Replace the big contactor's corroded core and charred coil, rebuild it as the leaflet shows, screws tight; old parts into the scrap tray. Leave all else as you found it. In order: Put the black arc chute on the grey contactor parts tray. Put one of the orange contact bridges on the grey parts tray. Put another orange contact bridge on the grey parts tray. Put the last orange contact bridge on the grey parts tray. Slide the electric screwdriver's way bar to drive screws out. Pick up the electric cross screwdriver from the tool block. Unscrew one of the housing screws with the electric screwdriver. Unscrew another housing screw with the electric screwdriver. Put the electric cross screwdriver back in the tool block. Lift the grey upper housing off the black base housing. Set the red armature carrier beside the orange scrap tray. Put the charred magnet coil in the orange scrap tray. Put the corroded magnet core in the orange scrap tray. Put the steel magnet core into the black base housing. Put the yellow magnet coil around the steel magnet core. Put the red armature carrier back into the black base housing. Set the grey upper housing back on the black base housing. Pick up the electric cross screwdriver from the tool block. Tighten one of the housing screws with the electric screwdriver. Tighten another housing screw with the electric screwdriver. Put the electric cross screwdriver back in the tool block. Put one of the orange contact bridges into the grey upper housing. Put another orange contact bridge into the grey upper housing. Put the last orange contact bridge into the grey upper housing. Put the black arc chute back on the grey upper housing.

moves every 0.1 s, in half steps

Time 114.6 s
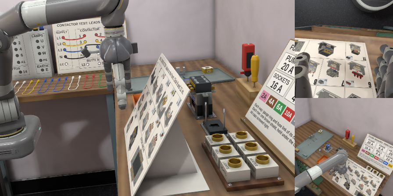C518 R474578505500600500486500599152t500408676i530590678m500590678r470590678e379527525

hold
R500498500
R500492500e500492500
R500482500e500482500
R500474500e500472500
R500466500e500464500
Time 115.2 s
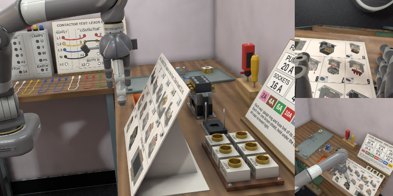C518 R474575505500600500486500599152t500408676i530590678m500590678r470590678e379524525

R500458500e500460500
R500452500e501458502
R501448502e504458503
R501452502e501458502
R500458500e500458500
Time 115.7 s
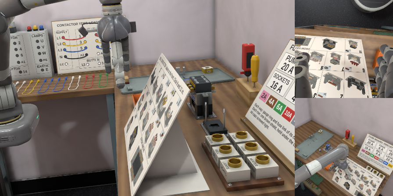C518 R474561505500600500486500599152t500408676i530590678m500590678r470590678e380512526

R499460498e499458498
R500460500e499458498
R500458500e500458500
R500456500e501458502
R500456500e501458502
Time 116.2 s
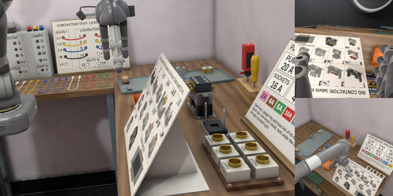C518 R474550505500600500486500599152t500408676i530590678m500590678r470590678e380501526

R498460501e500458500
R500462500e497460499
R500458500e500460500
R500460500e500460500
R500458500e500460500
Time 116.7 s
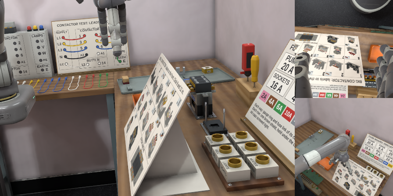C518 R474538505500600500486500599152t500408676i530590678m500590678r470590678e380489526

R500460500e500460500
R500460500e500460500
R500462500e499460498
R500458500e500458500
R500458500e500458500
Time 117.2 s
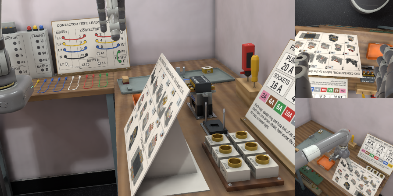C518 R474527505500600500486500599152t500408676i530590678m500590678r470590678e380478526

R500458500e500458500
R500460500e500458500
R500458500e500458500
R498460501e500458500
R498460501e500460500
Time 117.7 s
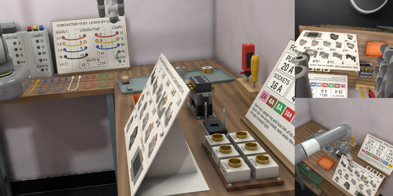C518 R474516505500600500486500599152t500408676i530590678m500590678r470590678e380467526

R500462500e500460500
R500468500e498460496
R500478500e498466496
R500486500e499480498
hold
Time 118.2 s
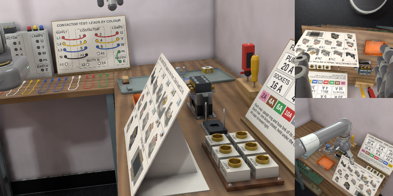C518 R474509505500600500486500599152t500408676i530590678m500590678r470590678e379457525

hold
hold
hold
B501500501
B506500509
B515500522
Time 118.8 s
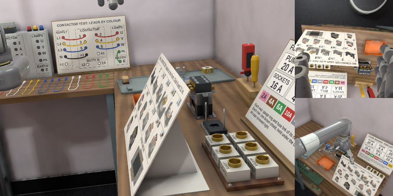C518 R475508506500600500485500599152t500408676i530590678m500590678r470590678e381457526

R505500504 B524501537
R505502506 B532501549
R503500505 B539502558
B545503566
B548503571
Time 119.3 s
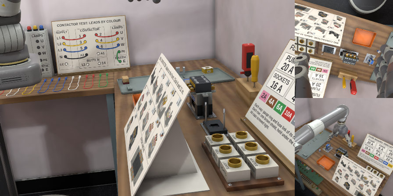C518 R503508540500600500466500594152t500408676i530590678m500590678r470590678e406457541

B548503571
B546503570
R498498500 B543503565
B538502555
B531502544
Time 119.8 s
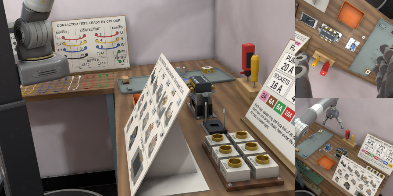C518 R528509592500600500443500582152t500408676i530590678m500590678r470590678e434457567

B522501532
B512501517
R498498492
R498498492
hold
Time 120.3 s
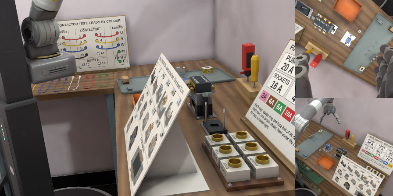C518 R532508604500600500438500579152t500408676i530590678m500590678r470590678e440457574

hold
R506510480500504500500t500503500i500497500m500497500r500497500
R513524454500508500500t500511500i500489500m500489500r500489500
R519546440500514500500t500512500i500488500m500488500r500488500
R519566440500518500500t500510499i500489499m500489499r500489499
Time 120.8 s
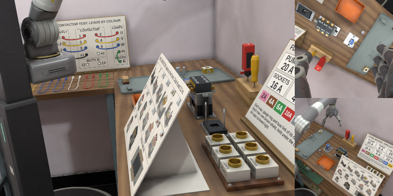C518 R535514596500600500443500582141t500416677i530581679m500581679r470581679e440459571

R517576446500520500500t500508499i500496499m500496499r500496499
R515580450500522500500t500506500i500496500m500496500r500496500e507520462
R515582452500524498500t500499501
R515586454500524498500t500511503i500490501m500490501r500490501
R513586458500524500500t500502499i500498500m500498500r500498500
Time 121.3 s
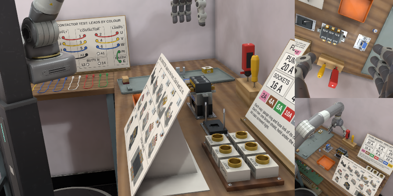C518 R539537582500600500462500593127t500423677i530573678m500573678r470573678e443464562

R513586458500524500500t500506500i500497500m500497500r500497500
R513586458500524498500t500518500i500492501m500492501r500492501e515528468
R513586460500522498500t500498499i500502500m500502500r500502500e515530466
R511582462500518498500e517530472
R511574466500516498500i500506499m500506499r500506499e514528476
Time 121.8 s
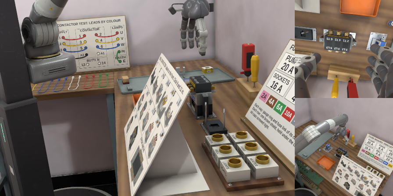C518 R542561571500600500483500599115t500431677i530570679m500570679r470570679e447472554

R507558474500510500500e512524482
R504540482500506500500e508516488
R502520492e502508494
Re500502498
R500498500
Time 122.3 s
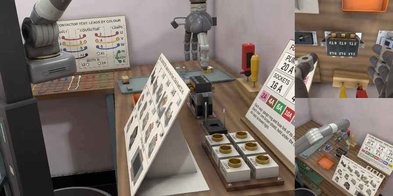C518 R544570567499600500489500599123t500426676i530572678m500572678r470572678e449476551

hold
R500504500
R500524500
R500544500
R500558500
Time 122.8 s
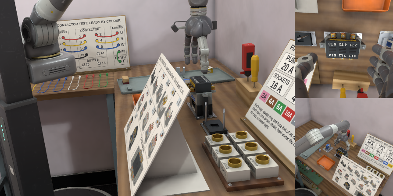C518 R544574567500600500489500599123t500426676i530572678m500572678r470572678e451478550

R500562500
R498558502
R500548500500500498500e508520488
R500536500e506518488
R498524498e504512492
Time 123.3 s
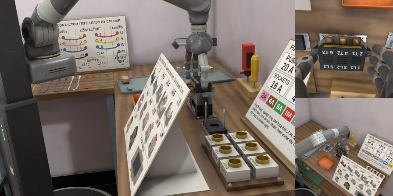C518 R544590567500600500489500599123t500426676i530572678m500572678r470572678e454484548

R500512500
hold
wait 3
Rt500506500i500496500m500496500r500496500
Rt500507500i500495500m500495500r500495500
Ri500495500m500495500r500495500
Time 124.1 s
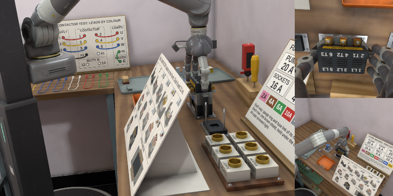C518 R544591567500600500489500599117t500429676i530570678m500570678r470570678e454485547

Rt500502500i500495500m500495500r500495500
Ri500495500m500495500r500495500
Rt500501500i500495500m500495500r500495500
Rt500502500i500495500m500495500r500495500
Rt500503500i500495500m500495500r500495500
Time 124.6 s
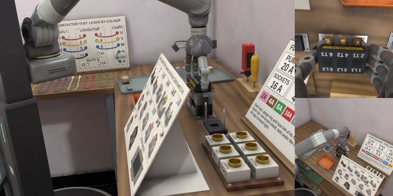C518 R544591567500600500489500599107t500432676i530563678m500563678r470563678e454485547

Rt500504500i500495500m500495500r500495500
Rt500504500i500495500m500495500r500495500
Rt500499500i500495500m500495500r500495500
Ri500495500m500495500r500495500
Rt500508500i500497500m500497500r500497500
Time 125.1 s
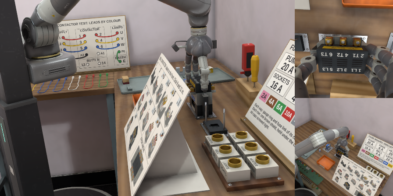C518 R544591567500600500489500599102t500432676i530557678m500557678r470557678e454485547

Rt500526499i500490500m500490500r500490500
Rt500540496i500483499m500483499r500483499
R498500498t500542495i500480499m500480499r500480499
R498496500t500543494i500477498m500477498r500477498
R498482500m500476498
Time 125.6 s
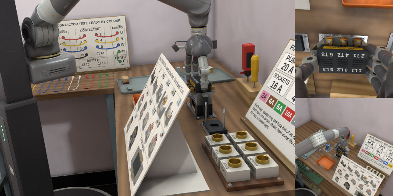C518 R544591566500600500489500599097t500436676i530557678m500557678r470557678e454485547

R498464500
R498448500
R500448504
R492458518
R479468538
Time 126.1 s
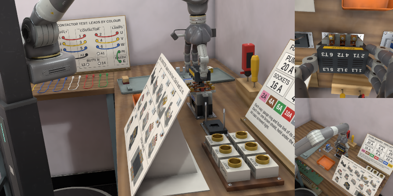C518 R543580568500600500489500599097t500436675i530557678m500557678r470557678e451479550

R463478561e480470514
R452484579e478466518
R448490585e480466522
R446494587e482470524
R446498587e485474526
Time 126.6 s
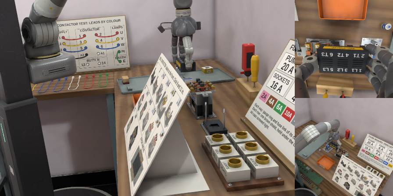C518 R531576589500600500489500599097t500437675i530557678m500557678r470557678e445470555

R446500587e489476526
R446504587e493478528
R448508587e497482528
R448510587e499486530
R446512587e503490530
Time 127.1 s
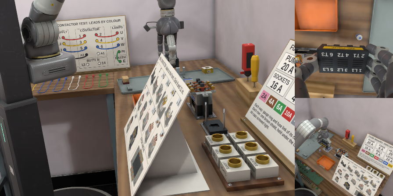C518 R516578613500600500489500599097t500437675i530557678m500557678r470557678e443464563

R448514585e507492532
R448518587e511496534
R448522587e515500536
R448526585e519502538
R450532581e525508541
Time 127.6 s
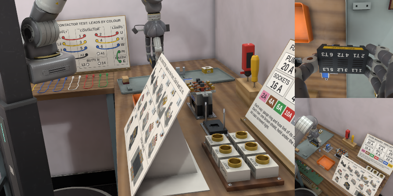C518 R502583637500600500489500599097t500437675i530557678m500557678r470557678e447463574

R450538579e529512543
R454546577e533518545
R457556571e537524549
R463566559e541532547
R471572545e541536543
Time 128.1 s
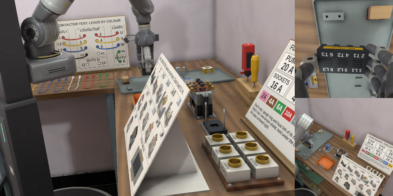C518 R490598657500600500489500599097t500437675i530557678m500557678r470557678e457468587

R483570528e537536533
R492558512e530532523
R498542502
R500528500
R500514498
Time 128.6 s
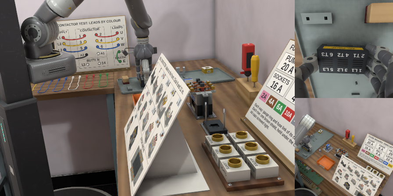C518 R488613661500600500489500599097t500437675i530557678m500557678r470557678e464476593

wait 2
R500500500t500532497i500482499m500482499r500482499
R500498500t500511500i500494500m500494500r500494500
Rt500499500i500501500m500501500r500501500
R500498498t500498500i500502500m500502500r500502500
R500488500t500497500i500503500m500503500r500503500
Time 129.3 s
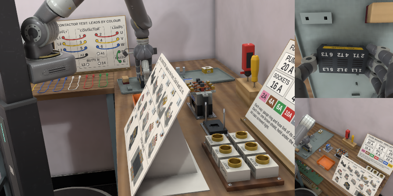C518 R488613661500600500489500599102t500433675i530559678m500559678r470559678e464476593

R500476500t500497500i500504500m500504500r500504500
R500464500t500490500i500512500m500513500r500513500
R500458500i500513500m500513500r500513500
R500466500t500494500i500510500m500510500
R500478500r500504500
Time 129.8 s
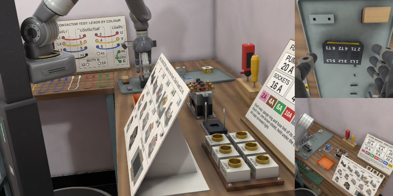C518 R488603661500600500488500599124t500425675i530572678m500572678r470572678e460471591

Rm500501500
hold
R500500500
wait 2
Rt500497501i500509499m500503500r500508499
Rt500491502i500521496m500509501r500520496
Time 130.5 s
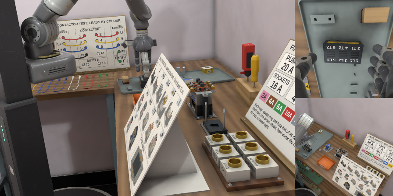C518 R488603661500600500489500599127t500424676i530576678m500574678r470576678e459470590

Rt500487501i500539488m500514500r500539488
Rt500488501i500538485m500514500r500538485
Ri500529485m500509499r500529485
Rt500494499
Ri500509493r500509493
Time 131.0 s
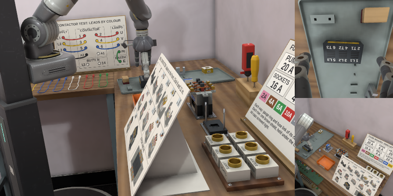C518 R488603661500600500489500599152t500410677i530619662m500590678r470619662e459470590

Rm500501500r500506495
R502498498t500503499m500495500
R512486480500508500500t500512500i500501499m500487500
R527474457500518500500t500512500e483486468
R543464431500530500500t500511500m500489500e475482453
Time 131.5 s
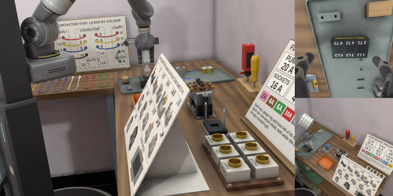C518 R492599655500600500498500600135t500419676i530623658m500578678r470625657e457469587

R556458413500540500500t500508500m500488500e467480449
R564460403500550500500t500507500m500488500e467480451
R566464399500556502500t500506500m500488500e471486457
R566472397498558502500t500506499m500488500e477492464
R566476397498560500500t500507499m500488500e483496470
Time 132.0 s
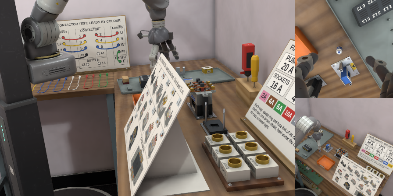C518 R509589627500600500547500588109t500428676i530623659m500561678r470625657e449464574

R566480399498560500500t500508499m500488500e491500474
R566486399500560500500t500509500m500488500e496504476
R566490399500562500500t500509500m500488495e502510476
R566492397498560500500t500510500m500488490e508516476
R568494395498556500500t500510500m500487484
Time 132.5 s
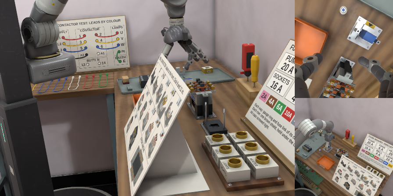C518 R527585598499600500588501547078t500440676i530623659m500541671r470625657e448466567

R568496395498554500500t500510500m500488486
R562498403500546498500t500510500m500489491
R554500417500536498500t500511494m500490497
R541498437498524498500t500512489m500494499e516526482
R529500459498514498500t500512485m500495500e512520486
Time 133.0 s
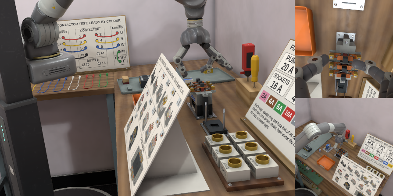C518 R542585576500600500599500513046t500457669i530623659m500527660r470625657e453474561

R514500478t500513486m500497500
R504498494498502500500t500510491m500497500
Rt500508496
Rt500506499
R500500498t500505500
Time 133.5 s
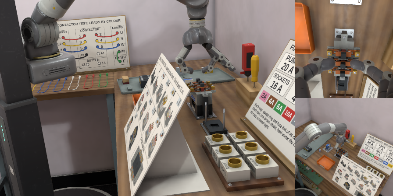C518 R543585574499600500599501511030t500470657i530623659m500523660r470625657e454475561

hold
R500512500t500505499i500500499m500494498r500497503
R500532502t500501500i500502498m500497499r500500501
R500542502t500504498i500499501m500492496r500495504
R500536500t500500501i500505496m500503501r500501499
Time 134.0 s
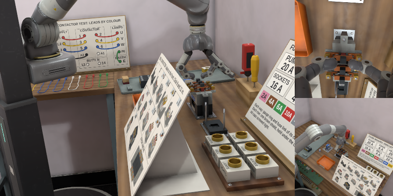C518 R543592574499600500599501511020t500475657i530621661m500518658r470621660e456477560

R498520500500500498500t500500501
R498508498
R500502500m500503501
Rr500504496
hold
Rr500504496
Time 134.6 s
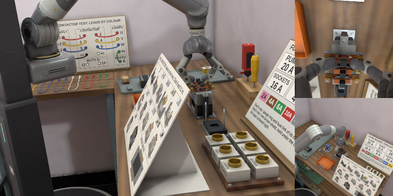C518 R543594574500600500599500511025t500474658i530623659m500523660r470622660e457478560

Rt500506500i500502498m500495500r500503497
hold
Rt500505500
Rt500503500m500495500
R500500498t500503500m500495500
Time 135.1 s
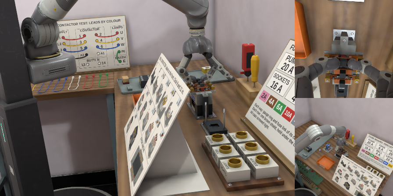C518 R543594574500600500599500511014t500480658i530623659m500517660r470621660e457478560

hold
Rt500503500m500495500
Rt500500499i500502498m500498499
Rt500501498i500499500m500496497r500501499
Rt500503497i500495504m500493496r500496503
R500490500i500492506r500493506
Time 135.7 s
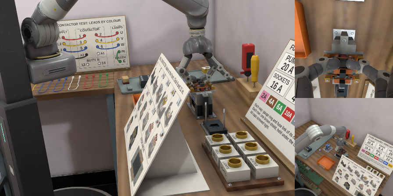C518 R543594574500600500599500511010t500480657i530618663m500514659r470619662e457478560

R500472500t500505498i500493505r500493506
R496464508i500495503r500495504
R486466522i500499501r500495503
R473472545m500493497
R459478571e478466520
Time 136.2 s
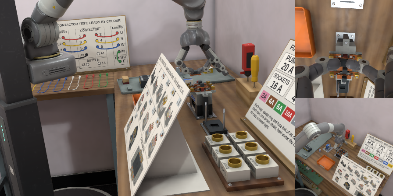C518 R540586579500600500599500511009t500481657i530607671m500514659r470608670e453472563

R448484587i500501499r500495503
R444488591r500493504
R444494593
R444498591
R444500591r500496502e485480532
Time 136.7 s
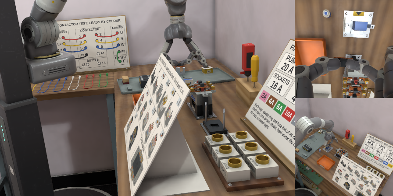C518 R526583604501600499599500511009t500481657i530603673m500514659r470602673e447463572

R444502593e487484530
R444504593
R444506593r500497501
R444510593
R444512591
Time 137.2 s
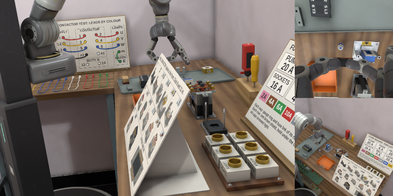C518 R510585630500600499599500511009t500481657i530603674m500514659r470597675e444459583

R444516591r500497501e507498534
R444520591
R446524589
R446530589
R448540585
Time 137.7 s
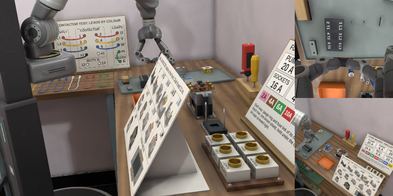C518 R495591655500600499599500511009t500481657i530603674m500514659r470595676e447460596

R452550577e529526549
R463556561
R479558536
R492552516
R496538504
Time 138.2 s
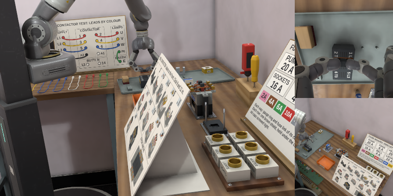C518 R487606669500600499599500511009t500481657i530603674m500514659r470595676e455467607

R498522500
R500508500
hold
hold
Rt500503499i500504498m500495498
R502498498t500501499i500501499m500498499
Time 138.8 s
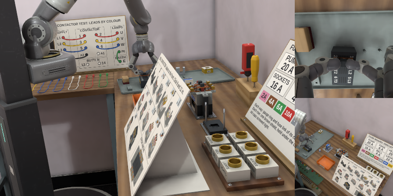C518 R487609669500600500599500511009t500481657i530603673m500514659r470595676e457468608

Rt500499500i500499500m500501500
R500496500t500498500i500499501m500502500
R498482500t500496500i500496502m500503500
R500462498t500495500i500497502m500504500
R510444484t500494500i500511493m500507500r500514492
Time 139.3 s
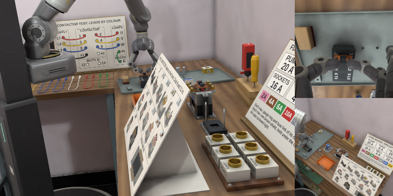C518 R487606669500600500599500511014t500479657i530602674m500516660r470595676e454466606

R519434466t500496500i500515490r500520489e471470457
R531440443i500512492r500522487e473474445
R542452425i500512490m500502500r500515490
R548464417i500510492r500511491
R550470415t500500501i500509492r500508493
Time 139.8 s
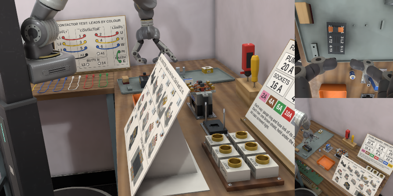C518 R496590652500600500599500512026t500474657i530619662m500523660r470619662e446459593

R552476411i500506495
R552482411e493500454
R552486409i500504496r500502499e497504454
R552486407i500502498e499506458
R552490409i500502498
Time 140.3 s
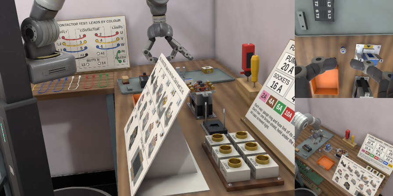C518 R510585627500600500599500512026t500474658i530623659m500523660r470626656e444459581

R552492409i500503497
R550494409
R552496409
R552498409e513522460
R552500409
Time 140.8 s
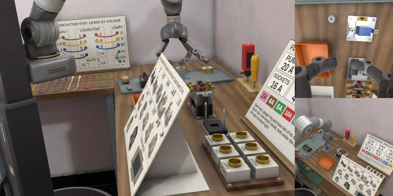C518 R524583602500600500599500512026t500474658i530622659m500523660r470625657e446463571

R552502409
R552502411
R552506411
R550510409e523538462
R546514419
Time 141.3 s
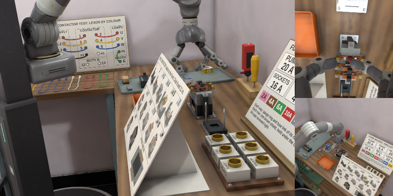C518 R538584576500600500599500511026t500474658i530622659m500523660r470625657e451472561

R537520433
R525526460
R512530482500500498500
R504530494
R500526498
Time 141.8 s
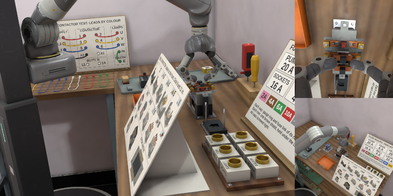C518 R544591566500600500599500511026t500474658i530622659m500523660r470625657e456479557

R500514500
hold
hold
R498500502t500505500i500502498m500496500
Rm500495500
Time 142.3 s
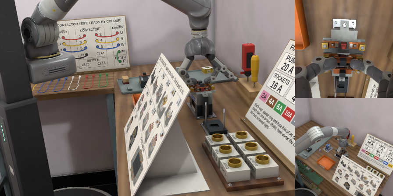C518 R544593566500600500599500511026t500474658i530622659m500523660r470625657e456480557

Rt500505500
Rt500504500m500495500
Rt500503500m500495500
Rt500503500
Rt500504499m500495500
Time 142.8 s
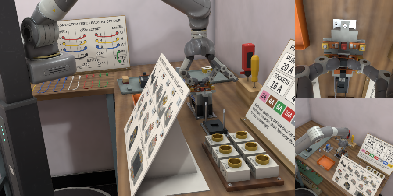C518 R544593566500600500599500511012t500480658i530621660m500516660r470625657e456479557

Rt500500499m500499499
Rt500501498i500501499m500496498r500498502
Rt500502498i500497502m500494496r500494505
R500496500t500504498i500493505r500491508
R500482500t500505498i500492506m500493497r500491507
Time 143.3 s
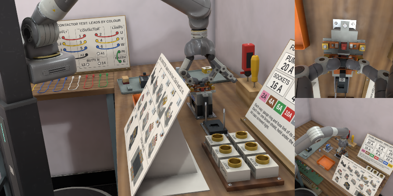C518 R544593566500600500599500511010t500481657i530615665m500514659r470620661e456479557

R498466502i500495504r500492506
R492464514i500498501r500492506
R481468530m500493497r500492505
R467474555r500492505e478468518
R452482579e474462523
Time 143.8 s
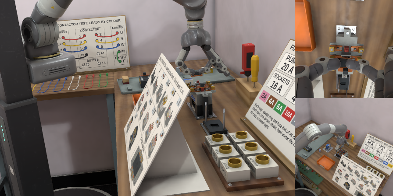C518 R541586570501600500599499511009t500481657i530605672m500514659r470609669e451473560

R444488591i500504497r500493504e475462530
R444492593
R444496593i500505497r500494503
R444498591
R444500593r500497501
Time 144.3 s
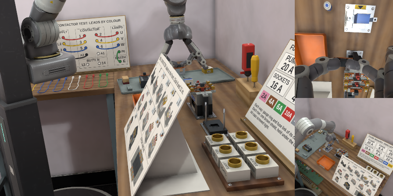C518 R525583598501600500599499511009t500481657i530605672m500514659r470599674e445462570

R444502593r500497501e489482532
R444506591r500496501e491486530
R444510591e495488534
R444512593
R444514593
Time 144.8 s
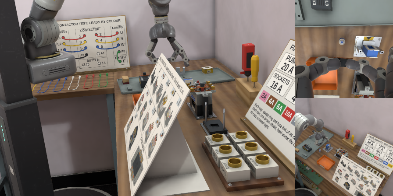C518 R510585624501600500599499511009t500481657i530608670m500514659r470594676e443458580

R444516591
R446520591
R446528589e517508536
R446534587
R450544579
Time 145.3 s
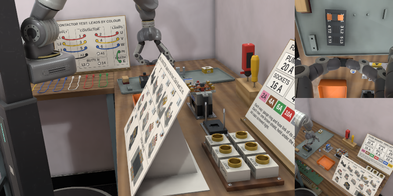C518 R495592649500600500599500511009t500481657i530608670m500514659r470594676e446459592

R457554571
R471560549
R485558526502498500500
R494544508
R498530500
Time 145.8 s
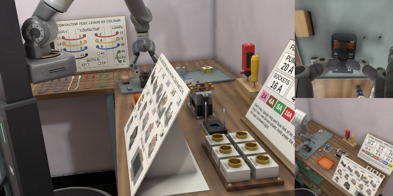C518 R488607661500600500599500512009t500481657i530608670m500514659r470594676e454466602

R500514498
R500504500
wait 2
Rt500502499m500496498
R500498500t500500501m500499500
R500498498t500498500m500501500
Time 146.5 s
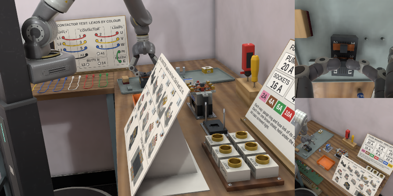C518 R488609661500600500599500512010t500481658i530608670m500514660r470594676e455466603

R500496498t500497500m500503500
R500482500t500496499m500504499
R502462498t500493500i500505497m500508500r500509496e484484482
R510444484t500496500i500510492r500516492
R519434464i500511492r500521488
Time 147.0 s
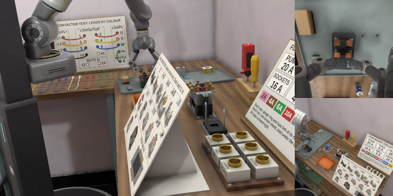C518 R489601659500600500599500512023t500475658i530610669m500521660r470602673e451463599

R531440443i500508494r500519488
R541452427r500514489
R550462417i500505496r500509492
R550470413i500505496r500504496e487496452
R550476413i500505495r500505496e491500454
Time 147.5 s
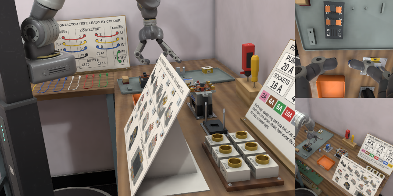C518 R500588639500600501599500512025t500474658i530619662m500523660r470619662e443457587

R552482409i500505495r500505496e495502458
R552486409i500505496r500505496e497506462
R552488409i500505496r500504496e501508464
R552490409498502500500r500502498e503512464
R552492409i500502498r500502498e507514464
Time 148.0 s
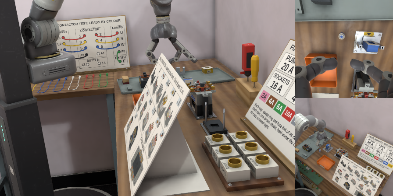C518 R514584614500600501599500512025t500474658i530624658m500523660r470622659e442459575

R552494409r500504497e509516464
R552494409i500502498
R550498409r500502498
R552500411
R552502411
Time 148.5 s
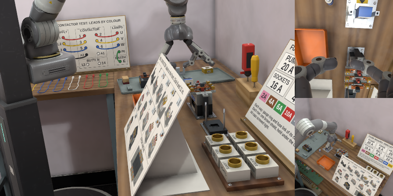C518 R528583588500600500599500511025t500474658i530622659m500523660r470625657e445464566

R552504409e521534462
R552506409e523538460
R550510411e525540468
R546514423e525540474
R537518435
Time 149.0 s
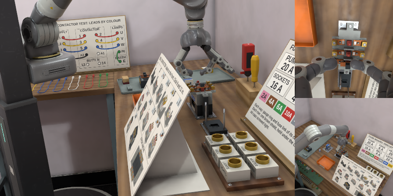C518 R541585564499600501599500511025t500474658i530622659m500523660r470625657e452475556

R525524458
R512530478
R504532494
R500526500
R498514500
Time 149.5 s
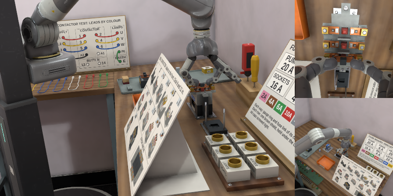C518 R545593558500600500599500511025t500474658i530622659m500523660r470625657e456481554

R500504500
hold
R500500502
hold
Rt500504500i500502498m500496500
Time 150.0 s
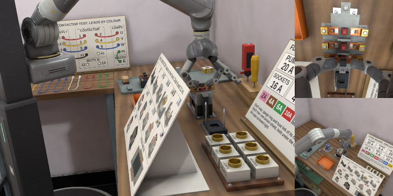C518 R545594558500600500599500511025t500474658i530622659m500523660r470625657e456481554

Rt500505500m500495500
hold
Rt500504500m500495500
Rm500495500
Rt500503500m500495500
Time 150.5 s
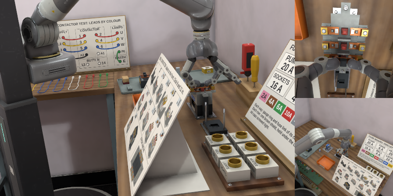C518 R545594558500600500599500511014t500480658i530622660m500517660r470625657e456481554

Rt500503500m500495500
Rt500499500m500499500
Rt500501499i500502498m500497498r500497502
Rt500503498i500498502m500494496r500493506
R498498500t500504497i500493505m500493496r500493506
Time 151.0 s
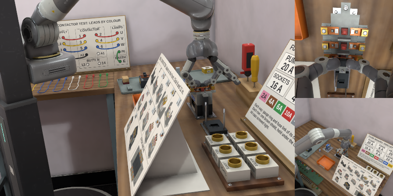C518 R545594558500600500599500511010t500480658i530620661m500514659r470621660e456481554

R498482498t500505498i500491507m500492497r500492506
R498466502i500492506m500493497r500492506
R492462516i500492505r500492506
R481468534i500492505r500492505
R467476557i500493504r500492505
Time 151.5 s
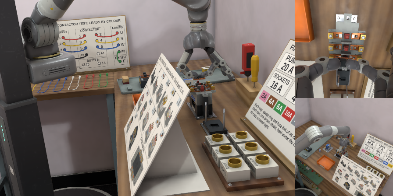C518 R542586563500600500599500511009t500481658i530607670m500514660r470609669e453476556

R452480579i500492504r500492505e472458523
R446486589i500493504r500492505e471460525
R444492591i500493503r500492505e473462529
R444496591i500494503r500494503
R444498591
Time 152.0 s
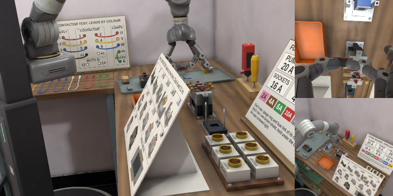C518 R527583588501600500599499511009t500481658i530597675m500514660r470598675e445465564

R444500593
R444504593i500498501r500498501
R444506593e489482530
R444508591
R444510593
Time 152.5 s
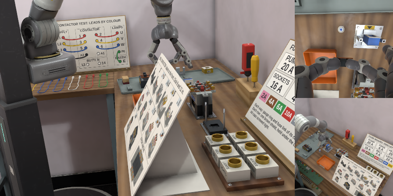C518 R512585613500600500599500511009t500481658i530595676m500514660r470596676e441458575

R444514593
R444518591
R446522589e509502534
R448528589e515506534
R448534587e521510540
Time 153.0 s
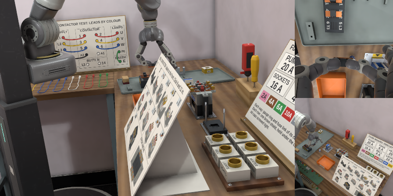C518 R499590636500600500599500511009t500481658i530595676m500514660r470596676e443457586

R450544581
R457554571
R471560547
R483558526
R494544510
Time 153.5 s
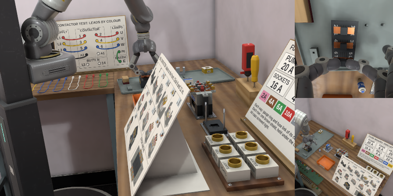C518 R489606653500600500599500511009t500481658i530595676m500514660r470596676e452463597

R498530502
R500514500
R500504498
R500502498500498500500
hold
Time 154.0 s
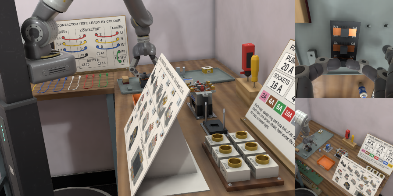C518 R489609653500600500599500512009t500481657i530595676m500513659r470596676e454465599

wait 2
R500500500t500503499m500495498r500499500
R502498500t500501499m500498499r500499500
Rt500499500m500501500r500501500
R500496498t500498500m500502500r500501500
R498480498t500497500m500503500
R500460500500502498500t500495500m500504500e478480484
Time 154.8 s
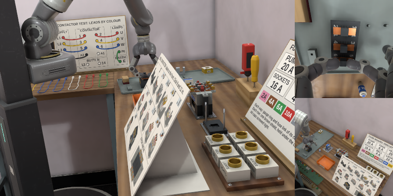C518 R489607653500600500599500512013t500479658i530595676m500516660r470596676e453464598

R506432500502512492500t500494500i500514492m500508500r500514492
R516408502504520484500t500496500i500517491r500521487
R534396499510524476500i500520487r500520487
R554398493517526470500i500516489m500502500r500514490
R578410486525526466500i500513490r500510492
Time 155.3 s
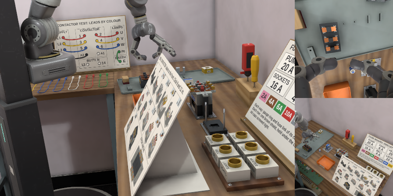C518 R497583652519598506598482493026t500474657i530615665m500523660r470617664e432450595

R592426482533526465500r500507494
R598442478539526463500i500505496r500505496
R597458474541524463500i500503498
R581474474535522469500
R563486475528520477500
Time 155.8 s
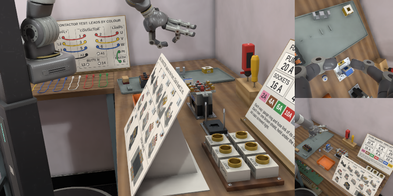C518 R521568647550583526584460464026t500474658i530625657m500524660r470625657e422446592

R552490479526518481500
R555490473526522481500i500502498
R557492465526528479500i500502498
R559494459528532479500
R561498447528540481500
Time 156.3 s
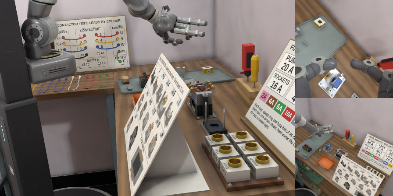C518 R538564638573562530562459433026t500474658i530623659m500524660r470624657e426447598

R565500435528548481500
R563504429528552483500i500503497
R562506423528554487500
R564508417530554489500
R568510413530552489500
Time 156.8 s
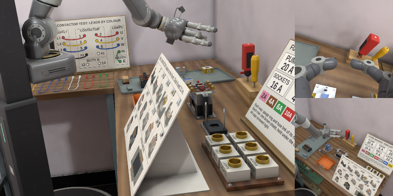C518 R554564620588546509523474406026t500474658i530622659m500524660r470624657e437453601

R568512421528544489500
R565514429526536487500
R557514445520524488500
R545512463514514490500
R524506482508508494500
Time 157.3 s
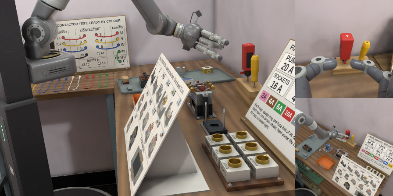C518 R572566600592536489488499401026t500474658i530622659m500524660r470624657e450462599

R506504494
hold
hold
R500502498
R500500498
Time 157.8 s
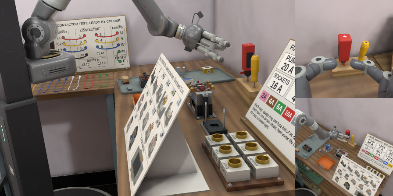C518 R573567599593536488487500401026t500474658i530622659m500524660r470624657e451462598

Rt500498503i500502498m500502502r500499501
Rt500487512i500495504m500514512r500492506
Rt500462521i500483512m500538520r500483513
Rt500443517i500474515m500557516r500472517
Rt500447508i500480511m500552506r500473515
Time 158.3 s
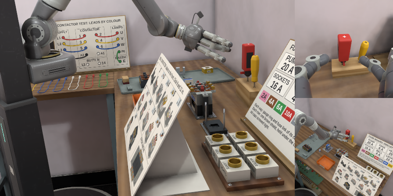C518 R573566599593536488487500401089t500444677i530606672m500557680r470610669e451462598

Rt500468500
Rt500482496i500493502m500514497
Rm500505499
hold
R498498492
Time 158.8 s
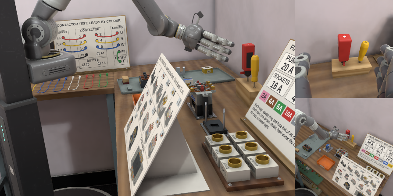C518 R573566599593536488487500401152t500408676i530591678m500591678r470591678e451462598

R497492470498500504500
R495492442496502508500
R492502422496504510500
R492522418494504512500
R495546426492504514500
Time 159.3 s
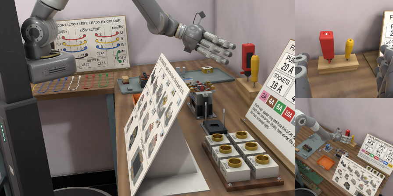C518 R571568583589542484485495401152t500407676i530590678m500591678r470591678e449461593

R503566444494506514500
R513574466494506512500
R516568482494504508500
R516552494
R516538498498502502500
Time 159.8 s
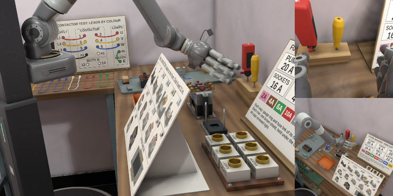C518 R574585574585549479482489402152t500407676i530590678m500591678r470591678e459470592

R522532502
R526526505
R524514504
R520502502
R520498502
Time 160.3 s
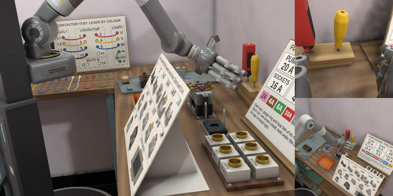C518 R580591574584549478481488402152t500407676i530590678m500591678r470591678e465476593

R516498500
R510500500
hold
hold
Rt500501500
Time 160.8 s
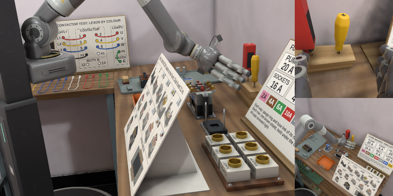C518 R583591574584549478481488402152t500407676i530590678m500591678r470591678e465477594

R494498500t500508500i500492500m500492500r500492500
R482494498t500513500i500487500m500488500r500488500
R476488496t500512500i500488500m500488500r500489500
R476480498t500510500i500489500m500489500r500489500
R482480500t500507500i500488500m500489500r500489500
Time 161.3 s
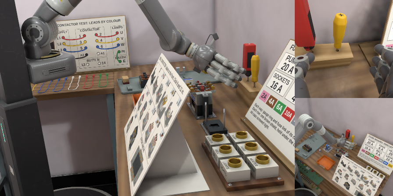C518 R578588574584549478481488402133t500420676i530576678m500577678r470577678e462474593

R490490500t500507500i500488500m500489500r500489500
Rt500506500i500488500m500489500r500489500
Rt500507500i500488500m500489500r500489500
R496490500502500500500t500507500i500488500m500489500r500489500
R490466504502498500500t500508500i500488500m500489500r500489500
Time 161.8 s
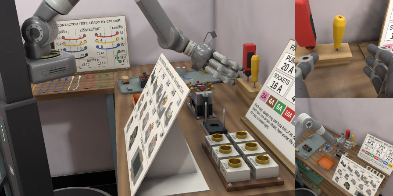C518 R577586574584549478481489402107t500429677i530558678m500560678r470560678e461472593

R486444518504496498500t500509500i500488500m500489500r500489500
R487430542508496496500t500510500i500488500m500488500r500489500
R499434564510496496500t500511500i500489500m500488500r500488500
R514452582508494498500t500511499i500495500m500490500r500490500
R532476581508494498500t500511500i500496500m500495500r500495500
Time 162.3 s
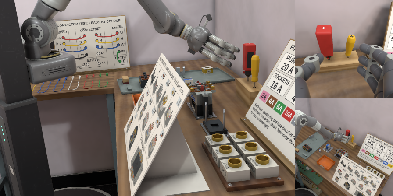C518 R576570587586548485485495401078t500442676i530542678m500544678r470544678e451463596

R549496565508496496500t500510500m500497500r500496500
R557510541506496496500t500511500
R560518515t500501500i500498500m500498500
R554518499t500503499i500497499m500496499r500496499
R544516495t500505500i500499500m500499500r500500499
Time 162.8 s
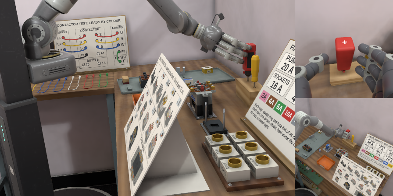C518 R591572597588547489488500401065t500452676i530540678m500540678r470540678e460471599

R528510497t500504500i500499500m500499500r500499500
R512504498t500502500i500501500m500501500r500502500
Rt500502500i500501500m500501500
hold
hold
hold
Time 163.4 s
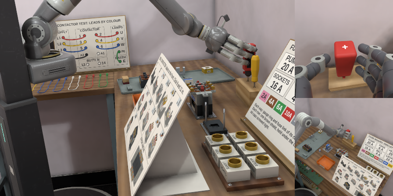C518 R595574596588547489488500401060t500456676i530540678m500540678r470541678e462474599

hold
R500498496
hold
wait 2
Rt500505500i500495500m500495500r500495500
hold
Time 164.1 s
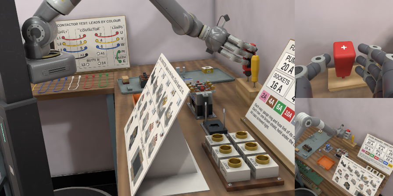C518 R595574596588547489488500401057t500458676i530538678m500539678r470539678e462473599

Rt500505500m500495500
Rt500506500i500495500m500495500r500495500
Rt500506500i500495500m500495500r500495500
Rt500506500i500495500m500495500r500495500
Rt500506500i500495500m500495500r500495500
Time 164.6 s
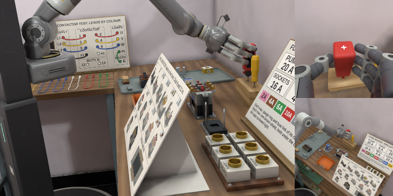C518 R595574596588547489488500401042t500466676i530531678m500531678r470532678e462473599

R500500502t500506500i500495500m500495500r500495500
Rt500501500i500495500m500495500r500501500
Ri500495500m500500499r500501500
Rt500502499i500501500m500499500r500499500
Rt500515495i500495498m500493498r500492498
Rt500528490i500489496m500486496r500485496
Rt500538484i500481494m500479494r500479494
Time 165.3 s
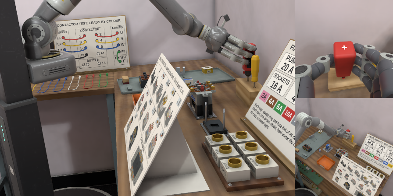C518 R595574596588547489488500401036t500469676i530527677m500529678r470531678e462474599

R500492500t500536484
R498474500
R500452500
R498436500
R498430498
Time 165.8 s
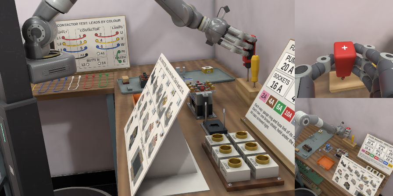C518 R595563596588547489488500401035t500470675i530527677m500529678r470531678e458469600

R498430498
R492432494
R478434480500502500500
R459442459500504500500
R443452443500506500500
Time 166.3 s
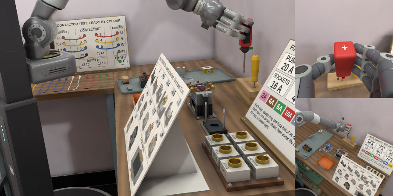C518 R588546590588547488486500401035t500470675i530527678m500529678r470531678e447460601

R433464437500506500500
R429474435500506498500
R427484431500506498500
R425490428500506500500
R425494428500506500500
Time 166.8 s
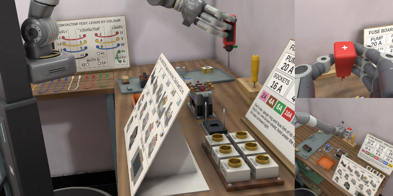C518 R568541571587546483480500402035t500470675i530527678m500529678r470531678e431450591

R425496428500506500500
R425502426500506500500
R427508427500506500500
R431512433500506498500
R439518443
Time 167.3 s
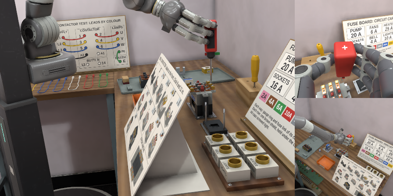C518 R548543552587545478475500403035t500470675i530527678m500529678r470531678e418445585

R455526459500502500500
R476530476
R490526490
R496514496
R498502500500502500500
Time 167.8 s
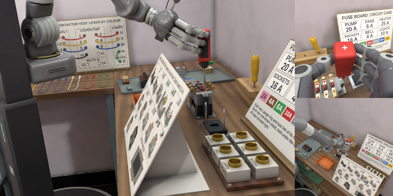C518 R543549547586545477474500403035t500470675i530527678m500529678r470531678e418446582

hold
hold
hold
hold
R502506502t500534485i500481494m500479493r500480494
R502512502
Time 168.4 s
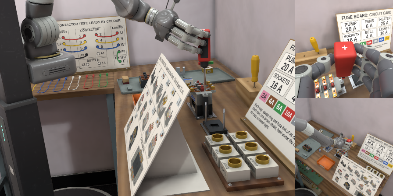C518 R543549548586545477474500403035t500470675i530527678m500529678r470531678e419446582

R502510502500498502500
hold
hold
hold
hold
R498502500
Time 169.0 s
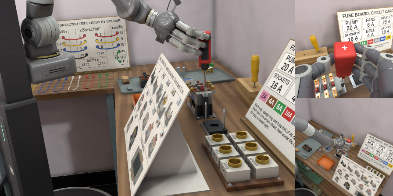C518 R544551548586546478475500403035t500470675i530527677m500529678r470531678e420446582

R498504500
R498506498
R500506498
R500510500
R498512500
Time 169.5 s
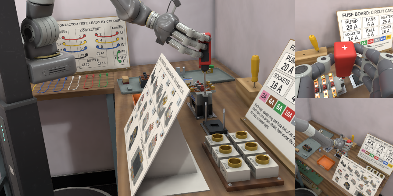C518 R544552548586545478475500403035t500470675i530527677m500529678r470531678e421447581

R498516500
R500518500
R500516500500502502500
hold
R498516502500500502500
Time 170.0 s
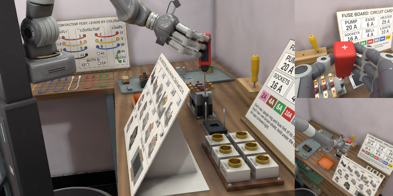C518 R544553548586545477474500403035t500470675i530527678m500529678r470531678e422447581

hold
hold
R500514500
hold
hold
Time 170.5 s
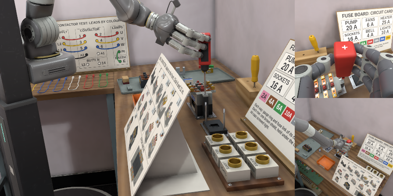C518 R544552548587544477474500403035t500470675i530527678m500529678r470531678e422447581

hold
hold
hold
hold
hold
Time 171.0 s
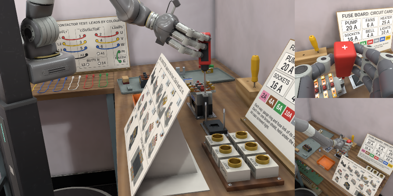C518 R543552548587544477474500403035t500470675i530527678m500529678r470531678e421447581

R500516500
hold
R500516500
hold
R498516500
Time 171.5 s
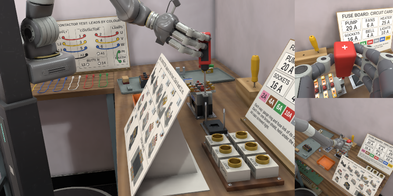C518 R544552548587544477474500403035t500470675i530527678m500529678r470531678e421447581

hold
hold
hold
hold
hold
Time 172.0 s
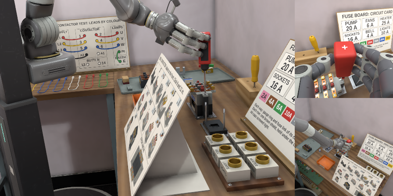C518 R543552548587544477474500403035t500470675i530527677m500529678r470531678e421447581

hold
hold
hold
hold
hold
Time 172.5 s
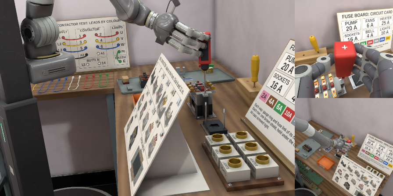C518 R543552548587544477474500403035t500470675i530527677m500529678r470531678e421447581

hold
hold
Rt500534486
hold
hold
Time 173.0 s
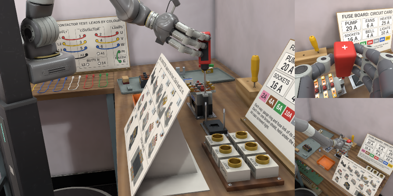C518 R543552548587544477474500403035t500470675i530527677m500529678r470531678e421447581

hold
hold
hold
hold
hold
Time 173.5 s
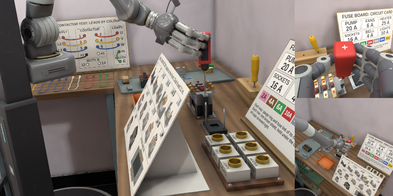C518 R543552548587544477474500403035t500470675i530527677m500529678r470531678e421447581

R500500500
R500480502
R500460514500498500500
R495448534500494500500
R489458564500490500500
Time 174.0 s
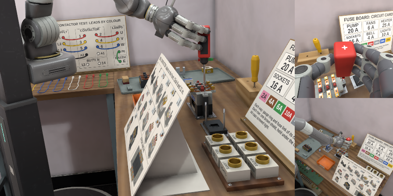C518 R543545551587545479476500403035t500470675i530527677m500529678r470531678e415444585

R488472588500488500500
R486488602500486500500
R486498602500486500500
R486512592500488500500
R490524580500488500500
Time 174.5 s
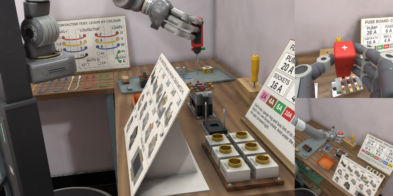C518 R540542577588545489488500401035t500470675i530527677m500529678r470531678e408442592

R493532552
R496534522500496500500
R498522506
R500506502
hold
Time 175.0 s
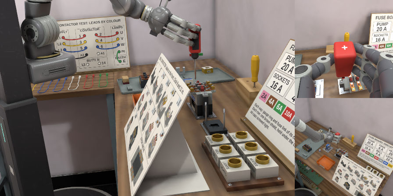C518 R539549584589545492492500400035t500470675i530527677m500529678r470531678e412443591

hold
R500506500
R498512500502498498500
R498510500
hold
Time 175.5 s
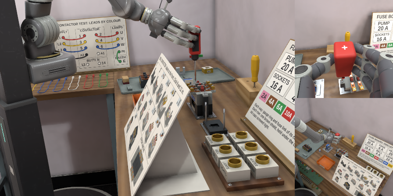C518 R539551585589545494492501400035t500470675i530527677m500529678r470531678e414444591

hold
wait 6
R498500498
hold
hold
hold
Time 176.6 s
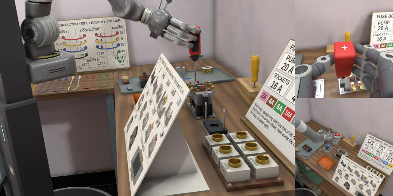C518 R539551584589545494493501400035t500470675i530527677m500529678r470531678e414444590

R500504502
R500510502
R500512500
R500512500
R498514500t500533487i500481493r500480494
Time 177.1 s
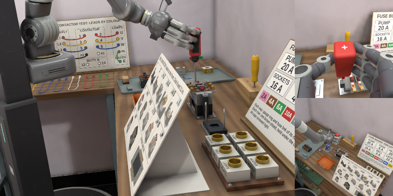C518 R539552585590544494493500400035t500470675i530527677m500529678r470531678e416444590

R498516500500500502500
R500516500
hold
hold
R498514498
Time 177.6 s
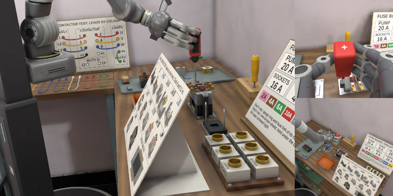C518 R539553585590544494493500400035t500469676i530526677m500528678r470530677e417444590

hold
R500514498
hold
hold
hold
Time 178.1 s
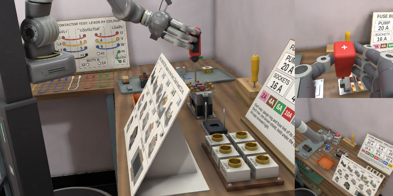C518 R539552585590544494493500400035t500469676i530527677m500528678r470530677e416444590

hold
hold
R498514500
hold
hold
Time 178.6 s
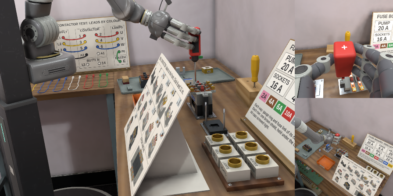C518 R539552585590544494493500400035t500469676i530526677m500528678r470530677e416444590

R500514498
hold
R500514500
hold
hold
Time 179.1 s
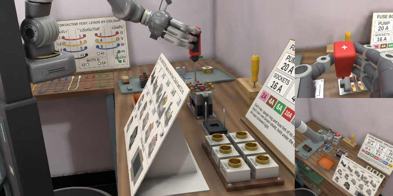C518 R539552585590544494493500400035t500469676i530526677m500528678r470530677e416444590

hold
hold
hold
hold
hold
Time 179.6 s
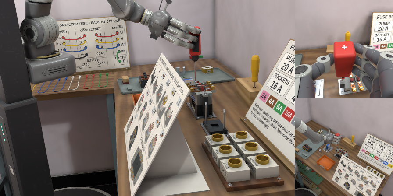C518 R539552585590544494493500400035t500469676i530526677m500528678r470530677e416444590

hold
Rt500536484i500482495m500481494r500481495
hold
R498518498
hold
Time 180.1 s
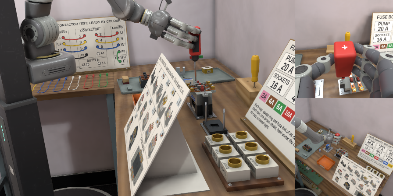C518 R539552585590544494493500400035t500470675i530527678m500529678r470530678e416444590

hold
hold
hold
hold
hold
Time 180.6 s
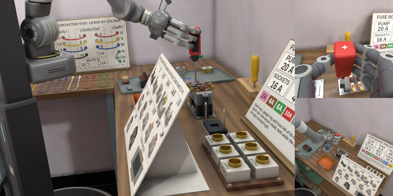C518 R539552585590544494493500400035t500470675i530527678m500529678r470530678e416444590

hold
hold
hold
hold
hold
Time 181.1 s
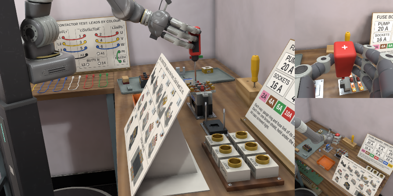C518 R539552585590544494493500400035t500470675i530527678m500529678r470530678e416444590

hold
R500518500
hold
R498506498
R498488498
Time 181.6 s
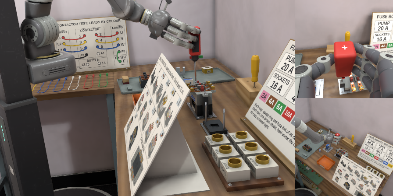C518 R539552584589544494493500400035t500470675i530527678m500529678r470531678e415444590

R508472502
R518460504
R542466511
R570476513
R592484518
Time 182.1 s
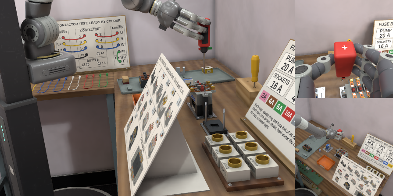C518 R551544587589545494493500400035t500470675i530527678m500529678r470531678e416444591

R598490520500502500500
R598494524
R598500524
R598506524
R598510524
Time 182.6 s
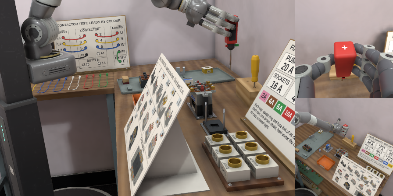C518 R579544593589546493492500400035t500470675i530527678m500529678r470531678e436452593

R590518522
R580526520
R554532511
R526534505
R506524500
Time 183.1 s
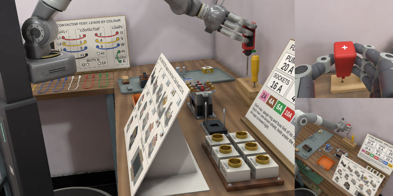C518 R594553596589546493492500400035t500470675i530527678m500529678r470531678e452463596

hold
hold
hold
R500512498
R500528498500500498500
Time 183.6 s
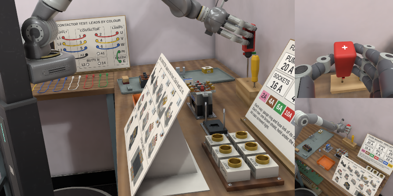C518 R594555596589545493492500400035t500470675i530527678m500529678r470531678e453464596

R500534498
R500530498
R498538500
R498550502
R498552500
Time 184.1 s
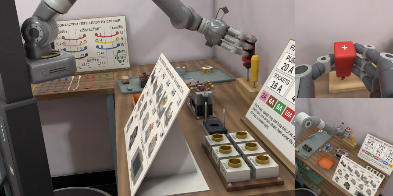C518 R594567596589545493492500400035t500470675i530527678m500529678r470531678e458469593

R498544500
R498532500
R498520500
R498510502
hold
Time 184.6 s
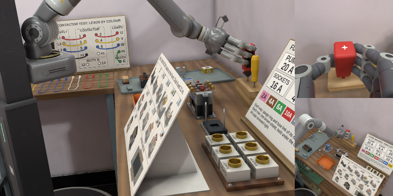C518 R594574596589544493492500400035t500470675i530527678m500529678r470531678e462474592

hold
hold
Rt500519494i500491498m500490498r500490498
R498498500t500501500i500499500m500499500r500499500
Rt500498500i500501500m500501500r500501500
R496496500t500497500i500503500m500502500r500502500
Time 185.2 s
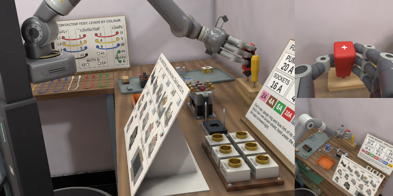C518 R594574596589544493492500400039t500468676i530528678m500530678r470532678e462474592

R482492502t500497500i500504500m500504500r500504500
R466484503t500493500i500510500m500508500r500508500
R448476503t500492500i500510500m500508500
R440474503500500502500r500504500
R446476503496498504500
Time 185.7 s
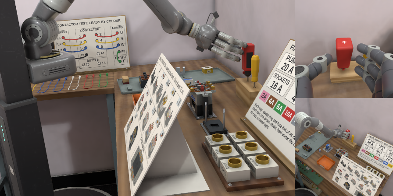C518 R583569597589545493492500400055t500460676i530538678m500538678r470540678e455466592

R456480497490494508500
R458486489480488518500
R458490479469482525500
R459496473465476531500
R463504469463472535500
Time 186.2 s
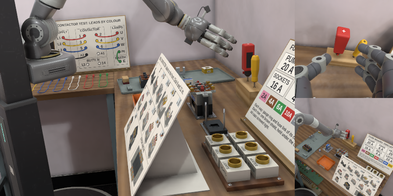C518 R572565594583556493505482402057t500459676i530540678m500539678r470540678e444457596

R467508467463468535500
R469510469465466535500
R471510467469464535500
R475512469471462535500
R477514470473460535500
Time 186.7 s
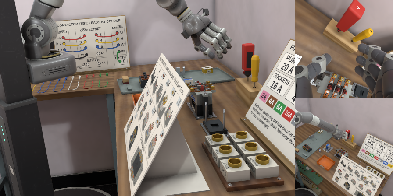C518 R562569585560580496548459422057t500459676i530540678m500539678r470540678e441455596

R477516474475458534500
R477514470477456534500
R477516470481456534500
R479518470483456534500
R479518468485454534500
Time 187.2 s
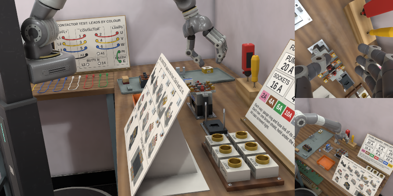C518 R555573577533594498586469459057t500458676i530540678m500539678r470540678e446459589

R475520467489452532500
R473524465493452532500
R473524467495456530500
R477522472497462526500
R478520478498470520500
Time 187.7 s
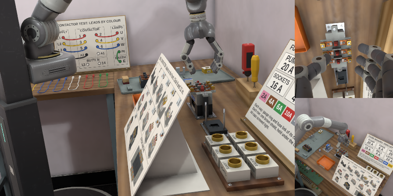C518 R547579568506600500600494502057t500458676i530540678m500539678r470540678e454467581

R482516484500480514500
R490508492500490508500
hold
hold
hold
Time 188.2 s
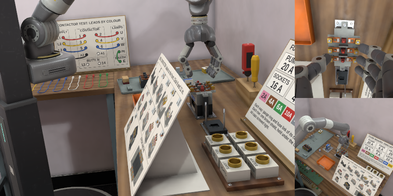C518 R544581566500600500599500511057t500458676i530540678m500539678r470540678e456469579

R500526500t500492500i500508500m500508500r500508500
R498550500t500483500i500516500m500517500r500516500e512516486
R498560498t500476500i500524500m500524500r500524500e514520486
R500552498500500498500t500477500i500522500m500522500r500522500
R500542502m500514499
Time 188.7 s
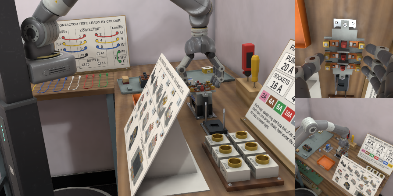C518 R544593566500600500599500511099t500439676i530561679m500561679r470561679e460474577

R500530502t500491499
R500516500
Rt500498500
Rt500499500
hold
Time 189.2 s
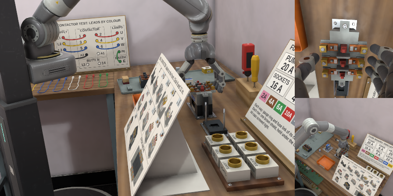C518 R544597566500600500599500511114t500430676i530567678m500567678r470567679e461475577

Rt500506500i500497499m500495500r500497499
Ri500496499
Rt500505500i500496500m500494500r500496500
Ri500494500m500494500r500495500
Rt500502500i500494500m500494500r500494500
Rm500494500
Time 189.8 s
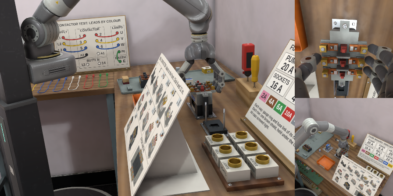C518 R544597566500600500599500511101t500435676i530560678m500559678r470561678e461475577

Rt500503500i500495500m500494500r500495500
Rt500504500i500494500m500494500r500494500
Rt500504500m500495500
Rt500505500i500495500m500500501r500495500
R498500498t500501500i500499500m500499500r500499500
Rt500509500i500496500m500495500r500496500
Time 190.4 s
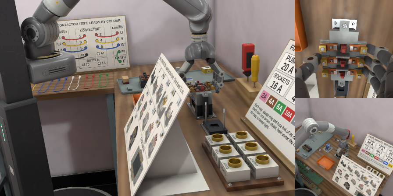C518 R544597566500600500599500511094t500438676i530555678m500555678r470555678e461475577

Rt500516500i500492500m500490499r500492500
Rt500522499i500489500m500488499r500489500
R500498500i500488500r500489500
R500482500t500522498i500487499m500486499r500487499
R500464500
R500444500
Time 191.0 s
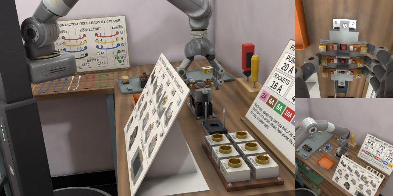C518 R544594566500600500599500511090t500440676i530554678m500554678r470554678e460474577

R500434500
R500430502
R500436506
R508450518500498500500
R515464536500494500500
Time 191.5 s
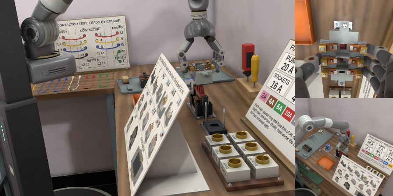C518 R545577568501600500599499512090t500440676i530553678m500553678r470554678e455468580

R525478563500492502500
R534486583500488502500
R538496591500486500500
R538504591500486500500
R536514593500484500500
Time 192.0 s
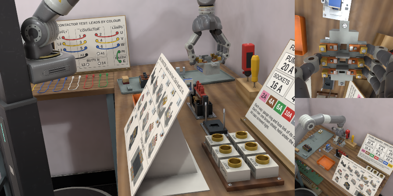C518 R555575591500600500597500524090t500440676i530553678m500553678r470554678e461473588

R538520593500482498500
R536530589500482498500
R534538587500484500500
R532550581500484500500
R529562571500484498500
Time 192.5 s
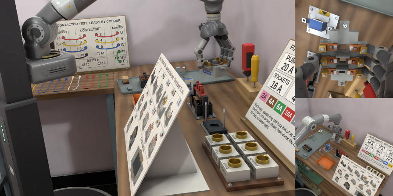C518 R565587615499600499592501540090t500440676i530553678m500553678r470554678e471486599

R521574554502486498500
R515578538502488498500
R510572522500492498500e522544502
R504558510500494498500e514532496
R502540500
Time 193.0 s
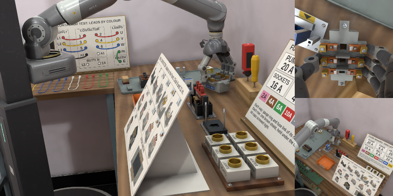C518 R568606622499600500588501548090t500440676i530553678m500553678r470554678e478500603

R500526498
hold
R498500500
R498500498
hold
R500502498t500517500i500491500m500490500r500491500
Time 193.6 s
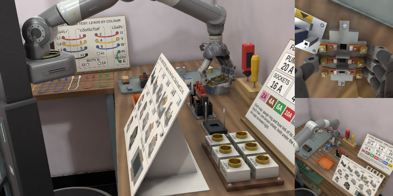C518 R568609622500600500588500548090t500440675i530553678m500553678r470553678e479501603

R500500498t500506500i500497500m500497500r500497500
Rt500499500i500501500m500501500r500501500
Rt500498500i500502500m500502500r500502500
R500496500t500497500i500503500m500503500r500503500
R500482500t500496500i500504500m500504500r500504500
R500464500t500489500i500513500m500513500r500512500
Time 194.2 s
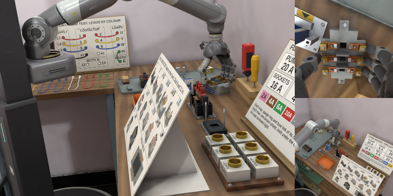C518 R568606622500600500588500548098t500436675i530557678m500557678r470558678e479501602

R498444500500502500500t500492500i500511500m500511500
R498428498500504500500t500495500
R492418484500506500500
R485418464500510498500t500501500
R475432441502514498500
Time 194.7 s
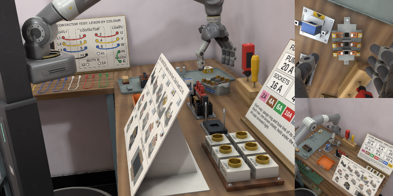C518 R566586616502600500591498542113t500431676i530567678m500567678r470567678e473489601

R467448425502516498500
R466466417500518498500
R464478413500518498500
R462488411500518500500
R462494407500518498500
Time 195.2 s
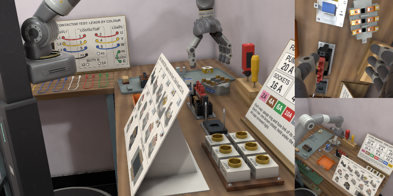C518 R556579593505600500596496526113t500431676i530567678m500567678r470567678e462474590

R464500407502516498500
R462504409502516498500
R464508413500514498500
R468508423500512500500
R475508439500508500500e487492468
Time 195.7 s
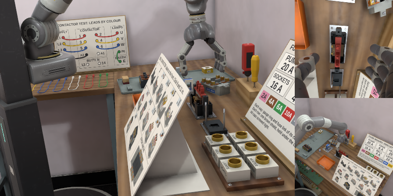C518 R546580570507600501599493513113t500431676i530567678m500567678r470567678e454467581

R483508456500506500500e491494474
R490504476e494498490
R498500496500500500500
R500500502
hold
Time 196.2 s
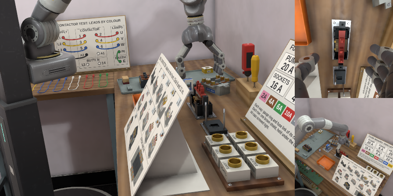C518 R544581566507600501599493511113t500431676i530567678m500567678r470567678e453466577

R500504500t500505500i500495500m500496500r500495500
R500522500t500512500i500488500m500488500r500488500
R500542500i500488500m500488500r500488500
R498554502t500509500i500488500m500488500r500487500
R500552502t500505500i500488500m500488500r500488500
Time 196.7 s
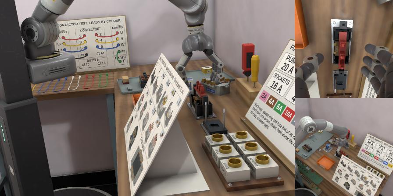C518 R544591566507600501599493511089t500441676i530554678m500554678r470554678e455469577

R500540502t500504500i500488500m500488500r500488500
R500526500t500506500i500488500m500488500r500488500
R500512500t500508500i500488500m500488500r500488500
Rt500511500i500488500m500488500r500488500
Rt500512500i500488500m500488500r500488500
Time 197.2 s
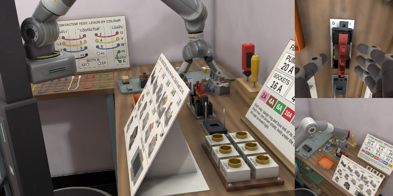C518 R544596566507600501599493511063t500450676i530536678m500537678r470536678e458472576

R500500500t500512500i500488500m500488500r500488500
Rt500512500i500495500m500495500r500495500
Rt500512500i500495500m500495500r500495500
R498500498t500512500i500497500m500497500r500497500
Rt500501500i500499500m500499500r500499500
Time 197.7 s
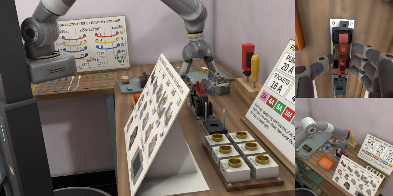C518 R544596566507600501599493511037t500467676i530527678m500527678r470527678e458472576

Rt500504498i500495499m500495499r500496499
Rt500503500i500499500m500499500r500499500
Rt500506499i500498500m500498500r500498500
Rt500511498i500496499m500496499r500496499
Rt500501500i500501500m500501500r500501500
Rt500503501i500496500m500496500r500496500
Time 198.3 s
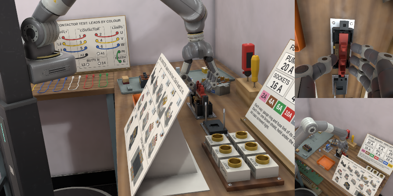C518 R544596566507600501599493511026t500474674i530523677m500523677r470523677e458472576

Rt500501502i500497501m500497501r500497501
hold
Rt500504500i500496500m500496500r500496500
Rt500505500i500495500m500495500r500495500
R500500502t500505500i500495500m500495500r500495500
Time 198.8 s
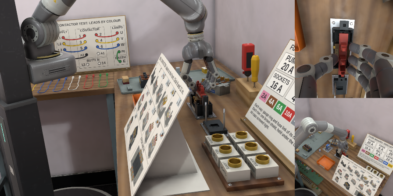C518 R544596566507600501599493511020t500476676i530519678m500519678r470519678e458472576

Rt500505500i500495500m500495500r500495500
Rt500505500i500495500m500495500r500495500
Rt500505500i500495500m500495500r500495500
Rt500505500i500495500m500495500r500495500
Rt500502499i500499499m500499499r500499499
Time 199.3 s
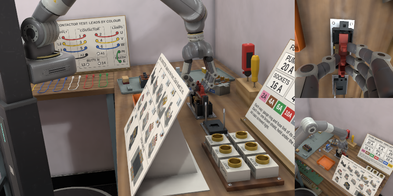C518 R544596566507600501599493511009t500481676i530513678m500513678r470513678e458472576

Rt500508496i500497498m500497498r500497498
R500500500t500513494i500494497m500494497r500494497
Rt500515493i500492497m500493497r500493497
R500490498t500514494
R500474498m500493497
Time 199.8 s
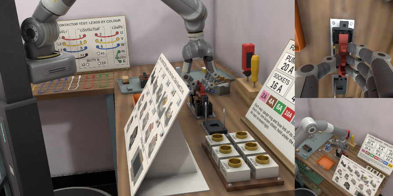C518 R544595566507600501599493512007t500483675i530513678m500513678r470513678e458472576

R498464498t500513495r500493497
R492464498
R478474490
R452486475
R433504463
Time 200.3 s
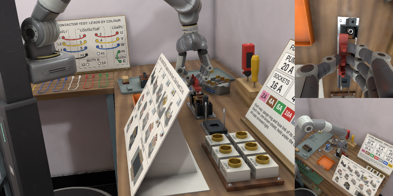C518 R537588562507600501599493512007t500482675i530513678m500513678r470513678e451466576

R423526458
R429548463
R443566469
R460572479
R480566490
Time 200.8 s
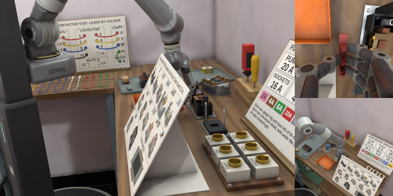C518 R521604554507600501599493511007t500482675i530512678m500513678r470513678e448464571

R492552496
R498536498
R500522500
hold
hold
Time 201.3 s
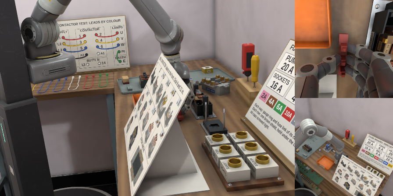C518 R521611553507600501599493512007t500482675i530512678m500513678r470513677e452469569

hold
R500498502t500511496i500494498m500494498r500494498
Rt500504498i500498499m500498499r500498499
Rt500499500i500501500m500501500r500501500
R498494500t500498500i500502500m500502500r500502500
R498480500t500497500i500503500m500503500r500503500
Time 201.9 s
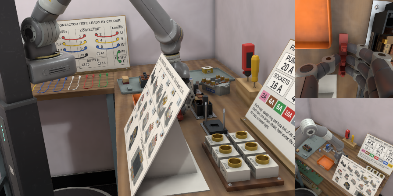C518 R521611554507600501599493511010t500481676i530514678m500514678r470514678e452468569

R500464500t500496500i500504500m500504500r500504500
R502448502502500500500t500491500i500511500m500510500r500510500
R504440508506500500500t500493500
R514452524514498500500m500508500r500507500
R521474538522498502500r500504500
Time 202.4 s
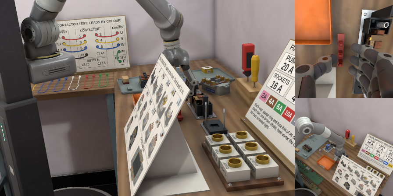C518 R522598556508600506599492512027t500473676i530524678m500524678r470524678e446463570

R525492545520498502500e507516472
R521502536516498500500e510516478
R512502520e508510488
R504500508504500500500
hold
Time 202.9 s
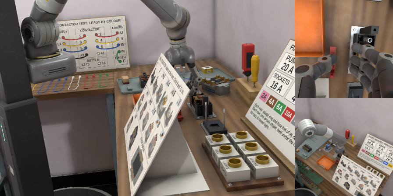C518 R527597564506598517599491512030t500472676i530525678m500526678r470526678e447466565

hold
Ri500501500r500501501
Rt500491504i500514503m500509503r500515504
Rt500470507i500539506m500530506r500545504
Rt500449504i500572496m500548504r500578491
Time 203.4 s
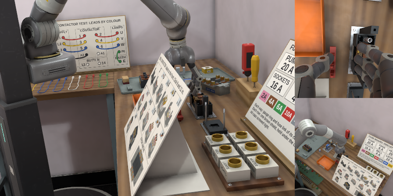C518 R527597564506598518599491512061t500458681i530548684m500542683r470551683e447466565

R500500502t500444497i500576483m500552498r500582477
Rt500459494m500540494
R500500500t500477494i500527485
Rt500488496i500516489r500511491
Ri500512491
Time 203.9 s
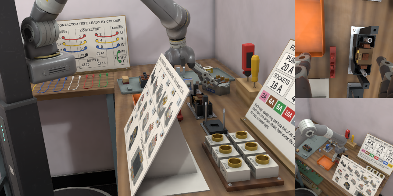C518 R527597564507598518599491512152t500409677i530619662m500590678r470623659e447466565

R502498500t500501499i500509493m500496500
R514490500508500500500t500511500m500488500
R526482499518498500500
R536480495528498503500t500511499m500490499
R544484499532496503500t500508499m500490499
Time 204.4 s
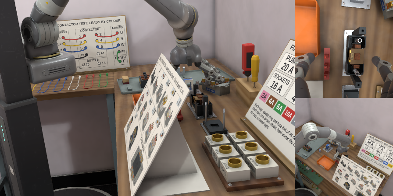C518 R532594564506595529599491512135t500419677i530625657m500578678r470625657e449470559

R546490499534496501500t500507500m500489500
R544496499532498501500t500506500m500488500
R540498497526500501500t500506500m500487500
R532500499520500498500t500507499m500488500
R518500500t500508499m500488500
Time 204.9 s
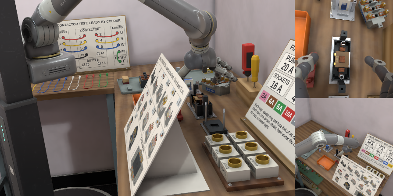C518 R543592564504584553599488511105t500430676i530625657m500559678r470625657e456486548

Rt500508499m500488500
Rt500509500m500488500
R500500500500500500500t500509500m500488500
R500500500t500510500m500490500
Rt500510500m500495500
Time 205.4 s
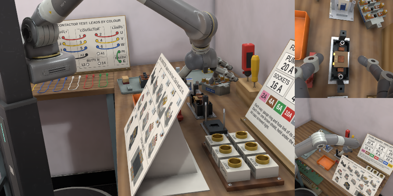C518 R544592564504584554599488511077t500442676i530625657m500542678r470625657e456487548

R500500502t500510500m500496500
Rt500509500
Rt500512500
Rt500501500i500499500m500496500r500500501
Rt500505499i500497503m500489498r500496504
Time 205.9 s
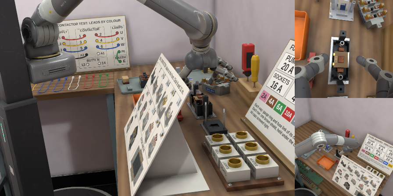C518 R544592564504584554599488511062t500453676i530624658m500539678r470625657e456487548

R500502500t500505500i500500499m500501500r500500501
R500522500t500507500i500499501m500494499r500498502
R500546498t500504500i500501499m500506501r500502498
R500558498t500502500r500501499
R500556500
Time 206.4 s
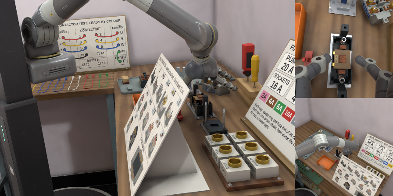C518 R544601564504584554599488511056t500458676i530622660m500537678r470622659e458491546

R498542500r500503497
R498530500
R500516500
Rr500503497
hold
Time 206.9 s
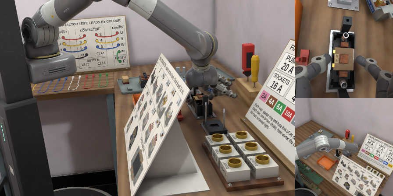C518 R544608564504584554599488511058t500458676i530623658m500539678r470622659e460495545

hold
R500500502t500503500m500497500r500503498
Rt500505500m500495500
hold
Rt500505500m500495500
Rt500505500m500495500
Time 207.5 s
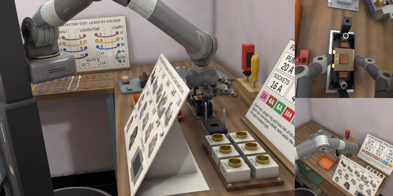C518 R544608564504584554599488511050t500462676i530623658m500535678r470624657e460495545

Rt500505500m500495500
Rt500505500m500495500
Rt500505500m500495500
Rt500499500m500499500
Rt500505499i500500499m500492498r500498502
Rt500511497i500497503m500482494r500493506
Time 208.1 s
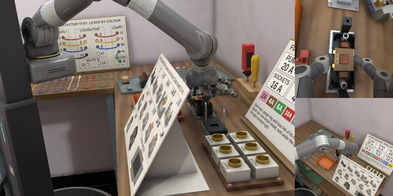C518 R544608564504584554599488511040t500466676i530623659m500530678r470624657e460495545

Rt500517495i500493506m500475491
R500496500i500492506r500492506
R498482498t500518495i500491507m500476492r500492506
R498464498i500492505r500492506
R500448500t500517495i500493505r500492505
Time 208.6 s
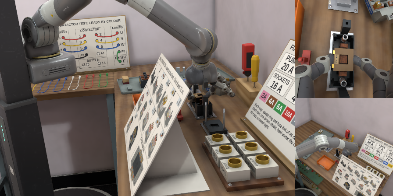C518 R544604564504584554599488511036t500468676i530612668m500527677r470613666e459493546

R498438502500498500500r500492505
R482442508500490500500i500494504r500492505
R462454515502482498500i500497502r500492505
R439470525502474498500i500499500r500492505
R427484533502468498500
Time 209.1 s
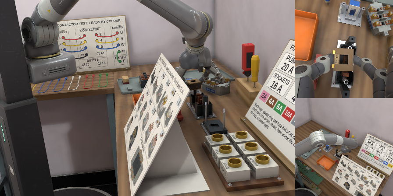C518 R536591567499584554596486523036t500468676i530605672m500528677r470601673e453483548

R423494534502464498500i500499500r500496502
R427500531502464500500i500496502
R429504529502464500500i500494503
R431510527502464498500i500494503r500498500e486488498
R429512529502464498500e486488500
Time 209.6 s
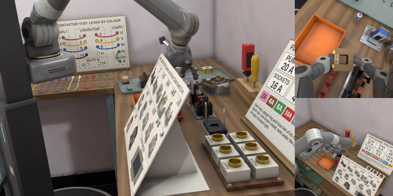C518 R517591575485584553585483550036t500468676i530601674m500528677r470597675e447476549

R427514531502464500500i500496502r500498501e490488504
R427516533502466500500
R427520531502468500500
R437520525502474500500i500498501r500499500
R456516519500484500500
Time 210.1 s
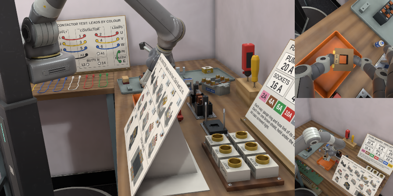C518 R496597584470583547563481575036t500468676i530597676m500528677r470595676e444472550

R476510512500492500500
R492502504
hold
hold
R504522502498498502500
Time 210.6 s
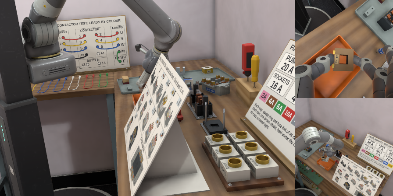C518 R493598586468583546560481577036t500468676i530596676m500528677r470594676e444472551

R506546502
R506556500498498500500
R502552498
R498542500
R500530502
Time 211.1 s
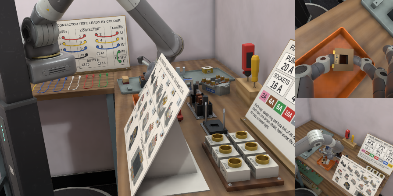C518 R494610586467583544559482578036t500468676i530596676m500528677r470595676e451480549

R500514502
hold
hold
hold
R500498500t500508498m500488497
Rt500501500m500499500
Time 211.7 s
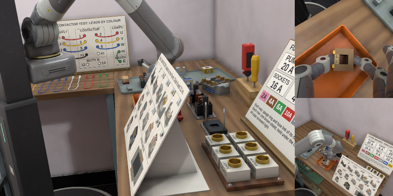C518 R494613586467584544559482578037t500468676i530596676m500528678r470595676e452481548

R500498500t500498500m500501500
R500494498t500497500m500502500
R500478498t500496500m500503500
R500460500t500492500i500508496m500508500r500509496
R502438500498504500500t500491500i500517490m500509500r500519490
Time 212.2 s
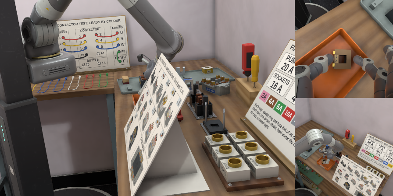C518 R494607586467584544560482578048t500462676i530599675m500534678r470598675e450478549

R506424498494506500500t500494500r500520489
R526424491486514500500i500516489r500517489
R546436483480522500500i500514489m500501500r500512490
R560454477478526498500i500512491r500509492
R565468475476528496500r500507494
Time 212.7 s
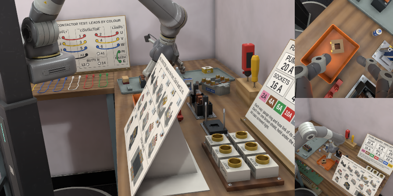C518 R505590581476591535573493568058t500458676i530623659m500539678r470621659e443466559

R562480477478528494500i500504497e506492522
R562486477478528494500e508498518
R563494475478528492500
R562498479480528492500
R560502479480530490500
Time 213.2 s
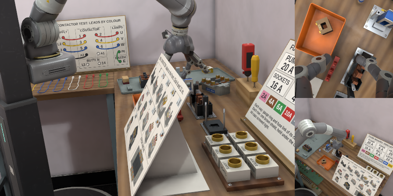C518 R523587574490597521589500545058t500458676i530625657m500539678r470625657e447466565

R560508477480530488500
R563514475482530488500
R565520475482530488500
R564536477484530486500
R556552481486526486500
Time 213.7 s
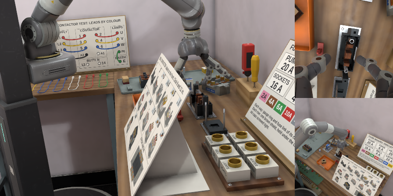C518 R540594567504600506598495518058t500458676i530625657m500539678r470625657e454470571

R536560487490518488500
R514560494494510492500
R500550498496504496500
R498534500
R500518500
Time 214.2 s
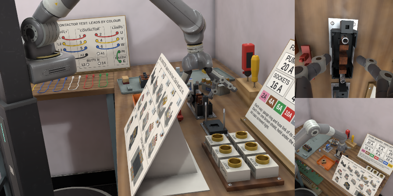C518 R544607566508600501599492511058t500458676i530625657m500539678r470625657e460476572

hold
hold
hold
R498500498t500505500m500495500
hold
R500500500t500505500m500495500
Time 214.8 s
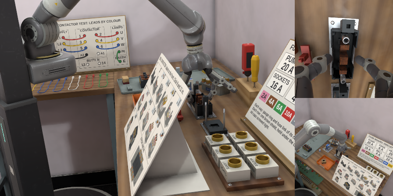C518 R544607565509600501599491512051t500461676i530625657m500536678r470625657e461476572

Rt500505500m500495500
Rt500505500m500495500
Rt500505500m500495500
Rt500505500m500495500
Rt500505500m500495500
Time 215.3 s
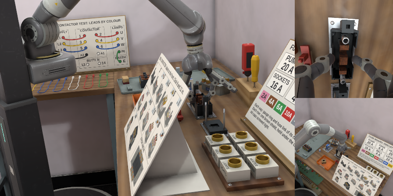C518 R544607566509600501599491512039t500467676i530625657m500530678r470625657e461476572

Rt500505500m500495500
Rt500505500m500495500
Rt500505500m500495500
R500500502t500505500m500495500
Rt500505500m500495500
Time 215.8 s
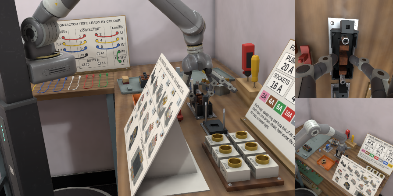C518 R544607566509600501599491512024t500474676i530625657m500522678r470625657e461476572

Rt500505500m500495500
Rt500505500m500495500
Rt500505500m500495500
Rt500505500m500495500
Rt500503499m500495498
Rt500510496i500497503m500484493r500496504
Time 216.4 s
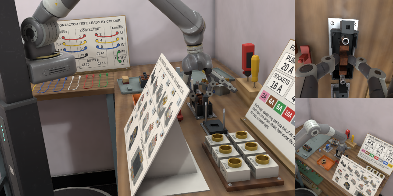C518 R544607566509600501599491512014t500479676i530625657m500517679r470625657e461476572

R500500500t500517492i500493506m500473486r500493506
R500490500t500519491i500491508m500470485r500493506
R500472500t500520491i500492507r500492506
R500454498t500519492i500492506r500492506
R500438498i500492506r500492506
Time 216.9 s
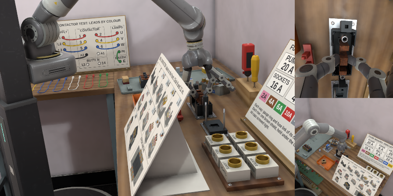C518 R544602566509600501599491512011t500481675i530614666m500516678r470615665e459474573

R496438500i500494504r500492505
R494446500500498500500i500494504r500492505
R478462502500490500500i500497502r500493504
R454476503500482502500i500497502r500492504
R436486507500474500500
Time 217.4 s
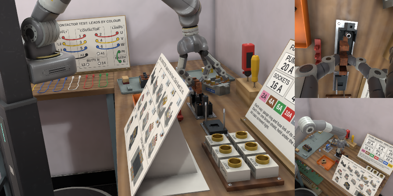C518 R540590566509600502598491517011t500481675i530607671m500516678r470605671e451466574

R430494509500468500500r500494503
R430500507500466502500r500494503
R436502507500468502500e462478483
R438502505500468502500e462480483
R438504505502466502500e466482489
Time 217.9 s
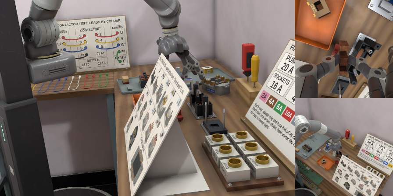C518 R520590568508600504587492548011t500481675i530606672m500516678r470596676e439458571

R438506505502466500500e466482493
R436508505500468500500e466482493
R434508507500468502500e466484495
R432508507500470502500
R436510505500474502500
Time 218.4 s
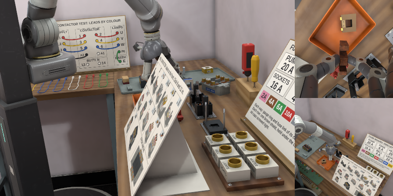C518 R502593570506600506568491573011t500481675i530606672m500516678r470595676e429453570

R448508503500482500500
R466504503500488500500
R486500502
hold
hold
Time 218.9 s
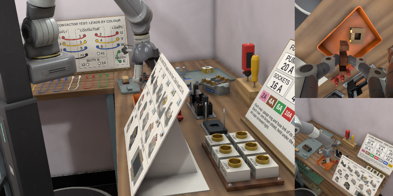C518 R494594571505600507560491580011t500481675i530606672m500516678r470595676e425451570

R500522498
R498546496
R498556496
R500552498
R498540502500500500500
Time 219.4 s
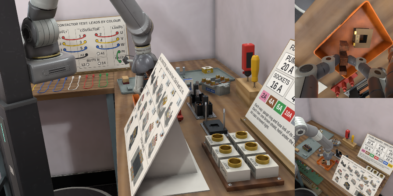C518 R494605570505600507560491579011t500481675i530606672m500516678r470595676e433456566

R500528502
R500514500
hold
hold
hold
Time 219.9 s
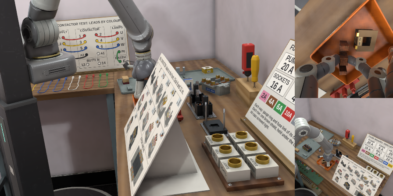C518 R494610570505600507560492580011t500481675i530606672m500516678r470595676e436458565

Rt500514494m500477490
R500496500t500505498m500492497
Rt500499500m500501500
R500494500t500498500m500502500
R500480500t500497500m500503500
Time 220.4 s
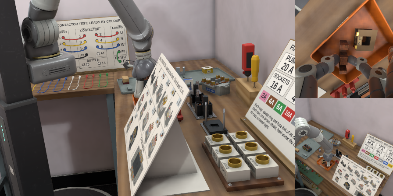C518 R494608570505600507560492580016t500478676i530606672m500518678r470595676e435458565

R500460500t500496500m500503500
R498442500t500489500i500509494m500510500r500514492
R500434506500498500500t500492500i500510493r500519489
R509440532500494500500r500523485
R517450560500492502500i500506495r500517488
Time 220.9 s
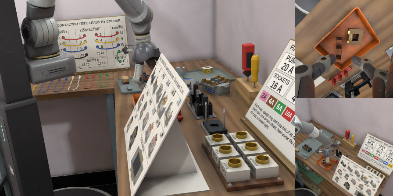C518 R495594573506600507558491581034t500470676i530614666m500527678r470612667e426451571

R522464582498490502500i500505496r500512491
R526474595498488500500i500505496
R528484601498486500500i500506496r500503497
R530488603498486500500i500505496r500501499
R530492605498486502500i500505496
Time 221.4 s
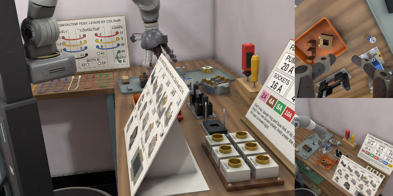C518 R503587601504600505548494588035t500469676i530619662m500528678r470624657e429450581

R528494605500484502500i500507494e538514521
R528496605500482500500e540516521
R528498603498482500500e541520529
R528500605498482500500
R528502605498482500500
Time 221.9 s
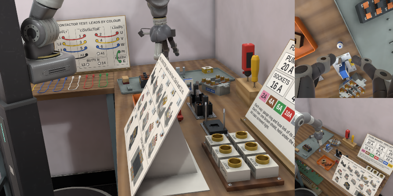C518 R511586630502600503532496595035t500469676i530625657m500528678r470625657e441455589

R528502605498484500500
R528502605500484500500
R528504603500482500500
R528504603498482500500
R528504603498484500500
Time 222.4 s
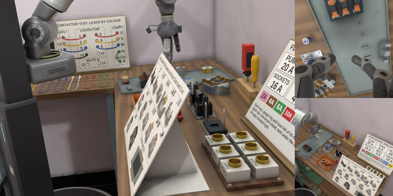C518 R519587656500600501518499598035t500469676i530625657m500528678r470625657e454465602

R528506603500484498500
R530508601500486498500
R528506603500486500500
R526508601500488500500
R524508593500490500500
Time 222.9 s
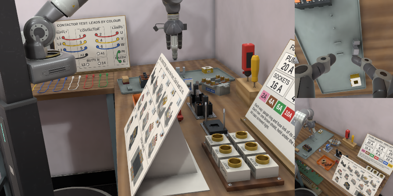C518 R527589686499600500504500600035t500469676i530625657m500528678r470625657e464480620

R521506572500492498500
R515504550500494498500
R507502526
R502500508
hold
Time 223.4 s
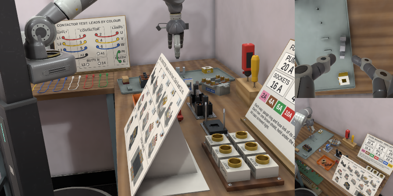C518 R530590696500600500500500600035t500469676i530625657m500528678r470625657e466488629

hold
hold
hold
R502500498
hold
R502500498
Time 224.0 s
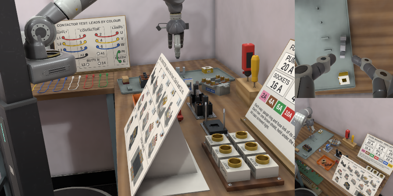C518 R530590696500600500500500600035t500469676i530625657m500528678r470625657e466488629

hold
hold
hold
R498520498e508510494
R498542496
R500556496
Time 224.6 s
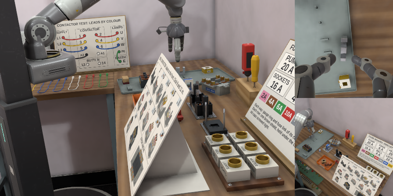C518 R530596695500600500500500600035t500469676i530625657m500528678r470625657e468490628

R500558500500502500500
R498552500
R498544502
R500532502
R500522500
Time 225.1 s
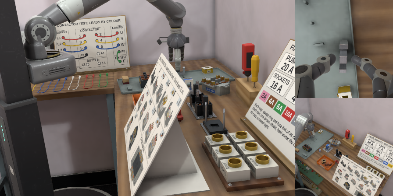C518 R530609695499600500501500600035t500469676i530625657m500528678r470625657e470496630

R500510498
hold
R500500500
hold
Rt500504500m500495500
hold
Rt500504500m500495500
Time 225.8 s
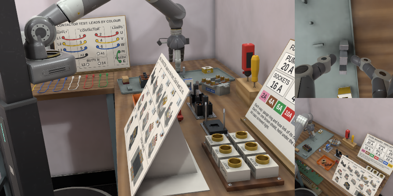C518 R530609695500600500501500600030t500471676i530625657m500525678r470625657e471496630

Rt500504500m500495500
Rt500504500m500495500
Rt500504500m500495500
Rt500504500m500495500
Rt500504500m500495500
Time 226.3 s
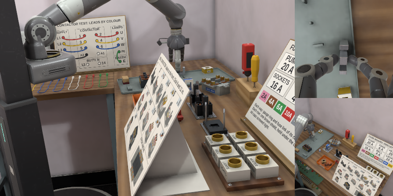C518 R530609695500600500501500600018t500477676i530625657m500519678r470625657e471496630

Rt500504500m500495500
Rt500504501m500499500
R500500498t500506498i500498501m500489496r500498502
Rt500513495i500495504m500478490r500493506
R500498500t500518491i500492507m500469484
R500482500i500492506r500493506
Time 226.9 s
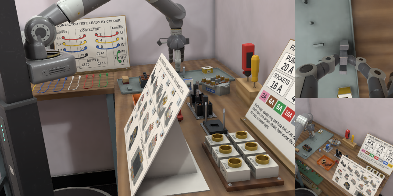C518 R530609695500600500501500600012t500480676i530621660m500516678r470620661e471496630

R500462500t500519492i500492506m500469484r500492506
R500442500i500492506r500492506
R500432498i500492505r500492506
R500434492500502500500i500492505r500492505
R502444480500506500500i500492505
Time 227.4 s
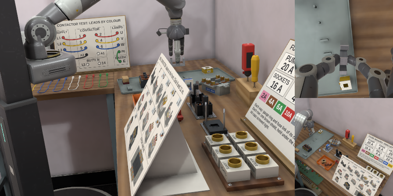C518 R530595694500600500502500600011t500481675i530608670m500516678r470610669e467489628

R505454452500514500500i500492505r500497502
R510460422500522500500i500492505r500496502
R512468404500526502500i500494503r500495503e491458438
R512476398500528502500i500497501r500497502e491464438
R512482398500532502500r500497501e487466444
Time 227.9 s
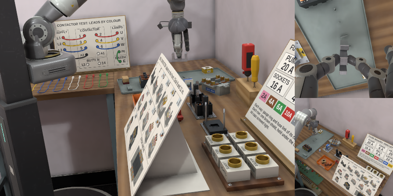C518 R533586674500600501522500598011t500481675i530598675m500516678r470602673e464477614

R512484398498534500500i500498501
R512486398498534500500i500497501r500499500
R512490400500534500500r500497501
R512492400500536502500r500495502
R512492402500534502500
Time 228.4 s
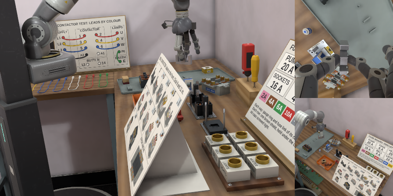C518 R535583646500600501553500585011t500481675i530595676m500516678r470598675e459470601

R512494404498534500500
R510496406498536500500
R512496408500536500500
R510496408500534502500
R510498404498534502500e495498462
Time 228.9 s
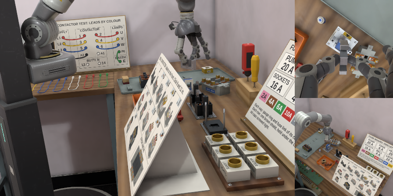C518 R538582619500600500578500563011t500481675i530595676m500516678r470596676e455467592

R512498402498534500500e495498462
R512500400500534500500
R512500400500534500500
R512502398500534500500
R512504398500532500500
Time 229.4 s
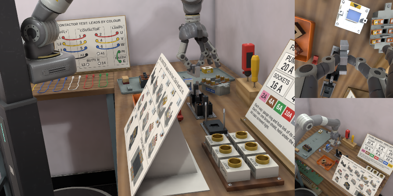C518 R541583592499600500594500534011t500481675i530595676m500516678r470596676e455467583

R512508398500528500500
R510512402498526500500
R510514416498520498500
R507518436500514498500
R505524462500510500500
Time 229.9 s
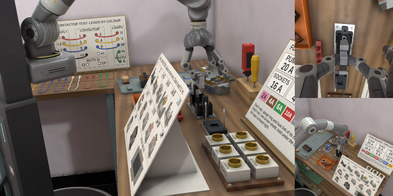C518 R544587568500600501599500513011t500481675i530595676m500516678r470596676e457471575

R502526484
R500516498
hold
hold
hold
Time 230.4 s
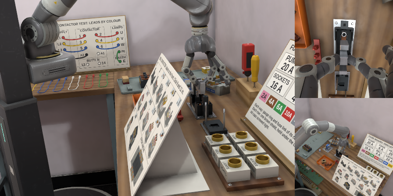C518 R544591566500600500599500511011t500481675i530595676m500516678r470596676e458473574

hold
R500498502
R498498504
hold
hold
hold
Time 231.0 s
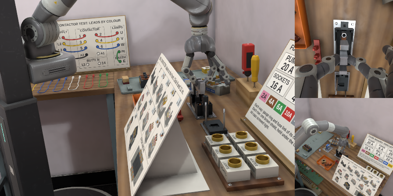C518 R544591566500600500599500511011t500481675i530595676m500516678r470596676e458473574

R498504500500500496500
R496512500502500492500
R496524500
R498536498
R500542500
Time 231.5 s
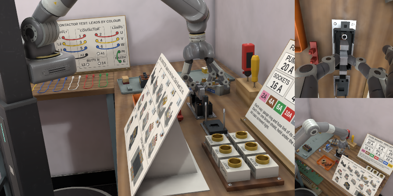C518 R544598566503600501599497511011t500481675i530595676m500516678r470596676e459474573

R500538500
R498530500
R500524498
R500522500
R500518500
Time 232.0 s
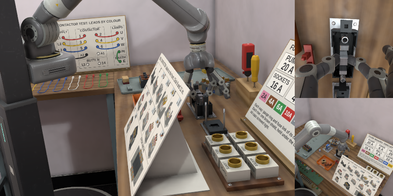C518 R544606565503600501599497511011t500481675i530595676m500516678r470596676e462478572

R500510502
R498506506
hold
hold
Rt500509497m500483494
R500498502t500499500m500499500
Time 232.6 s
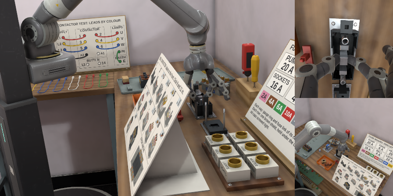C518 R544607566503600501599497511012t500481675i530595676m500516678r470596676e462479572

Rt500498500m500501500
R500496502t500497500m500502500
R500480500t500497499m500503499e490490494
R500460502t500492500i500508496m500510499r500508496
R500446508500496498500t500484500i500517491m500517499r500518490
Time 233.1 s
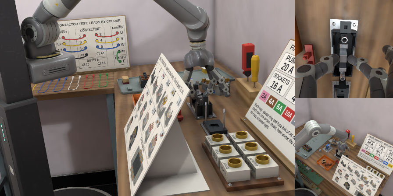C518 R544604566503600501599497511018t500477675i530595676m500519678r470596676e461476571

R504444524500490498500t500482500i500517491m500520500r500520488
R509450554502482496500t500486500i500516490r500518488
R514460584502474496500i500514489r500513490
R518470598502470494500i500512491m500503500r500509493
R520480602502468492500r500506495
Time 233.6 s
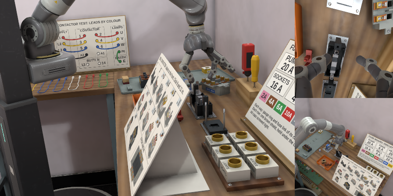C518 R547590583507600504595492530057t500459675i530620661m500539678r470621660e457470577

R518486598502466492500i500504496
R516490598502466492500
R516494594502466492500i500501499
R516496594502464490500
R516498590500466490500
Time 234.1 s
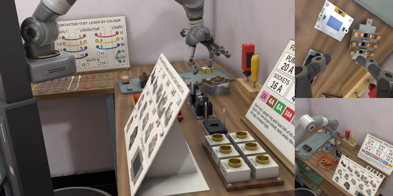C518 R552588610513599508579484559058t500458675i530625657m500539678r470624657e459471584

R514498588500466490500e512512516
R514500588500466488500
R514502582500466488500
R514500586500466488500
R514502586498466488500
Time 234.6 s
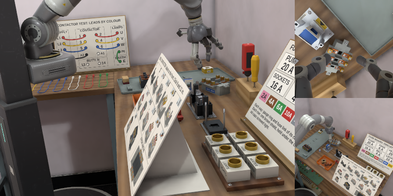C518 R557588634519597513554478581058t500458675i530625657m500539678r470624657e463474591

R514504586498466488500
R516504586498466488500
R516506588498466486500
R516506590496468486500
R516508594496468486500
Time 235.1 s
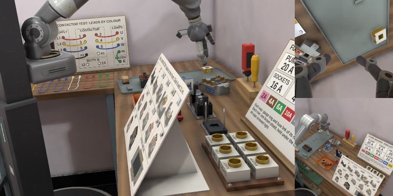C518 R562589659525595517522477595058t500458675i530625657m500539678r470624657e468481600

R516508598496466486500
R516510600496468486500
R518512602496470486500
R518514600496474486500
R514514592496478488500
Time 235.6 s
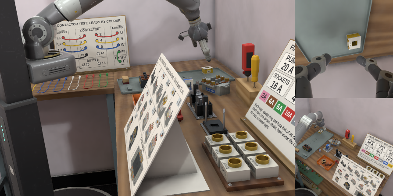C518 R567592687531593521491480598058t500458675i530625657m500539678r470624657e473492615

R511510572498482490500
R509508552500488492500
R507504526
hold
hold
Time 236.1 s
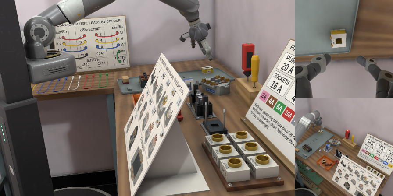C518 R569594699533591523480483597058t500458675i530625657m500540678r470624657e474499623

hold
R500500500500500500500
R500502500
R500518498498498508500
R502536494496494516500
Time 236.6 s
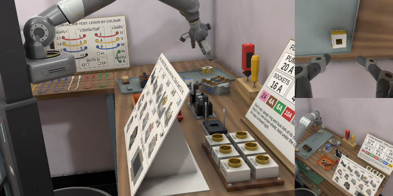C518 R569595698531592523480483596058t500458675i530625657m500540678r470624657e475501623

R504550496496492520500
R502552498496494520500
R500550500498496514500
R500548500498498506500
R500538500
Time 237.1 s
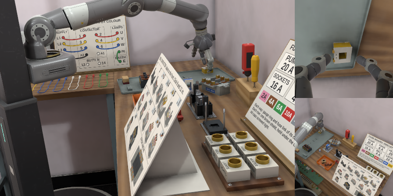C518 R569609698516596521478483596058t500458675i530625657m500540678r470624657e479519629

R500528500500500500500
R500514502
hold
Rt500500501
hold
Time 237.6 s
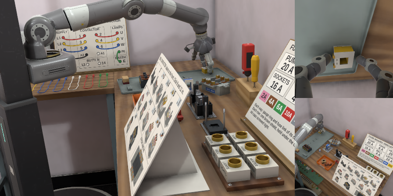C518 R569613698517596521478483596058t500458675i530625657m500540678r470624657e479521629

Rt500503501m500496500
Rt500505500m500495500
hold
Rt500505500m500495500
R498502502t500505500m500495500
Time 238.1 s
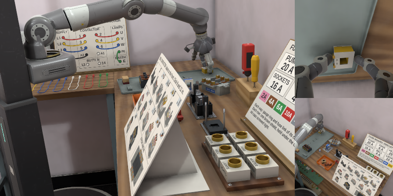C518 R569613698517596521478483596048t500463676i530625657m500534678r470624657e479521629

Rt500505500m500495500
Rt500505500m500495500
Rt500505500m500495500
R500502500t500501500m500499500
Rt500506498i500497503m500490497r500497503
R500502500t500512497i500493506m500481494r500493506
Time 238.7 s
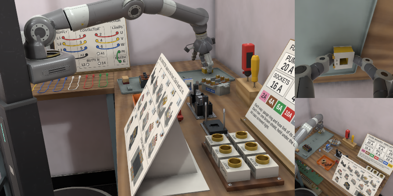C518 R569613698517596521478483596039t500467676i530624658m500530678r470624658e479521629

Rt500516495i500493506m500475491
R500498500i500492506r500492506
R500480500t500517495i500492506m500477492r500492506
R500460500t500512497i500492506m500484496r500492506
R502440498t500514497i500492505m500482495r500492505
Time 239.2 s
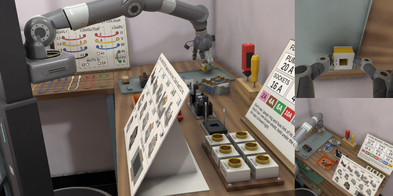C518 R569608698517596521478483596036t500468675i530612667m500528677r470612667e479518629

R500432494500502500500t500515496i500492505m500479494r500492505
R495432472500510500500t500517495i500492505m500476492r500492505e497440468
R489440446500520500500i500492505r500492505
R486450418500526500500i500492505r500493504
R480462408500530502500i500494503
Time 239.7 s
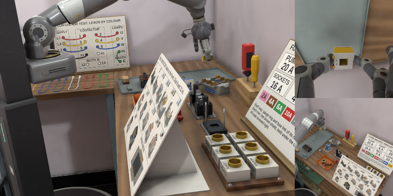C518 R567592684520596518494483598036t500468676i530600674m500528678r470600674e476500618

R480472402500532502500
R480478400500534502500i500499500r500498501
R480482400500536502500i500498500r500498501
R482484402500536502500
R484488406498536502500i500497501
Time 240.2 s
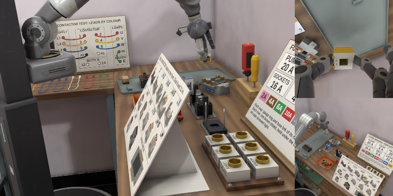C518 R561587657525596511527482595036t500468676i530596675m500528678r470598675e467480604

R484490410498536502500
R482492414498536500500
R484494414498536500500
R484494414500536502500
R484496414500536502500
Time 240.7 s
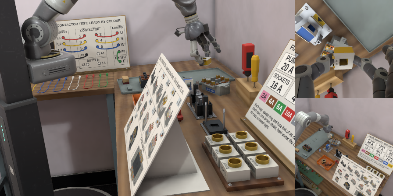C518 R556585632527596502558482579036t500468676i530595676m500528678r470598675e459470598

R484496414498536500500e478478482
R484498414498536500500
R484498414500536502500
R484500412500536502500
R482502410498536500500
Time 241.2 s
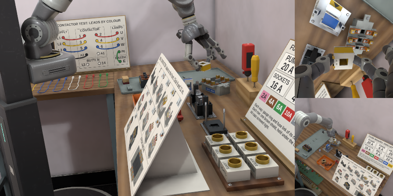C518 R551585608526596493582482555036t500468676i530595676m500528678r470598675e454465593

R482504406498536500500
R482504402500536500500
R482508398500536502500
R482510398498534502500
R482514400498532500500
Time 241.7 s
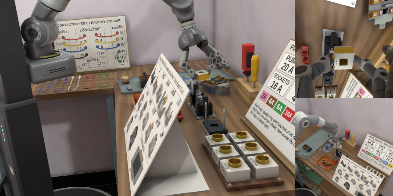C518 R546588580521596484596483524036t500468676i530595676m500528678r470598675e451463589

R484520412500526500500
R485526428500520500500
R491532454498512500500
R496532480498506500500
R500518496
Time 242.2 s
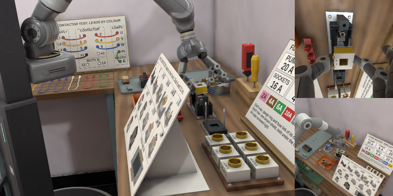C518 R543596566519596481598483511036t500468676i530595676m500528678r470598675e454466585

hold
hold
hold
R500504502502500504500
R500508502502500508500
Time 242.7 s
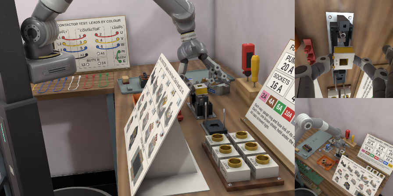C518 R543596566517597482598485511036t500468676i530595676m500528678r470598675e455467585

R502508502502500510500
R502508502502500508500
R500518500502500506500
R500526500
R500530500500500500500
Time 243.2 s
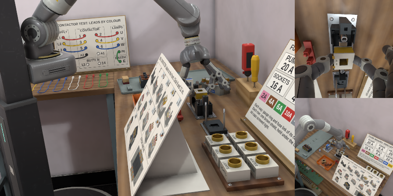C518 R544602566511598483599490511036t500468676i530595676m500528678r470598675e459471583

R500530502
R498528502
R498526500
R500514500
hold
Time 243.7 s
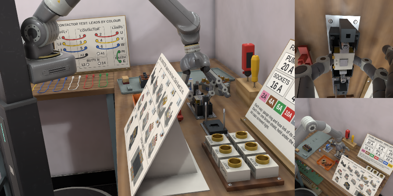C518 R544608567512598483599490511036t500468676i530595676m500528678r470598675e462474583

hold
hold
hold
R498500498
R498500496
hold
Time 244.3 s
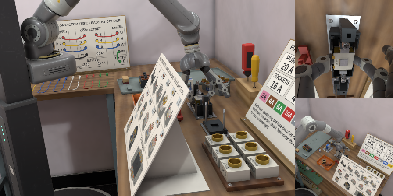C518 R543608566512598483599490511036t500468676i530595676m500528678r470598675e462474583

hold
hold
Rt500508498m500488497
R500498500t500500499m500499500e498500492
Rt500498500m500501500
R500496500t500497500m500502500
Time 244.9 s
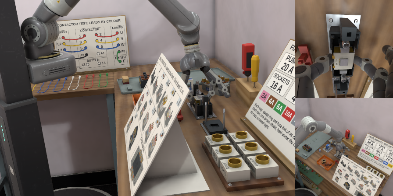C518 R543608566512598483599490511040t500466676i530595676m500530678r470598675e461474582

R500484500t500497500m500503500
R500470500t500492500i500509496m500509500r500508496
R498458498t500491500i500517491m500510500r500516491
R494458498502500500500t500493500i500517491m500507500r500516490
R486474494504500502500t500497500i500516490r500512492
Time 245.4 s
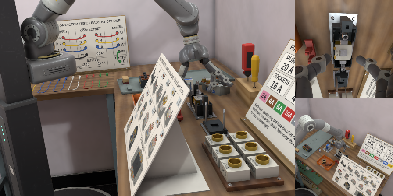C518 R542599566512598484599490511058t500458676i530610668m500539678r470612667e457470582

R480492488504500502500i500515489r500506495
R486500492i500512491r500507495
R496500498r500505496
Ri500503497r500505496
Ri500502498r500505496
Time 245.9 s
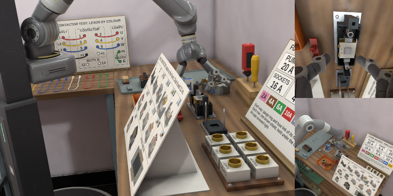C518 R540598564511598485599490511058t500458676i530622659m500539678r470616664e456468580

Rr500508493
Rt500493503i500499501m500508502r500503497
Rt500476505i500490507m500520503r500491506
Rt500460503i500477514m500538502r500482511
Rt500457498i500477514m500539499r500477513
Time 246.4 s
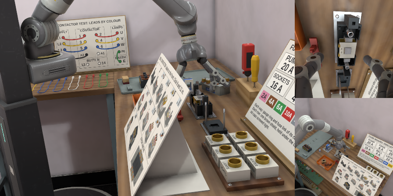C518 R540599564511598485599490511110t500432681i530607670m500565682r470606672e456468580

Rt500469496i500479511r500483508
Rt500483496m500518497r500489505
Rt500491497m500509498
hold
R496498498502500500500t500502499i500494500m500496499r500494500
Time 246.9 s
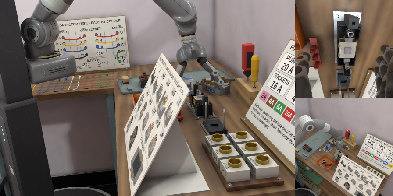C518 R540598564511598485599490511152t500408676i530591678m500590678r470591678e456468580

R478488488506498502500t500511500i500487501m500489500r500487500
R457480473510498502500t500512500i500488500m500489500
R437484459516498504500t500510500i500489500m500489500r500490500
R427494453518498506500t500508499i500489499m500489499r500490499
R437504461516498504500t500506500i500489500m500489500r500489500
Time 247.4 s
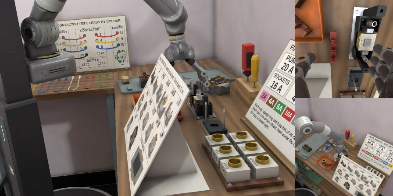C518 R525596555508600497599492512126t500422676i530572678m500572678r470573678e446463571

R455510473512500504500t500506500i500489500m500489500r500489500
R476506486t500507500i500488500m500488500r500488500
R492502494t500508499i500488500m500489500r500489500
Rt500508499i500488500m500489500r500489500
R500500500500500500500t500509499i500488500m500488500r500488500
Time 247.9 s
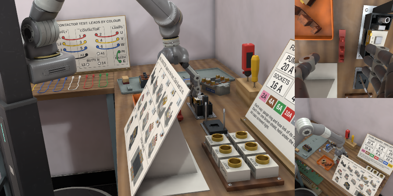C518 R521597553507600501599493511100t500432676i530555678m500556678r470557678e443462567

Rt500509500i500488500m500488500r500488500
Rt500510500i500488500m500488500r500488500
Rt500511500i500488500m500488500r500488500
Rt500511500i500488500m500488500r500488500
Rt500511500i500488500m500488500r500488500
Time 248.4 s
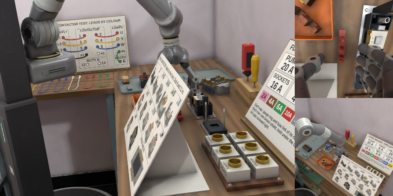C518 R521597553507600501599493511069t500446676i530538678m500538678r470539678e443462567

Rt500512500i500488500m500488500r500488500
Rt500512500i500489500m500489500r500488500
Rt500512500i500495500m500495500r500494500
Rt500512500i500496500m500496500r500495500
Rt500512500
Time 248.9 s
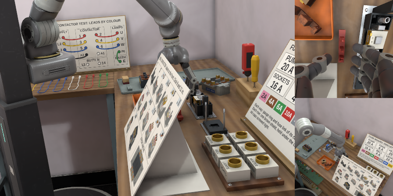C518 R521597553507600501599493511042t500462676i530527678m500527678r470527678e443462567

Rt500512500
Rt500504499i500497499m500497499r500497499
R500502502t500503500i500499500m500499500r500500499
R500508502t500504499i500498499m500498499r500498499
R500516502t500510498i500496499m500496499r500496499
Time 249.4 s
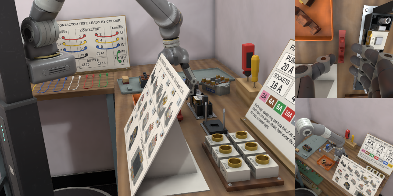C518 R521598553507600501599493511031t500470676i530524678m500525678r470524677e444463567

R498518500t500502500i500499500m500499500r500500501
R498518500t500506498i500498499m500497499r500497499
R500518502t500498501i500503501m500503501r500503501
R500520502
R500518500
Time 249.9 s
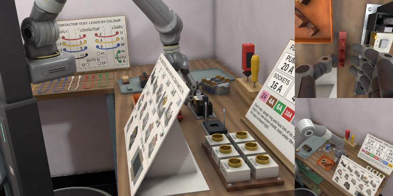C518 R521603553507600501599493511028t500474675i530524678m500525678r470525678e446465566

R500518500
R500518500
R500518500
R500518500
R500518500
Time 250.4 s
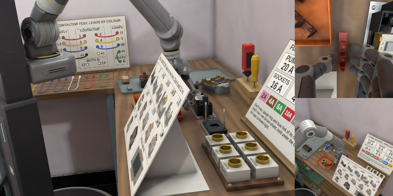C518 R521608553507600501599493511029t500473676i530525678m500525678r470525678e449468565

R500518502
R500516502
R500510500
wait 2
Rt500501500i500499500m500499500r500499500
Rt500504500i500495500m500495500r500495500
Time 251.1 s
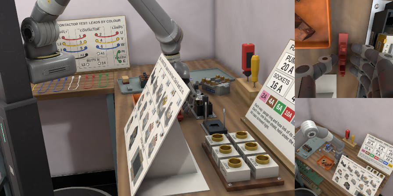C518 R521611553507600501599493511029t500473676i530525678m500525678r470525678e450469564

hold
Rt500504500i500495500m500495500r500495500
Rt500504500i500495500m500495500r500495500
Rt500504500i500495500m500495500r500495500
Rt500504500i500495500m500495500r500495500
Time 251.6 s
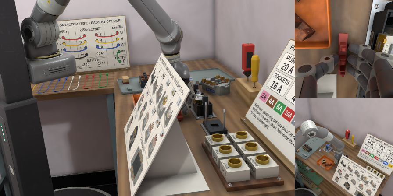C518 R521611553507600501599493511016t500478676i530518678m500518678r470518678e450469564

Rt500504500i500495500m500495500r500495500
Rt500499500i500495500m500495500r500495500
Rt500499500i500495500m500495500r500495500
Ri500495500m500494500r500498500
Ri500500499m500494500r500500499
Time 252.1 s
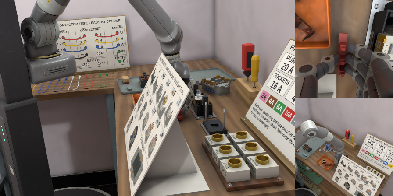C518 R521611553507600501599493511010t500479676i530512678m500512679r470512678e450469564

Rt500503499i500499499m500499499r500498499
Rt500509497i500497498m500497498r500495498
Rt500514495i500493498m500494497r500492498
R500488498t500515494i500492497
R500472500m500493497
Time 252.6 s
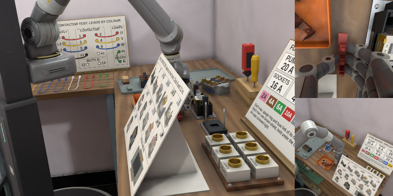C518 R521611553507600501599493511007t500480675i530511678m500511678r470511678e450469564

R502448502m500493497r500493497e474476501
R506426506
R524418512r500492497
R544420525
R563436533
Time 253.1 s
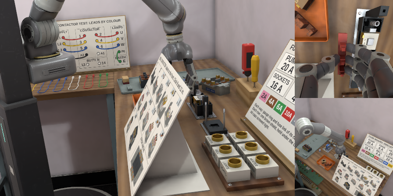C518 R526592556507600501599492511007t500480675i530511678m500511678r470511678e444462568

R575456540
R573478540
R561496533
R540510521
R520522512
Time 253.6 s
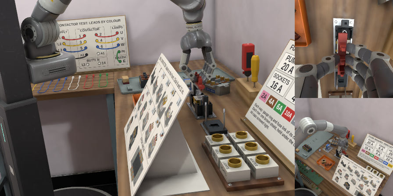C518 R543587565507600501599493511007t500480675i530511678m500511678r470511678e453469572

R506520506
hold
R498500500
hold
hold
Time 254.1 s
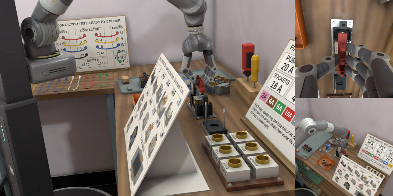C518 R544590566507600501599493511007t500480675i530511678m500511678r470511678e455470572

R500506500500500498500
R500520498500500494500
R500528498
R500526500
R500516502
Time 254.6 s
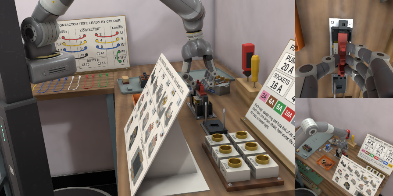C518 R544595566509600501599490511007t500480675i530511678m500511678r470511678e456471572

hold
R498500500
hold
Rt500512495
Rt500506498i500497499m500497499r500496499
R500498500t500499500i500501500m500501500r500501500
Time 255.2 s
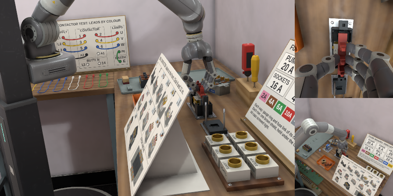C518 R544596566510600501599490511007t500480675i530511678m500511678r470511678e456471572

Rt500498500i500502500m500502500r500502500
Rt500497500i500503500m500503500r500503500
R500486500t500497500i500504500m500504500r500504500
R500468500t500491500i500512500m500513500r500512500
R500454502t500484500i500519500m500520500r500520500
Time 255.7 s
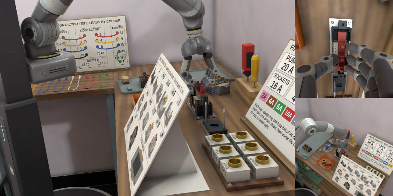C518 R544591566510600501599490511022t500474676i530519678m500519678r470519678e455470572

R500448506500498500500t500477500i500524500m500526500r500523500
R510456524500494500500t500472500i500527500m500526500r500526500
R523474552498492502500t500470500i500529500m500528500r500529500e510504518
R532492579498488504500t500469500i500530500m500529500r500530500
R538504593498482506500t500480500i500522500r500523500
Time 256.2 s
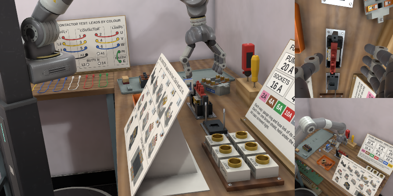C518 R550583579508600501598492519100t500436677i530559678m500560679r470559679e455469576

R540512599498480506500t500490499m500513499r500513499
R542516601498478506500
R542520599498478506500
R540522599500478504500
R538524597500480504500
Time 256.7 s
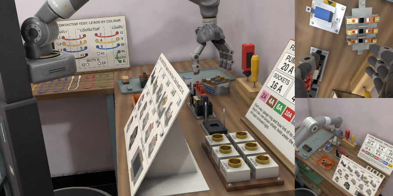C518 R561588606502600501592498539114t500431676i530567678m500568678r470567678e468481589

R536524593500482504500
R530524579500486502500
R523518558500490500500
R513510532
R506504512
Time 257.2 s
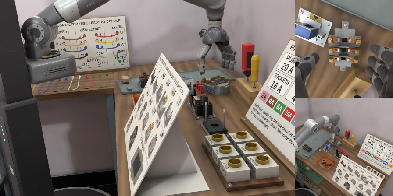C518 R568593622500600500588500548114t500431676i530567678m500568678r470568678e476494600

hold
hold
R500504500
R500524500
R500546498
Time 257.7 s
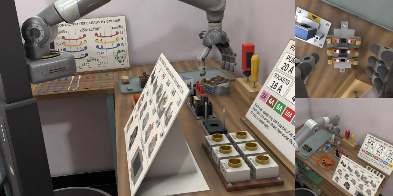C518 R568597622500600500588500548114t500431676i530567678m500568678r470568678e477495600

R500558498
R500554498
R500542500
R500528500e506514492
R500516500
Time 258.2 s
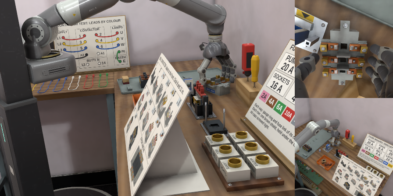C518 R568608622500600500588500548114t500431676i530567678m500568678r470568678e479501599

hold
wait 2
Rt500508500i500496500m500496500r500495500
Ri500495500m500495500
R498500502m500495500r500494500
Rt500502500i500495500m500495500r500494500
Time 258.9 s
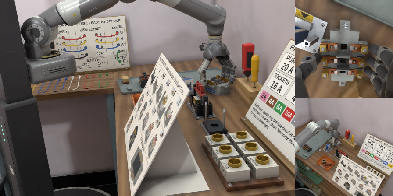C518 R568609622500600500588500548103t500437675i530563678m500564678r470563678e479502599

Ri500495500m500495500r500494500
Ri500495500m500495500r500494500
Rt500502500i500495500m500495500r500494500
Rt500503500i500495500m500495500r500495500
Rt500504500i500495500m500495500r500499500
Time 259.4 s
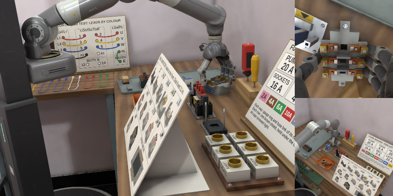C518 R568609622500600500588500548096t500438676i530557678m500557678r470556678e479502599

Rt500504500i500495500m500495500
R500498498t500500501i500499500m500499500r500499500
Rt500507500i500497500m500497500r500495500
Rt500516500i500493500m500493500r500491500
Rt500522499i500489500m500489500r500489500
R500496500r500489500
R500480500t500522498i500487499m500488499r500487499
R500460500
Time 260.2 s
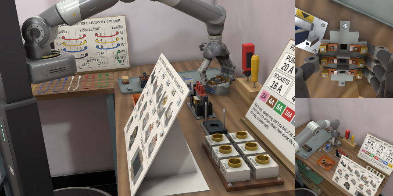C518 R568608622500600500588500548090t500441676i530554678m500554678r470554678e479501599

R500440500
R500430500i500488499
R500424500
R496424496500502500500
R488422476500506500500
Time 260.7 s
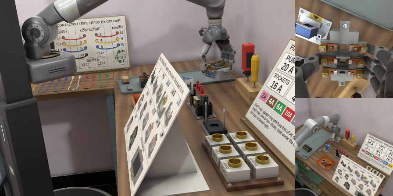C518 R568590622501600500588499547090t500440676i530554678m500554678r470554678e475492599

R481422452500512502500
R471434429500516502500
R466450417500518500500
R460464407500518502500
R460474405500518502500
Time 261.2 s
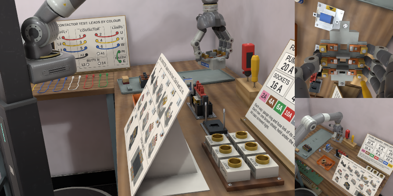C518 R561575605501600500593499536090t500440676i530554678m500554678r470554678e465477590

R460482403500520502500e463464453
R460488403500520502500
R460496399500518500500
R460504403500516500500
R464512415500514502500
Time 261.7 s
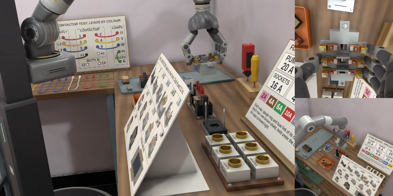C518 R548573575501600501599499517090t500440676i530554678m500554678r470554678e455468578

R471518433498510502500
R485526462498506500500
R494528486
R496518496500502502500
hold
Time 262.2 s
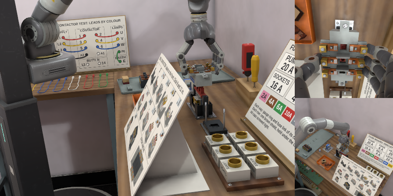C518 R544579566500600500599500511090t500440676i530554678m500554678r470554678e454469575

hold
hold
hold
R500498502
hold
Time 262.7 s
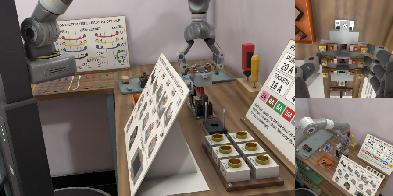C518 R544579566500600500599500511090t500440676i530554678m500554678r470554678e454469575

R500498504
hold
hold
hold
R498518498
R500540498498498498500
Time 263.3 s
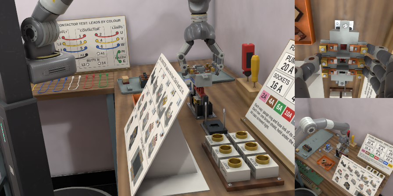C518 R544581566500600500599500511090t500440676i530554678m500554678r470554678e455469575

R500550498
R500546500500500500500
R498538500
R498534500
R498534498
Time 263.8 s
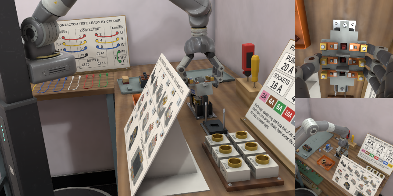C518 R544592566500600500599500512088t500441675i530554678m500553678r470550677e459474574

R500534496i500487500r500494501
R502520498t500521498i500484499m500490500r500488499e504510488
R500508500t500519498i500485499m500489500r500484499e500504490
Rt500518498m500487500r500482498
R498502502m500488499r500484498
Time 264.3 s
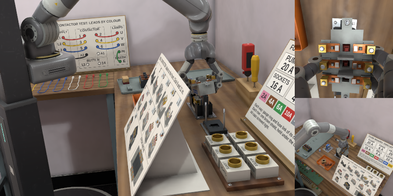C518 R544597566500600500599500512070t500451675i530545678m500545678r470545678e460476572

Ri500489499m500489499
R498498500
R500494498
R498492498500502504500
R494492498500504508500
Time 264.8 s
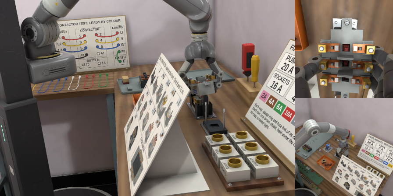C518 R544596565499600500599501511070t500450675i530544678m500544678r470545678e460476572

R492494500500506512500
R492496500500508512500
R496492500506504508500
R498488498512502504500
R498482496516500502500
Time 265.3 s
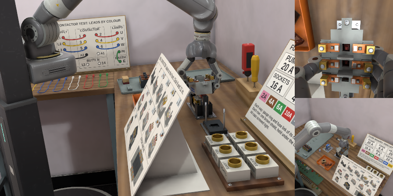C518 R542595565491599504599509507070t500450675i530544678m500544678r470545678e462478571

R500482496518500502500
R500484498518500502500
R500488498516500502500
R500492496
R500494498504500500500
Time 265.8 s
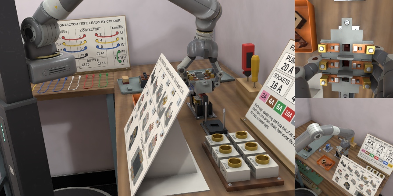C518 R542592565489598518599510509070t500450675i530544678m500544678r470545678e462481565

hold
hold
R500500500
R502502502
R500504502500502502500
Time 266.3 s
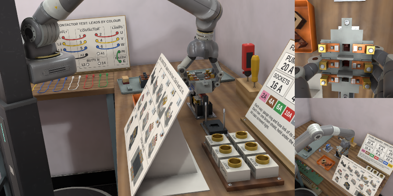C518 R542592565489598519599510509070t500450675i530544678m500544678r470545678e462481565

R500506500
R500508500
R500508502
R500508502
R500506500
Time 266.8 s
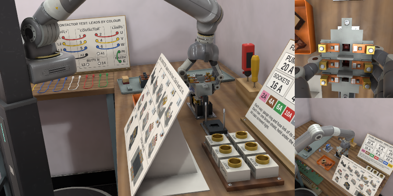C518 R542594565488598519599511508070t500450675i530544678m500544678r470545678e463483565

hold
hold
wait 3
R498496498
hold
hold
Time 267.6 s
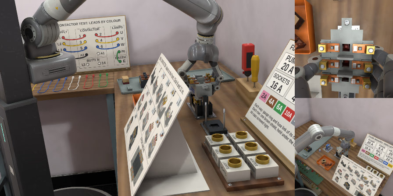C518 R542595565488598519599511508070t500450675i530544678m500544678r470545678e463483565

hold
R500506500
R500514500
R500518500
R500518500
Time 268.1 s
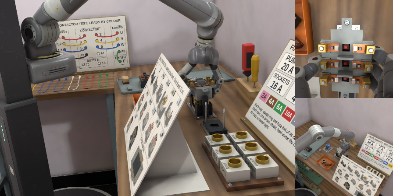C518 R542599565488598519599511508070t500450675i530544678m500544678r470545678e464484565

R498518500
R500516500
R500514500
R500510500500500498500
R498504500
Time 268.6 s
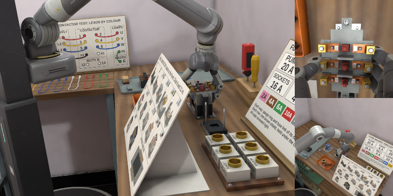C518 R542603565489598519599510508070t500450675i530544678m500544678r470545678e465487564

hold
hold
R500498500
hold
hold
R500500500
R500500502
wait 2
R500500502t500510499i500495500m500495500r500492499
Rt500499500i500499500m500499500r500499500
Rt500499500i500501500m500502500r500502500
Rt500498500i500503500m500503500r500503500
Rt500498500i500504500m500504500r500504500
Rt500493500i500510500m500510500r500509500
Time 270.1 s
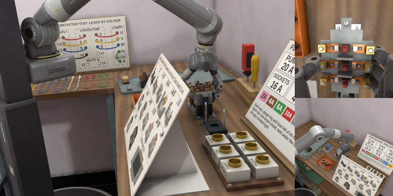C518 R542603565489598519599510508077t500447675i530547678m500547678r470548678e465487564

Rt500483500i500520500m500517500r500516500
Rt500476500i500525500m500523500r500523500
Rt500479500i500523500m500522500r500522500
Rt500485500m500516500r500516500
Rt500492500
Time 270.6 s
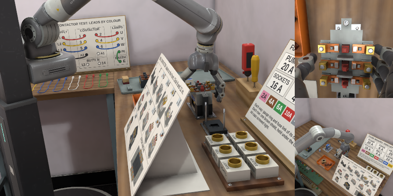C518 R542603565489598519599510508127t500423676i530576678m500574678r470574678e465486564

hold
hold
Rt500499500
Rt500501500
R500498500t500501500
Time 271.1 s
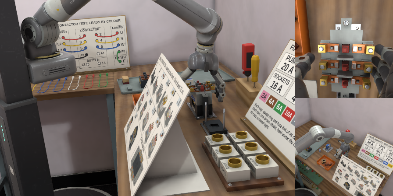C518 R542603565489598519599510508134t500420676i530577678m500577678r470577678e465486564

R500496500
hold
R500492500
R500474500
R500452500
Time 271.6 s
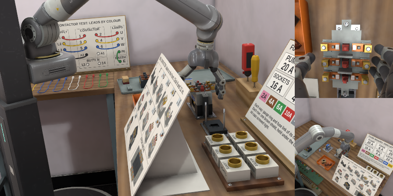C518 R543599565489598519599510508133t500420676i530577678m500577678r470577678e464485564

R498432500
R498422502498504498500
R500420504494518492500
R502424508492532484500
R506432512492544476500
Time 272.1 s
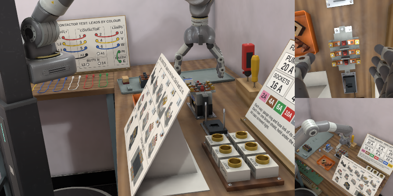C518 R543578566501599515599500490133t500420676i530577678m500577678r470577678e455471569

R512442520495552470500
R517452526499554468500e435440531
R521462528503552466500
R523470528505552466500
R525476533509552464500
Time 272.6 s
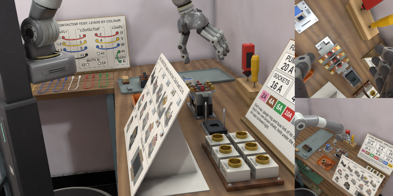C518 R549568572533594507581475447133t500420676i530577678m500577678r470577678e439456579

R527484537513550462500
R527490535517548462500
R529492537519546462500
R531496539521544460500
R533500541525540458500
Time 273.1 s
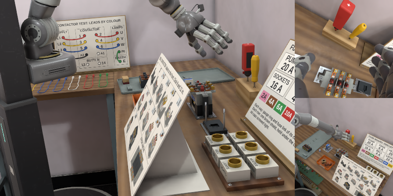C518 R559564583568573497532466411133t500420676i530577678m500577678r470577678e434452590

R533504541529538459500
R535508541531536459500
R537510545531532459500
R537512545531526461500
R535512541529520465500
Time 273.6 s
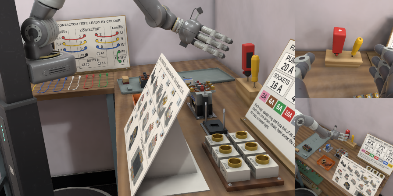C518 R569565594588546490494490401133t500420676i530577678m500577678r470577678e443457591

R529512535523514472500
R521510526514508482500
R512504514506504490500
hold
hold
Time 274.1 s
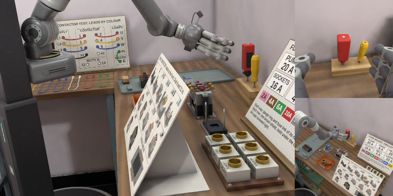C518 R573566598593536488487500401133t500420676i530577678m500577678r470577678e451463591

Rt500503500i500498500m500498500r500498500
R500502500t500511500i500489500m500489500r500489500
Rt500512500i500488500m500488500r500488500
Rt500510500i500488500m500488500r500488500
R500500498t500506500i500488500m500488500r500488500
Rt500505500i500488500m500488500r500488500
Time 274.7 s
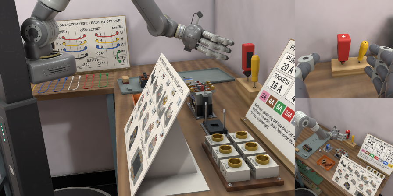C518 R573566598593536488487500401108t500432676i530563678m500563678r470563678e451463591

Rt500505500i500488500m500488500r500488500
Rt500508500i500488500m500488500r500488500
Rt500509500i500488500m500488500r500488500
Rt500510500i500488500m500488500r500488500
Rt500510500i500495500m500495500r500495500
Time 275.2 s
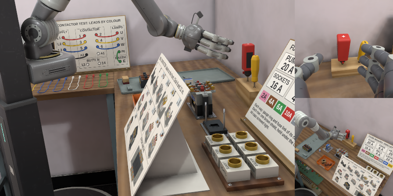C518 R573566598593536488487500401081t500441676i530545678m500545678r470545678e451463591

Rt500510500i500495500m500495500r500495500
Rt500512500
Rt500502500i500499500m500499500r500499500
Rt500506499i500495499m500495499r500495499
R500498502t500505500i500499500m500499500r500499500
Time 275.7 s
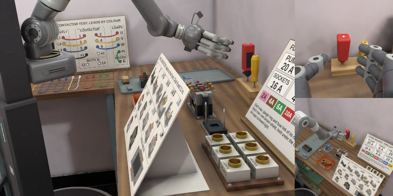C518 R573566598593536488487500401066t500451676i530541678m500541678r470541678e451463591

Rt500505500
Rt500502500i500500501m500501500r500501500
Rt500502500i500501500m500501500r500501500
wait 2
R518498498500500504500
R542496497502500508500
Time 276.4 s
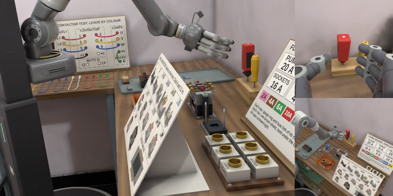C518 R574566598592537488487499401060t500456676i530541678m500540678r470540678e451463591

R558510495502500514500
R562530493502498516500
R558532495502498512500
R548526493500500508500
R538518497
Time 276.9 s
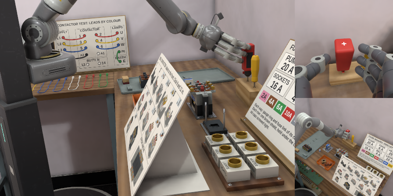C518 R590572596588547489488500401060t500457676i530541678m500540678r470540678e459470593

R532512501
R522506498
hold
hold
hold
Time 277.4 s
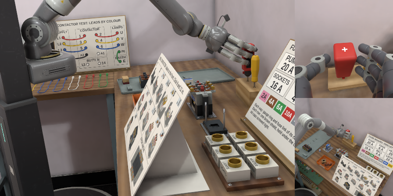C518 R595574596587547489488499401060t500457676i530541678m500540678r470540678e462474593

hold
hold
hold
R500500496
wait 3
Rt500505500i500495500m500495500r500495500
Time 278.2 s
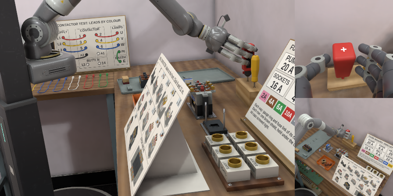C518 R595574596587547489488499401060t500457676i530541678m500540678r470540678e462474593

hold
Ri500495500
Rt500505500i500495500m500495500r500495500
Rt500505500i500495500m500495500r500495500
Rt500505500i500495500r500495500
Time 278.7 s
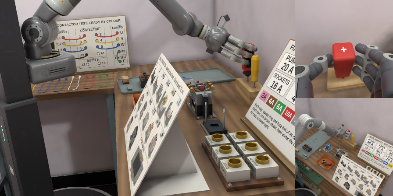C518 R595574595587547489488499401046t500463676i530533678m500533678r470533678e462474593

Rt500505500i500495500m500495500r500495500
R500500502t500505500i500495500m500495500r500495500
Rt500499500i500495500r500500501
Rt500499500i500495500m500495500r500501500
Ri500495500m500501500
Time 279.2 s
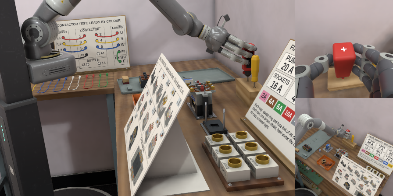C518 R595574596587547489488499401040t500464676i530526678m500528678r470531679e462474593

Ri500495500m500501500r500500499
Rt500503499i500499499m500498499r500497499
Rt500518495i500492498m500490498r500490498
Rt500531489i500486495m500483495r500484496
Rt500536485i500482493m500481494r500481494
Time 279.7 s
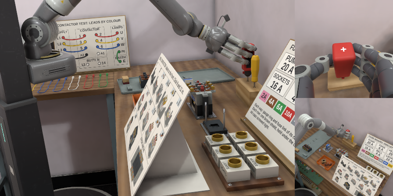C518 R595574596587547489488499401036t500467675i530524678m500527678r470529678e462474593

R500492500i500482493
R500476500i500481493m500480494r500480494
R500456498
R498440498
R498434500
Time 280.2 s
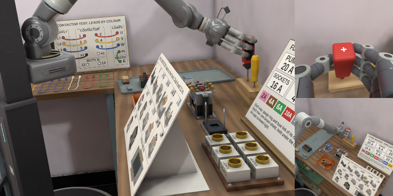C518 R595564596588547489488499401036t500467675i530524678m500526678r470529678e459470594

R500434502
R502444498500500498500
R510460492500498494500
R522480482500494490500
R535496475500492486500
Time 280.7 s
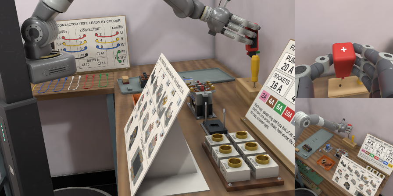C518 R598554593590543492491500400036t500467675i530524678m500526678r470529678e455466593

R537504475502492484500
R530502487502492486500
R524498494
R520498500500498496500
R520498500
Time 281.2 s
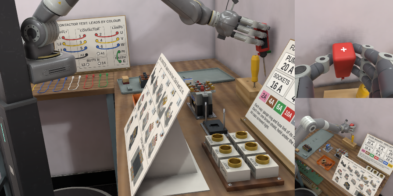C518 R606554590593536496495501400036t500467675i530524678m500526678r470529678e460473583

R518500500
R514498500
hold
hold
R498498502
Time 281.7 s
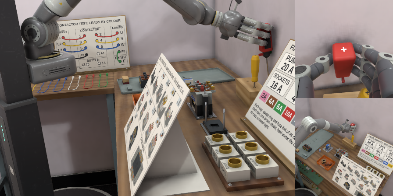C518 R609554590593535496495501400036t500467675i530524678m500526678r470529678e462475583

hold
hold
R482498498
R466496497
R462490499
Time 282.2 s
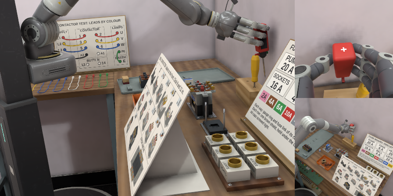C518 R604554590594535496495501400036t500467675i530524678m500526678r470529678e460473582

R464484505
R454474511500502502500
R436462511500506504500
R420456498500508504500
R412460484500508504500
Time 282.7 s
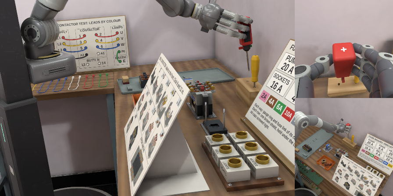C518 R587546591593537492491501400036t500467675i530524678m500526678r470529678e448461586

R411468470500508506500
R411476460502508506500
R413480454502510506500
R415486448500510506500
R421490440500510506500
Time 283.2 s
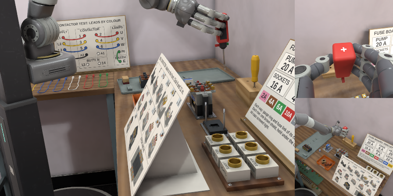C518 R563540580590542485483501401036t500467675i530524678m500526678r470529678e427449588

R423494434500510506500
R429498427500510506500
R436502423502510506500
R444510417502508506500
R456516413500508506500
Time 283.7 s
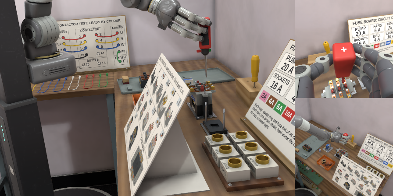C518 R546541562586546479476501403036t500467675i530524678m500526678r470529678e414444587

R476520421500508504500
R495524438
R505524460500502502500
R504520480500502502500
R502510494
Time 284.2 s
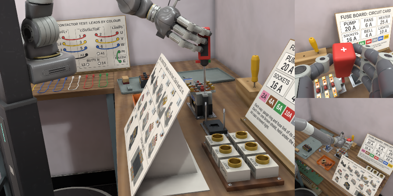C518 R544548547584548476472500404036t500467675i530524678m500526678r470529678e417445582

hold
hold
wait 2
R500498504
hold
hold
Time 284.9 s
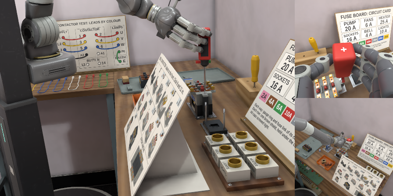C518 R544548548584548475472500404036t500467675i530524678m500526678r470529678e417446582

R498498502
hold
hold
R500506500
R500512498
R500510498
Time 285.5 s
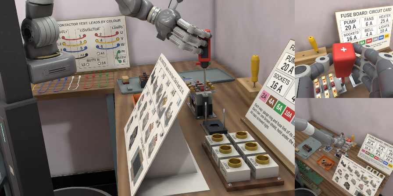C518 R544550548584548475472500404036t500467675i530524678m500526678r470529678e418446581

R500502498
hold
hold
R498504500
R498510500
R498512500
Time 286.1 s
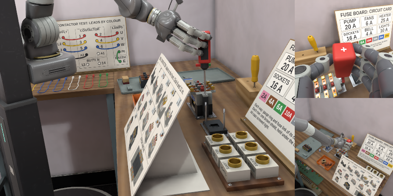C518 R544551547584548475472500404036t500467675i530524678m500526678r470529678e419447580

R500510500
R498512500
R500516500
R500516502
hold
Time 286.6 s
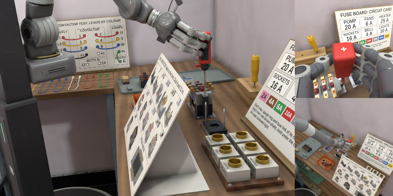C518 R544552547585547475472500404036t500467675i530524678m500527678r470529678e420447580

R498518500
R498518500
hold
R500518502
hold
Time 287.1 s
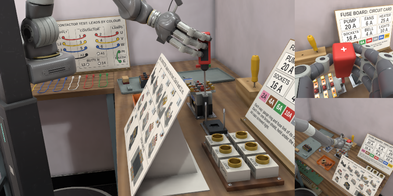C518 R544552547585547475472500404036t500467675i530524678m500527678r470529678e420447580

R498516500
Rt500534487m500480493
R500516502
R500518502
R500518500
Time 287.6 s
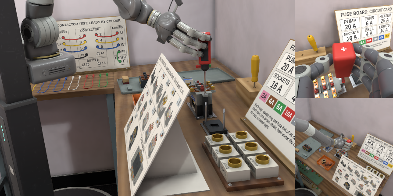C518 R544552547585547475472500404036t500467675i530524678m500526677r470529677e421447580

hold
hold
hold
R498518500
hold
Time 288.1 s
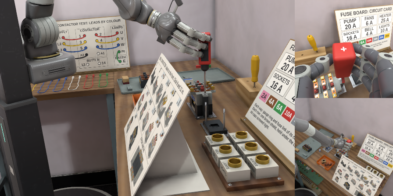C518 R544552547585547475472500404036t500467675i530524678m500526677r470529677e421447580

hold
hold
hold
hold
hold
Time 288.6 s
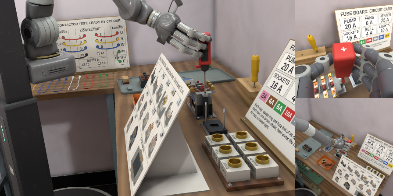C518 R544552547585547475472500404036t500467675i530524678m500526677r470529677e421447580

hold
hold
hold
hold
hold
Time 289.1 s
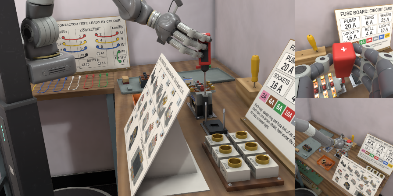C518 R544553547585547475472500404036t500467675i530524678m500526677r470529677e421447579

hold
R500514502
hold
hold
hold
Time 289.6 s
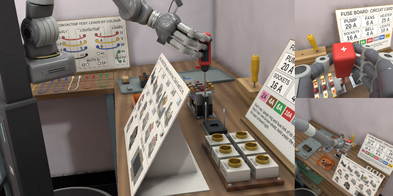C518 R544553547585547476473500404036t500467675i530524678m500527678r470529678e421447579

R498514500502502502500
hold
hold
R498508500
R498502500502504502500
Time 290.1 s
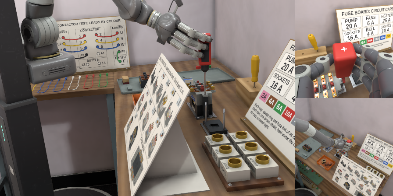C518 R544553547585547477474499403036t500468675i530524678m500527678r470530678e421447579

R498500500502498500500t500533487m500478492r500478492
R498498498502492500500
R498486498
R498470500
R500456508500500498500
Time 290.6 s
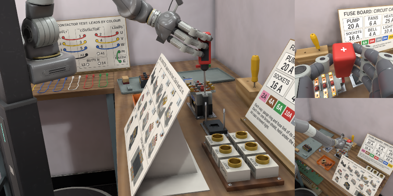C518 R545550547585548481478500402036t500467675i530524677m500526677r470529677e418446578

R494460516m500479493r500480494
R493470536500498500500
R493480564500494500500
R488486584500492500500
R486492590500492500500
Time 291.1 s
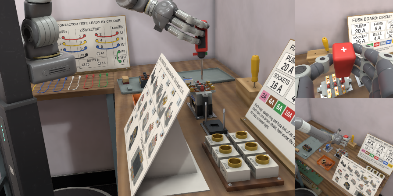C518 R543543561586548484482500402036t500467675i530524677m500526677r470529677e411443586

R488498590500492500500
R488504588500492500500
R490510576500492500500
R491514558500494500500
R495520536
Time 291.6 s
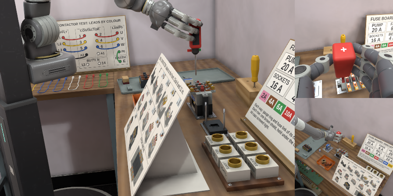C518 R540544582587548490488500401036t500467675i530524677m500526677r470529677e409442591

R498524516
R500516504502498500500
hold
hold
hold
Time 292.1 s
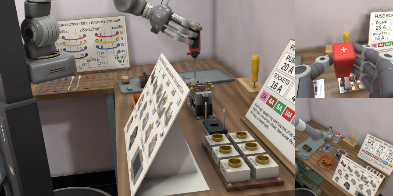C518 R540548584587548491489501401036t500467675i530524677m500526677r470529677e411443591

hold
hold
R498498498
R500498496
hold
hold
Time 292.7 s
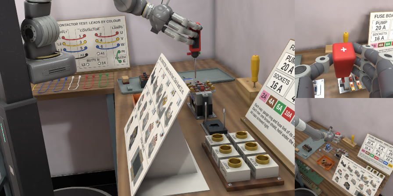C518 R540548584587548491489501401036t500467675i530524677m500526677r470529677e411443591

R498500500
hold
R498504500498500500500
R500510502
R500512504
hold
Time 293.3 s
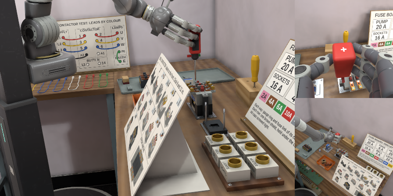C518 R540550584587548490489500401036t500467675i530524677m500526677r470529677e413443590

hold
hold
hold
R500500502
hold
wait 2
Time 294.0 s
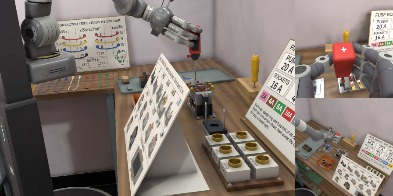C518 R540550584587548490489500401036t500467675i530524677m500526677r470529677e413444590

R500504500
R500508500
R500510500
R500510500
R498514500
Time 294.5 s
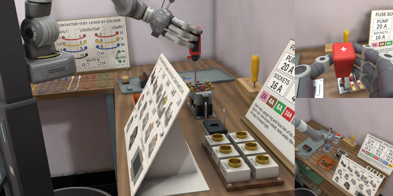C518 R540551584587547490489500401036t500467675i530524678m500526677r470529677e415444589

R498516500
R498518500
hold
hold
hold
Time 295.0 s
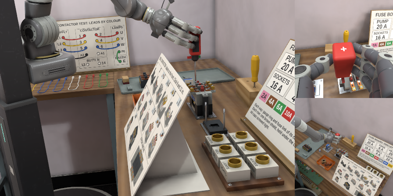C518 R540552584588547490489500401036t500467675i530524678m500526677r470529677e415444589

hold
R500518498
hold
R498518500
hold
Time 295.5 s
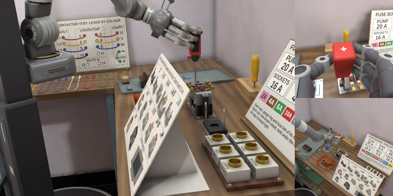C518 R540552584588547491489500401036t500467675i530524678m500526677r470529677e416444589

hold
R500518500
hold
hold
R498518500
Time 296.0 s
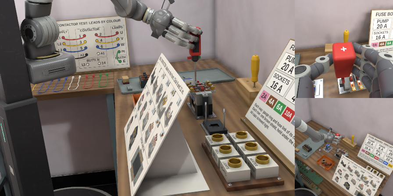C518 R540552584588547490489500401036t500467675i530524678m500526677r470529677e416444589

hold
hold
R500518500
hold
R498518500
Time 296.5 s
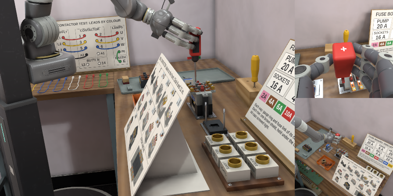C518 R540552584588547490489500401036t500467675i530524678m500526677r470529677e416444589

hold
hold
hold
hold
hold
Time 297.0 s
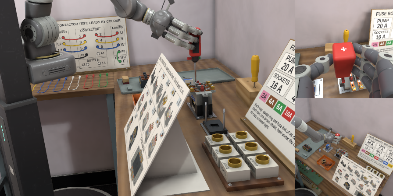C518 R540553584588547491490499401036t500467675i530524678m500526677r470529677e416444589

hold
hold
Rt500532488m500478492r500479493
hold
hold
hold
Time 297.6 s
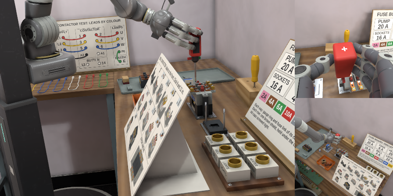C518 R540553584588547492491499400036t500468675i530525678m500527678r470530678e416444589

hold
R498508500
R498504500
R500502500502498500500
R498500498502492500500
R498486498502494500500
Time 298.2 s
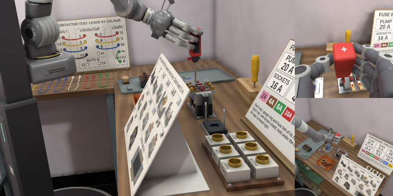C518 R540553584588548495495499400036t500468675i530524678m500527678r470529678e415444588

R500468500
R510454504
R518460504
R552470509500502500500
R580480514500504500500
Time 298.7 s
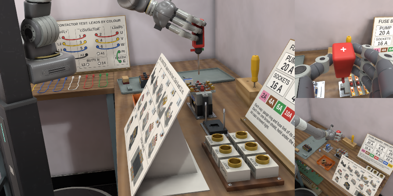C518 R546544585588548496495500400036t500467675i530524677m500526677r470529677e413444589

R594486520500504500500
R596492522500504500500
R598498522500504500500
R600504522500504500500
R600508524
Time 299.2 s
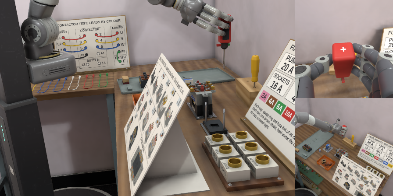C518 R573543591587549493491500400036t500467675i530524677m500526677r470529677e433451592

R596514524498504498500e579544530
R586524520e575548530
R574534517500504498500e567548527
R546538509
R518536502
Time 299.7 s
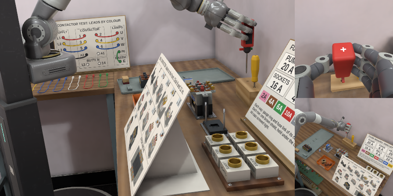C518 R595551596587548490489500401036t500467675i530524677m500526677r470529677e451463599

R502520498
R500504498
hold
R498500498
hold
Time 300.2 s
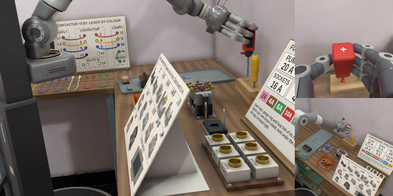C518 R595553595587548490489500401036t500467675i530524677m500526677r470528677e453464597

hold
hold
hold
R500496500
R500496502
hold
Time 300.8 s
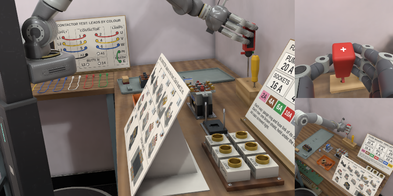C518 R595553595587548490489500401036t500467675i530524677m500526677r470529677e453464597

hold
hold
R498514500500498500500
R498528502500496500500
R498532500
R498530500
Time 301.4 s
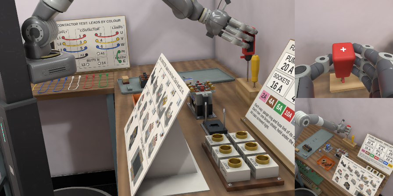C518 R595558595587548491490500400036t500467675i530524677m500526677r470529677e455466594

R498540500
R500550500
R496566500
R498584500t500535485i500482494m500482495r500482495
R506546498
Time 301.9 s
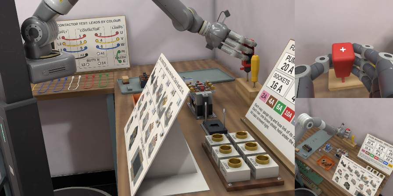C518 R595572596587548491490500400036t500467676i530523677m500526677r470528677e461473591

R494514496
R496502500
R500504502
hold
hold
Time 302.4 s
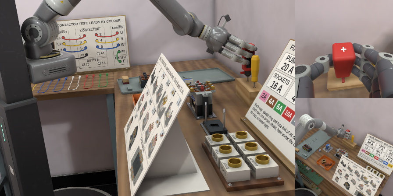C518 R595574595587548491490500400036t500467675i530524677m500526678r470529677e462474590

Rt500527491i500486496m500485496r500485496
Rt500509498i500495499m500495499r500495499
Rt500499500i500501500m500501500r500501500
R494498502t500498500i500502500m500502500r500502500
R482492502t500497500i500503500m500503500r500503500
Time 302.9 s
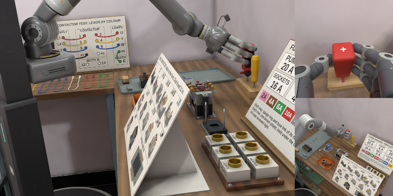C518 R594574596587548491490500400040t500465676i530526678m500528678r470531678e462474590

R464482503t500497500i500504500m500504500r500504500
R444470505t500491500i500513500m500511500r500508500
R434466505t500494500
R438470505t500496500m500507500
R454478503
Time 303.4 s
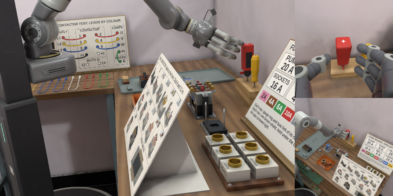C518 R580566597588547492490500400057t500458676i530538678m500539678r470539678e452463590

R488490500
R518500496
R522506496
hold
hold
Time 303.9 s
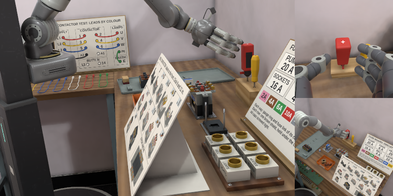C518 R581566597587548491490500400057t500458676i530539678m500539678r470539678e451463590

hold
R500500502i500501500m500501500r500501500
Rt500493503i500512502m500508502r500512502
Rt500476505i500537502m500524504r500537502
Rt500460503i500565491m500540502r500566491
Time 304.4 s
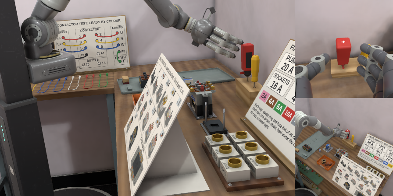C518 R581565597587548491490500400072t500452678i530551680m500547680r470551680e451463591

Rt500456498i500572477m500543498r500573477
Rt500469496i500551478m500530496r500550478
Rt500483496i500524485r500521487
Rt500491497i500509493r500509493
Rt500496498
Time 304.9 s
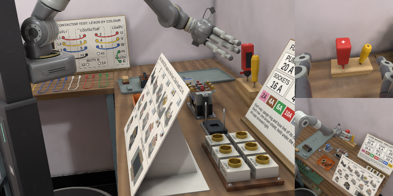C518 R581565597587548491490500400152t500410677i530622659m500589678r470621660e451463591

R496500500t500502499m500497500
R478500514494496506500t500511500m500489500
R457500533488492512500t500511500m500489500
R435504551480486518500t500510499m500490499
R421508560474482521500t500508499m500490499
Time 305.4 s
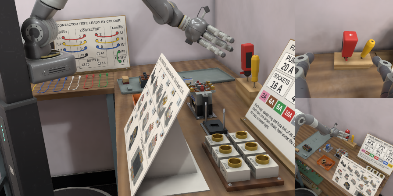C518 R572566604584554492497490400135t500419677i530624657m500578679r470625657e446458597

R427512555474482521500t500507499m500489499
R439512547478482522500t500506500m500488500
R447514541480482522500t500507500m500488500e465486549
R451514535482484520500t500507500m500487500e469490543
R465510525486488514500t500508500m500488500e477494536
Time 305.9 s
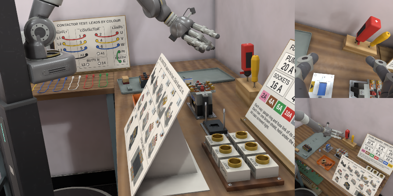C518 R555569616574567493518471406108t500429676i530624657m500561678r470625657e435453611

R478508520490492510500t500508500m500488500e483498530
R482508514492492510500t500509500m500488497e485500530
R482508512494492508500t500509500m500488493e485500534
R480508514494492508500t500510500m500488488e485502538
R482506514492492508500t500510500m500487485
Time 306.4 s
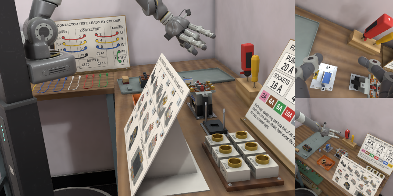C518 R550571621569572494527467410081t500439676i530624657m500543673r470625657e431453619

R484506514492492506500t500510500m500489489
R482508512492492508500t500509498m500490493
R482508512494492508500t500511492m500491498
R474510519490488512500t500512487m500494499
R459516531486480518500t500512483m500495500
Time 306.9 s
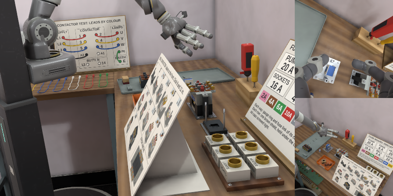C518 R544573625563577494539462416046t500456670i530624657m500526660r470625657e430451616

R451518537484474522500t500512487
R443522541481468526500t500509493
R431528553477462530500t500507498
R425534558477456534500t500506500
R421538560481452536500t500505501
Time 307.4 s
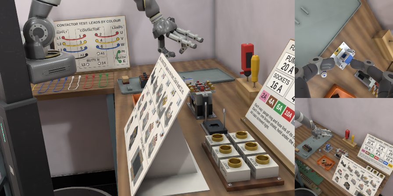C518 R526580639544590495572462442030t500470657i530624657m500523660r470625657e432451607

R421538560485452536500t500504500m500498499r500499500
R419540564487450534500t500506499i500496504m500493497r500497503
R415544568489450534500t500501500i500501500m500498499r500499500
R413548566491450534500t500504498i500496504m500493497r500499500e564540477
R417546564495456530500t500499501i500502498m500504502r500505496e577550466
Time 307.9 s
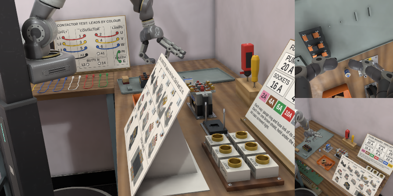C518 R502592657516599498598484487021t500475657i530623658m500519658r470619662e444457603

R425540556498462524500r500503497e573552469
R437532549500472518500r500507494e558546481
R453524537502482514500e536532497
R472516523502490508500i500504497e518518502
R486506510
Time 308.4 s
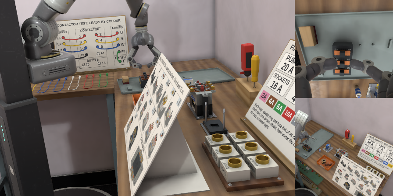C518 R487600669501600500599499510025t500474658i530623659m500523660r470624658e456467600

R496500502500498502500i500502498
hold
hold
R504516498
R504528496
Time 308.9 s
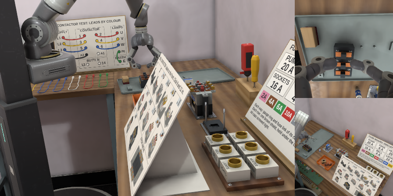C518 R487601669500600500599500511026t500474658i530625657m500523660r470625657e457468600

R502532496
R500528498
R500522500
R502518500
hold
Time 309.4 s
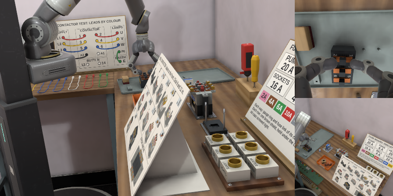C518 R488609668500600500599500511026t500474658i530625657m500523660r470625657e461472601

hold
hold
R498500500t500505500m500496500
R496500502502498500500m500495500
Rt500505500
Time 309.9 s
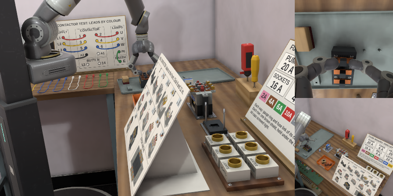C518 R487609669500600501599500512019t500477658i530625657m500520660r470625657e461472601

Rt500504500m500495500
Rt500503500m500495500
Rt500503500m500495500
Rt500503500m500495500
Rt500499499m500499499
Rt500501499i500498502m500497498r500498501
R500498500t500503497i500493506m500494496r500495505
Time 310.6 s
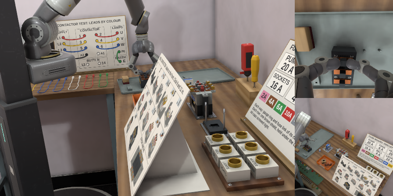C518 R487609669500600501599500512011t500480658i530625657m500515660r470624657e461472601

R500482500m500493496r500492507
R500464498t500504498i500493506r500492506
R506444488t500505498i500492506m500493497r500492506
R517430472i500492506r500492506e473472457
R531432451i500492506r500492505e477480438
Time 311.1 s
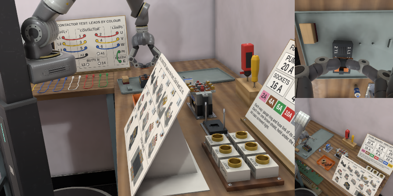C518 R489597666500600501599499512009t500481657i530613666m500514659r470613666e456467595

R541446433i500492505r500492505e488494424
R548458423i500493504r500492505e494504420
R552466417i500497502r500492505e489504428
R552474415i500496502r500492504
R552478413i500495503r500495503
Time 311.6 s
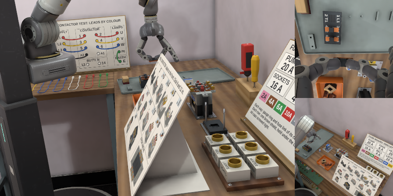C518 R501585645500600501599500512009t500481657i530606671m500514659r470601674e451466575

R554482413i500497502r500497501
R554484413i500497501r500497501
R552488413
R552492413i500499500r500497501
R554494413i500497501
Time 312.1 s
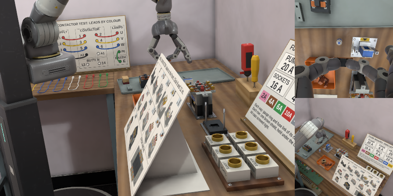C518 R514582623500600501599500512009t500481657i530600674m500514659r470596676e448469562

R552496413i500496502e503526456
R552496413e505536448
R554498413i500496502e505536454
R554502413e507532466
R552504415498502498500e509530472
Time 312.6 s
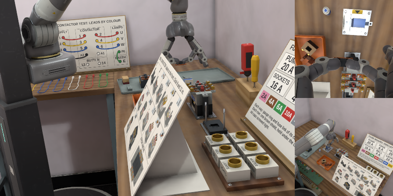C518 R530581596500600501599500512009t500481657i530595676m500514659r470595676e449478549

R552508415
R550512417
R543516429e515548468
R533520447e515550468
R519526468
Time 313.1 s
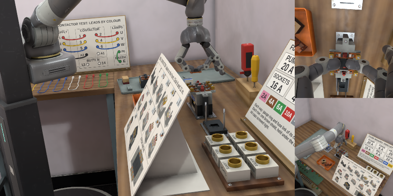C518 R542585575500600501599500511009t500481657i530595677m500514659r470595676e453489541

R506528490
R502518500
hold
hold
hold
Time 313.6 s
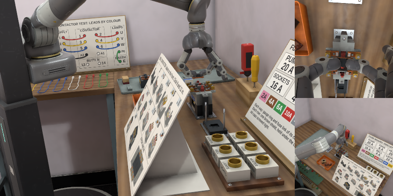C518 R543589574500600500599500511009t500481657i530595677m500514659r470595676e454492540

R498512500
R498522502502500500500
R500524502
R500520500
R500512500
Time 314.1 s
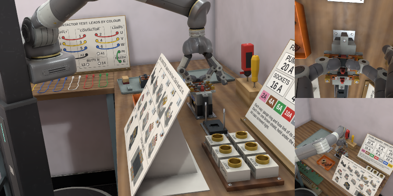C518 R543594574500600501599500511009t500481657i530595677m500514659r470595676e455494539

hold
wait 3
Rt500502499m500496498
R500498500t500500499m500499500
Rt500498500m500501500
R500496500t500497500m500503500
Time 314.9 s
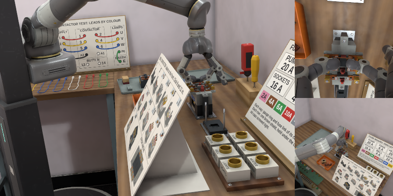C518 R543594574500600501599499511012t500480657i530595677m500515660r470595676e455495539

R500482500t500496500m500504500
R498466502t500493501i500509496m500508500r500508496
R490464514t500496500i500517491r500519490
R479472532i500518489r500520488
R463482557i500514491r500517489
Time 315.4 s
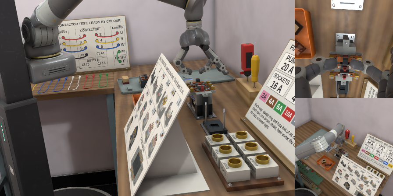C518 R540586579501600501599499511025t500475657i530610668m500523660r470613667e452490541

R448492579i500512491r500510492
R442500587t500500501i500512491r500509492
R442506589r500506494
R442510589500500502500i500505495r500505496
R442512591i500502498
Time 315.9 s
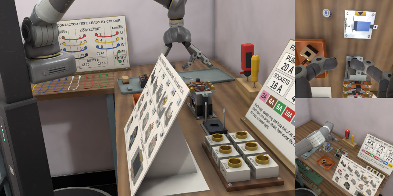C518 R524587603501600500599499511025t500474658i530622660m500523660r470625657e451481547

R440514591i500503497
R442516591
R442516589i500505496
R442518589
R442518589500498500500i500503497
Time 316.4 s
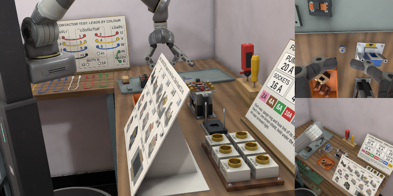C518 R509592628500600500599500511025t500474658i530625657m500523660r470625657e454476559

R442520589
R442520589
R442520587
R444522585
R448520579
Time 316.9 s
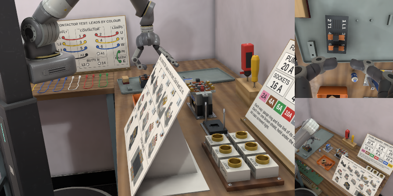C518 R493598653500600500599500512025t500474658i530625657m500523660r470625657e460474575

R459516561
R471512543
R486506522
R496502506
hold
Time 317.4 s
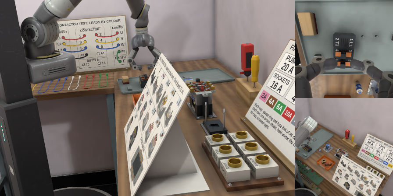C518 R488600661501600500599499512025t500474658i530625657m500523660r470625657e462475583

hold
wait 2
R502500500
R502500498
hold
hold
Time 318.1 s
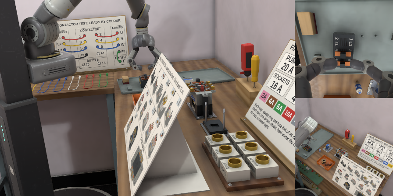C518 R488600660500600500599500512025t500474658i530625657m500523660r470625657e462475583

hold
R500522500
R500542498
R500542500500500502500
R500528500
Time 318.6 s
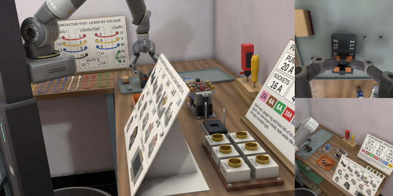C518 R488608660499600500599501512025t500474658i530625657m500523660r470625657e466479584

R498514500
hold
R500500500
R500500500
Rt500504500m500496500
Rt500505500m500495500
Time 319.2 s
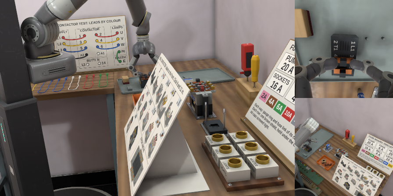C518 R488609660500600500599500512022t500476658i530625657m500522660r470625657e466480585

hold
Rt500504500m500495500
Rt500503500m500495500
Rt500503500m500495500
Rt500503500m500495500
Rt500500499i500499501m500499499
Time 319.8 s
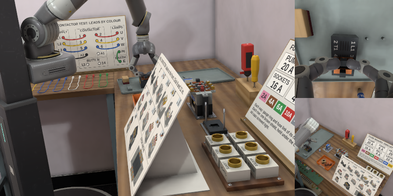C518 R488609660500600500599500512011t500481658i530625657m500515660r470625657e466480584

Rt500501498i500496504m500496497r500498502
Rt500503497i500493506m500494496r500494506
R500498500i500493506r500491508
R500482500t500504498i500492506m500493497r500491507
R502464498i500492506r500492506
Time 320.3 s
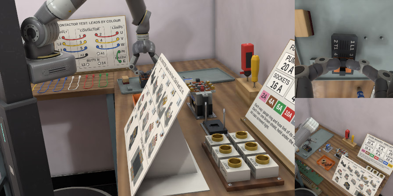C518 R488606660500600500599500512009t500481657i530616664m500514659r470616665e466479584

R508444486t500504499i500492506r500492506
R515432474i500492505r500492505
R529434453t500505498i500492505r500492505
R541444433i500492505r500495503
R548456423i500492505r500494503
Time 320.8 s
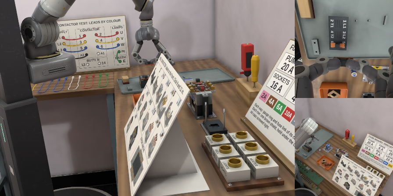C518 R496590648500600501599500512009t500481657i530605672m500514659r470605671e456471574

R550466419
R552474417
R552478415i500498501r500495502
R552482413
R552486413r500495502
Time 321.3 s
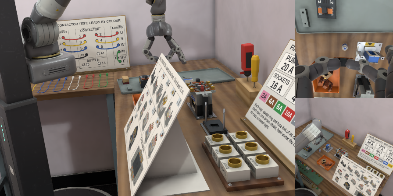C518 R509583624500600501599500512009t500481657i530599675m500514659r470598675e450472559

R554488413
R554490413
R552494413
R552496413
R552498413
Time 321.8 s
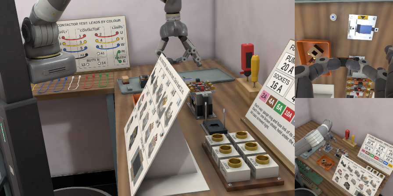C518 R524581600499600501599501512009t500481657i530599675m500514659r470596676e448477548

R552498415
R554500415
R554504415
R552508413
R550512417
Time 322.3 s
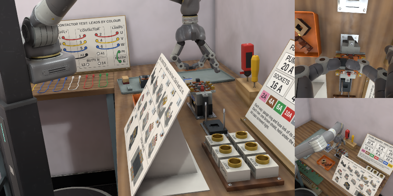C518 R538582576499600501599501512009t500481657i530599675m500514659r470596676e450486540

R541516429498502498500
R533522449
R519526472
R508526490
R502518498
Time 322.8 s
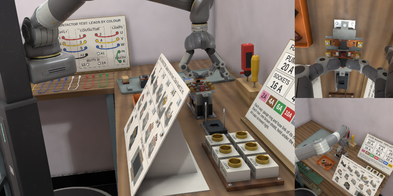C518 R544589566499600500599501511009t500481657i530599675m500514659r470596676e453494538

hold
hold
hold
hold
R500510502502500500500
R500522502
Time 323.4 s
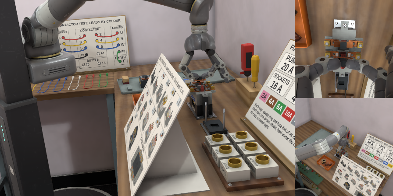C518 R544590566500600501599500511009t500481657i530599675m500514659r470596676e453495537

R500526500
R498520500
R498510500
R500502500
hold
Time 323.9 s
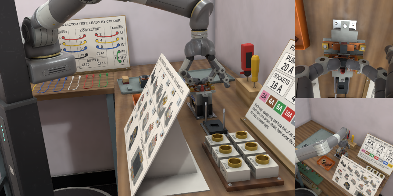C518 R544594566500600501599500511009t500481657i530599675m500514659r470596676e454497537

R500502500
Rt500503499i500499500m500495498
R500500500t500501500m500498500
Rt500499500i500501500m500501500
R500500500t500498500i500501500m500502500
R500496500t500496500m500503500
R500482500t500495500m500504500
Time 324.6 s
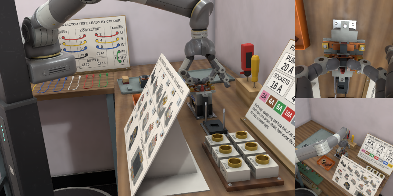C518 R544593566500600501599500511014t500479657i530600675m500516660r470596676e454496537

R498466502t500493500i500512493m500508500r500514493
R490464514t500496500i500514491m500506500r500520489
R479472532i500513491r500520488
R465482557i500513489r500515489
R448492579i500514489r500511491
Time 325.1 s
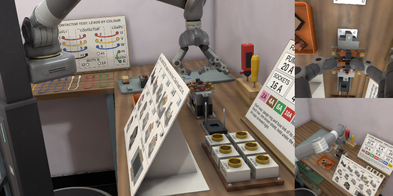C518 R538586575500600501599500511025t500474657i530612667m500523660r470618663e451489539

R442500589m500501500
R442506589r500505496
R442510589i500505496
R440512591r500501499
R440514591
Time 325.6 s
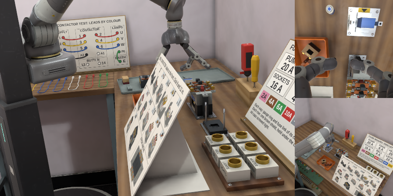C518 R522588600500600501599500511026t500474657i530623659m500524660r470624658e449480545

R442516589i500502498
R442516589r500503497
R442516589
R442518591500498500500i500503497
R442520591
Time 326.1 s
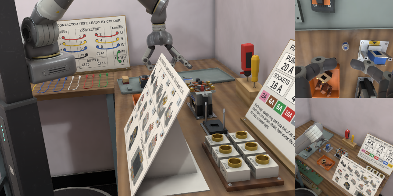C518 R506593625500600500599500512026t500474657i530623659m500524660r470622659e452475557

R442520589
R442522587
R446522583
R448520577
R459516561
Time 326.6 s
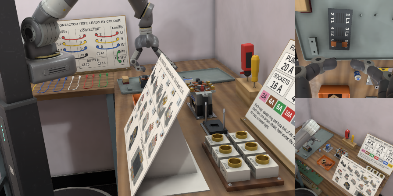C518 R492599648500600500599500512026t500474657i530622659m500524660r470622659e459474572

R471512543
R486506522
hold
R500500500
hold
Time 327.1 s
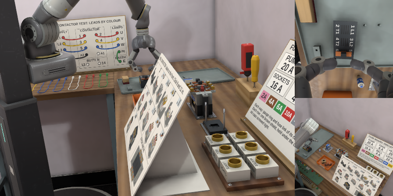C518 R489600653500600500599500512026t500474657i530622659m500524660r470622659e460474577

R500502500
R500520500
R500540500
R502540500
R502528498e516520502
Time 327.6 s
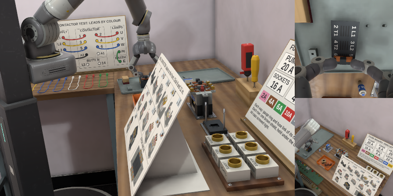C518 R489608653500600500599500512026t500474657i530622659m500524660r470622659e464478578

R500514498e510514498
R498504500500500500500
hold
hold
R500500500t500504500i500502498m500496500r500502498
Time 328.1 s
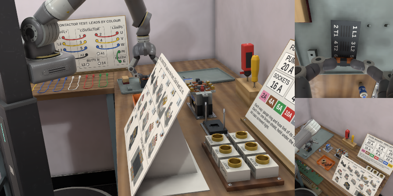C518 R489609653500600500599500512026t500474657i530622659m500524660r470622659e465480578

Rt500505500m500495500
hold
Rt500504500m500495500
Rm500495500
Rt500503500m500495500
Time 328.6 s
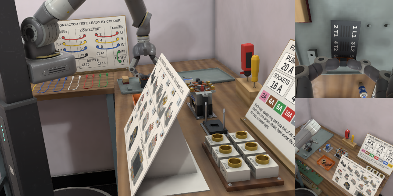C518 R489609653500600500599500512013t500479658i530621660m500516660r470621660e465480578

Rt500503500m500495500
Rt500504500m500499500
Rt500500499m500498499
Rt500501498i500500499m500495497r500500499
R500498500t500502498i500495504m500492496r500495504
R500482500t500503498i500492506m500493496r500493506
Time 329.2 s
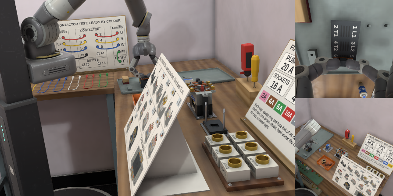C518 R489608653500600500599500512010t500480657i530616664m500513659r470616664e465479578

R502464498t500505498i500493505m500493497r500493505
R508444486i500496503r500495503
R517432474i500499501r500496503
R529434453r500494504
R539444433r500493504
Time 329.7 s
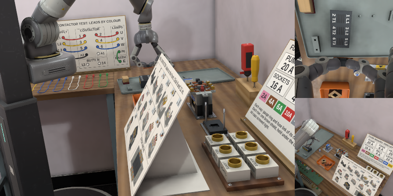C518 R493594647501600500599499512009t500481657i530608670m500514660r470609669e456472571

R548456421r500497502
R552466417i500499500r500498501
R552474417r500497501
R552478415r500498501
R552482413i500495503r500497501
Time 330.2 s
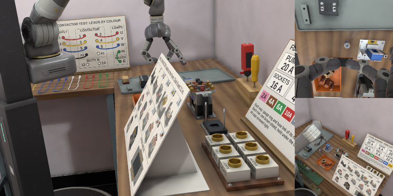C518 R508584621500600501599500512009t500481657i530607670m500514660r470603673e448472556

R552486413i500493504r500496502
R552488413
R552490415498502500500r500496502
R552494415
R554496413i500498501r500497501
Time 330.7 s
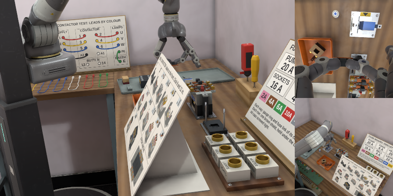C518 R522581597499600500599500511009t500481657i530600674m500514660r470598675e446477545

R552496413
R552498413
R552502415i500498501r500498500
R554504415
R552508415
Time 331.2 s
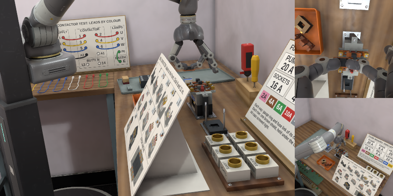C518 R536581573499600501599501512009t500481657i530598675m500514660r470594676e447485538

R550512417
R541516429
R533520449
R519526470
R508528488
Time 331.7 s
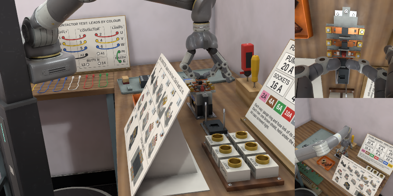C518 R545587558499600500599501511009t500481657i530598675m500514660r470594676e451495535

R502516498
hold
hold
hold
R500512502
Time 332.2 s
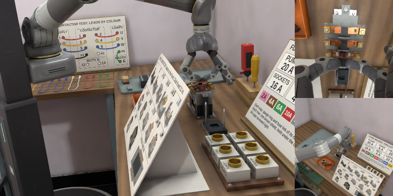C518 R545589558500600500599500511009t500481657i530598675m500514660r470594676e452496535

R500524502502502498500
R500526502
R500518500
R500510500
R500504500
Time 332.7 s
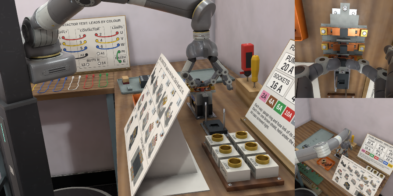C518 R545594558501600501599499511009t500481657i530598675m500514660r470594676e452498534

hold
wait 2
Rt500503499m500494498
R500498500t500501499m500498499
Rt500499500m500501500
R500496500t500498500m500502500
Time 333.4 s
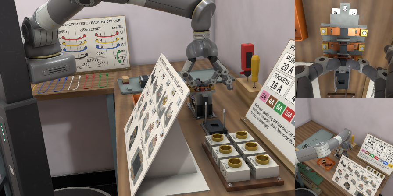C518 R545593558501600501599499510010t500480657i530598675m500514660r470594676e452498534

R500482500t500496500m500503500
R498466502t500495500m500504500
R490458516500506500500t500494500i500513492m500508500r500513493
R479460534500514500500t500497500i500520488r500522488
R465470563500524502500i500520487r500520489
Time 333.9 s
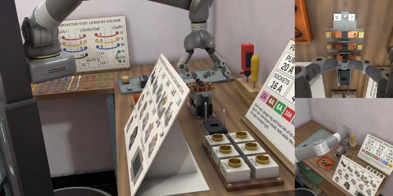C518 R543586560501600501600499507022t500475657i530603673m500520660r470599673e450492536

R448478591500534502500i500515489r500514491
R440488605500540502500i500509492r500511492
R438496609500546502500t500500501i500506495r500509493
R438502609500550502500i500504497r500507494
R438504611502552500500
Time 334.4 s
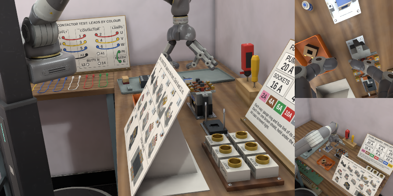C518 R527583590500600500594500466026t500474658i530624657m500524660r470623659e446475548

R436506611502554500500
R436510609502554502500i500501499
R438512609502554502500
R440514609500554500500
R438516611500554500500
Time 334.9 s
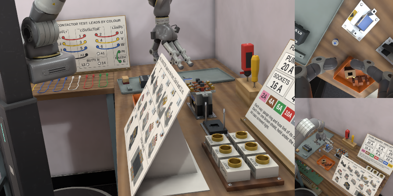C518 R510586620501600500564499423026t500474658i530623658m500524660r470624657e445463569

R438518611500552502500
R438520607502548502500e513496558
R440522605502546500500e517504552
R444524597500538500500e525512545
R452524585500530500500e531522531
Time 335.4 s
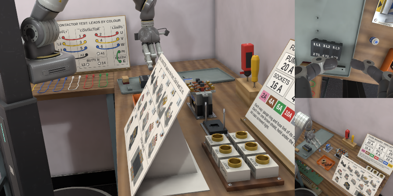C518 R494592650500600499524499403026t500474658i530623658m500524660r470624657e449462586

R463520563502522500500e526518525
R475514544502514500500e512508524
R486506524e504504516
R496502508e500500504
Re500500498
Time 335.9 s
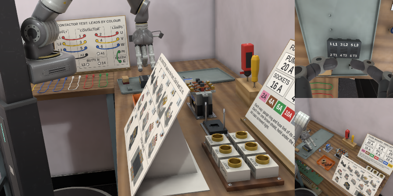C518 R488595660500600500512500401026t500474658i530623658m500524660r470624657e453464592

hold
hold
Rt500492507i500497502m500508507r500496504
R500500498t500474518i500488509m500528518r500485512
Rt500449520i500476516m500552519r500473518
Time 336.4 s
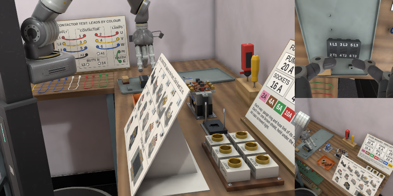C518 R488595660500600500512500401041t500468665i530617663m500532668r470621660e453465591

Rt500446513i500479512m500557510r500470517
Rt500455502i500488506r500478511
Rt500474497i500496501
Rt500487496i500495501m500507498
Rt500495498m500503500r500499501
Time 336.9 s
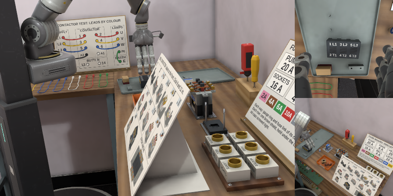C518 R488595660500600500512500401152t500410677i530595677m500589678r470591677e453464591

R500504500t500502499i500491502m500496500r500494501
R500528500t500511500i500486501m500487501r500487501
R500554498t500512500i500488500m500488500
R500564500t500511499i500490499m500490499r500489499
R500560500t500508499i500497499m500497499r500497499
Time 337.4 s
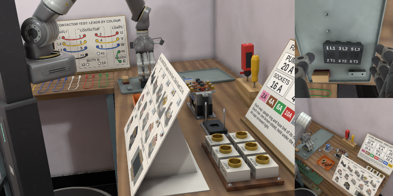C518 R488605660499600500512500401133t500420676i530578678m500577678r470577679e458469593

R498548500i500496500m500496500r500497500
R498532500500500498500t500496500i500499500m500499500
R500516500t500499501i500496500m500496500r500496500
Rt500502500m500498500r500498500
Rt500504500i500498500r500499500
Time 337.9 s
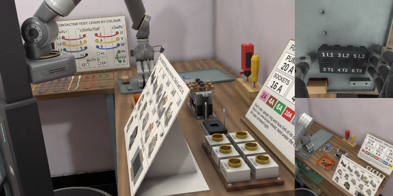C518 R488613660500600500512500401127t500422676i530573678m500572678r470572678e462473596

hold
Rt500503500i500497500m500497500r500498500
Rt500502500i500496500
Rt500503500i500495500m500495500r500496500
Rt500503500i500495500m500495500r500496500
Rt500503500i500495500m500495500r500496500
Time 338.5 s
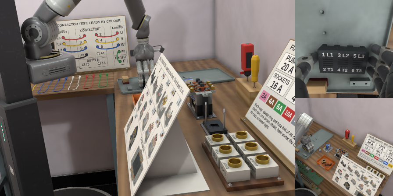C518 R488613660500600500512500401117t500428676i530568678m500568678r470570678e462473596

Rt500503500i500495500m500495500r500496500
Rt500503500i500494500m500495500r500495500
Rt500503500i500494500m500495500r500495500
Rt500504500i500494500m500495500r500495500
Rt500504500i500494500m500495500r500495500
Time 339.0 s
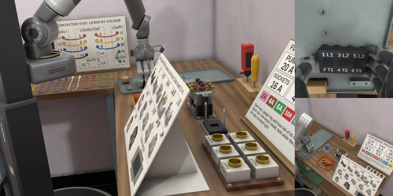C518 R488613660500600500512500401106t500431676i530560678m500561678r470563678e462473596

Rt500504500i500494500m500495500r500495500
Rt500505500i500495500m500495500r500495500
Rt500500499i500500501m500495500r500495500
Rm500500501r500495500
Rt500510500i500495500m500496500r500497500
Rt500527500i500487499m500489500r500491500
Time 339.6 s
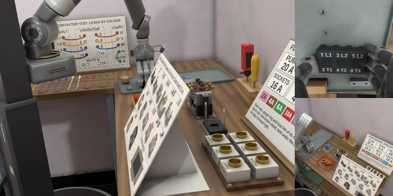C518 R488613660500600500512500401101t500432675i530557679m500557678r470557678e462473596

Rt500541496i500480498m500481498r500483499
Rt500543495i500478498m500478498r500480499
R500496500t500543494i500476498m500476498r500478498
R500480500r500477498
R500460500
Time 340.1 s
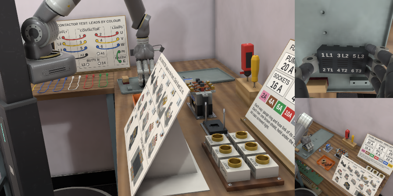C518 R488611660500600500512500401097t500436675i530556678m500557678r470557678e461472595

R498440498
R502428494
R514420476e463466459
R529418457e469478435
R541428435e476490425
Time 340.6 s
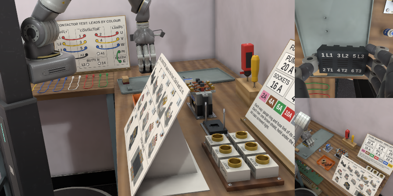C518 R491591655501600500512500401097t500436675i530556678m500557678r470557678e451463586

R548442421e484504418
R552454415e486508424
R556464411e483506438
R556472409e485508444
R556476409e495524434
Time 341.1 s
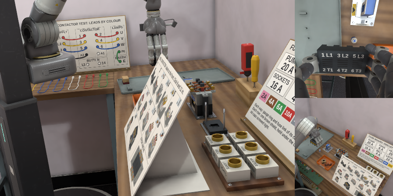C518 R505579632500600500512500401097t500436675i530556678m500557678r470557678e445464567

R556480407e497528436
R556484405498502500500e495522450
R556488407
R556490409
R556492407
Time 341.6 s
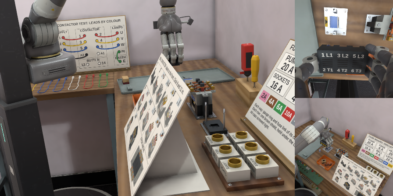C518 R520575606500600500512500401097t500436675i530556678m500557678r470557678e444471552

R556496407
R556498407
R556502407
R556506409
R556510413e519544472
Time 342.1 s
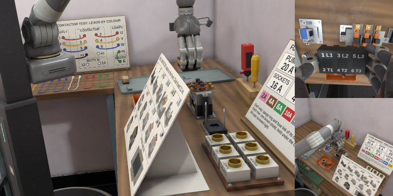C518 R535575580500600500512500401097t500436675i530556678m500557678r470557678e447479544

R548514421
R537520437
R523526464
R510528486
R502518498
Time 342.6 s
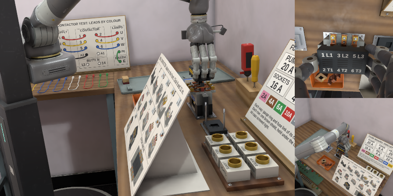C518 R544581565500600500512500401097t500436675i530556678m500557678r470557678e451489540

hold
R498498500
hold
R500502502
R502518502500502500500
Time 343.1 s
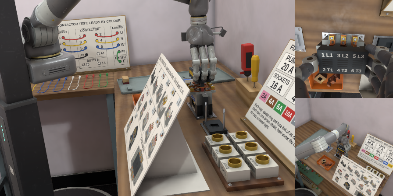C518 R544582565500600499511499401097t500436675i530556678m500557678r470557678e451489540

R502534500
R500536498
R498530500
R498522500
R500520502
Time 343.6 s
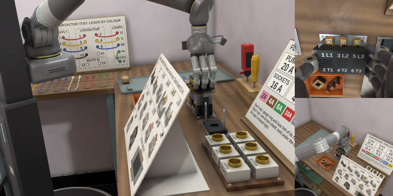C518 R544590565500600499511499401097t500436675i530556678m500557678r470557678e453493539

R500518500
R500518500
R500524500
R500528500
hold
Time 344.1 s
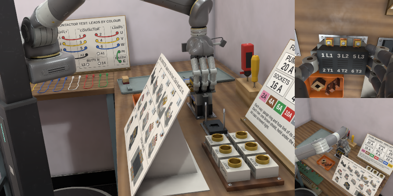C518 R544592565501600500511500401097t500437675i530556678m500557678r470557678e453493539

R500526500
hold
R500524500
R500518500
R500512500
R500504500
R500500500
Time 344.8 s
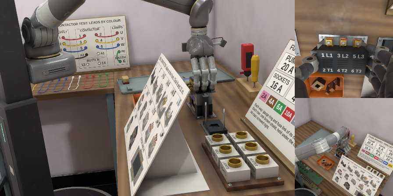C518 R544591565500600499511499401097t500436675i530556678m500557678r470557678e453493539

R500498500
hold
hold
hold
R500496500
R500494500
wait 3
R500496500t500522500i500488500m500488500r500489500
Rt500501500i500500501m500499500r500500501
R500498500t500498500i500502500m500501500r500502500
R500496500t500497500i500503500m500503500r500503500
R500484500t500497500i500503500m500504500r500503500
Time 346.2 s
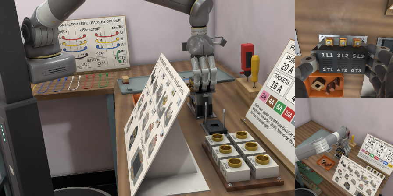C518 R544590565500600499511499401103t500433675i530559678m500559678r470560678e453492539

R500468500t500494500i500508500m500508500r500507500
R498450502t500485500i500515500m500515500r500515500
R498436502t500489501i500514500m500514500r500514500
R496424500t500493500i500510499
R492416502t500499500e482480500
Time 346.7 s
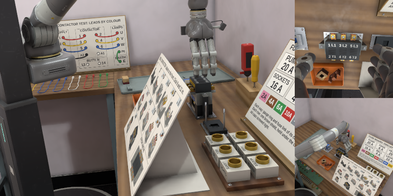C518 R543574565501600499511499401130t500421676i530574678m500575678r470575679e450485541

R486418504t500501500e480488492
R478434502e478480496
R472460505
R468482507
R480496506
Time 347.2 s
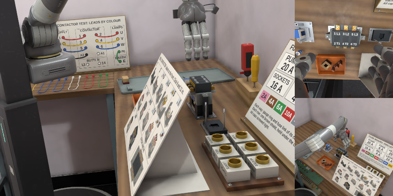C518 R537561567501600499511499401130t500422676i530576678m500575678r470575679e443480540

R494500498
hold
hold
hold
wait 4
R500500502
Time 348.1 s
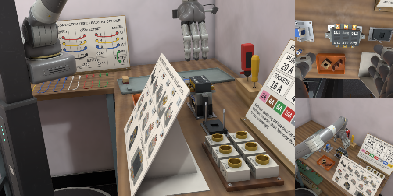C518 R537561566500600499511499401130t500422676i530576678m500575678r470575679e442479540

hold
hold
hold
hold
hold
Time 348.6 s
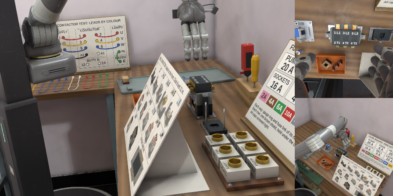C518 R537561567500600499511499401130t500422676i530576678m500575678r470575679e442479540

done
